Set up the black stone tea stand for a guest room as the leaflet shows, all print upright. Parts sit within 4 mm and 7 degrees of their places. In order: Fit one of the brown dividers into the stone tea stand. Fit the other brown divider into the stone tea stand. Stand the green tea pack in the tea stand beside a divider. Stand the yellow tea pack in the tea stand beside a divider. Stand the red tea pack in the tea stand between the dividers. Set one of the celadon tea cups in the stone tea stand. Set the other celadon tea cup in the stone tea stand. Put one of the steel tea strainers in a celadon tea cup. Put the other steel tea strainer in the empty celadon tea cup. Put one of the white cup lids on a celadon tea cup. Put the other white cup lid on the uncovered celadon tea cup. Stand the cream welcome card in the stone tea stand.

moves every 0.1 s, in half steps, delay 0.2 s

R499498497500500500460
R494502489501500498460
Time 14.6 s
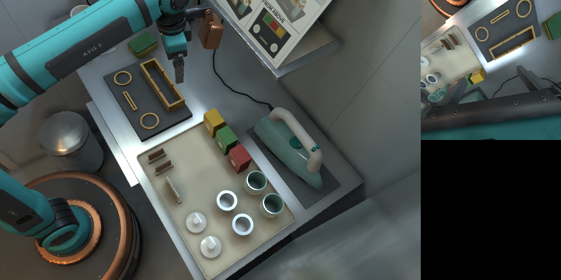C562 R477666396500600500469500595110

R489510475502498496460
R479522451503494488460
R469534424508490477460
R462544401513484466477
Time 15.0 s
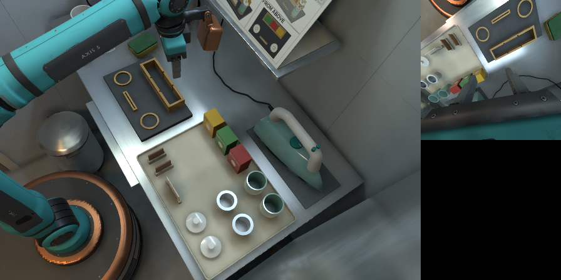C562 R476668394501600500468500595043

R459550389516482461500
R456556385517480457500
R458562386518480456500
R458570390520480456500
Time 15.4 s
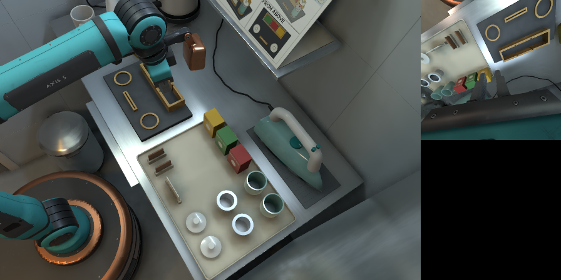C562 R471675379519598509460499592020

R458576395522478457500
R463584408521480459500
R471590425519484465500
R478582448514488474500
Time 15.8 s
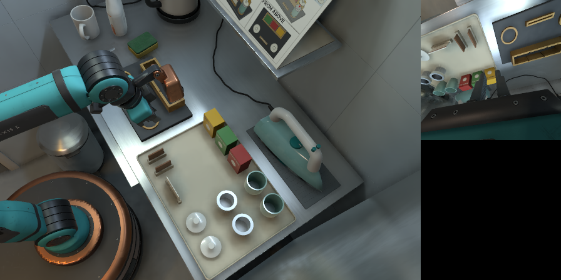C562 R465686363537590523450499586020

R486568467
R492548483
R497530492
R499518497
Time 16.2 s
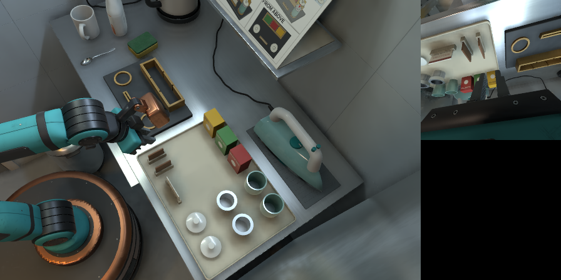C562 R462698356546584530445500584020

hold
hold
hold
hold
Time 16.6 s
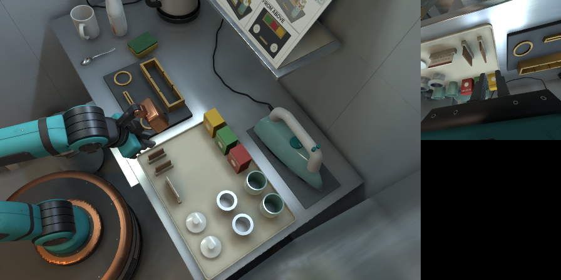C562 R462700356546583530445500584020

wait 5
R506506496
R511514494
R518534491
R518550491
R515558491498500499500
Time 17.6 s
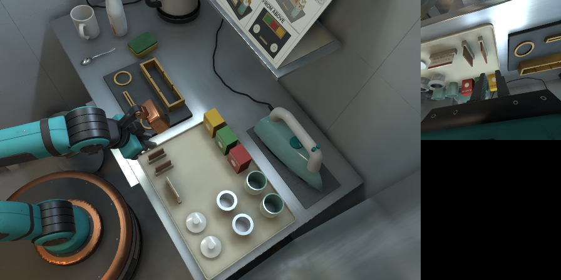C562 R463702355546584530445500584020

R509558495
R503556497
R500552500
R498544499
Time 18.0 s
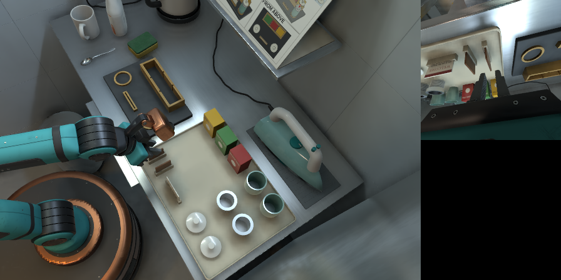C562 R465711354546584530445500584020

R498534499
R498522499
R498514499
hold
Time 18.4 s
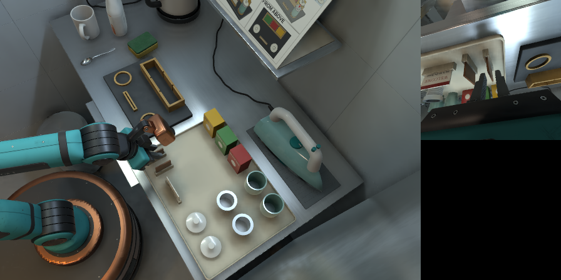C562 R465717354546584530445500584020

hold
hold
R500498500500500500480
hold
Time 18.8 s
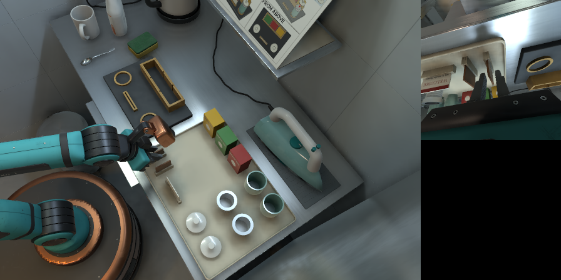C562 R465718354546584530445500584020

hold
hold
R498494499
R498486499
R498472499
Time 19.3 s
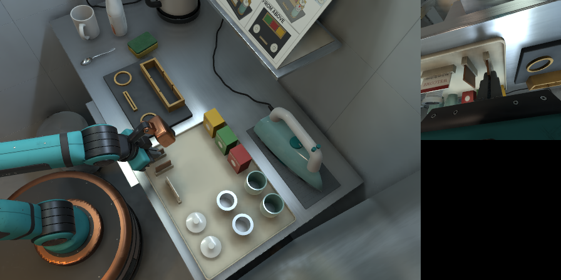C562 R465718354546584530445500584003

R498456499
R498446514
R497440540
R493444576
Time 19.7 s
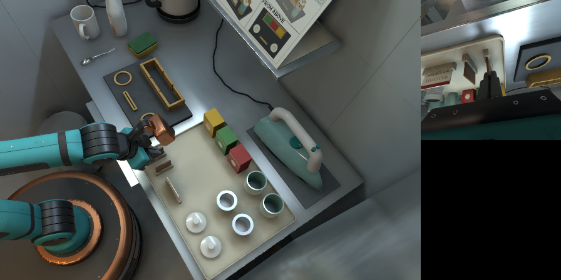C562 R465714354546584530445500584003

R493452607
R491462630
R490472641
R488476646
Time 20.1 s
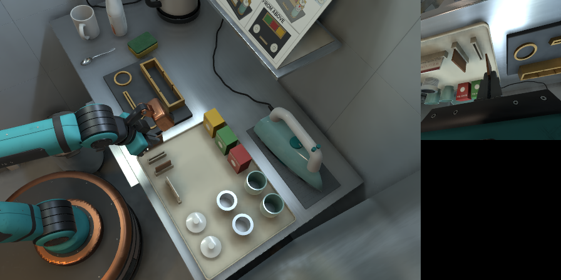C562 R465707362546584529446501584003

R487480648
R486480650
R486480650
R486482650
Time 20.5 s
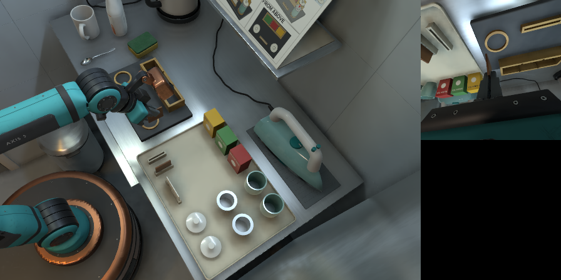C562 R463702386546584529446501584003

R487484648
R487494642
R489504629
R490514603
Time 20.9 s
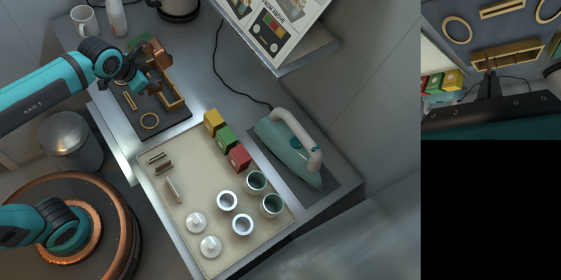C562 R461700409546584529446501584003

R492520569
R495520540
R496518518
hold
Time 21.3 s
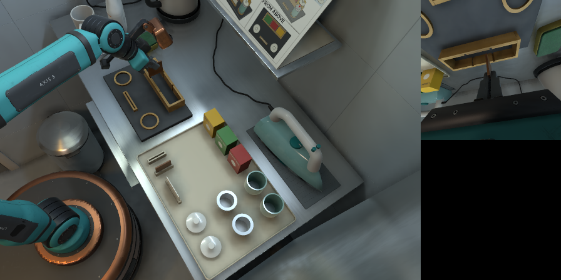C562 R460702425546584529445501584003

R500506500
R499502497
hold
hold
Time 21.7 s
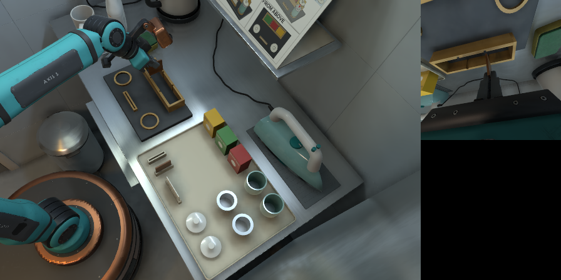C562 R460704426546584530445500584003

hold
hold
hold
hold
R497496497
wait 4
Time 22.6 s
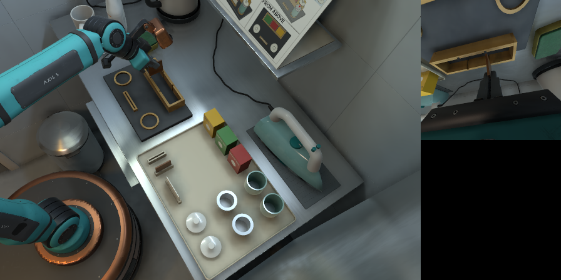C562 R460704426546584530445500584003

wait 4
R501500498
R501504498
R501510498503500499500
R499512497
R499514497
R498514499
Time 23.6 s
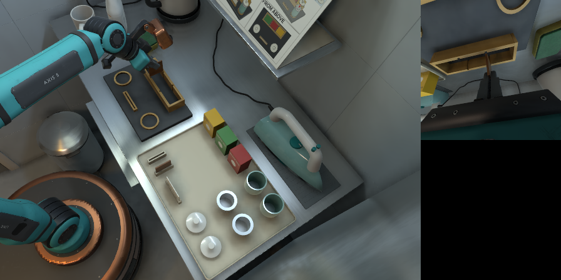C562 R460705426546584530445500584003

R498514499
R498514499
R498514499
R499514497
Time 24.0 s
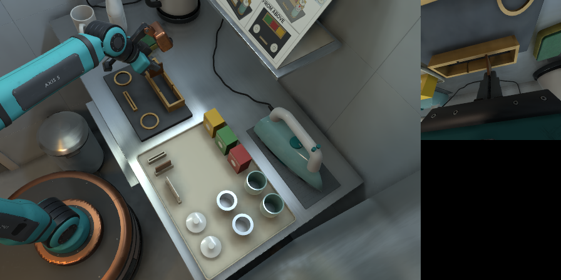C562 R460708426546583531445500584003

R499514497
R499514497
R498514499
R498514499
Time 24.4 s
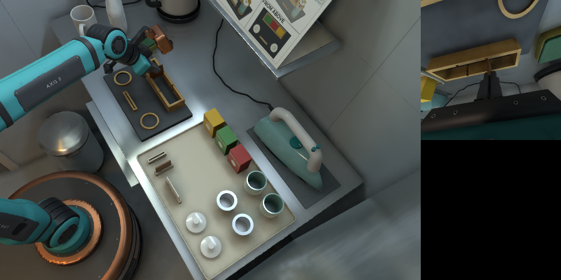C562 R460710426546583531445500584003

R498514499
R499514497
R499514497
R499512497
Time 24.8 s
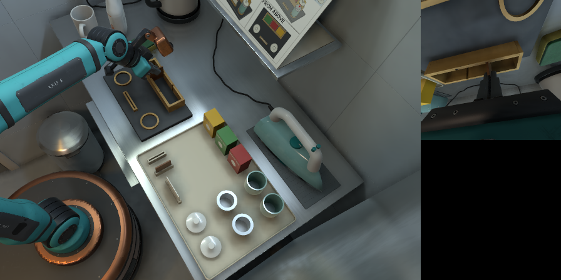C562 R460713426546583531445500584003

hold
hold
hold
hold
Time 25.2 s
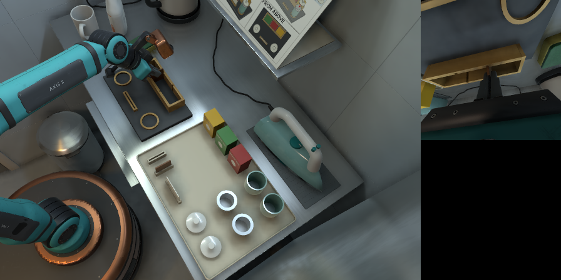C562 R460715426546583531445500584003

R498498499500500500511
hold
hold
hold
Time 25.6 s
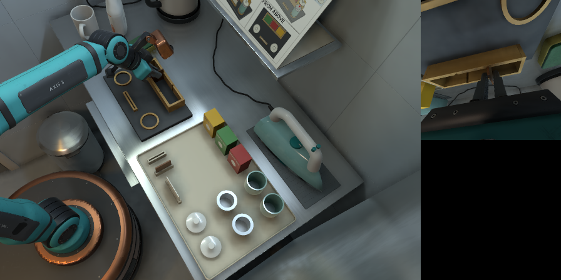C562 R460715426546583531445500584014

R498494499
R498488499
R498476499
R499466497
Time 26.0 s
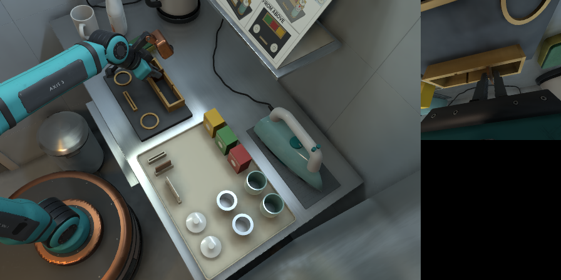C562 R460714426546583531445500584014

R500456485
R503450455
R506452419
R511460382
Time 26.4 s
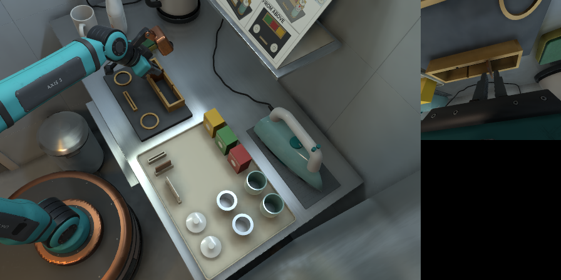C562 R460709424546583530445500584014

R513474356498500499506
R515486344
R516492340
R517494338
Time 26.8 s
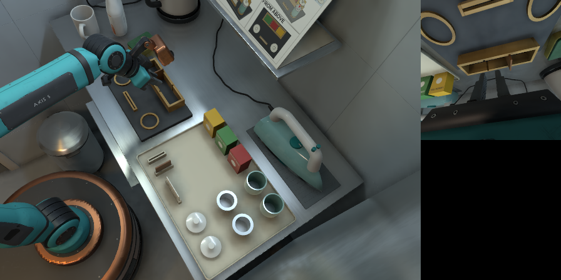C562 R462704405546583531445500584020

R517494338
R516496336
R516496338
R516496342497500501500
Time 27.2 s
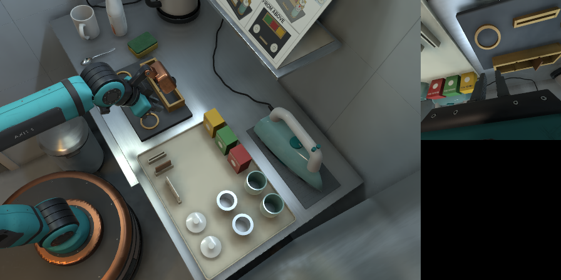C562 R465704381546583531445500583020

R515498348
R516502355
R515506368
R511510395
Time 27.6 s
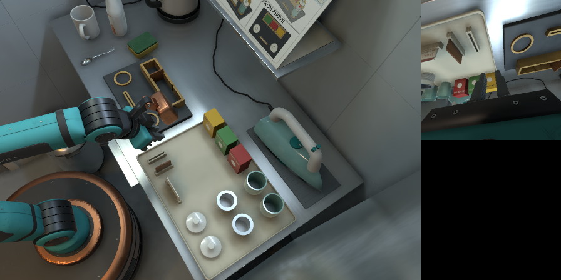C562 R468703358545584531444500583020

R508514426
R504514458
R503512479
R502508492
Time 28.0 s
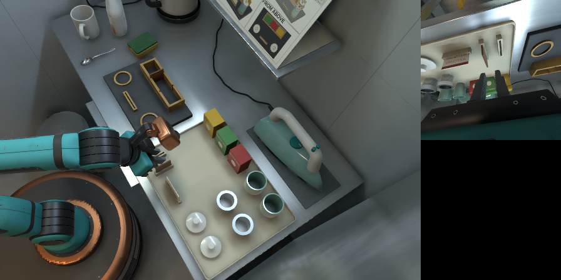C562 R469705345546584530445500583020

hold
hold
R498500499
hold
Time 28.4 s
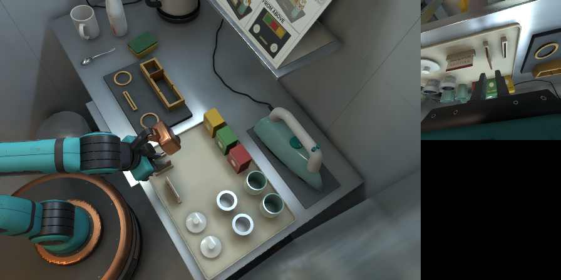C562 R470706343546584530445500583020

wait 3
R500500500
hold
hold
R501504503
R505508504
R506520507503502499500
R507530508
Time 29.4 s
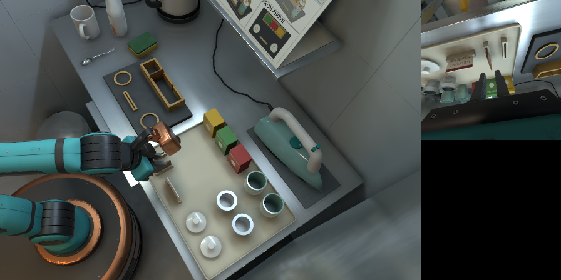C562 R470707343546584530445501583020

R505542504
R503548503
R500544500
R498534499
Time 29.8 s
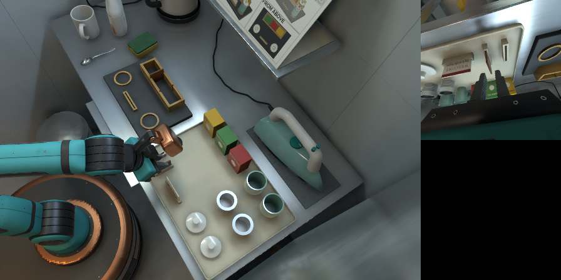C562 R471713344546583530446500584020

R498522499
R498512499
hold
hold
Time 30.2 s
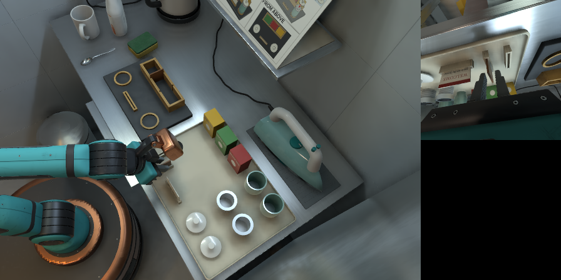C562 R471717344546583530446500584020

hold
R498500499500500500480
hold
hold
R500498500
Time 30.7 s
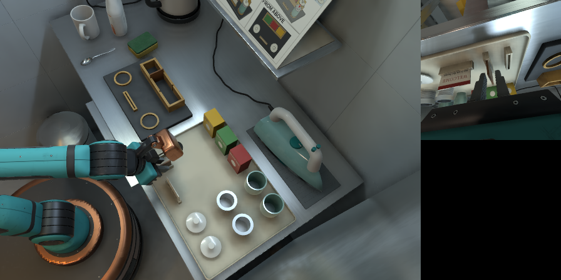C562 R471718344546583530446500584006

R500494500
R500484500
R498472499
R498456499
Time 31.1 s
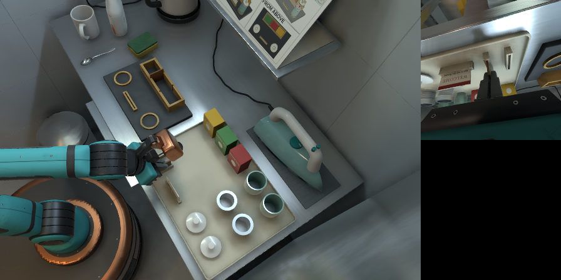C562 R471718344546583530446500584003

R497446516
R496438547
R496442584
R496450615
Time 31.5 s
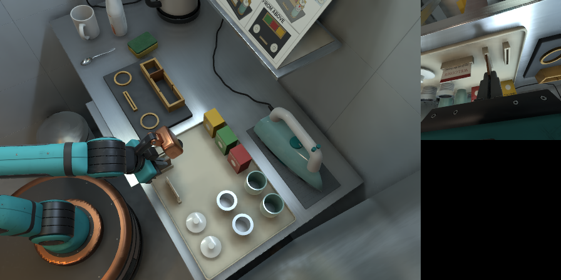C562 R471712345546583530446500584003

R494460636
R493468649
R494474656
R492476660
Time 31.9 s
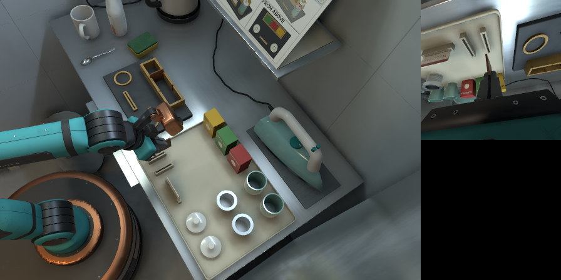C562 R470704362546584529446500584003

R494478660
R492478661
R493486658502498501500
R493494649
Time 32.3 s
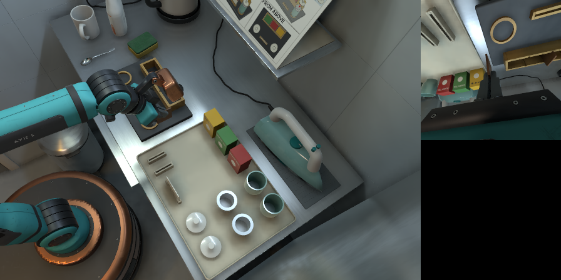C562 R470701385546584529446501584003

R492506626
R493518591
R494522557
R496520527
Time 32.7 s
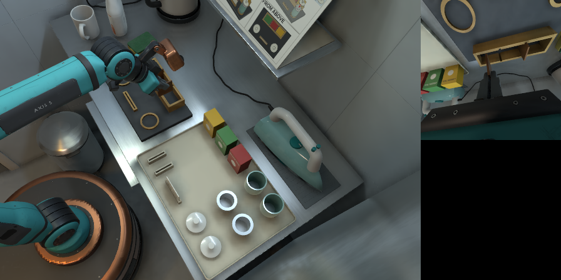C562 R469700407546584530445500584003

R499514511
hold
hold
R498500499
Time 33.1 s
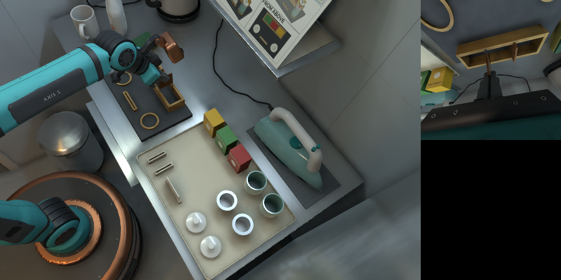C562 R469703412546584530445500584003

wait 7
R499500497
R499504497
R497508497
R497512497
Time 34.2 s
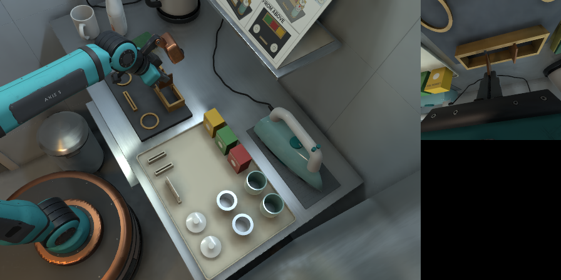C562 R469704413546584530445500584003

R499512497
R498514499
R498514499
R498514499
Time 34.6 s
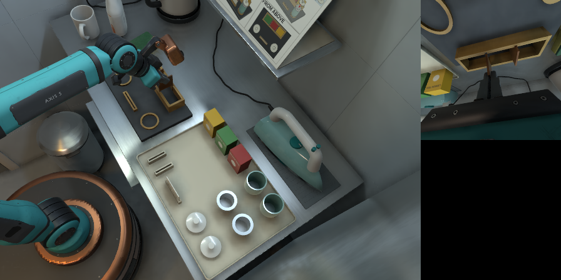C562 R469706412546584530445500584003

R498514499
R498514499
R498514499
R498514499
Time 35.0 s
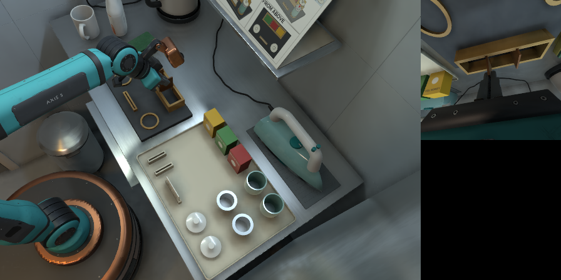C562 R469708412546584530445500584003

R499514497
R499514497
R499514497
R498514499
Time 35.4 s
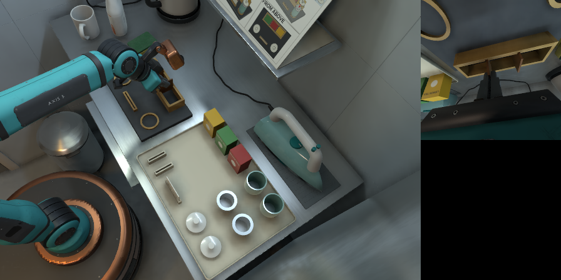C562 R469711412546584530445500584003

R498514499
R498514499
R498512499
hold
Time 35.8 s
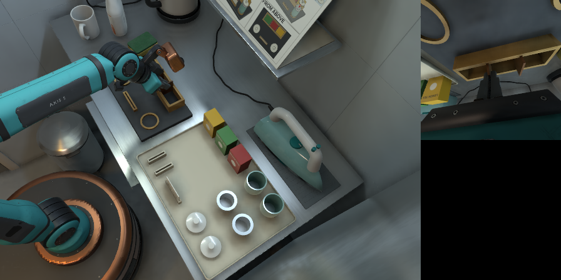C562 R469713412546584530445500584003

hold
hold
R498500499498500499511
hold
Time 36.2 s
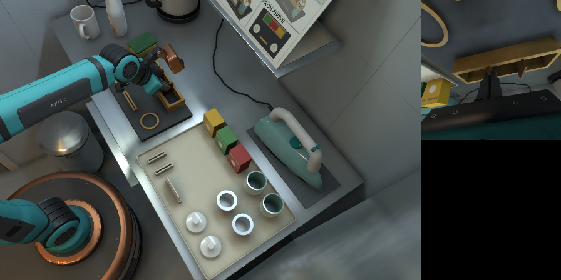C562 R469715412546583530445500584003

hold
hold
R498494499
R498488499
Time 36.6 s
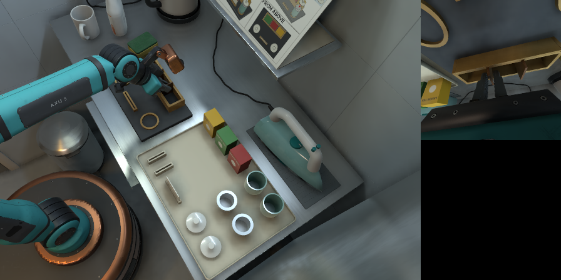C562 R469715412546584530445501584014

R498478499
R498466499
R506456492
R523448473
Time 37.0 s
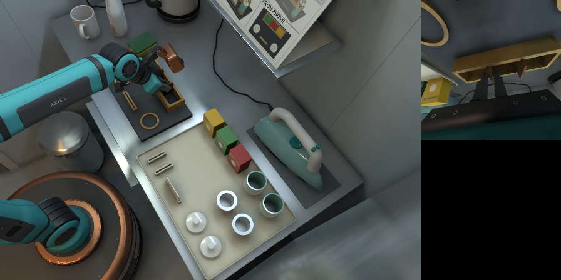C562 R469713412546584530445501584014

R548446449503500499500
R573450423
R592460406502498496540
R603468396502498496540
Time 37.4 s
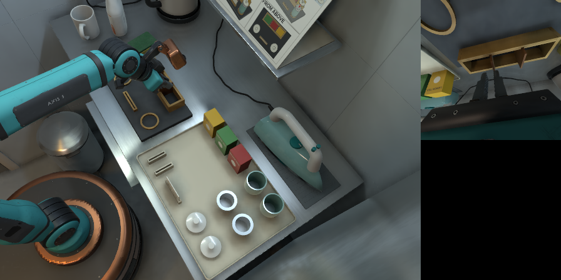C562 R473706408546583530445500584014

R608474391502500496539
R608478389502500496500
R609478387
R611480388501500494500
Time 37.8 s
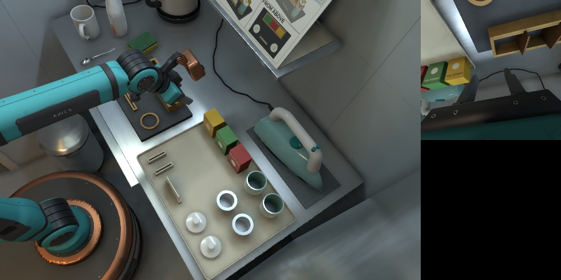C562 R488701393547583532444499583063

R608482389
R602486397
R588492409
R567502432
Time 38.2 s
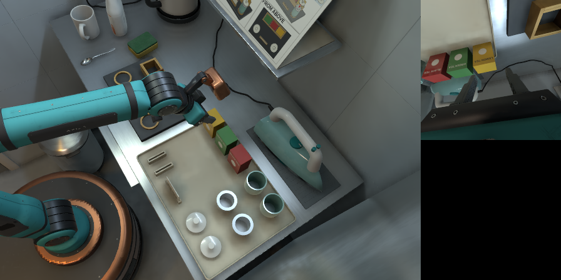C562 R505699377548581533444500583063

R544506452
R523510473501500498500
R509508489
R502506496
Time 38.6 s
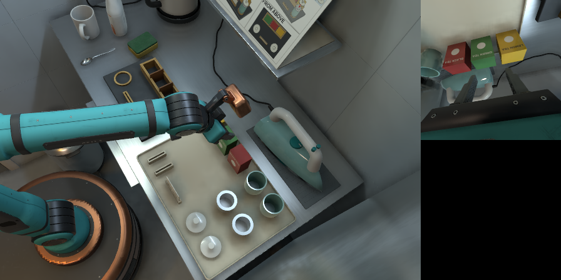C562 R515699366549581533444500583063

hold
hold
hold
R498498499
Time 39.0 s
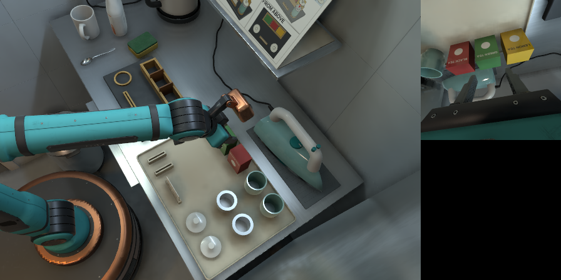C562 R516700366549581533444500583063

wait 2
R502502501
R503508503500502500500
R505520504500504500500
R505530504
R504542502
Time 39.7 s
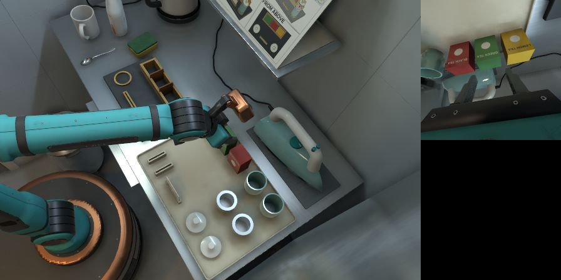C562 R517701366549581533444500583063

R502548501
R500546500
R498536499
R498522499
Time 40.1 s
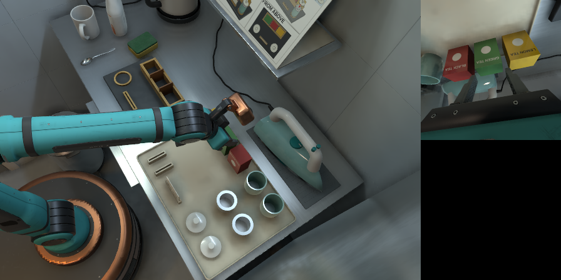C562 R517707366549581532446500584063

R498512499
hold
hold
hold
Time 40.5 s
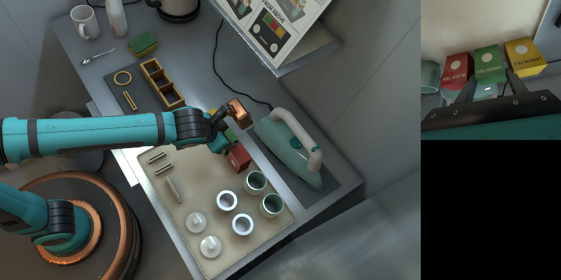C562 R517711366550581532446500584063

R497498501500500500488
hold
hold
hold
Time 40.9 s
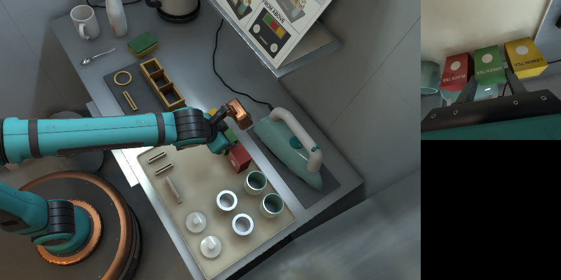C562 R517712366549581532446500584056

R498492499
R498482499
R498460499
R497432501
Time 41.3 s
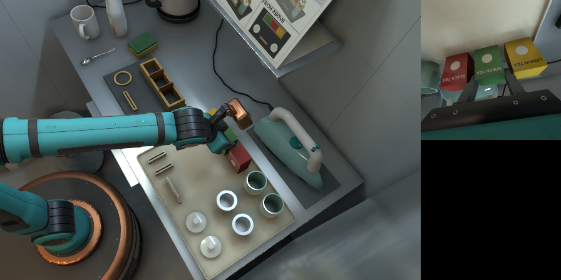C562 R517711367549581532446500584055

R493404506
R488378512
R474366523
R460364539
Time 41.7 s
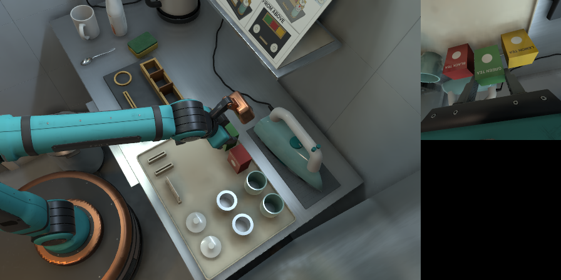C562 R517699367549581532446500584055

R439382560
R421414580
R407452596
R399484605
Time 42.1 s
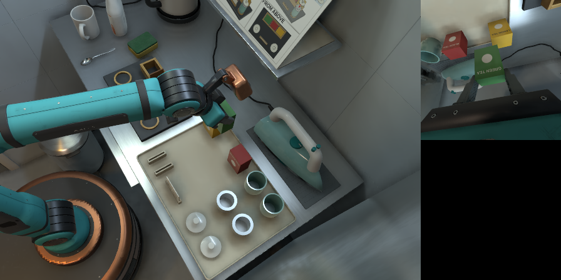C562 R510681375550581532446500584055

R394504610
R393516612
R393522612
R392524611
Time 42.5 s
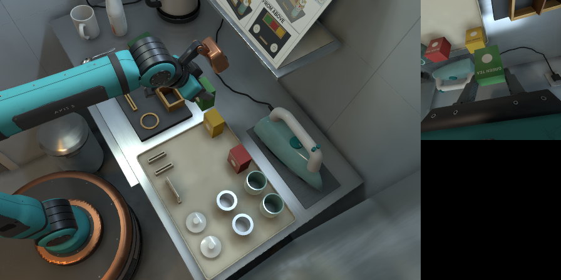C562 R495680391550581531446501584055

R392524611
R392526611
R393526612
R393526612
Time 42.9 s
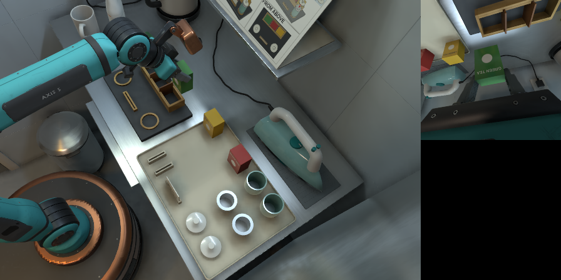C562 R478684408550581531446501584055

R398528607
R404530599
R420530582
R439528560
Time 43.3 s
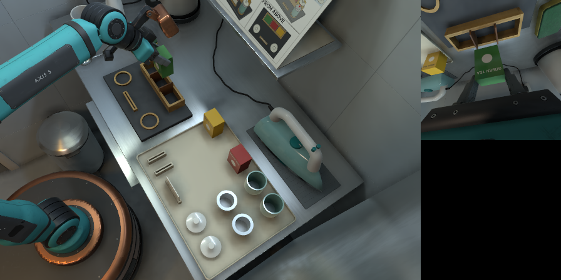C562 R463688424550581532446501584055

R461524537
R478518519
R490512507
hold
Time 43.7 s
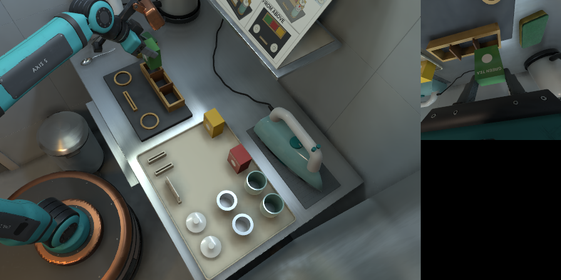C562 R455692432550581532446500584055

hold
hold
hold
hold
R499502497
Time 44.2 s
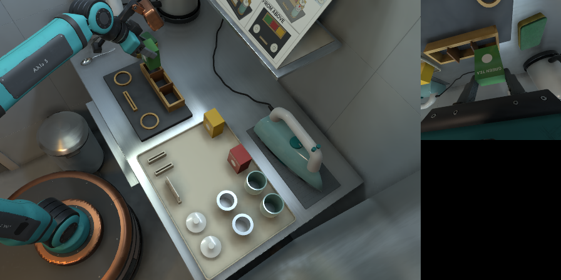C562 R455693432549581532446500584055

R499510497500498500500
R499522497
R498536499
R498544499
R498550499
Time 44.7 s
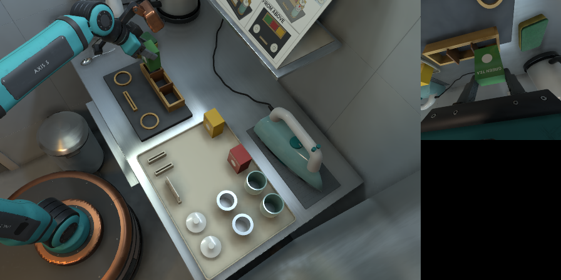C562 R455696432549581532445500583055

R499552497
R499550497
R499542497
R499530497
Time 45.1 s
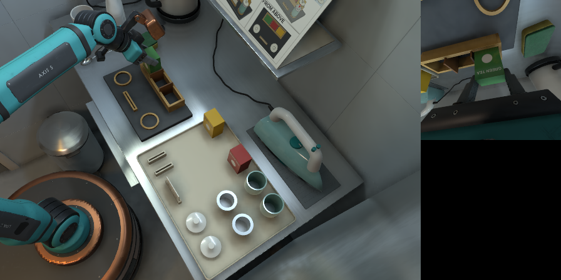C562 R455704432549581532445500583055

R496518498
R496510498
hold
hold
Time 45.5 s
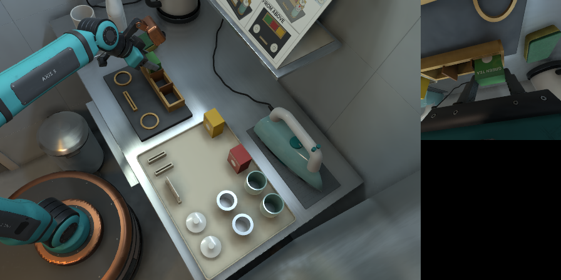C562 R455708432549581532445500583055

R499500497
hold
hold
R499500497500500500511
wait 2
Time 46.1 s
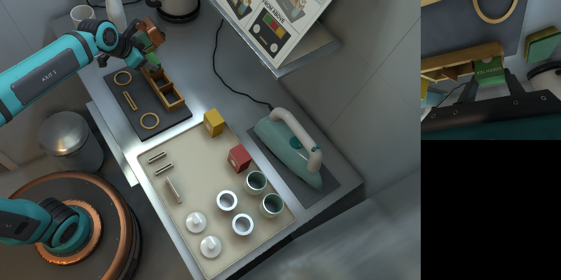C562 R455708432549581533445500583055

hold
R498492499
R498486499
R498474499
R498462499
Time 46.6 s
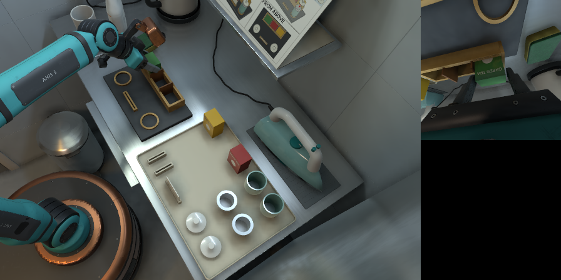C562 R455708432549581533445500583066

R508454488
R527450471
R552454445
R574462422
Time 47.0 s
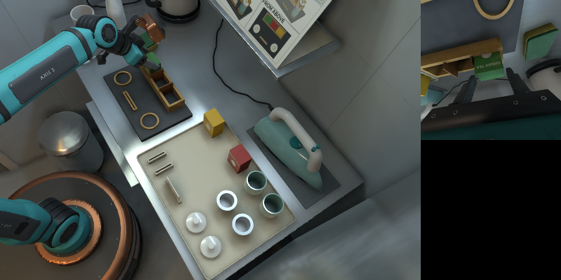C562 R456703432549581533445500583066

R587474406500502500505
R596484397
R600490394
R600494392
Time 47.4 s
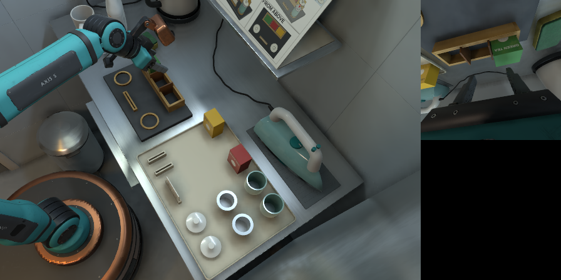C562 R466698421549581533445500583071

R600494392
R600494392
R600494392
R602496393
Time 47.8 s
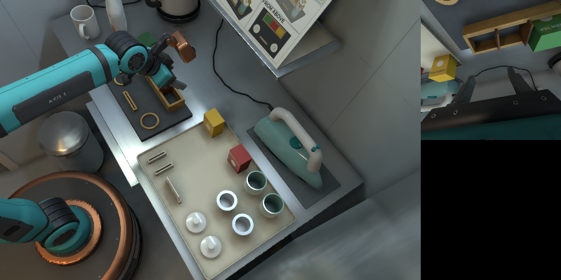C562 R482697405549581533445499584071

R598500398
R587504406
R571508423
R550512444
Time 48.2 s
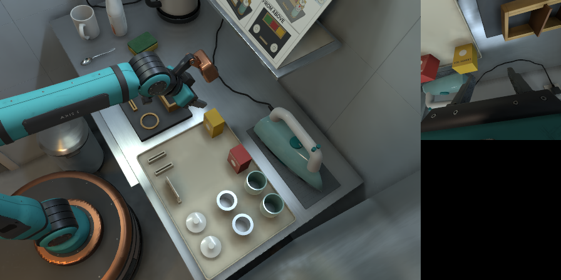C562 R497697390549581533445499584071

R531514466
R515512483
R506508492
hold
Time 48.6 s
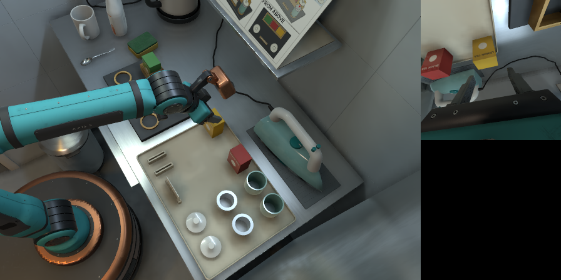C562 R505699381549581532445500584071

R498502499
R498500499499500502500
hold
hold
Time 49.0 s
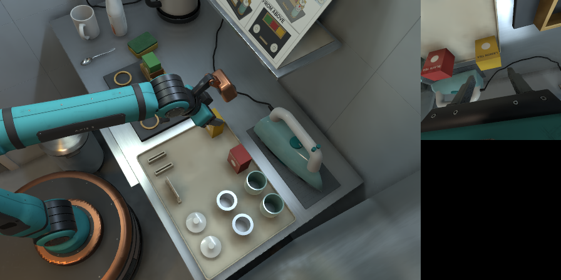C562 R506700380549581532445500584071

hold
hold
R502502501
R505508504
R506520505
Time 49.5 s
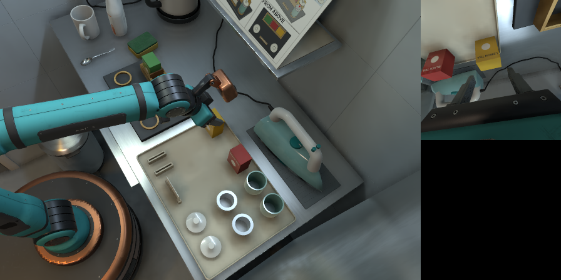C562 R506700380549581532445500584071

R508530506
R505542504
R502548501
R500544500
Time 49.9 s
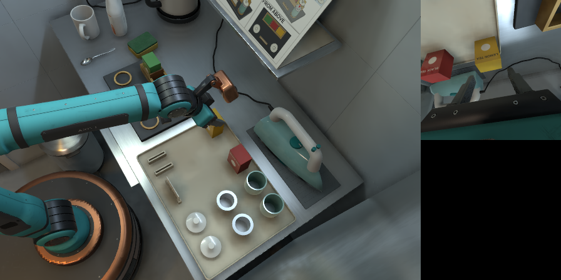C562 R507703381549581532445500584071

R498534499
R498522499
R498512499
R498506499
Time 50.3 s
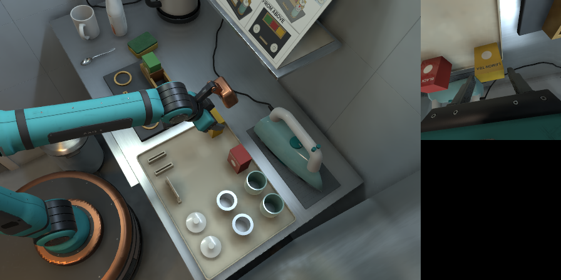C562 R508710382549581532445500584071

hold
hold
R498498499498500499480
hold
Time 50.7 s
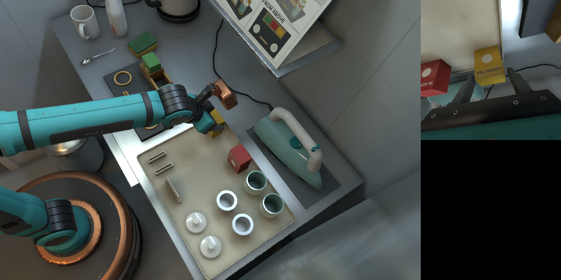C562 R508712382549581532445500584071

hold
hold
R498492499
R498480499
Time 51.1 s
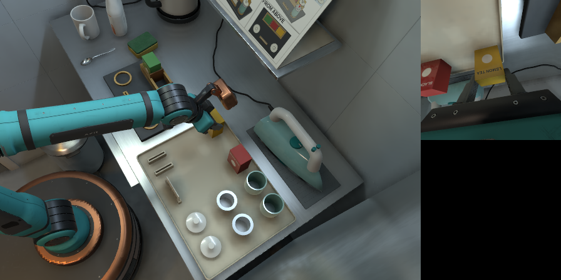C562 R508712382549581531445501584055

R489464504
R476448513
R455438530
R432432548
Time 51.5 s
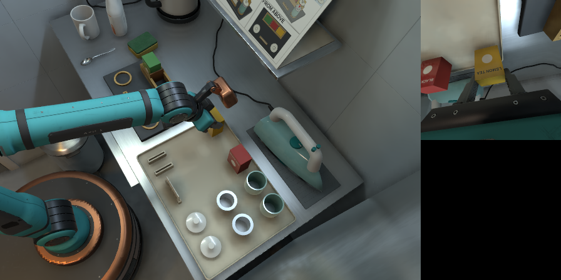C562 R507708382549582531445501584055

R411434560
R398434568
R394440572
R390444575
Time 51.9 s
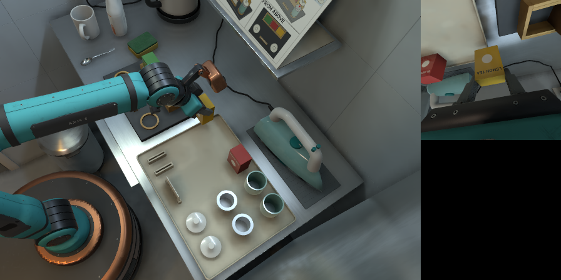C562 R495698390549581531446501584055

R397456571
R404470564502498501500
R424486551
R446504535
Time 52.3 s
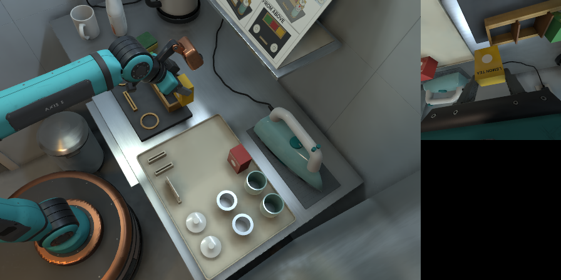C562 R480691401549581531446501584055

R468512521
R485514509
R492508503
R496504500
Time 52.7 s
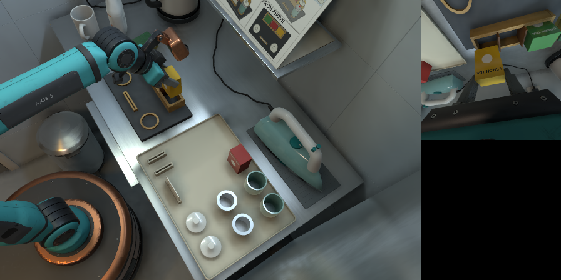C562 R473692406549581532445501583055

hold
hold
hold
hold
R499504497
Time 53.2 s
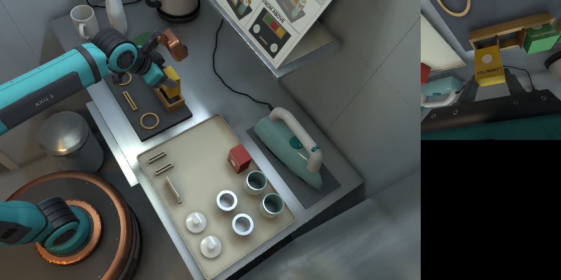C562 R473693406549581532445500583055

R499510497500502500500
R499524497
R496536498
R496546498
R498550499
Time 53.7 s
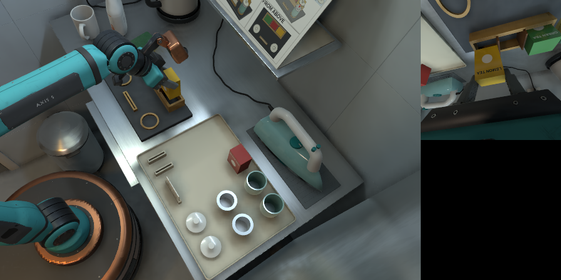C562 R473696405549581531446500584055

R498552499
R498550499
R498542499
R498530499
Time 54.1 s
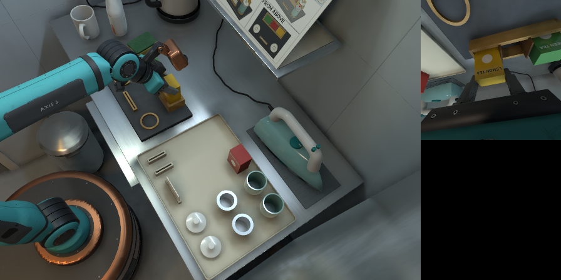C562 R473704406549581531446500584055

R498518499
R499510497
hold
hold
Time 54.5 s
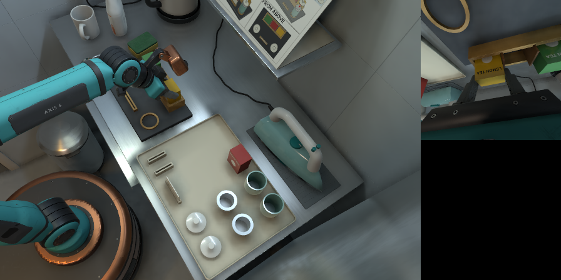C562 R473708406549581531446500584055

R498500499
hold
hold
R498500499500500500511
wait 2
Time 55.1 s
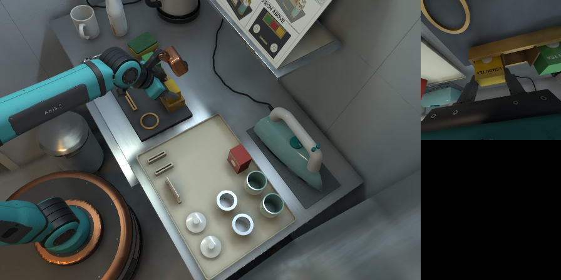C562 R473709405549581531446500584063

hold
R498494499
R498486499
R498474499
R498462499
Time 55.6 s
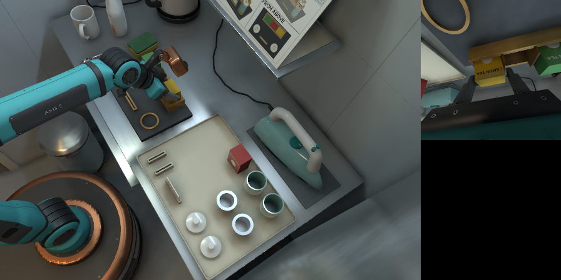C562 R473708405549581531446500584066

R507454490500504500500
R524450476500514500500
R541456459501526498500
R552466449501538498500
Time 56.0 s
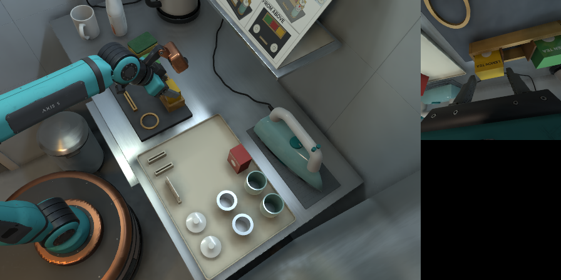C562 R473703405549581531446500584066

R556476445501546498492
R557486443500550500500
R558490441500552500500
R558494441500552500500
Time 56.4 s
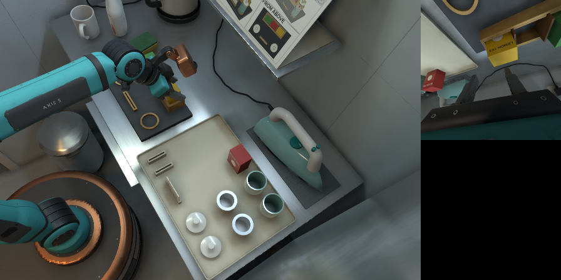C562 R482698397555581520466500594058

R558494441498554499500
R556496440499554497500
R555496442499554497500
R555496442499552497500
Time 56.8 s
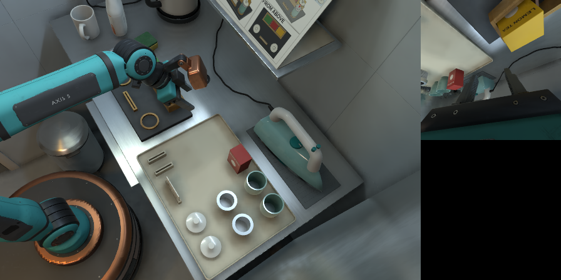C562 R491698388558581505493500600058

R554496441498552499500
R555496442498552499500
R554496441500554500500
R554498441498554499500
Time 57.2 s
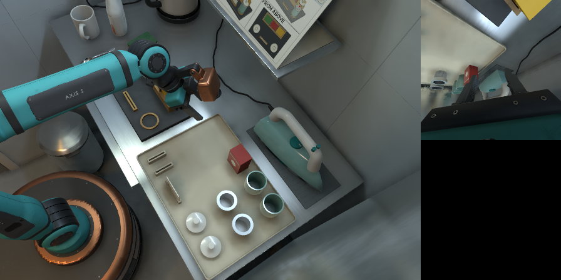C562 R500697380557581489520500598058

R554496441498554499500
R551498442498552499500
R551496442498552499500
R551498442498552499500
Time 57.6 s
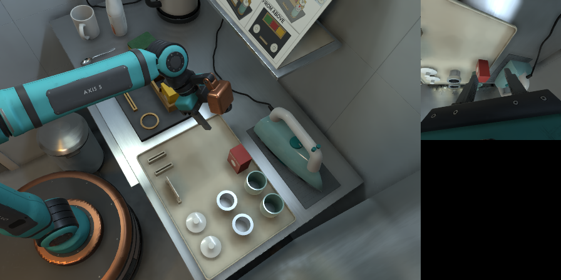C562 R508697371552581473546500589058

R551496442498554499500
R550500444498554499500
R551500442500550500500
R554504441500546500500
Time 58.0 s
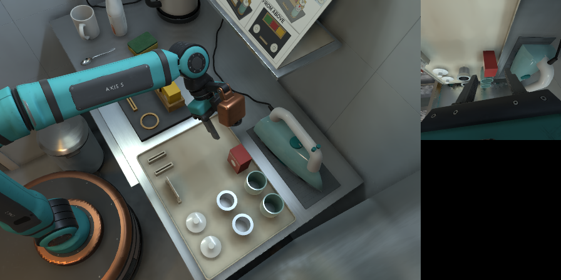C562 R516697362543581460569500573058

R551506447500536500500
R542510456498524499500
R529512470
R516510481
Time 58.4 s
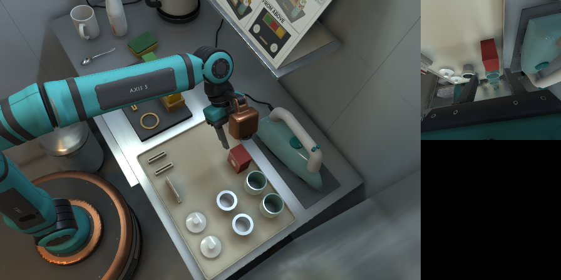C562 R524698354533581452582500557058

R507508490
hold
R501502498
hold
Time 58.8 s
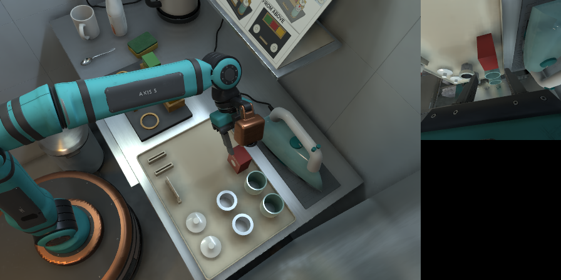C562 R526700352532581451584500555058

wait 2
R500502496
R503508493
R504518491
R504530491
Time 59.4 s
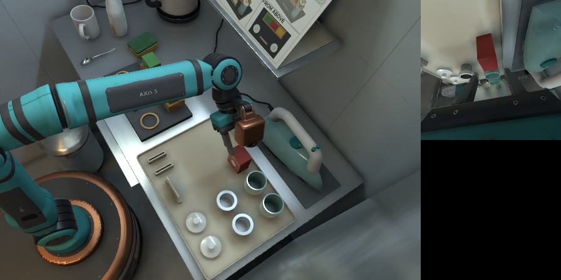C562 R526700352533581451583500555058

R503542493
R500552496
R499548497
R498538499
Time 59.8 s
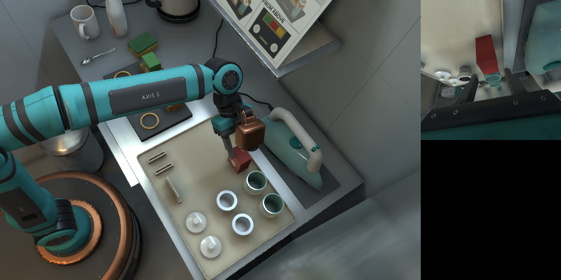C562 R527705351532581451584500555058

R498524499
R498512499
hold
hold
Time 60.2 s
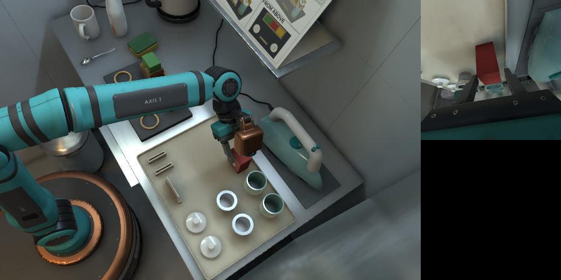C562 R528712351533581451583500555058

hold
R498498499500500500477
hold
hold
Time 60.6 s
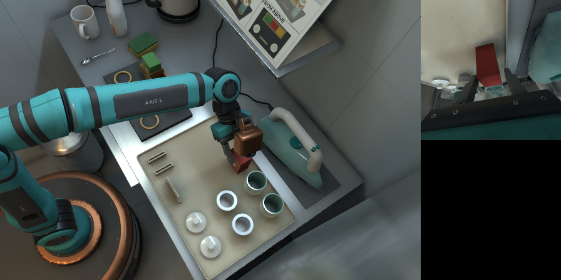C562 R527712351533581451583500555057

hold
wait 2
R498492499
R498482499
R490464508
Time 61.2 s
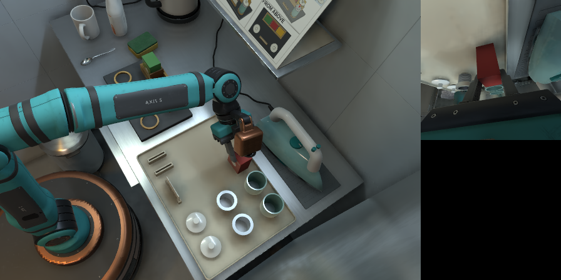C562 R527712351532581450583500555040

R473448525
R451436548
R429434573
R412438591
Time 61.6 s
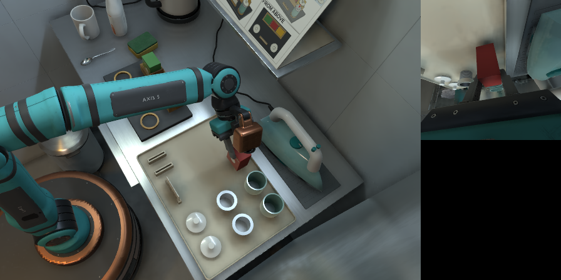C562 R526707353533581451583500555040

R401442604
R397444609
R394446610
R394450610
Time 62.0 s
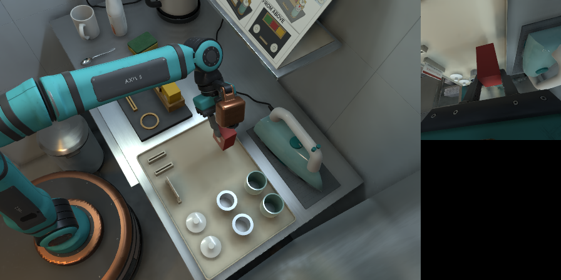C562 R511697368533580450583500555040

R394450610
R394450610
R394448610
R392450609
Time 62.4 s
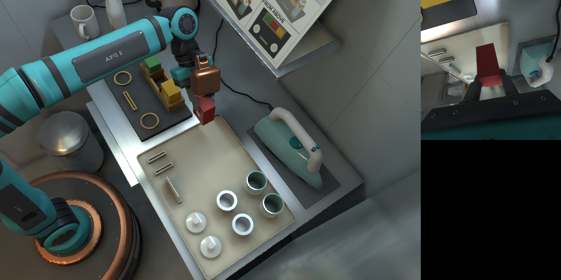C562 R495689385533580450583500555040

R392450609
R392460609
R392474611
R402506602
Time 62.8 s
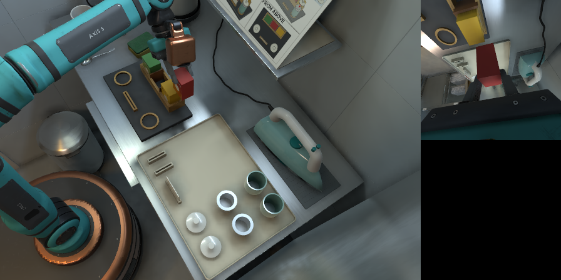C562 R479682402533580450583500555040

R419544584
R443566557
R466568531
R483552514
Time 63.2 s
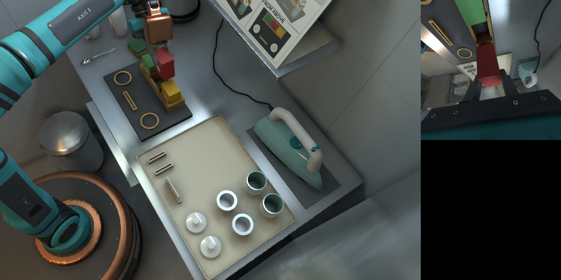C562 R466686416533580450583500555040

R493534506
R496518500502500501500
hold
R499504497
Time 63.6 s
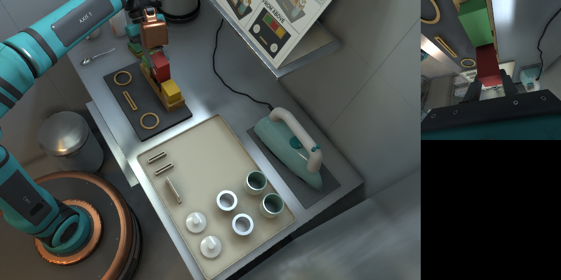C562 R464693418533581450583500555040

R499500497
hold
hold
hold
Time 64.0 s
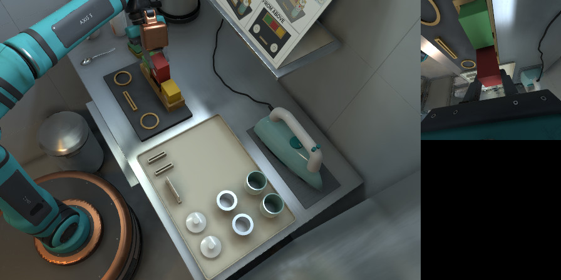C562 R464694418532581451583500555040

hold
hold
R499496497
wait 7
R498502495
R498508495498500499500
R498522495
R499534497
R499544497
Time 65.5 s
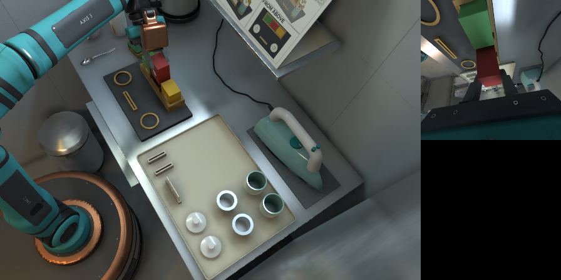C562 R464694418533581450583500555040

R499550497
R499552497
R498550499
R499542497
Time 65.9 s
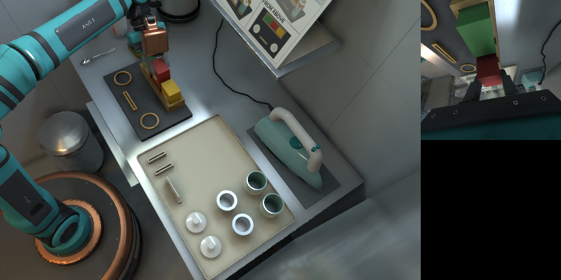C562 R464701417533580450583500555040

R498530499
R497518497
R497510497
hold
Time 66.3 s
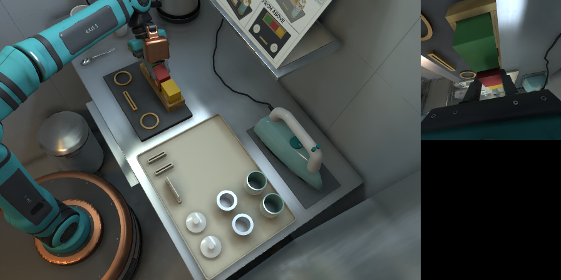C562 R464708418533580450583500555040

hold
hold
R499498497500500500511
hold
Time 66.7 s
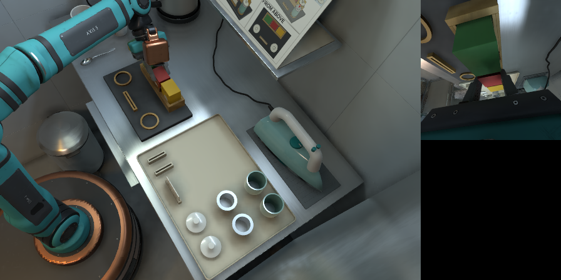C562 R464709417533580450583500555040

hold
R499498497
R499494497
R499486497
R499472497
R499458497
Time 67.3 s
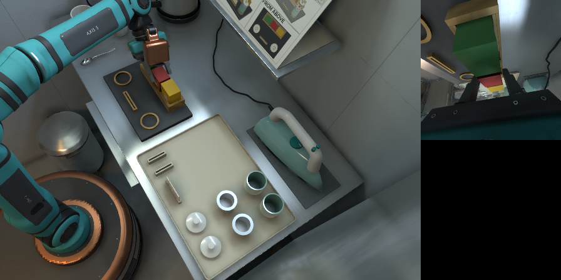C562 R464709417533580450583500555051

R509450484500498500500
R529446461500490500500
R552454436500480500500
R569464417502466501500
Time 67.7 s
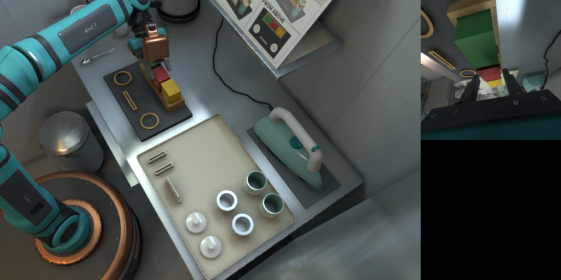C562 R464704417533580450583500555051

R578478408502456501515
R581488405500448500500
R582494403501446498500
R581496405501446498500
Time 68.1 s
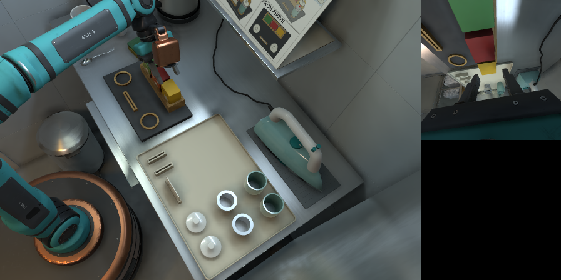C562 R475698405540581457573501568066

R579498404501446498500
R579498404501446498500
R579498404501444498500
R579498406501444498500
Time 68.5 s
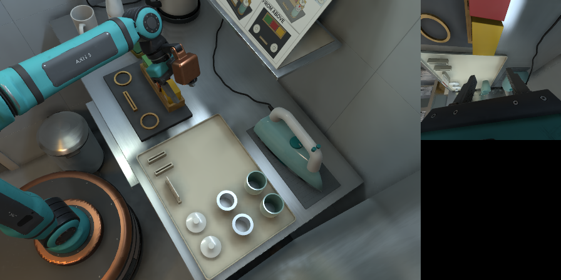C562 R487698391550581470551501586066

R579496406501444498500
R578498408501446498500
R577496405502446496500
R577498405502446496500
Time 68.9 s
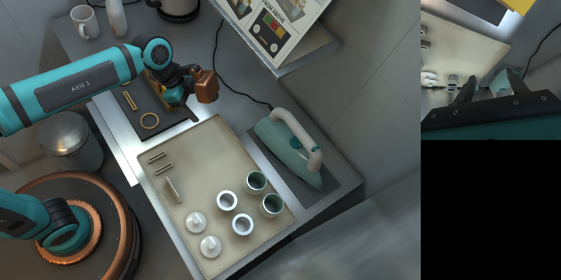C562 R500698378556582486524501597066

R577498405502446496500
R576496407501446498500
R576496407499446497500
R576496407499446497500
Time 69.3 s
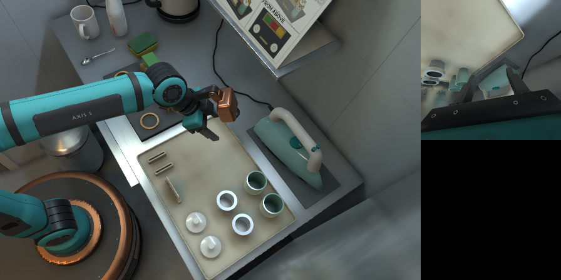C562 R510699365558582501499500600066

R574498406501446498500
R574500406501446498500
R572500406501450498500
R575504405501456498500
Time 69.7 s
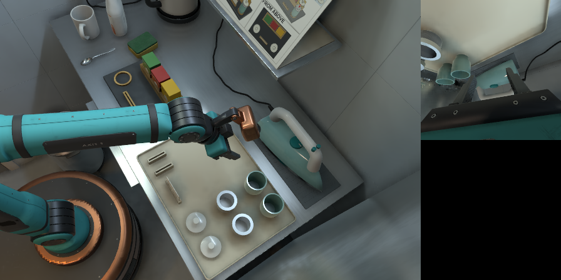C562 R523699350554582519468499595066

R566508414499466497500
R552512431
R534514454
R516512474
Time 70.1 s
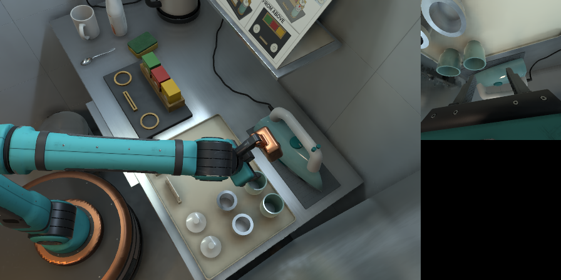C562 R534700336549581531447499585066

R507510490
R502506496500500500500
R498502499
hold
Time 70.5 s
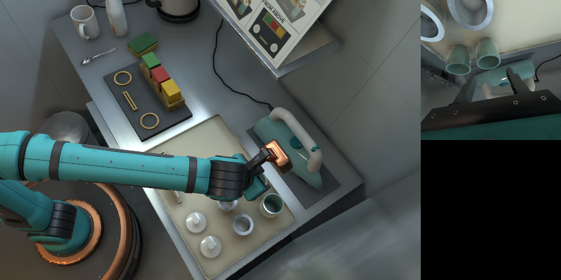C562 R538702332549581532445500584066

hold
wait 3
R497498503
hold
hold
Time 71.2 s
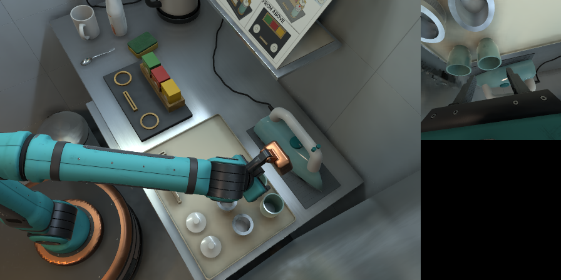C562 R538702332549581532445500584066

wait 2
R500502504
R504508506
R505518509
R506530507
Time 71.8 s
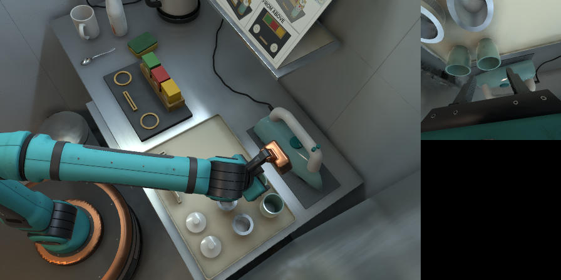C562 R538702332549581532445500584066

R502544505501498498500
R499556502
R497552501
R497542501
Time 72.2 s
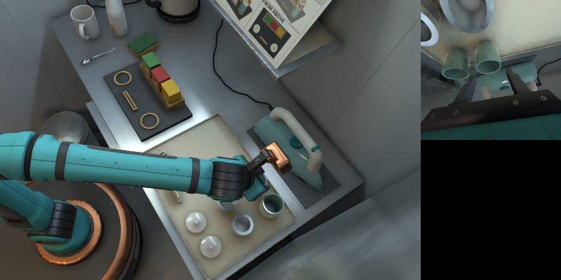C562 R539707333549581533445500583066

R497526501
R497516501
hold
hold
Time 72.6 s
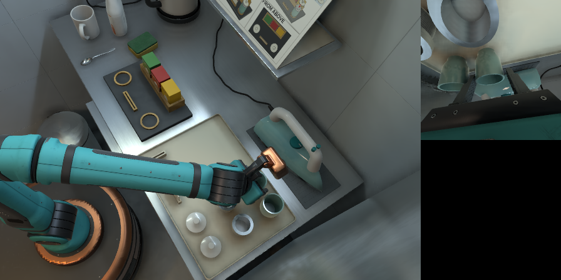C562 R539714333549581533444500583066

hold
R498498499500500500486
hold
hold
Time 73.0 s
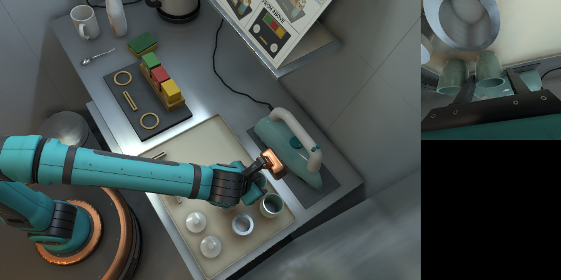C562 R538715333549581533444500583066

hold
R499496502
R499486502
R497472503
R487448509
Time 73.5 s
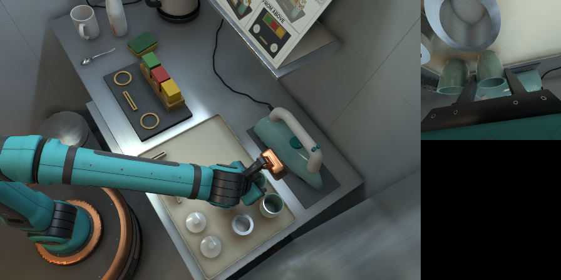C562 R539715333549581533444499583058

R473428521
R447420544
R421422567
R399436585
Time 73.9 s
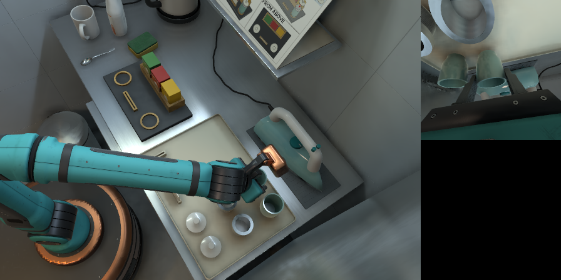C562 R537708335549581533444500583058

R388450596
R381462599
R381470601
R378472602
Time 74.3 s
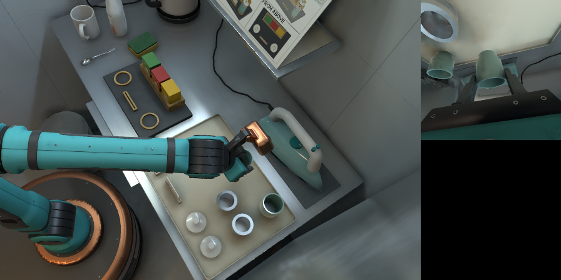C562 R523699347549581533445500583058

R378474602
R378474602
R379474600
R379474600
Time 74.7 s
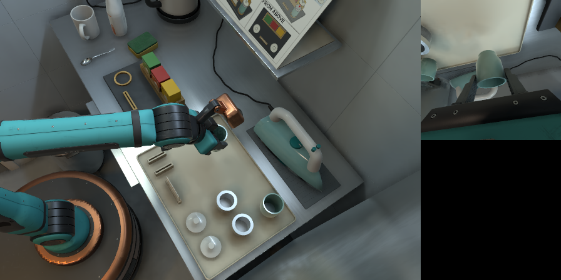C562 R504695363549581532445500583058

R379472600
R378474602
R380474603
R380474603
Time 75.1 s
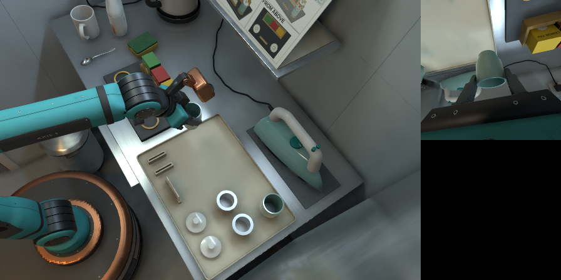C562 R486691378549581532445500583058

R380474603
R378474602
R378474602
R380474603
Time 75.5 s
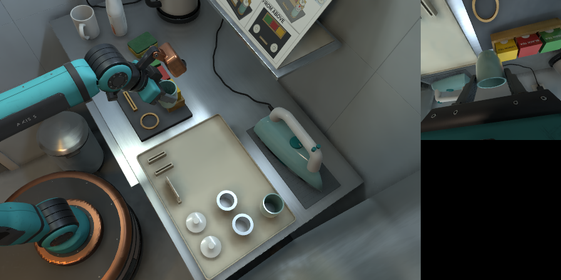C562 R468687393549581532445500583058

R380476603
R380488603
R381504601
R391540593
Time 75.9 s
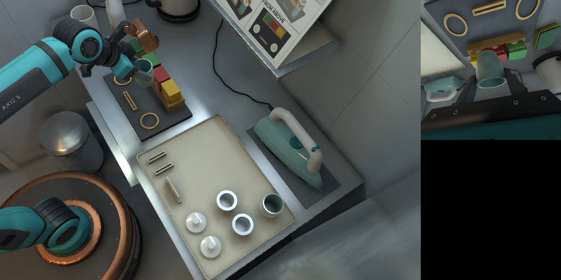C562 R450684409549581532445500583058

R406574580
R432602557
R454612538
R476598520
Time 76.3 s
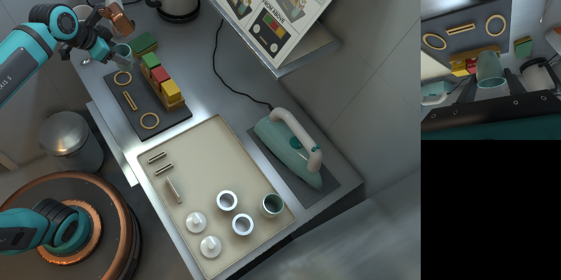C562 R434690422549581533445500583058

R487576509
R495548502
R496528500
hold
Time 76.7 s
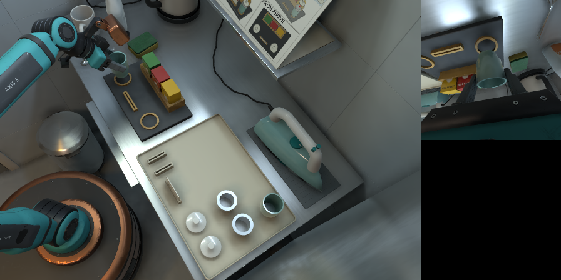C562 R430705426549581533444500583058

hold
hold
hold
R499498497
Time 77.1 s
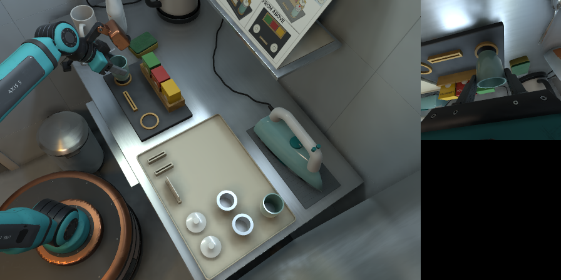C562 R430707426549581533444500583058

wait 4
R499498497
hold
hold
R499502497
R499508497501500503500
R499516497
R498522499
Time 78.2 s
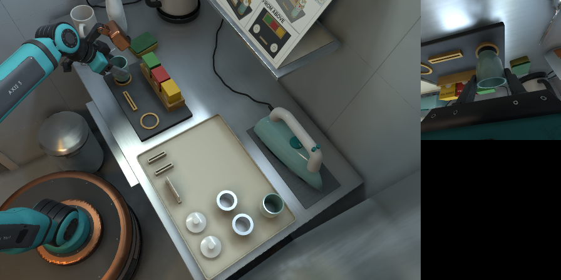C562 R430708426549581533444500583058

R498520499
R498514499
hold
hold
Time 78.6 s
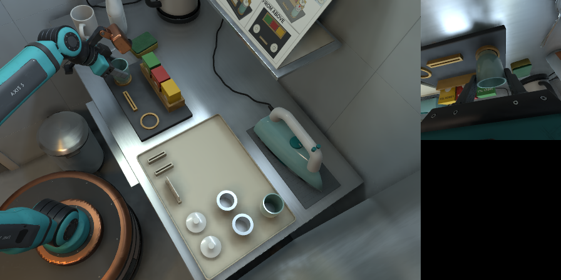C562 R430711426548581533444499583058

hold
R498500499500500500510
hold
hold
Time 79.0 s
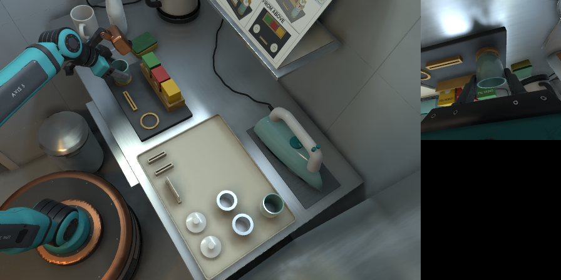C562 R430712426548581533444499583059

hold
R499496497
R499488497
R499478497
R498462499
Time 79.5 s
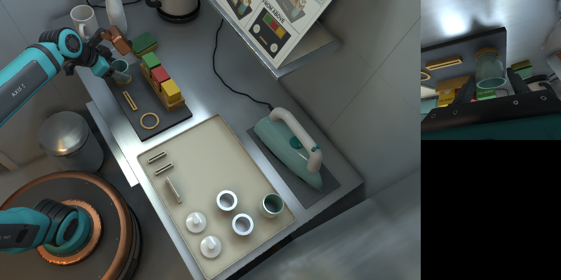C562 R430712426548581533444499583068

R502448496
R521442479
R546444453
R573456428501504498500
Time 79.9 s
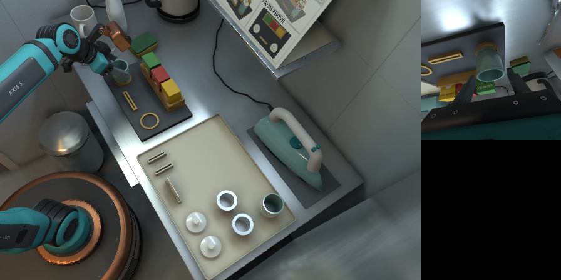C562 R431706425548581533444499583068

R593470409501506498504
R604482398
R609490394498508499500
R609494392498508499500
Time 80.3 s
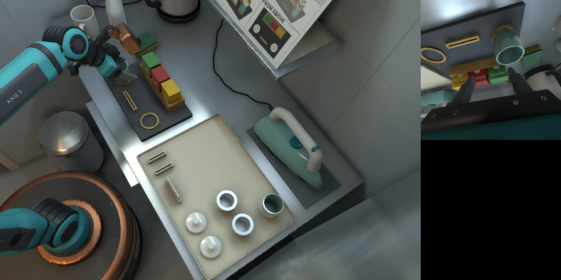C562 R443700414548581533446498584072

R609496392498510499500
R610496390499508497500
R610496390499508497500
R612496391499508497500
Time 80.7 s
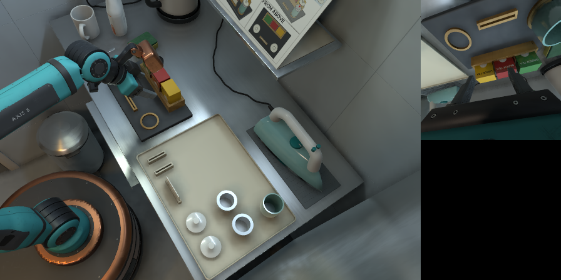C562 R460700398549582531449498586072

R612496391499510497500
R612498391499510497500
R612498391498510499500
R612498391498508499500
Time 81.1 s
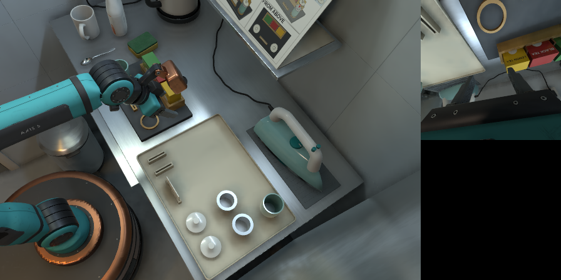C562 R477699382551581529452498588072

R612498391498508499500
R612498391499508497500
R612498391499510497500
R612496391499510497500
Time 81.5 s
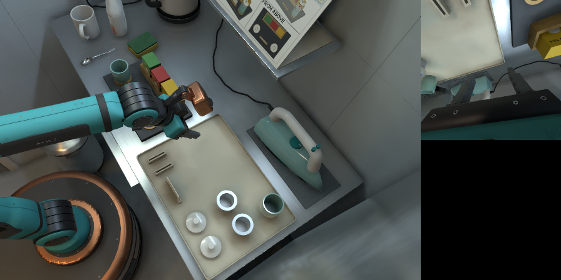C562 R495699366552581527456499590072

R612498391498510499500
R612498391498510499500
R613498389498508499500
R612498391498508499500
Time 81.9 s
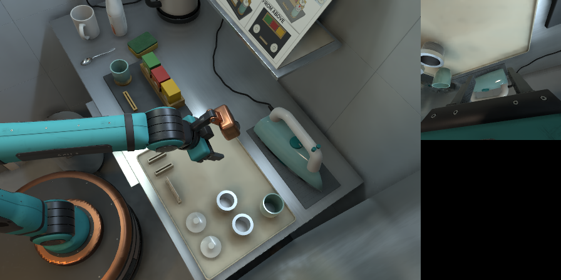C562 R512699349553581524460499592072

R612498391498508499500
R612498391498508499500
R611500393498508499500
R604504398
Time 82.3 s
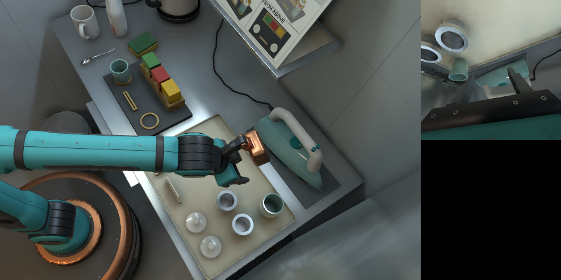C562 R529699333554581522464499593072

R592508410498506499500
R571512432
R548512454
R525512474
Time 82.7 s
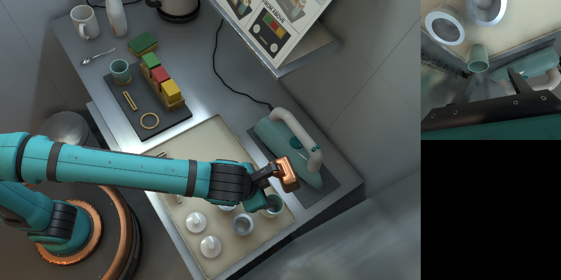C562 R543700320554581520466499594072

R512510488
hold
hold
R497500501
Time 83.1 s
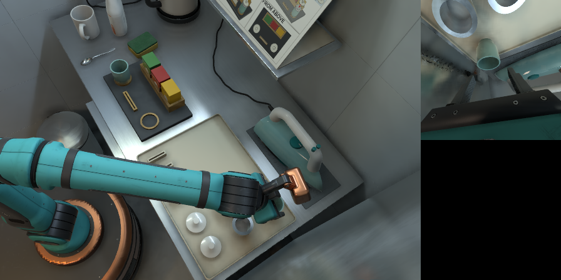C562 R548702315555581519467500594072

hold
R497498501
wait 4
R497496503
hold
hold
hold
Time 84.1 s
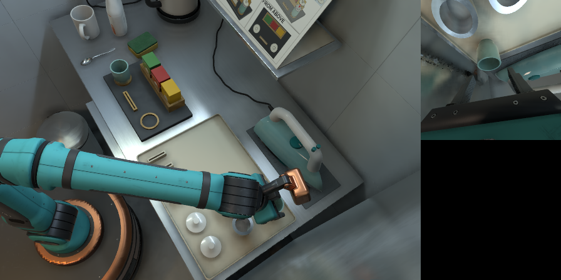C562 R548702316555581519467500594072

hold
R501502503
R506508505
R509520504
R511532505
R507546503
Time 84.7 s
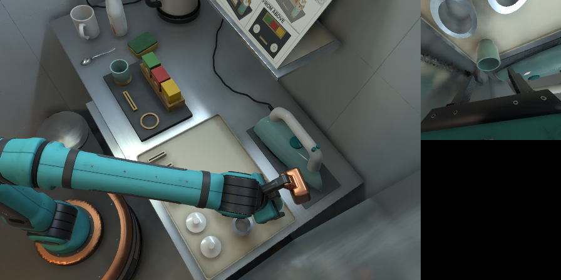C562 R548703316555581519467500594072

R503556503
R499554502
R497542501
R497526501
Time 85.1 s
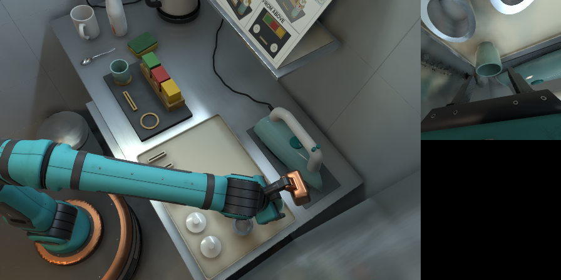C562 R550710316555581519467500594072

R497516501
R497506501
hold
hold
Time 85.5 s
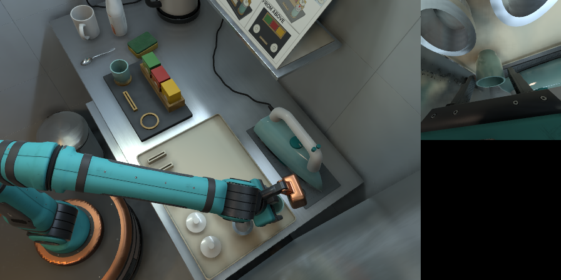C562 R549715316555581519467500594072

R497498501500500500480
hold
hold
hold
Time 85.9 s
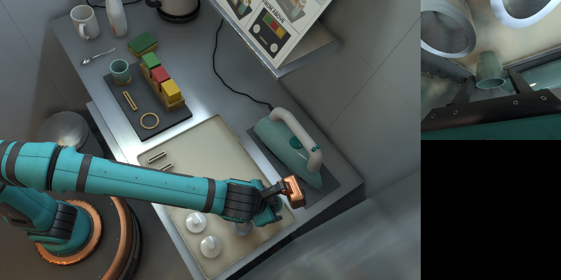C562 R549715316555581519467500594057

R497492501
R497480501
R494460504
R487434509
R467420524
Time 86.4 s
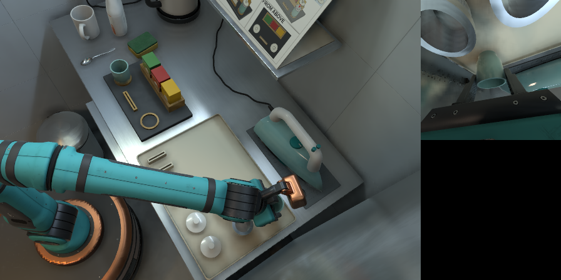C562 R549714316555581519467500594057

R438418544
R411432565
R391452579
R383472587
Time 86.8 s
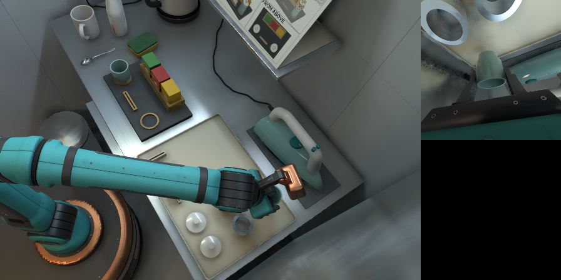C562 R543702322555581519467500594057

R379488590
R377496591
R377500591
R374500592
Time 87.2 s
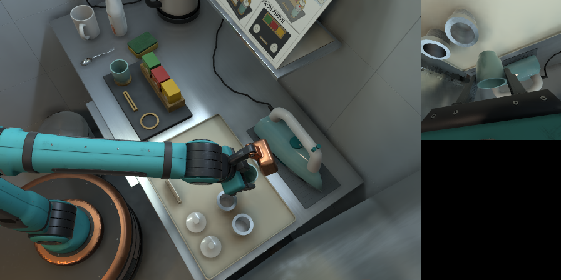C562 R525699335555581519467500594057

R374500592502498501500
R375500590
R375500590
R377500591
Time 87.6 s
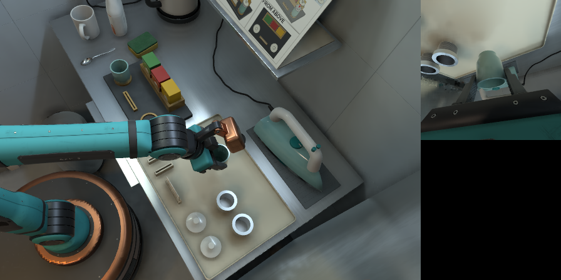C562 R506700349555581519467500594057

R377502591
R377502591
R377500591
R377502591
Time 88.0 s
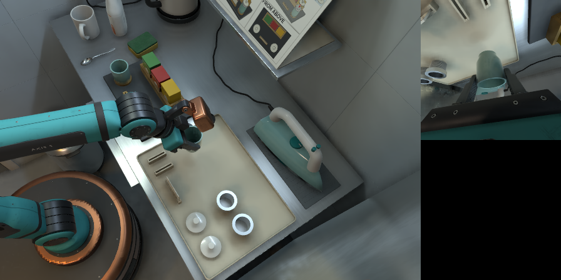C562 R488700362555581519467500594057

R377504591
R381512586
R391520579
R413526564
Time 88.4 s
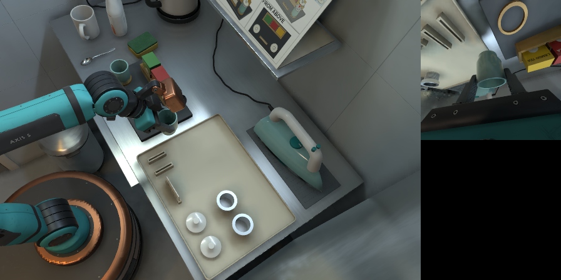C562 R469701376555581519467500594057

R440530545
R464526525
R483520512
R491514505
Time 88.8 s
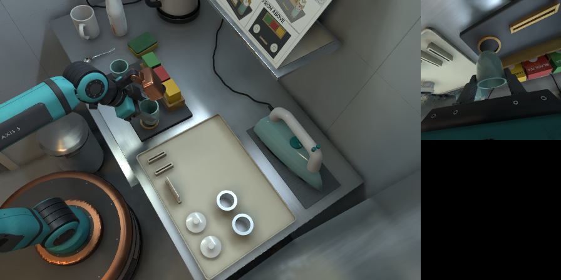C562 R458705384555581520467500594057

hold
R497502501
hold
hold
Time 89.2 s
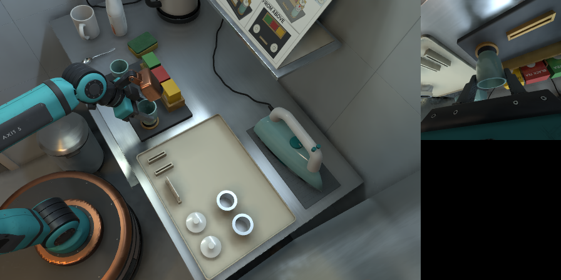C562 R457708385555581520466500594057

hold
R498504499
R498510499
R498518499
R498522499
R498520499
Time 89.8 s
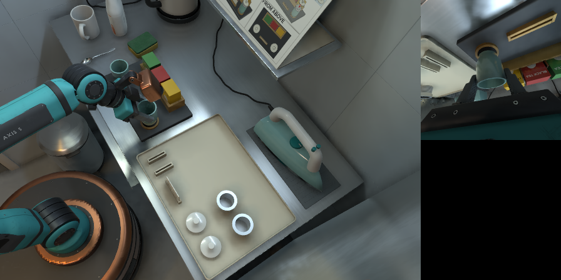C562 R457709385555581520466500594057

R498516499
hold
hold
hold
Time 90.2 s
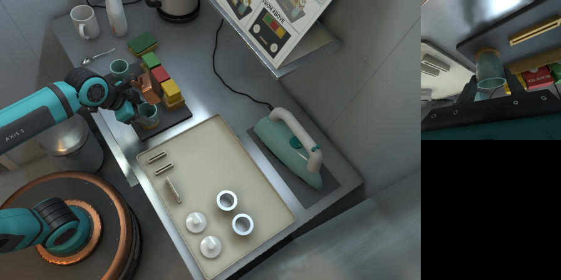C562 R457712385555581520466500594057

hold
hold
R498500499500500500511
hold
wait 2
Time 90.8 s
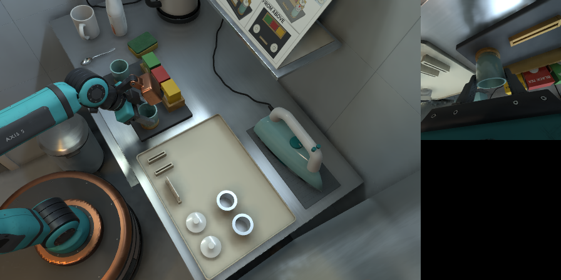C562 R457712385555581520466500594068

R497492501
R497484501
R497468501
R498454499
R511444485
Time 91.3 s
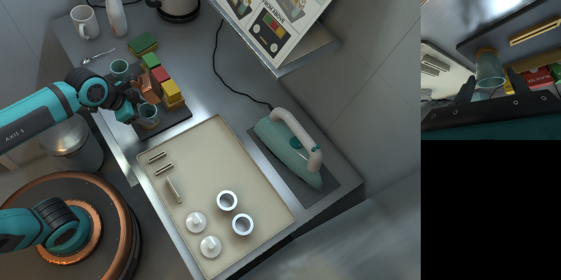C562 R457711385555581520466500594068

R530442463500498500500
R555450437500496500500
R574466415500494500500
R586478403500492500497
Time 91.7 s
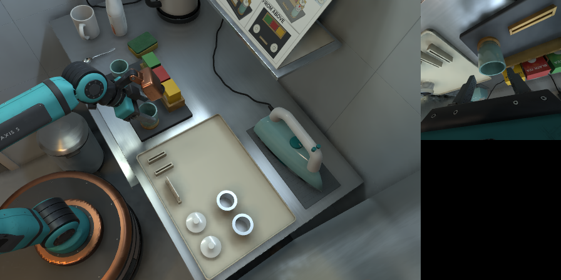C562 R461703381554581520465499594068

R592488397500490500500
R593492393500490500500
R597496390498490499500
R599496385498490499500
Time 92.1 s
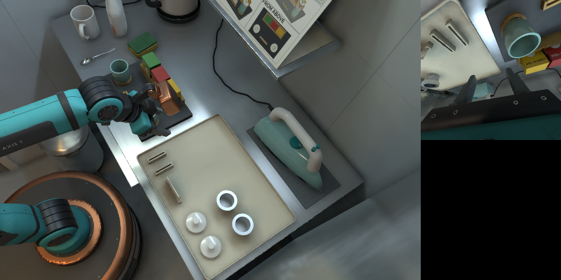C562 R472700368553582523461499592065

R602498384498490499500
R603498382498490499500
R603498382498490499500
R604500380498490499500
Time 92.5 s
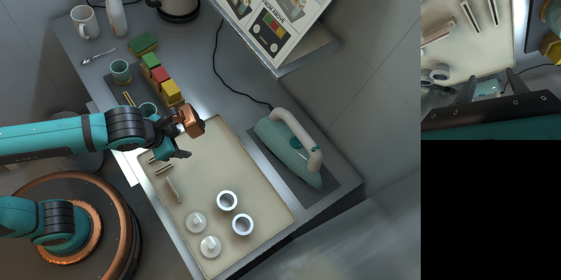C562 R489699350551582526455499590065

R604502380498490499500
R603506382498490499500
R594514391498492499500
R584522404498494499500
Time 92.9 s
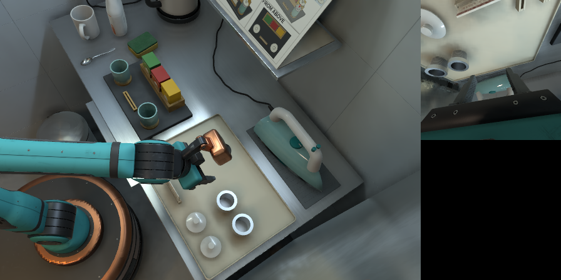C562 R505700332549582529450499587065

R561528429
R539528454
R517522477
R505516489
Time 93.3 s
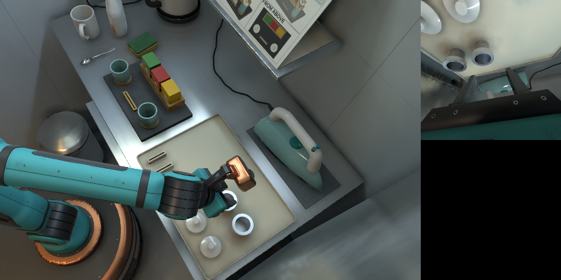C562 R516704320548582530448499585065

R502510496
hold
hold
hold
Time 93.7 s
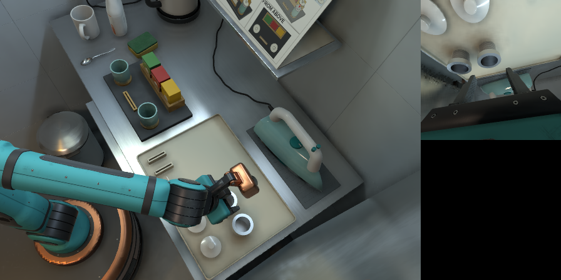C562 R517706318549582530448500585065

R497498501
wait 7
R499504502
R502512505
R504524506
R502534505
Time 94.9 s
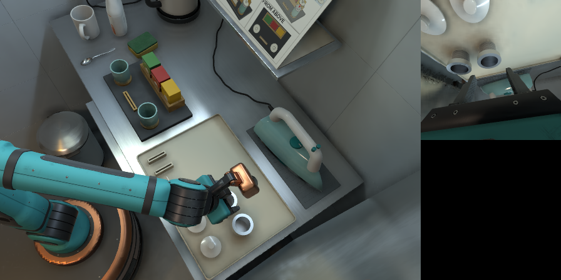C562 R518707318549582530448500585065

R500540504
R498540504
R499530502501500498500
R497522501
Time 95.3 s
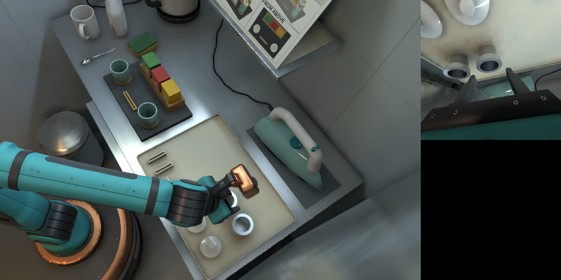C562 R518711319549582530448500585065

R498514499
hold
hold
hold
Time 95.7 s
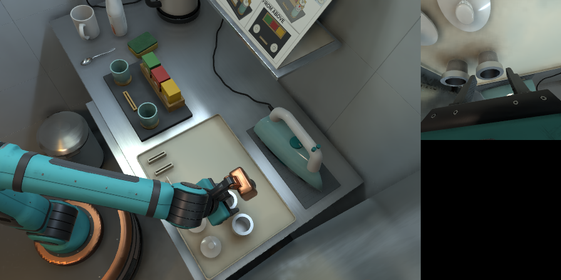C562 R518716319549582530448500586065

R497498501500500500487
hold
hold
hold
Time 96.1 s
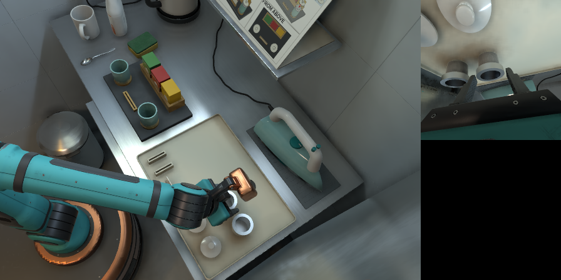C562 R518716319549582530448500586057

R497496501
R497486501
R495474502
R484458517
R467446538
R445444567
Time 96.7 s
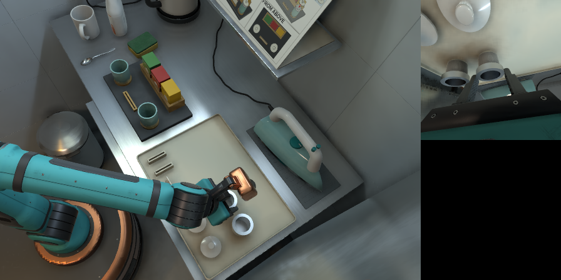C562 R518714319549582530448500585057

R425446591
R411452607500498500500
R403456614
R402460616
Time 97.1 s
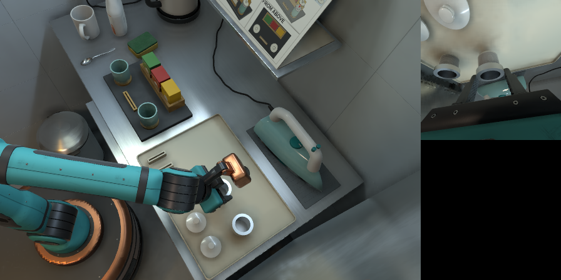C562 R510706329549582530448500586057

R402462618
R402464618
R402464618
R402462618
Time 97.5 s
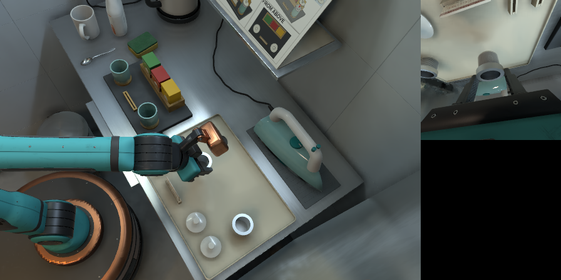C562 R496701347549582529448500585057

R402462618
R402462618
R402462618
R402464618
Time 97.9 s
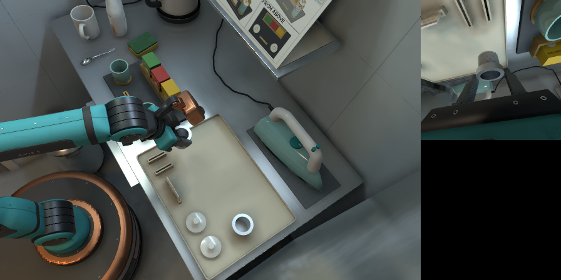C562 R481695364549582529448501585057

R402464618
R402464618
R402464618
R403464618
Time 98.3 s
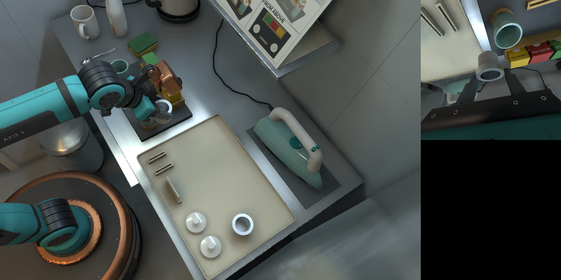C562 R467690382549582529448501585057

R403464620
R403464620
R401466619
R401478619
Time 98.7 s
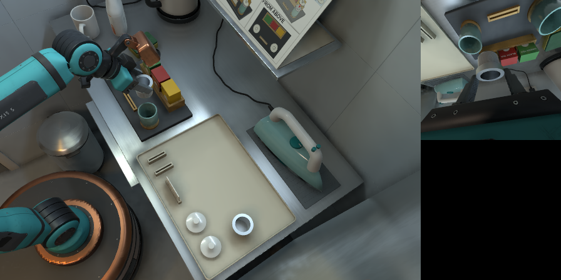C562 R452685400549582530448501585057

R403494618
R415524602
R433550584
R453560553
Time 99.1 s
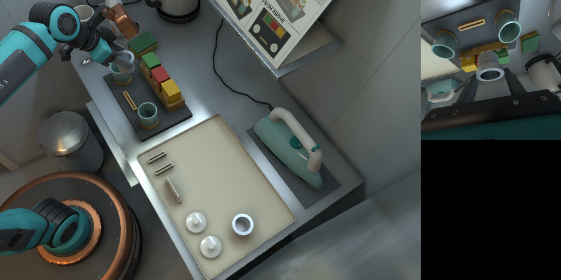C562 R438682417549582530448500585057

R473554529
R488538512
R495522502
R497512501
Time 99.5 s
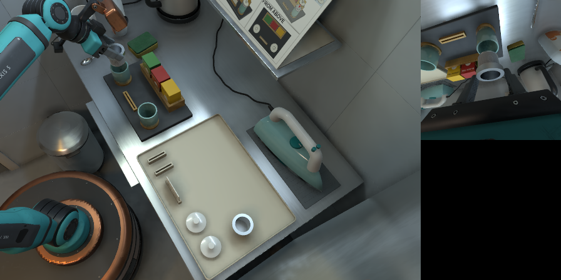C562 R431690426549582530448500585057

hold
R498502499
hold
hold
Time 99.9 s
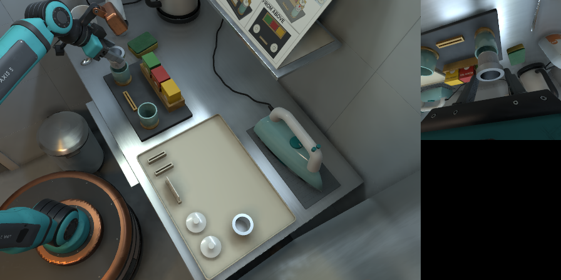C562 R431693426549582530447500585057

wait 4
R499498497
hold
hold
R497502497
R497510497
R497524497
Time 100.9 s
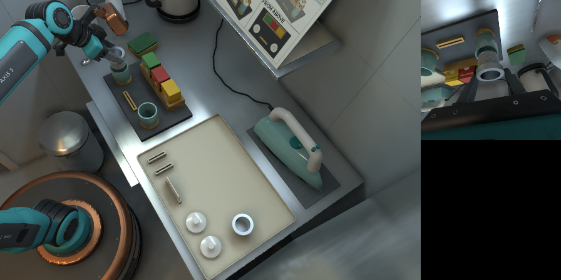C562 R431693426549582530447500585057

R499538497
R498548499
R498552499
R498544499
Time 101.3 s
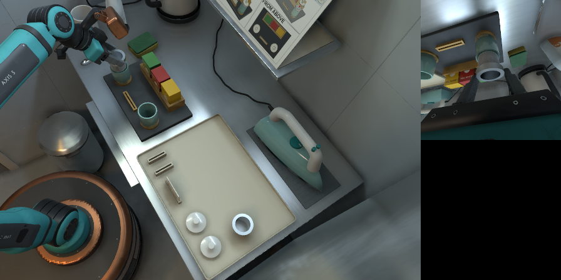C562 R431698426549582530448500585057

R498532499
R498520499
R498512499
hold
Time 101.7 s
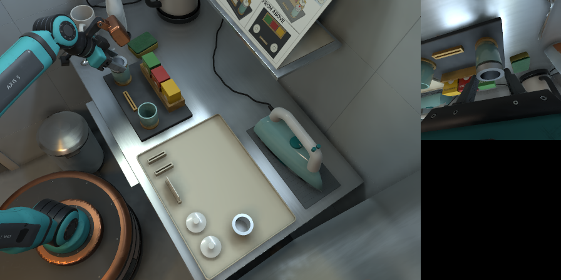C562 R431704426549582530447500585057

hold
hold
R499500497500500500511
hold
hold
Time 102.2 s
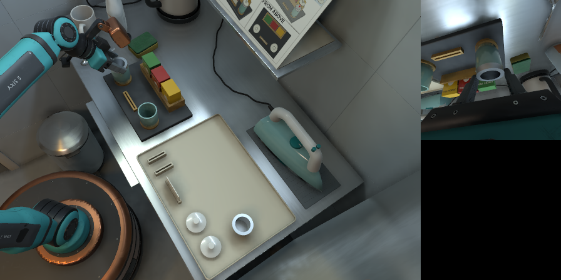C562 R431705426549582530447500585057

R498498499
R498490499
R498478499
R508464488
R522456466
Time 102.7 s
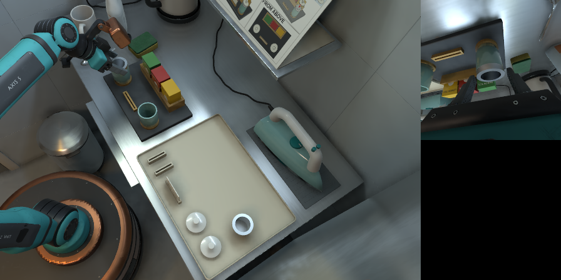C562 R431705426549582530447500585068

R544458439500502500500
R565468411500504500500
R581480392500506500504
R589490383500508500500
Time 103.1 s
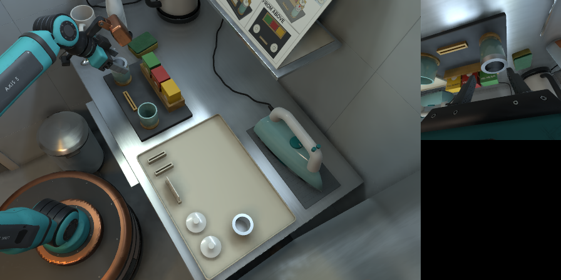C562 R434699421549582530448500585068

R592494377501508498500
R592498377499508497500
R593500375499508497500
R593502375498508499500
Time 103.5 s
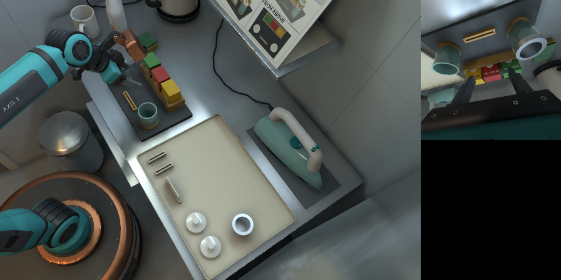C562 R446697406549582529450499587072

R593500375498510499500
R593500375498510499500
R593500375498510499500
R593502375498510499500
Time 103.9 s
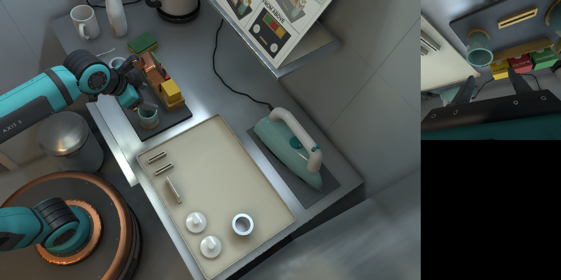C562 R462698385550582527454499589072

R595502376499510497500
R595502376499510497500
R595500374499508497500
R594500374498508499500
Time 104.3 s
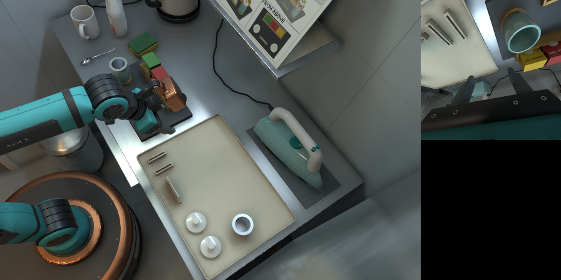C562 R477698367551582525458499591072

R595502374498508499500
R595502374498510499500
R595502374498510499500
R594502374498510499500
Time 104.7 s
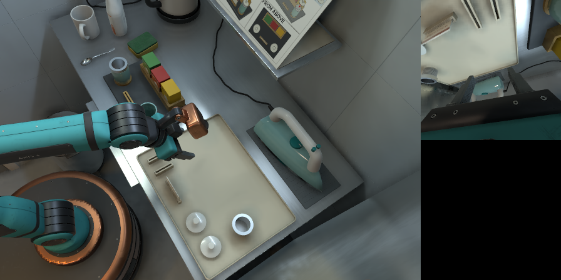C562 R491698349552582523462499592072

R593502375498510499500
R593502375498510499500
R593502375
R595506376500508500500
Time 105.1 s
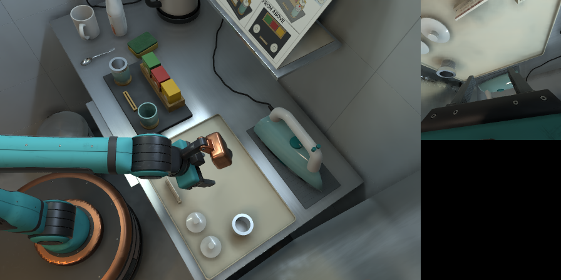C562 R505699330554582520466499594072

R588512380
R582520390498506499500
R564528413
R546530440498504499500
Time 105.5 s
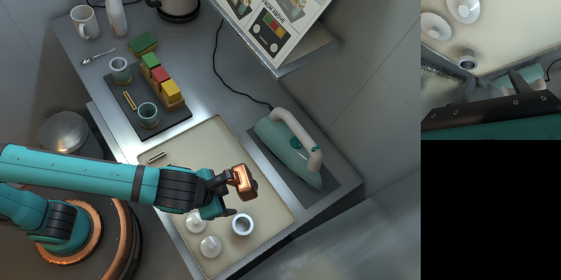C562 R520700312554582518469499595072

R525528465
R512520484
R503514493
hold
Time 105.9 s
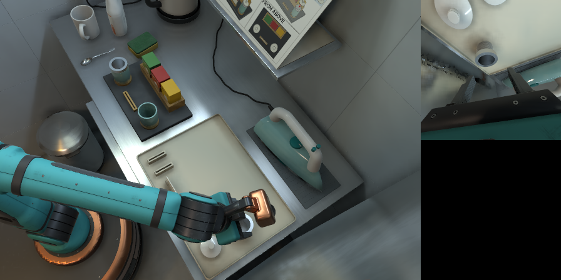C562 R527704303554582517471499596072

hold
R497500501
hold
hold
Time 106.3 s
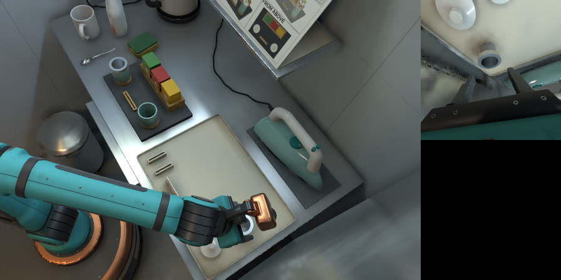C562 R527706302555582517471500596072

hold
hold
R497498503
hold
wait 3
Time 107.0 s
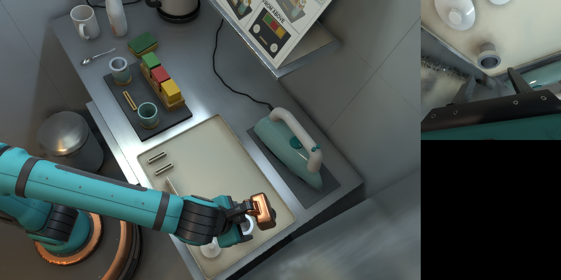C562 R527706302555582517471500596072

R503502503
R506510505
R508524506
R506536505
R505540504
R501538503
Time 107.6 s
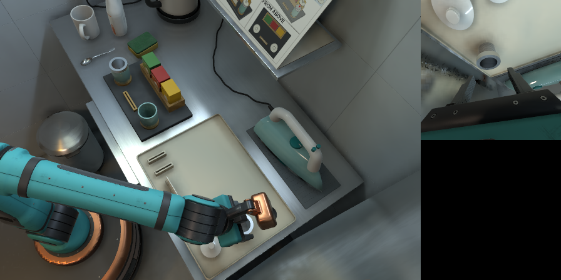C562 R528708303554582517471500596072

R499530502
R498522499
R498512499
R498506499
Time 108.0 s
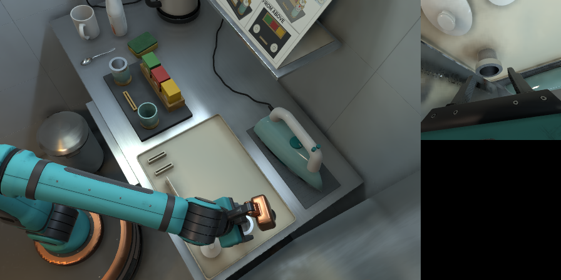C562 R529715303555582517471500596072

R497502501
hold
R497498501499500502480
hold
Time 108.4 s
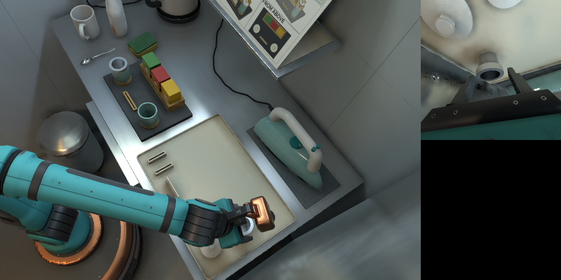C562 R529716303555582517471500596072

hold
hold
hold
R497486501
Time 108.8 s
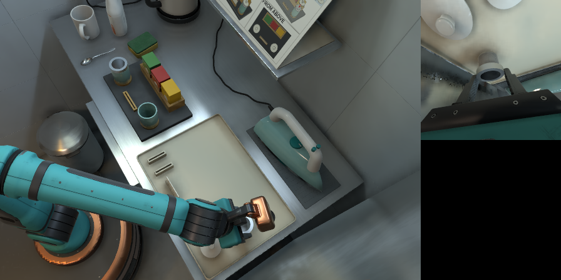C562 R529716303554583516471500596057

R496474505
R483458518
R465446539
R441444565
R421448589
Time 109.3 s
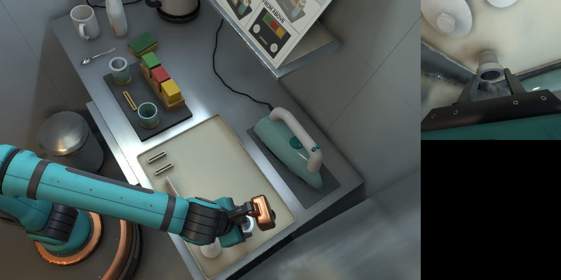C562 R528713304554583516471500596057

R408456603
R402460611
R401464615
R399466614
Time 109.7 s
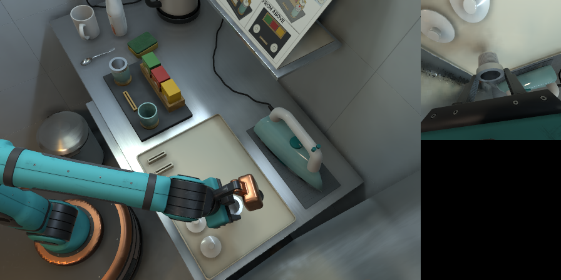C562 R519706314554583516471500596057

R399466614
R399466614
R398466616
R399466614
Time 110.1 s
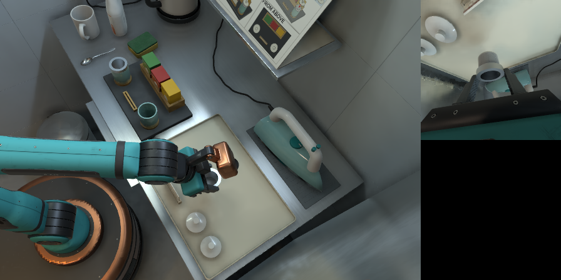C562 R502700334554583516472500596057

R399468614502498501500
R399468614
R399468614
R398466616
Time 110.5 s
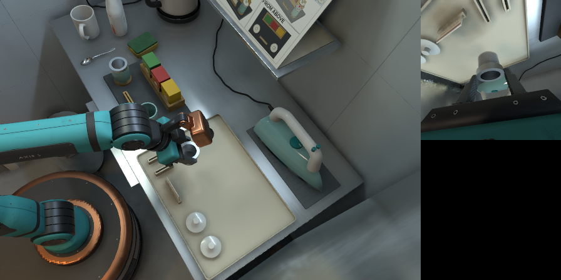C562 R489696349554583516472501596057

R398468616
R399472614
R406482609
R415494597
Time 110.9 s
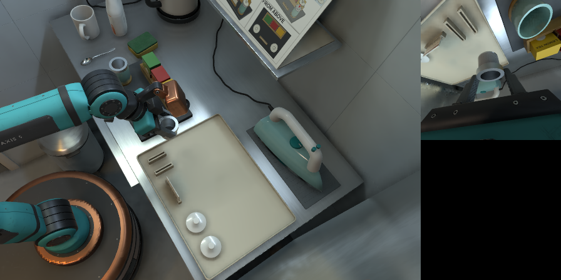C562 R472691369554582516471500596057

R435508574502498501500
R457518551
R477520527
R490516513
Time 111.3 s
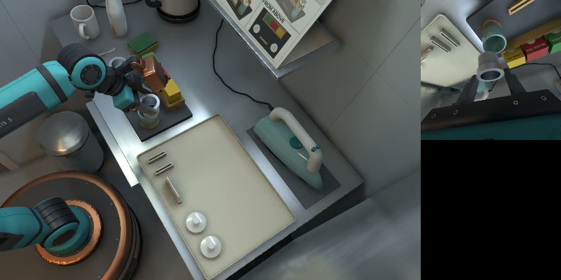C562 R460690383554582516471500596057

R496510505
hold
hold
hold
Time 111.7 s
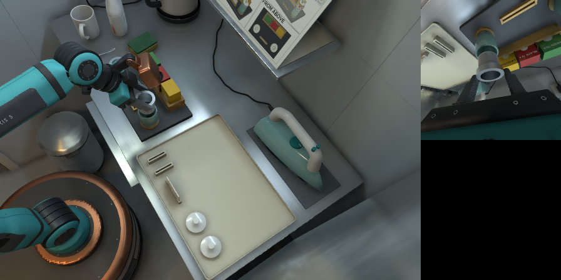C562 R458693385554582517470500595057

hold
R498504499
R496510498
R496526498
R496538498
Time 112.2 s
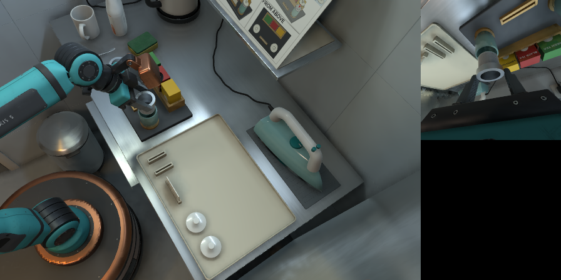C562 R458693385554583517470500595057

R498550499
R498552499
R498544499
R498534499
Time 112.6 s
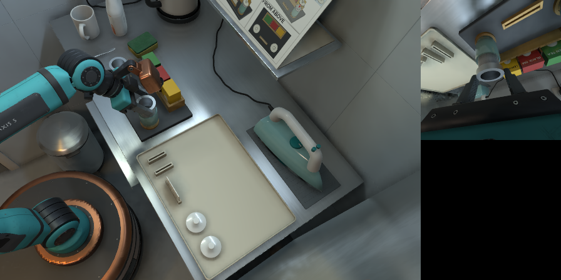C562 R458700385554582517470500595057

R497520501
R497512501
hold
hold
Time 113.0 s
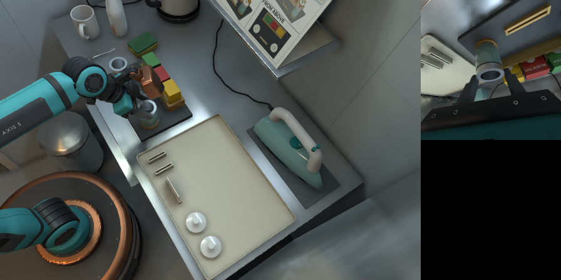C562 R458705385554582517470500595057

hold
R498500499500500500511
hold
hold
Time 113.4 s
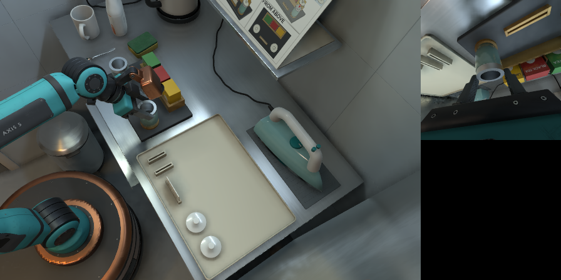C562 R457705385554582517470499595067

hold
R498490499
R498478499
R503462488
R513448466500498500500
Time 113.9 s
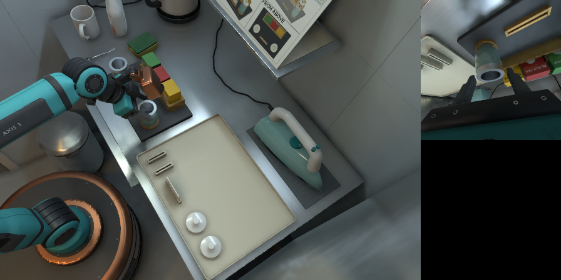C562 R457704385554582517470499595068

R529450438500496500500
R541464411500494500500
R549482393500494500466
R553498381498492499500
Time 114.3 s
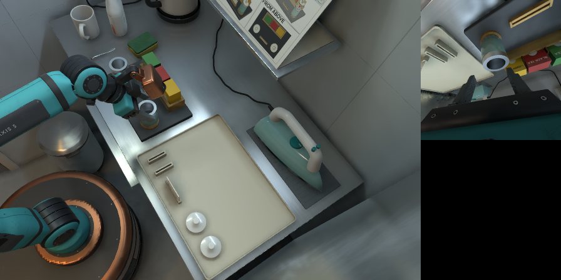C562 R461697378553583518469499595068

R556508378498492499500
R555514376498492499500
R557516377498492499500
R558518375498492499500
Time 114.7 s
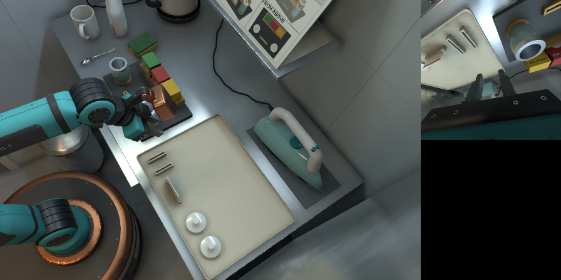C562 R469698360552583521464499593034

R559518373498492499500
R560520369498492499500
R562520366498490499500
R565522360498490499500
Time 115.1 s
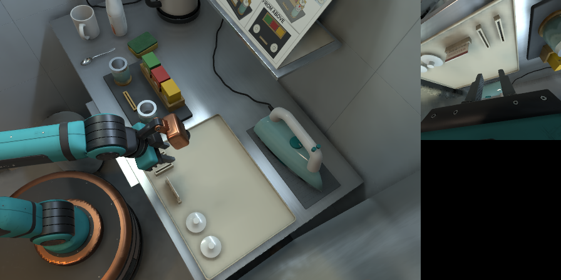C562 R478701341551583523460499592034

R565522358498490499500
R565524360498492499500
R560526369498492499500
R550528387
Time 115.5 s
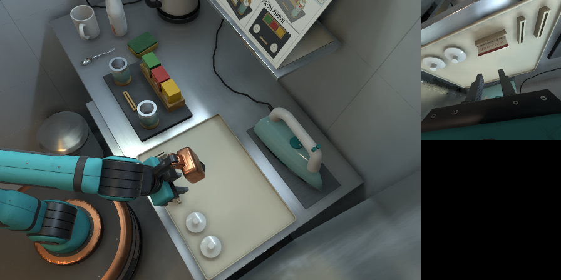C562 R488704321550583526455500589034

R537528416
R523524445
R512518470
R504512486
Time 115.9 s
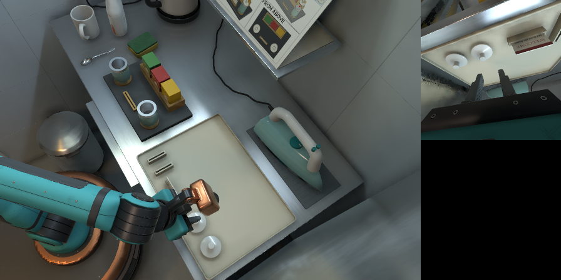C562 R495708306549583527453500588034

R501508494
hold
hold
hold
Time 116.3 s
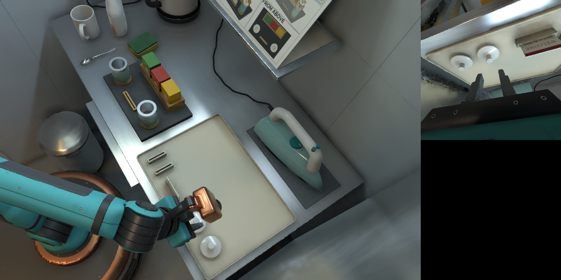C562 R496710304549583526453500588034

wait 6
R500504504
R504514506
R505528509499498502500
R506540507
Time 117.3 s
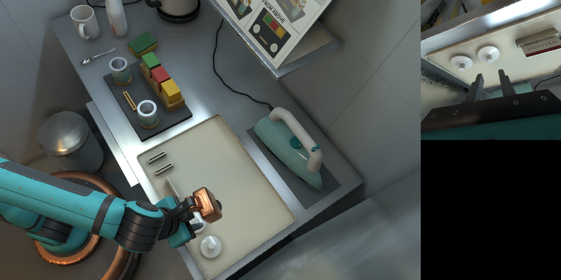C562 R496710304549583526453500588034

R502546505
R501546503
R499538502
R497528501
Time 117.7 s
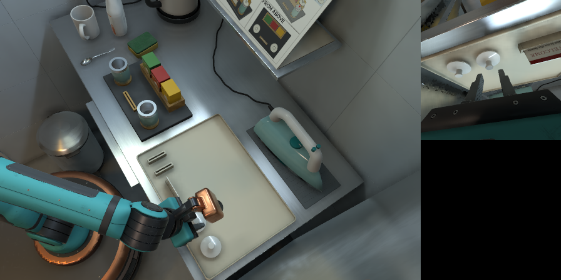C562 R497717306548583526452500588034

R497518501
R498510499
hold
hold
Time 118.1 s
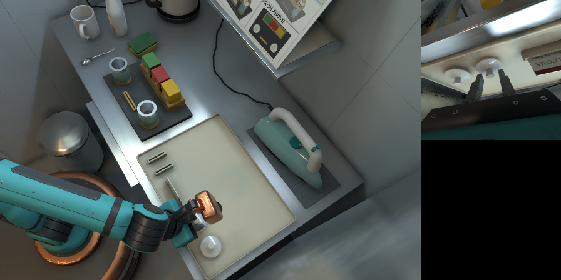C562 R497721306548583526452500588034

hold
R497498501500500500475
hold
hold
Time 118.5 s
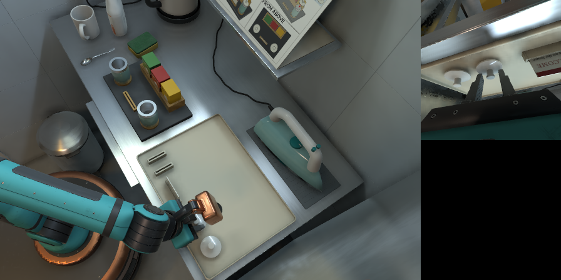C562 R497722306548583526452500588019

hold
R498492499
R498480499
R496458505
R492434512
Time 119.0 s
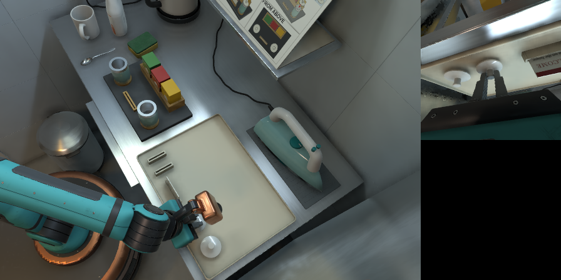C562 R497722306548584526452500588016

R480416533
R463408560
R447414590
R435430613
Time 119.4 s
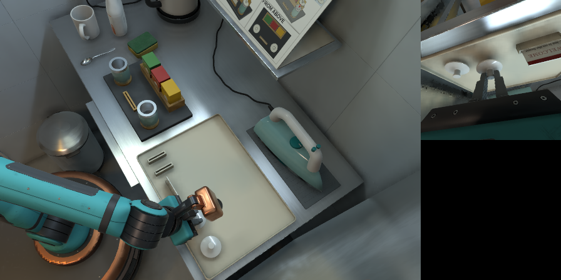C562 R496713308548584526452500588016

R428446628503500499500
R425460633
R423468634
R422472636
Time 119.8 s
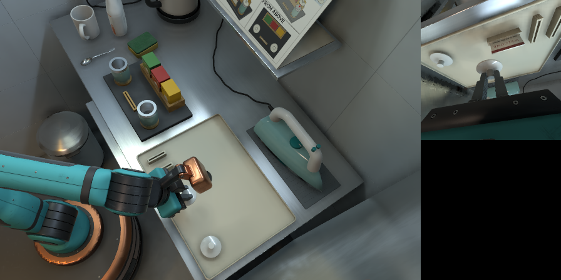C562 R487702325549584526453501588016

R423474634
R424474630
R428474628
R429474626
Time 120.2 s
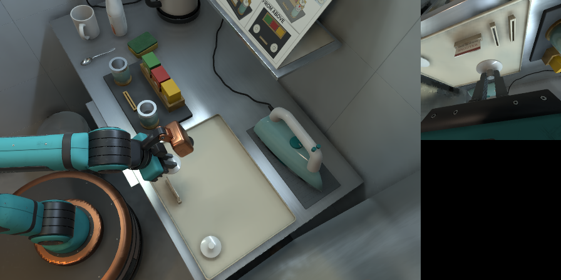C562 R475698345549583526453500588016

R430476624
R430476624502498501500
R431476625
R431476627
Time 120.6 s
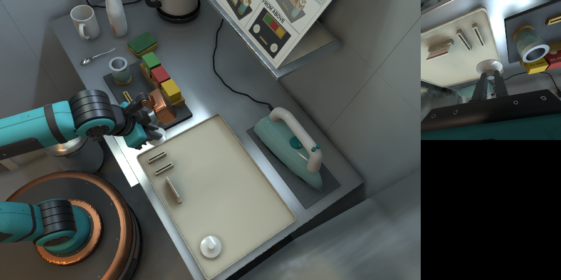C562 R465694364549583526453500588016

R431476627
R429476630
R426476631
R424476637
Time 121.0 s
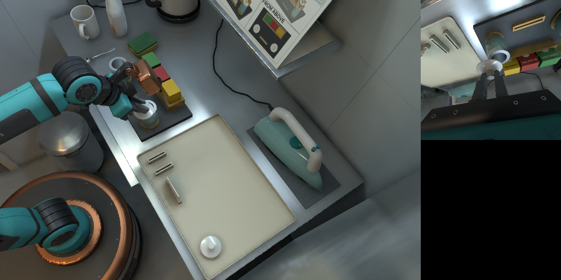C562 R454691382549583526453500588016

R423476638
R422480640
R423488638
R427508629
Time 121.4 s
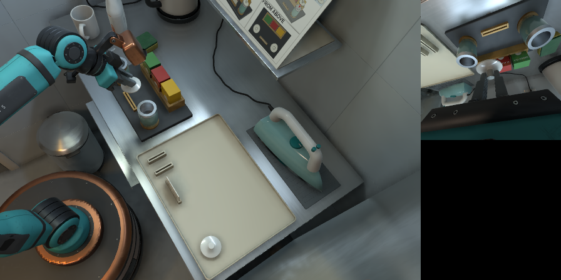C562 R443687402549583526452500588016

R437534612
R452548584
R469550552
R484540526
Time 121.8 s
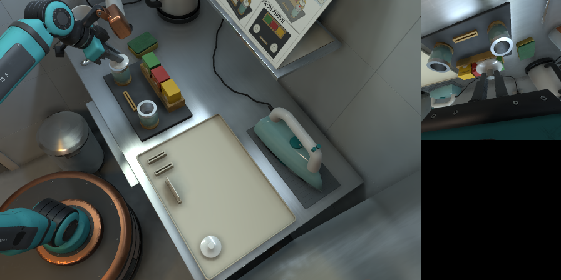C562 R433688421549583526452500588016

R492526507
R497516503
hold
hold
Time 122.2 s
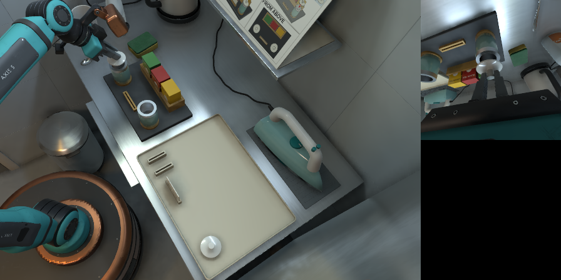C562 R430695426549583527452500588016

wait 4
R499498497
R500498496
hold
hold
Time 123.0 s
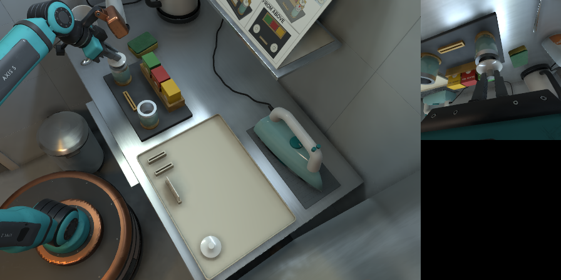C562 R430695426548583527452500588016

hold
R498504499
R498510499
R498518499
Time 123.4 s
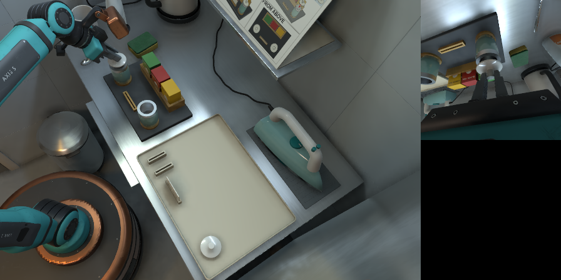C562 R430696426548583527452500588016

R499522497
R499520497
R499514497
R498508499
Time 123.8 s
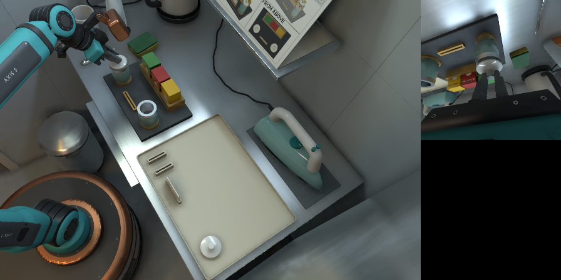C562 R430699426548583527452500588016

R498502499
hold
hold
R498500499500500500512
hold
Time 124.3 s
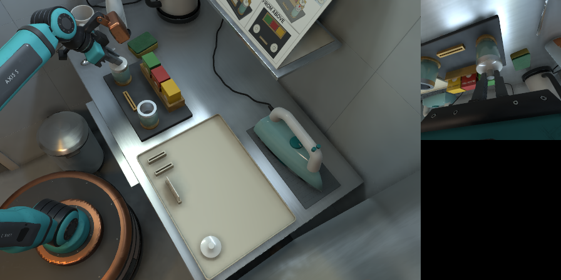C562 R430700426549583527452500588016

hold
hold
R498494499
R498488499
R498480499
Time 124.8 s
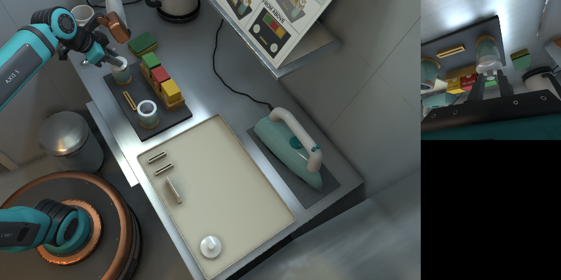C562 R430700426548583527452500588028

R498472499
R503460488
R513450471
R529450441500502500500
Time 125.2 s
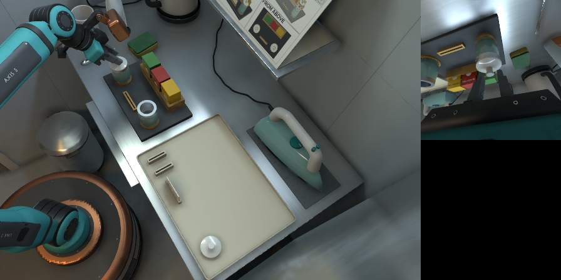C562 R431697426548583527452500588028

R546462409500504500500
R561480383500506500506
R567496370500506500500
R571506365498508499500
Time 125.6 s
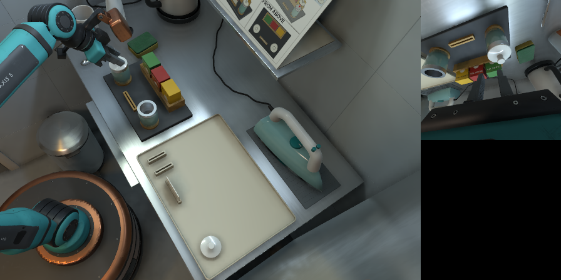C562 R437691415548584526453500588034

R572512364498508499500
R572516364498510499500
R573516362
R570516363499510497500
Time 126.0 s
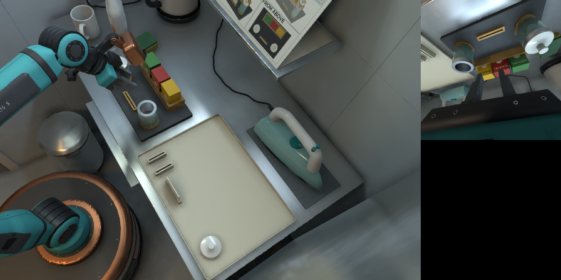C562 R448692395549584524456500590034

R571516361499510497500
R572518364499510497500
R571516365498510499500
R570516367498508499500
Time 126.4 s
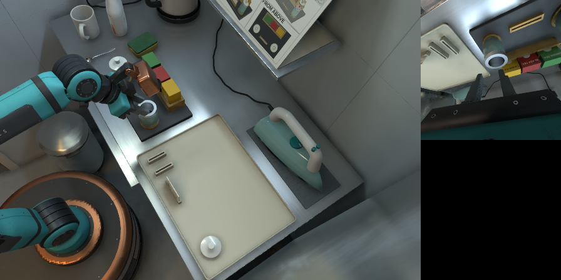C562 R459695374550584522460499592034

R569516369498508499500
R570518367498508499500
R573518366498510499500
R574518364498510499500
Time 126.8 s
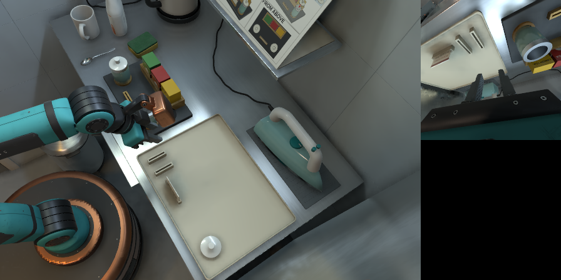C562 R469697355551584520464499593034

R574518363498510499500
R573516362498510499500
R573518362498510499500
R573516362498510499500
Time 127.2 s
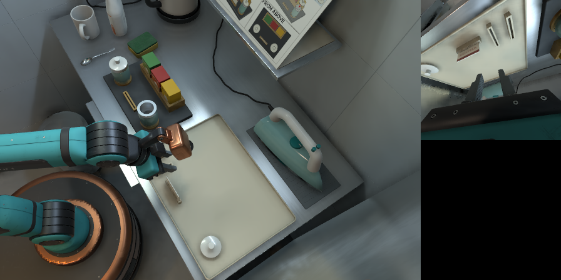C562 R481700334552584518468499595034

R575518361498508499500
R575518361498508499500
R575520361498508499500
R571520365498508499500
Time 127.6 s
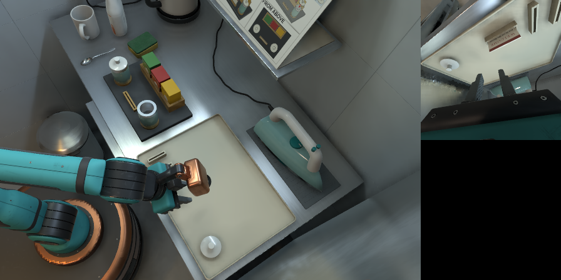C562 R492703314552584516472499596034

R565524374498508499500
R554524393
R541524420
R526522448
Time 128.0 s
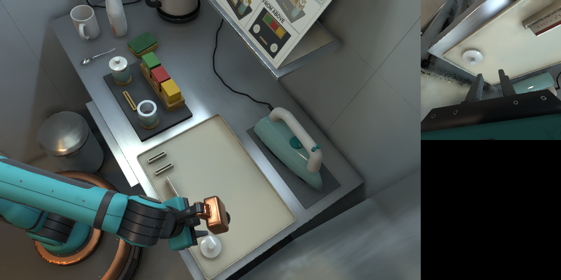C562 R502706295553584514476499597034

R513518471
R506512487
hold
hold
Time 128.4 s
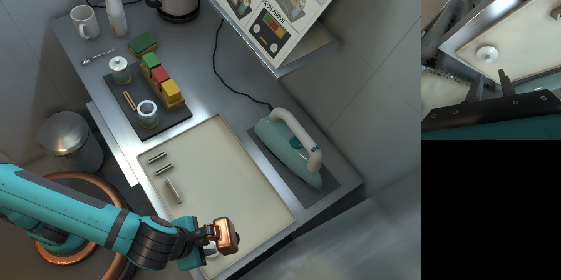C562 R506710288553584513476500597034

R498500499
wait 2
R502504501
R507512503
R509528504
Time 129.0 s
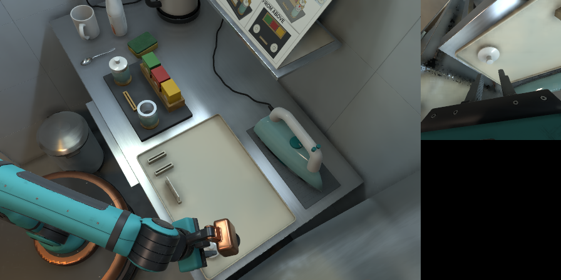C562 R506710288553584513476500597034

R509540504501500498500
R505546503
R502546501
R500538500
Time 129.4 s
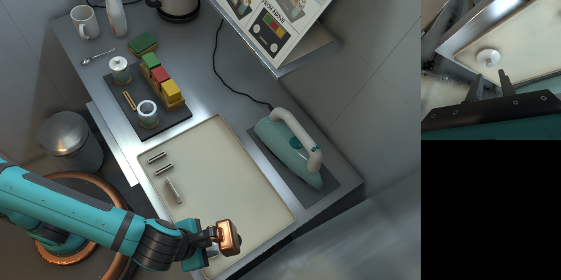C562 R508716288554583513476500597034

R497528501
R497518501
hold
hold
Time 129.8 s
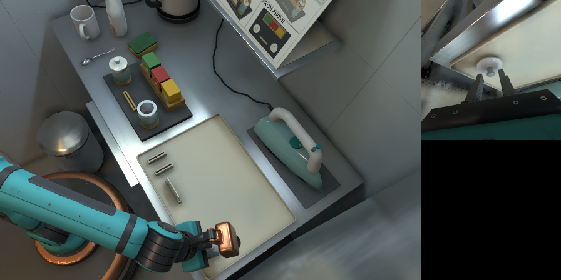C562 R508721289554583513476500597034

hold
R498500499500500500475
hold
hold
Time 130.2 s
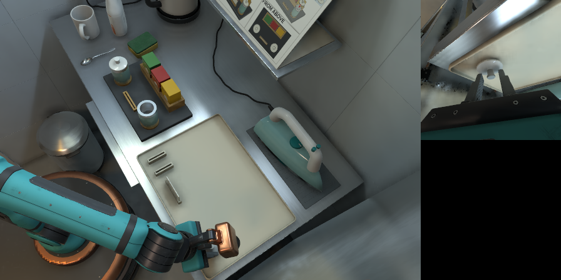C562 R508722289554583513476500597033

hold
R497496501
R497486501
R497472503
R491452516
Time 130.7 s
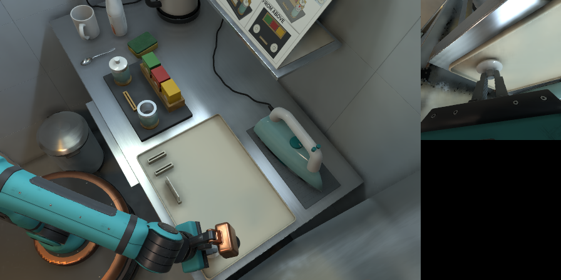C562 R508722289554583513476500597016

R480436535
R463430566
R447432597
R437442618
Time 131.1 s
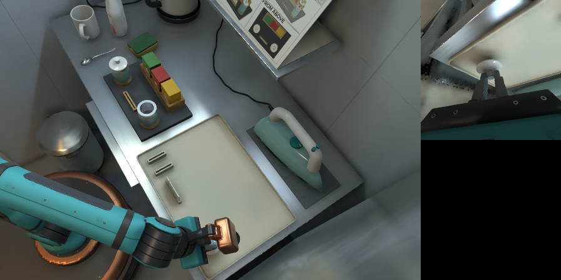C562 R506714292554583513477500597016

R431452631
R429460635
R426464636
R426464636
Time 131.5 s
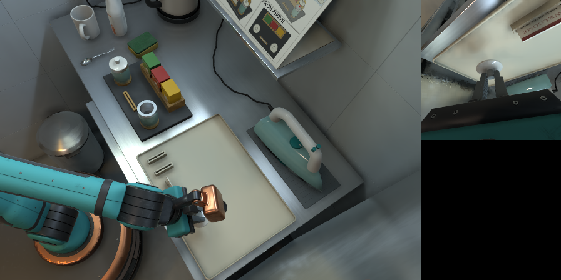C562 R496706311554583512477501597016

R426466636
R426466636
R426468636
R427466634
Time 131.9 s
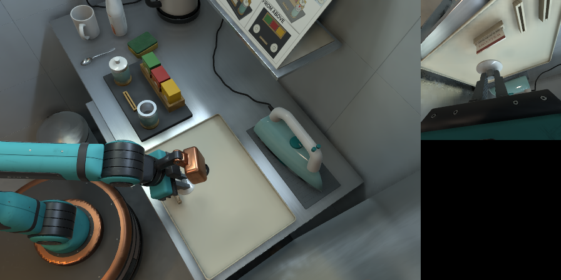C562 R486701331554583512477501597016

R430468633
R431468631
R431468631
R431470631502498501500
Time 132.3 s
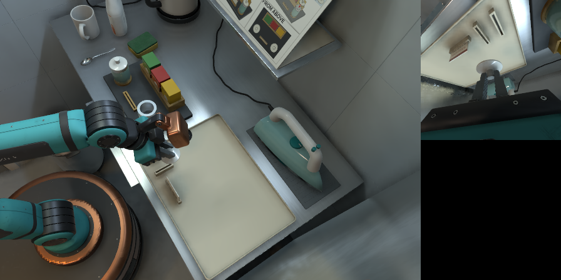C562 R475696351554583512477501597016

R431472631
R432480627
R438490621
R448504597
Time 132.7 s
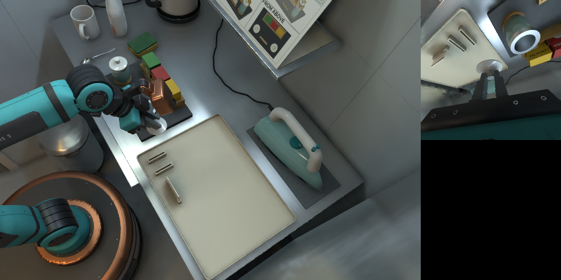C562 R466693369555583513477501597016

R464514569
R477518540
R489518519
hold
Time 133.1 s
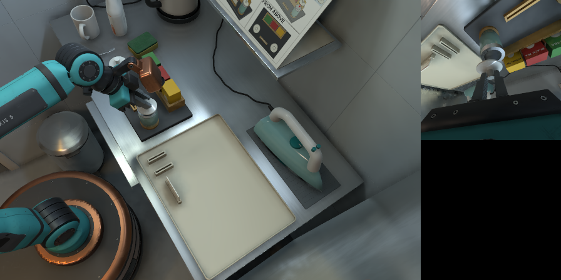C562 R458694383554583513476500597016

R497506503
R497502501
hold
hold
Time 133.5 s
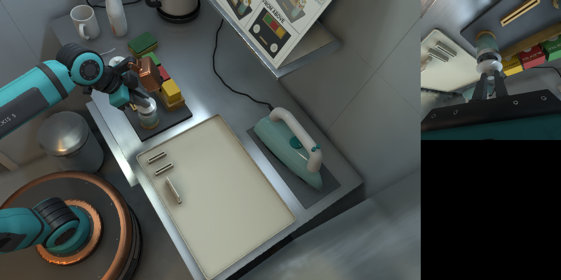C562 R458695384554583513476500597016

hold
R500504500
R500510500498500499500
R500518500
R498522499
R498520499
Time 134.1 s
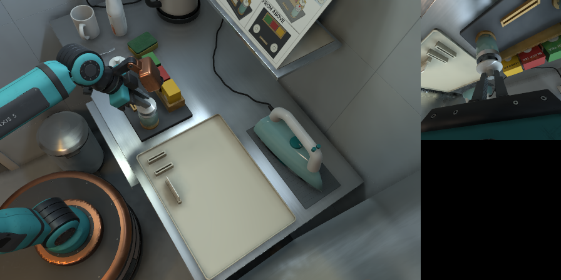C562 R458696385554583513476500597016

R498516499
hold
hold
hold
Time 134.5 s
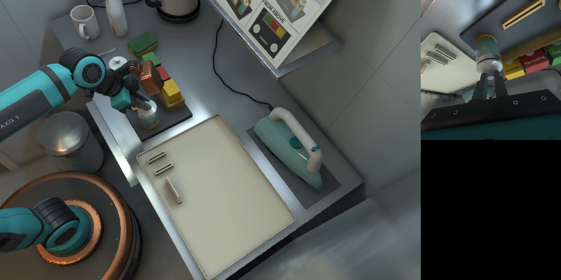C562 R458700385554583513476501597016

R498500499500500500512
hold
hold
hold
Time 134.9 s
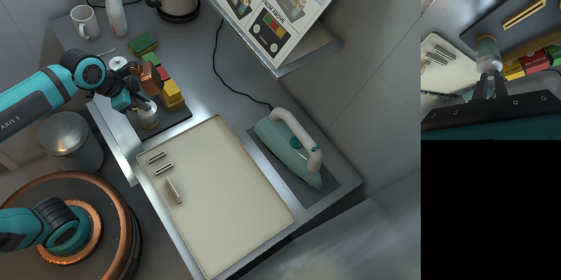C562 R458700385554583513476501597028

hold
R497492501
R497486501
R497476501
R499468497
R503458484499508502500
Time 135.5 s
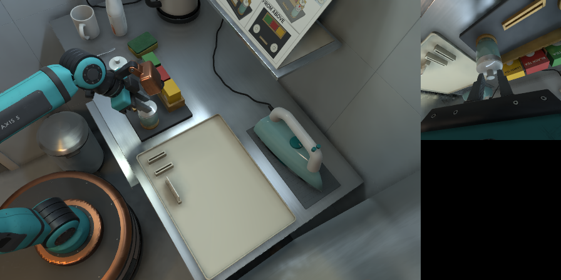C562 R458699385554583513476501597028

R509454467498518504500
R517462448498530508500
R522476433498540508492
R525492426499546511500
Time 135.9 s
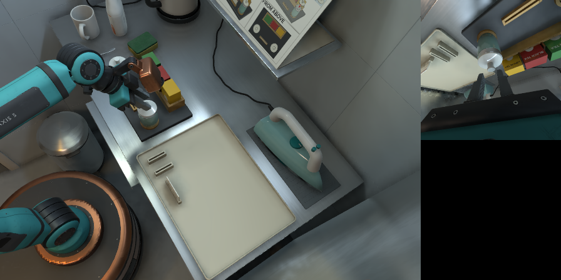C562 R458693382554584510481501598028

R525502421499548511500
R525508421499550511500
R525512421499550511500
R524514423499550511500
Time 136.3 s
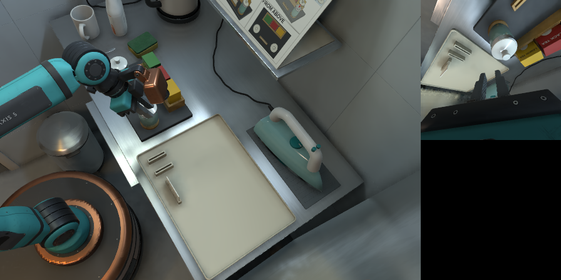C562 R463692371550587498503500600020

R524516423502550510500
R524518425502550510500
R522518424502552510500
R522518424504552511500
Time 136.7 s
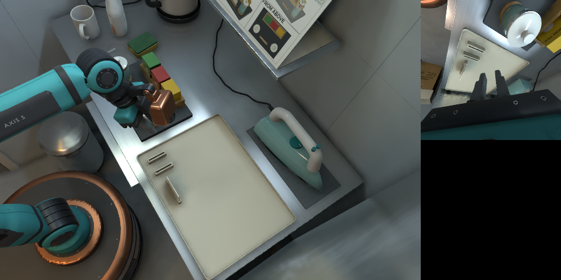C562 R467694360543590487529500596020

R522518424504550511500
R524518425505550509500
R523520427505550509500
R522520429506550507500
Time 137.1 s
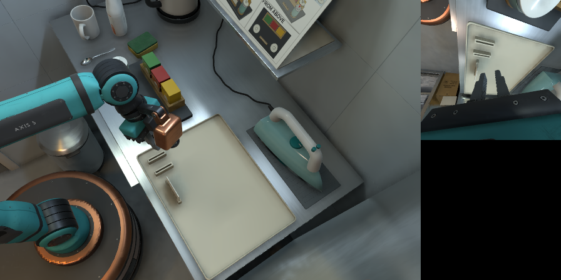C562 R470697349533592479553500585020

R522520429506550507500
R522522429506546507500
R523524431506540505500
R519526440505528504500
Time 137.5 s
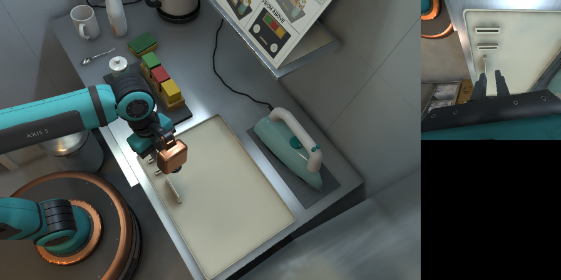C562 R474701338523594475573500568020

R514524456
R508520473
R504514486
R501508494
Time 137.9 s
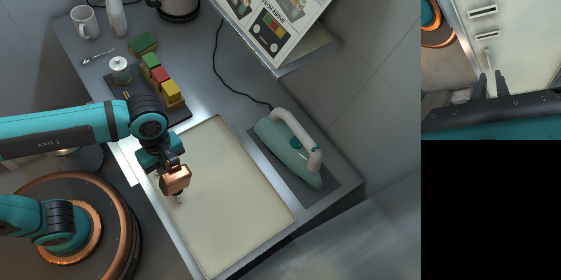C562 R477705329517595475582500557020

hold
hold
hold
hold
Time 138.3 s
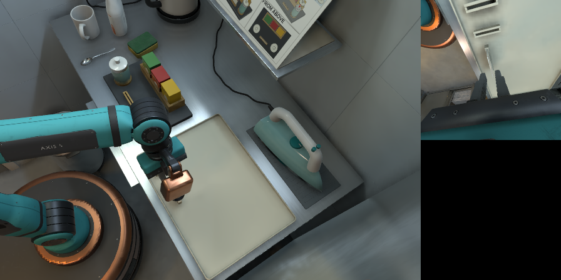C562 R478706328517595475583501556020

R500504496
R504510491498502499500
R505520489
R505530489499504497500
R503540493
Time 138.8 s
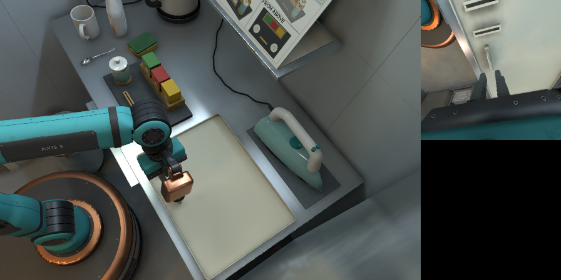C562 R478708327517595474583501556020

R500546496
R499542497
R498532499
R498520499
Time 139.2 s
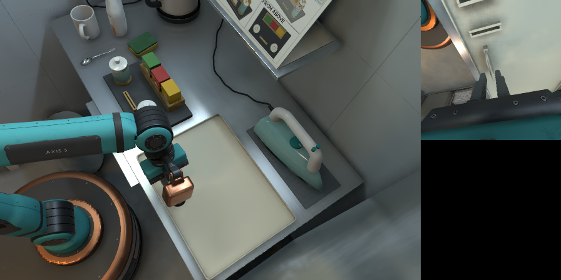C562 R479714326517595474584500555020

R498512499
R498506499
hold
hold
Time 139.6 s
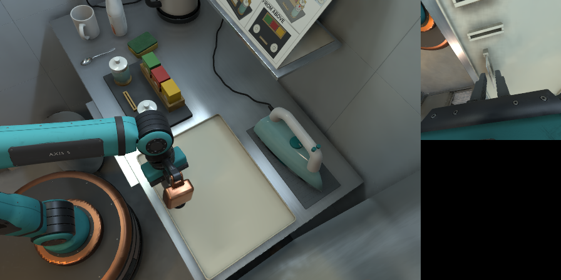C562 R479717326517595474584500555020

R498498499500500500480
hold
hold
hold
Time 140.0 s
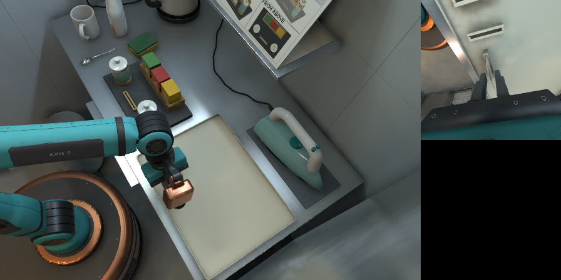C562 R479718326517595474584500555002

hold
R498490499
R497478501
R497462501
R496450505
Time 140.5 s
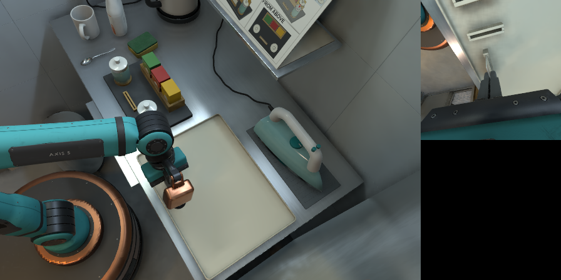C562 R479717326517595474584500555001

R485438522
R475430546
R459428576
R446432598
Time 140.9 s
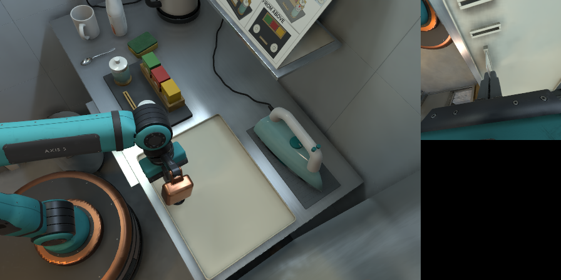C562 R478709329517595474584500555001

R439438613
R434444619
R432446623
R431448625
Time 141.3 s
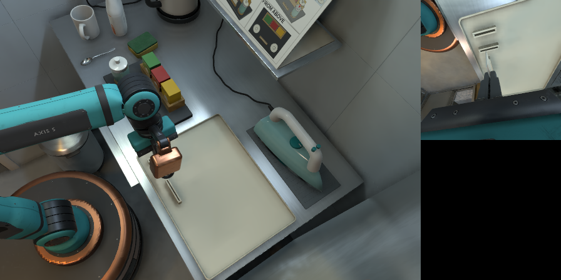C562 R469699344518595473584500555001

R431448627
R431450627
R431450627
R431450625
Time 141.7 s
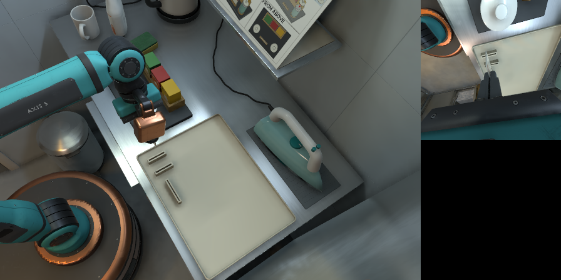C562 R459691363518595473584500555001

R431454627
R431462627
R433490626
R437524616
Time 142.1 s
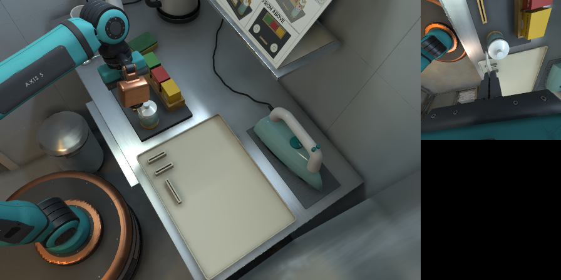C562 R449684382518595473584500555001

R447568597
R459602574
R472618547
R484616526
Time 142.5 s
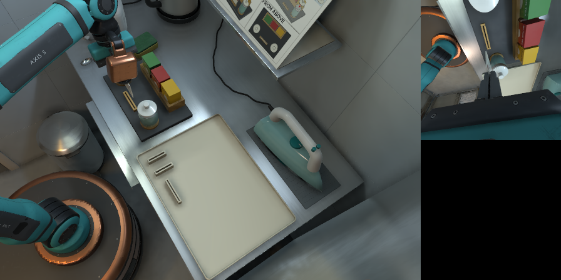C562 R441690398518595473584500555001

R491592511
R494564504
R497538501
R498522499
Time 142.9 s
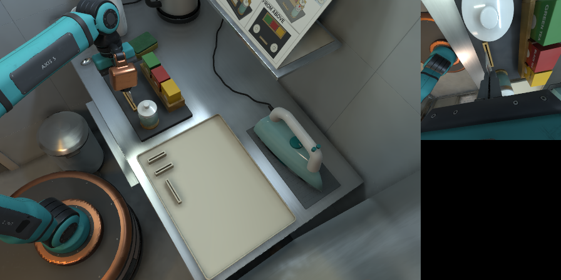C562 R439706401517595473584500555001

hold
R498506499
hold
hold
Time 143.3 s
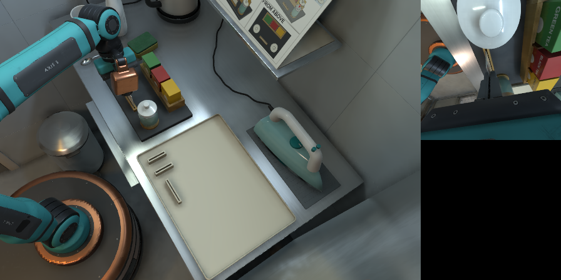C562 R439709402517595473584500555001

hold
R499498497
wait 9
R499500497
R499504497501500503500
R499508497
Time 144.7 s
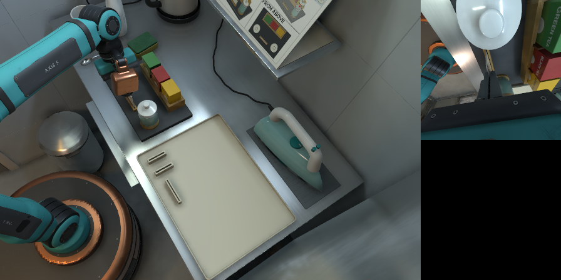C562 R439710402517595474584500555001

R498510499
R498510499
R500510500
R501510498499500502500
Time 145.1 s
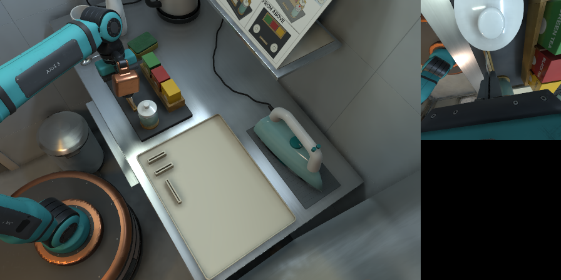C562 R439711402516595474584501555001

R501512498498500504500
R500512500
R500512500497500503500
hold
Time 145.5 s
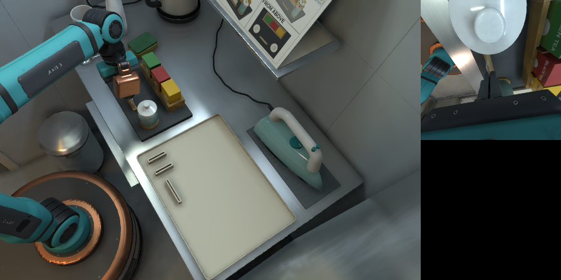C562 R439713402515595473584502555001

hold
hold
hold
R499498497500500500519
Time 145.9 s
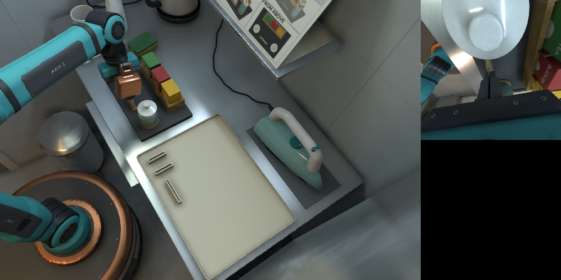C562 R439714402514595472584504555001

hold
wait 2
R498494499
R498488499
R498476499
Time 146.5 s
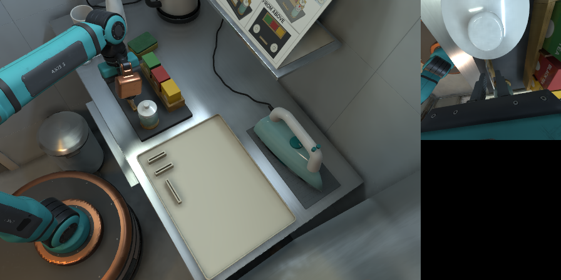C562 R439714402514595472584504555020

R499464497
R498446499
R497426501
R494408508500500500540
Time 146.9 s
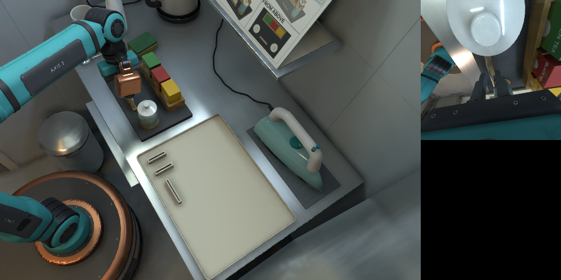C562 R439711402514595472584504555020

R491400516500500500540
R489406519500500500540
R490426517500500500526
R490448513
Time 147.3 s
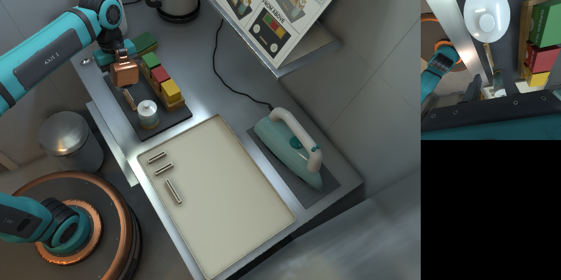C562 R438698403514595472584504555065

R492468507
R494482504
R497490501
hold
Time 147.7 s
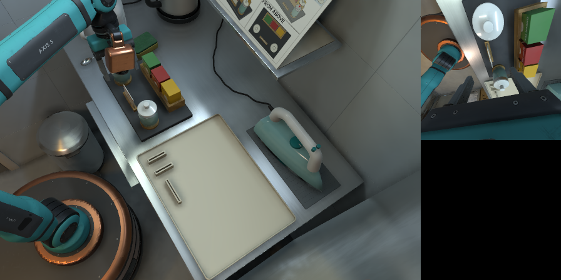C562 R437690406514595472584504555080

hold
R498496499
hold
hold
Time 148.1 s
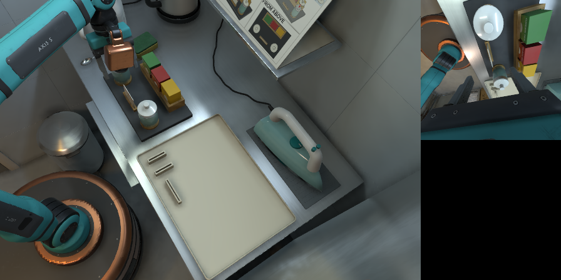C562 R437689406514595472584504555080

hold
hold
hold
hold
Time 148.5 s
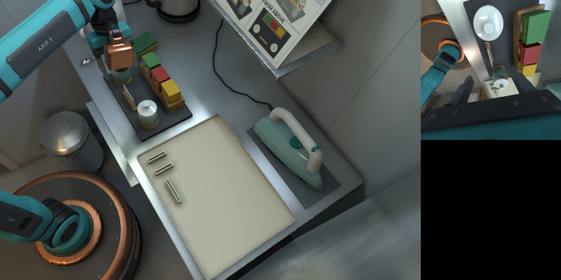C562 R437689406514595472584504555080

hold
hold
hold
hold
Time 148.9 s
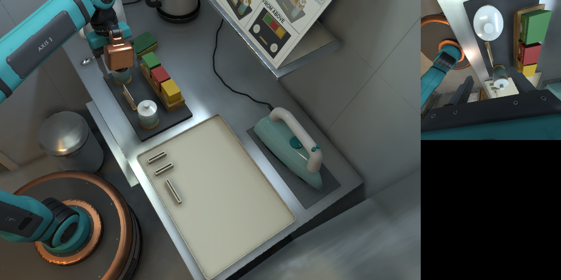C562 R437689406514595472584504555080

done
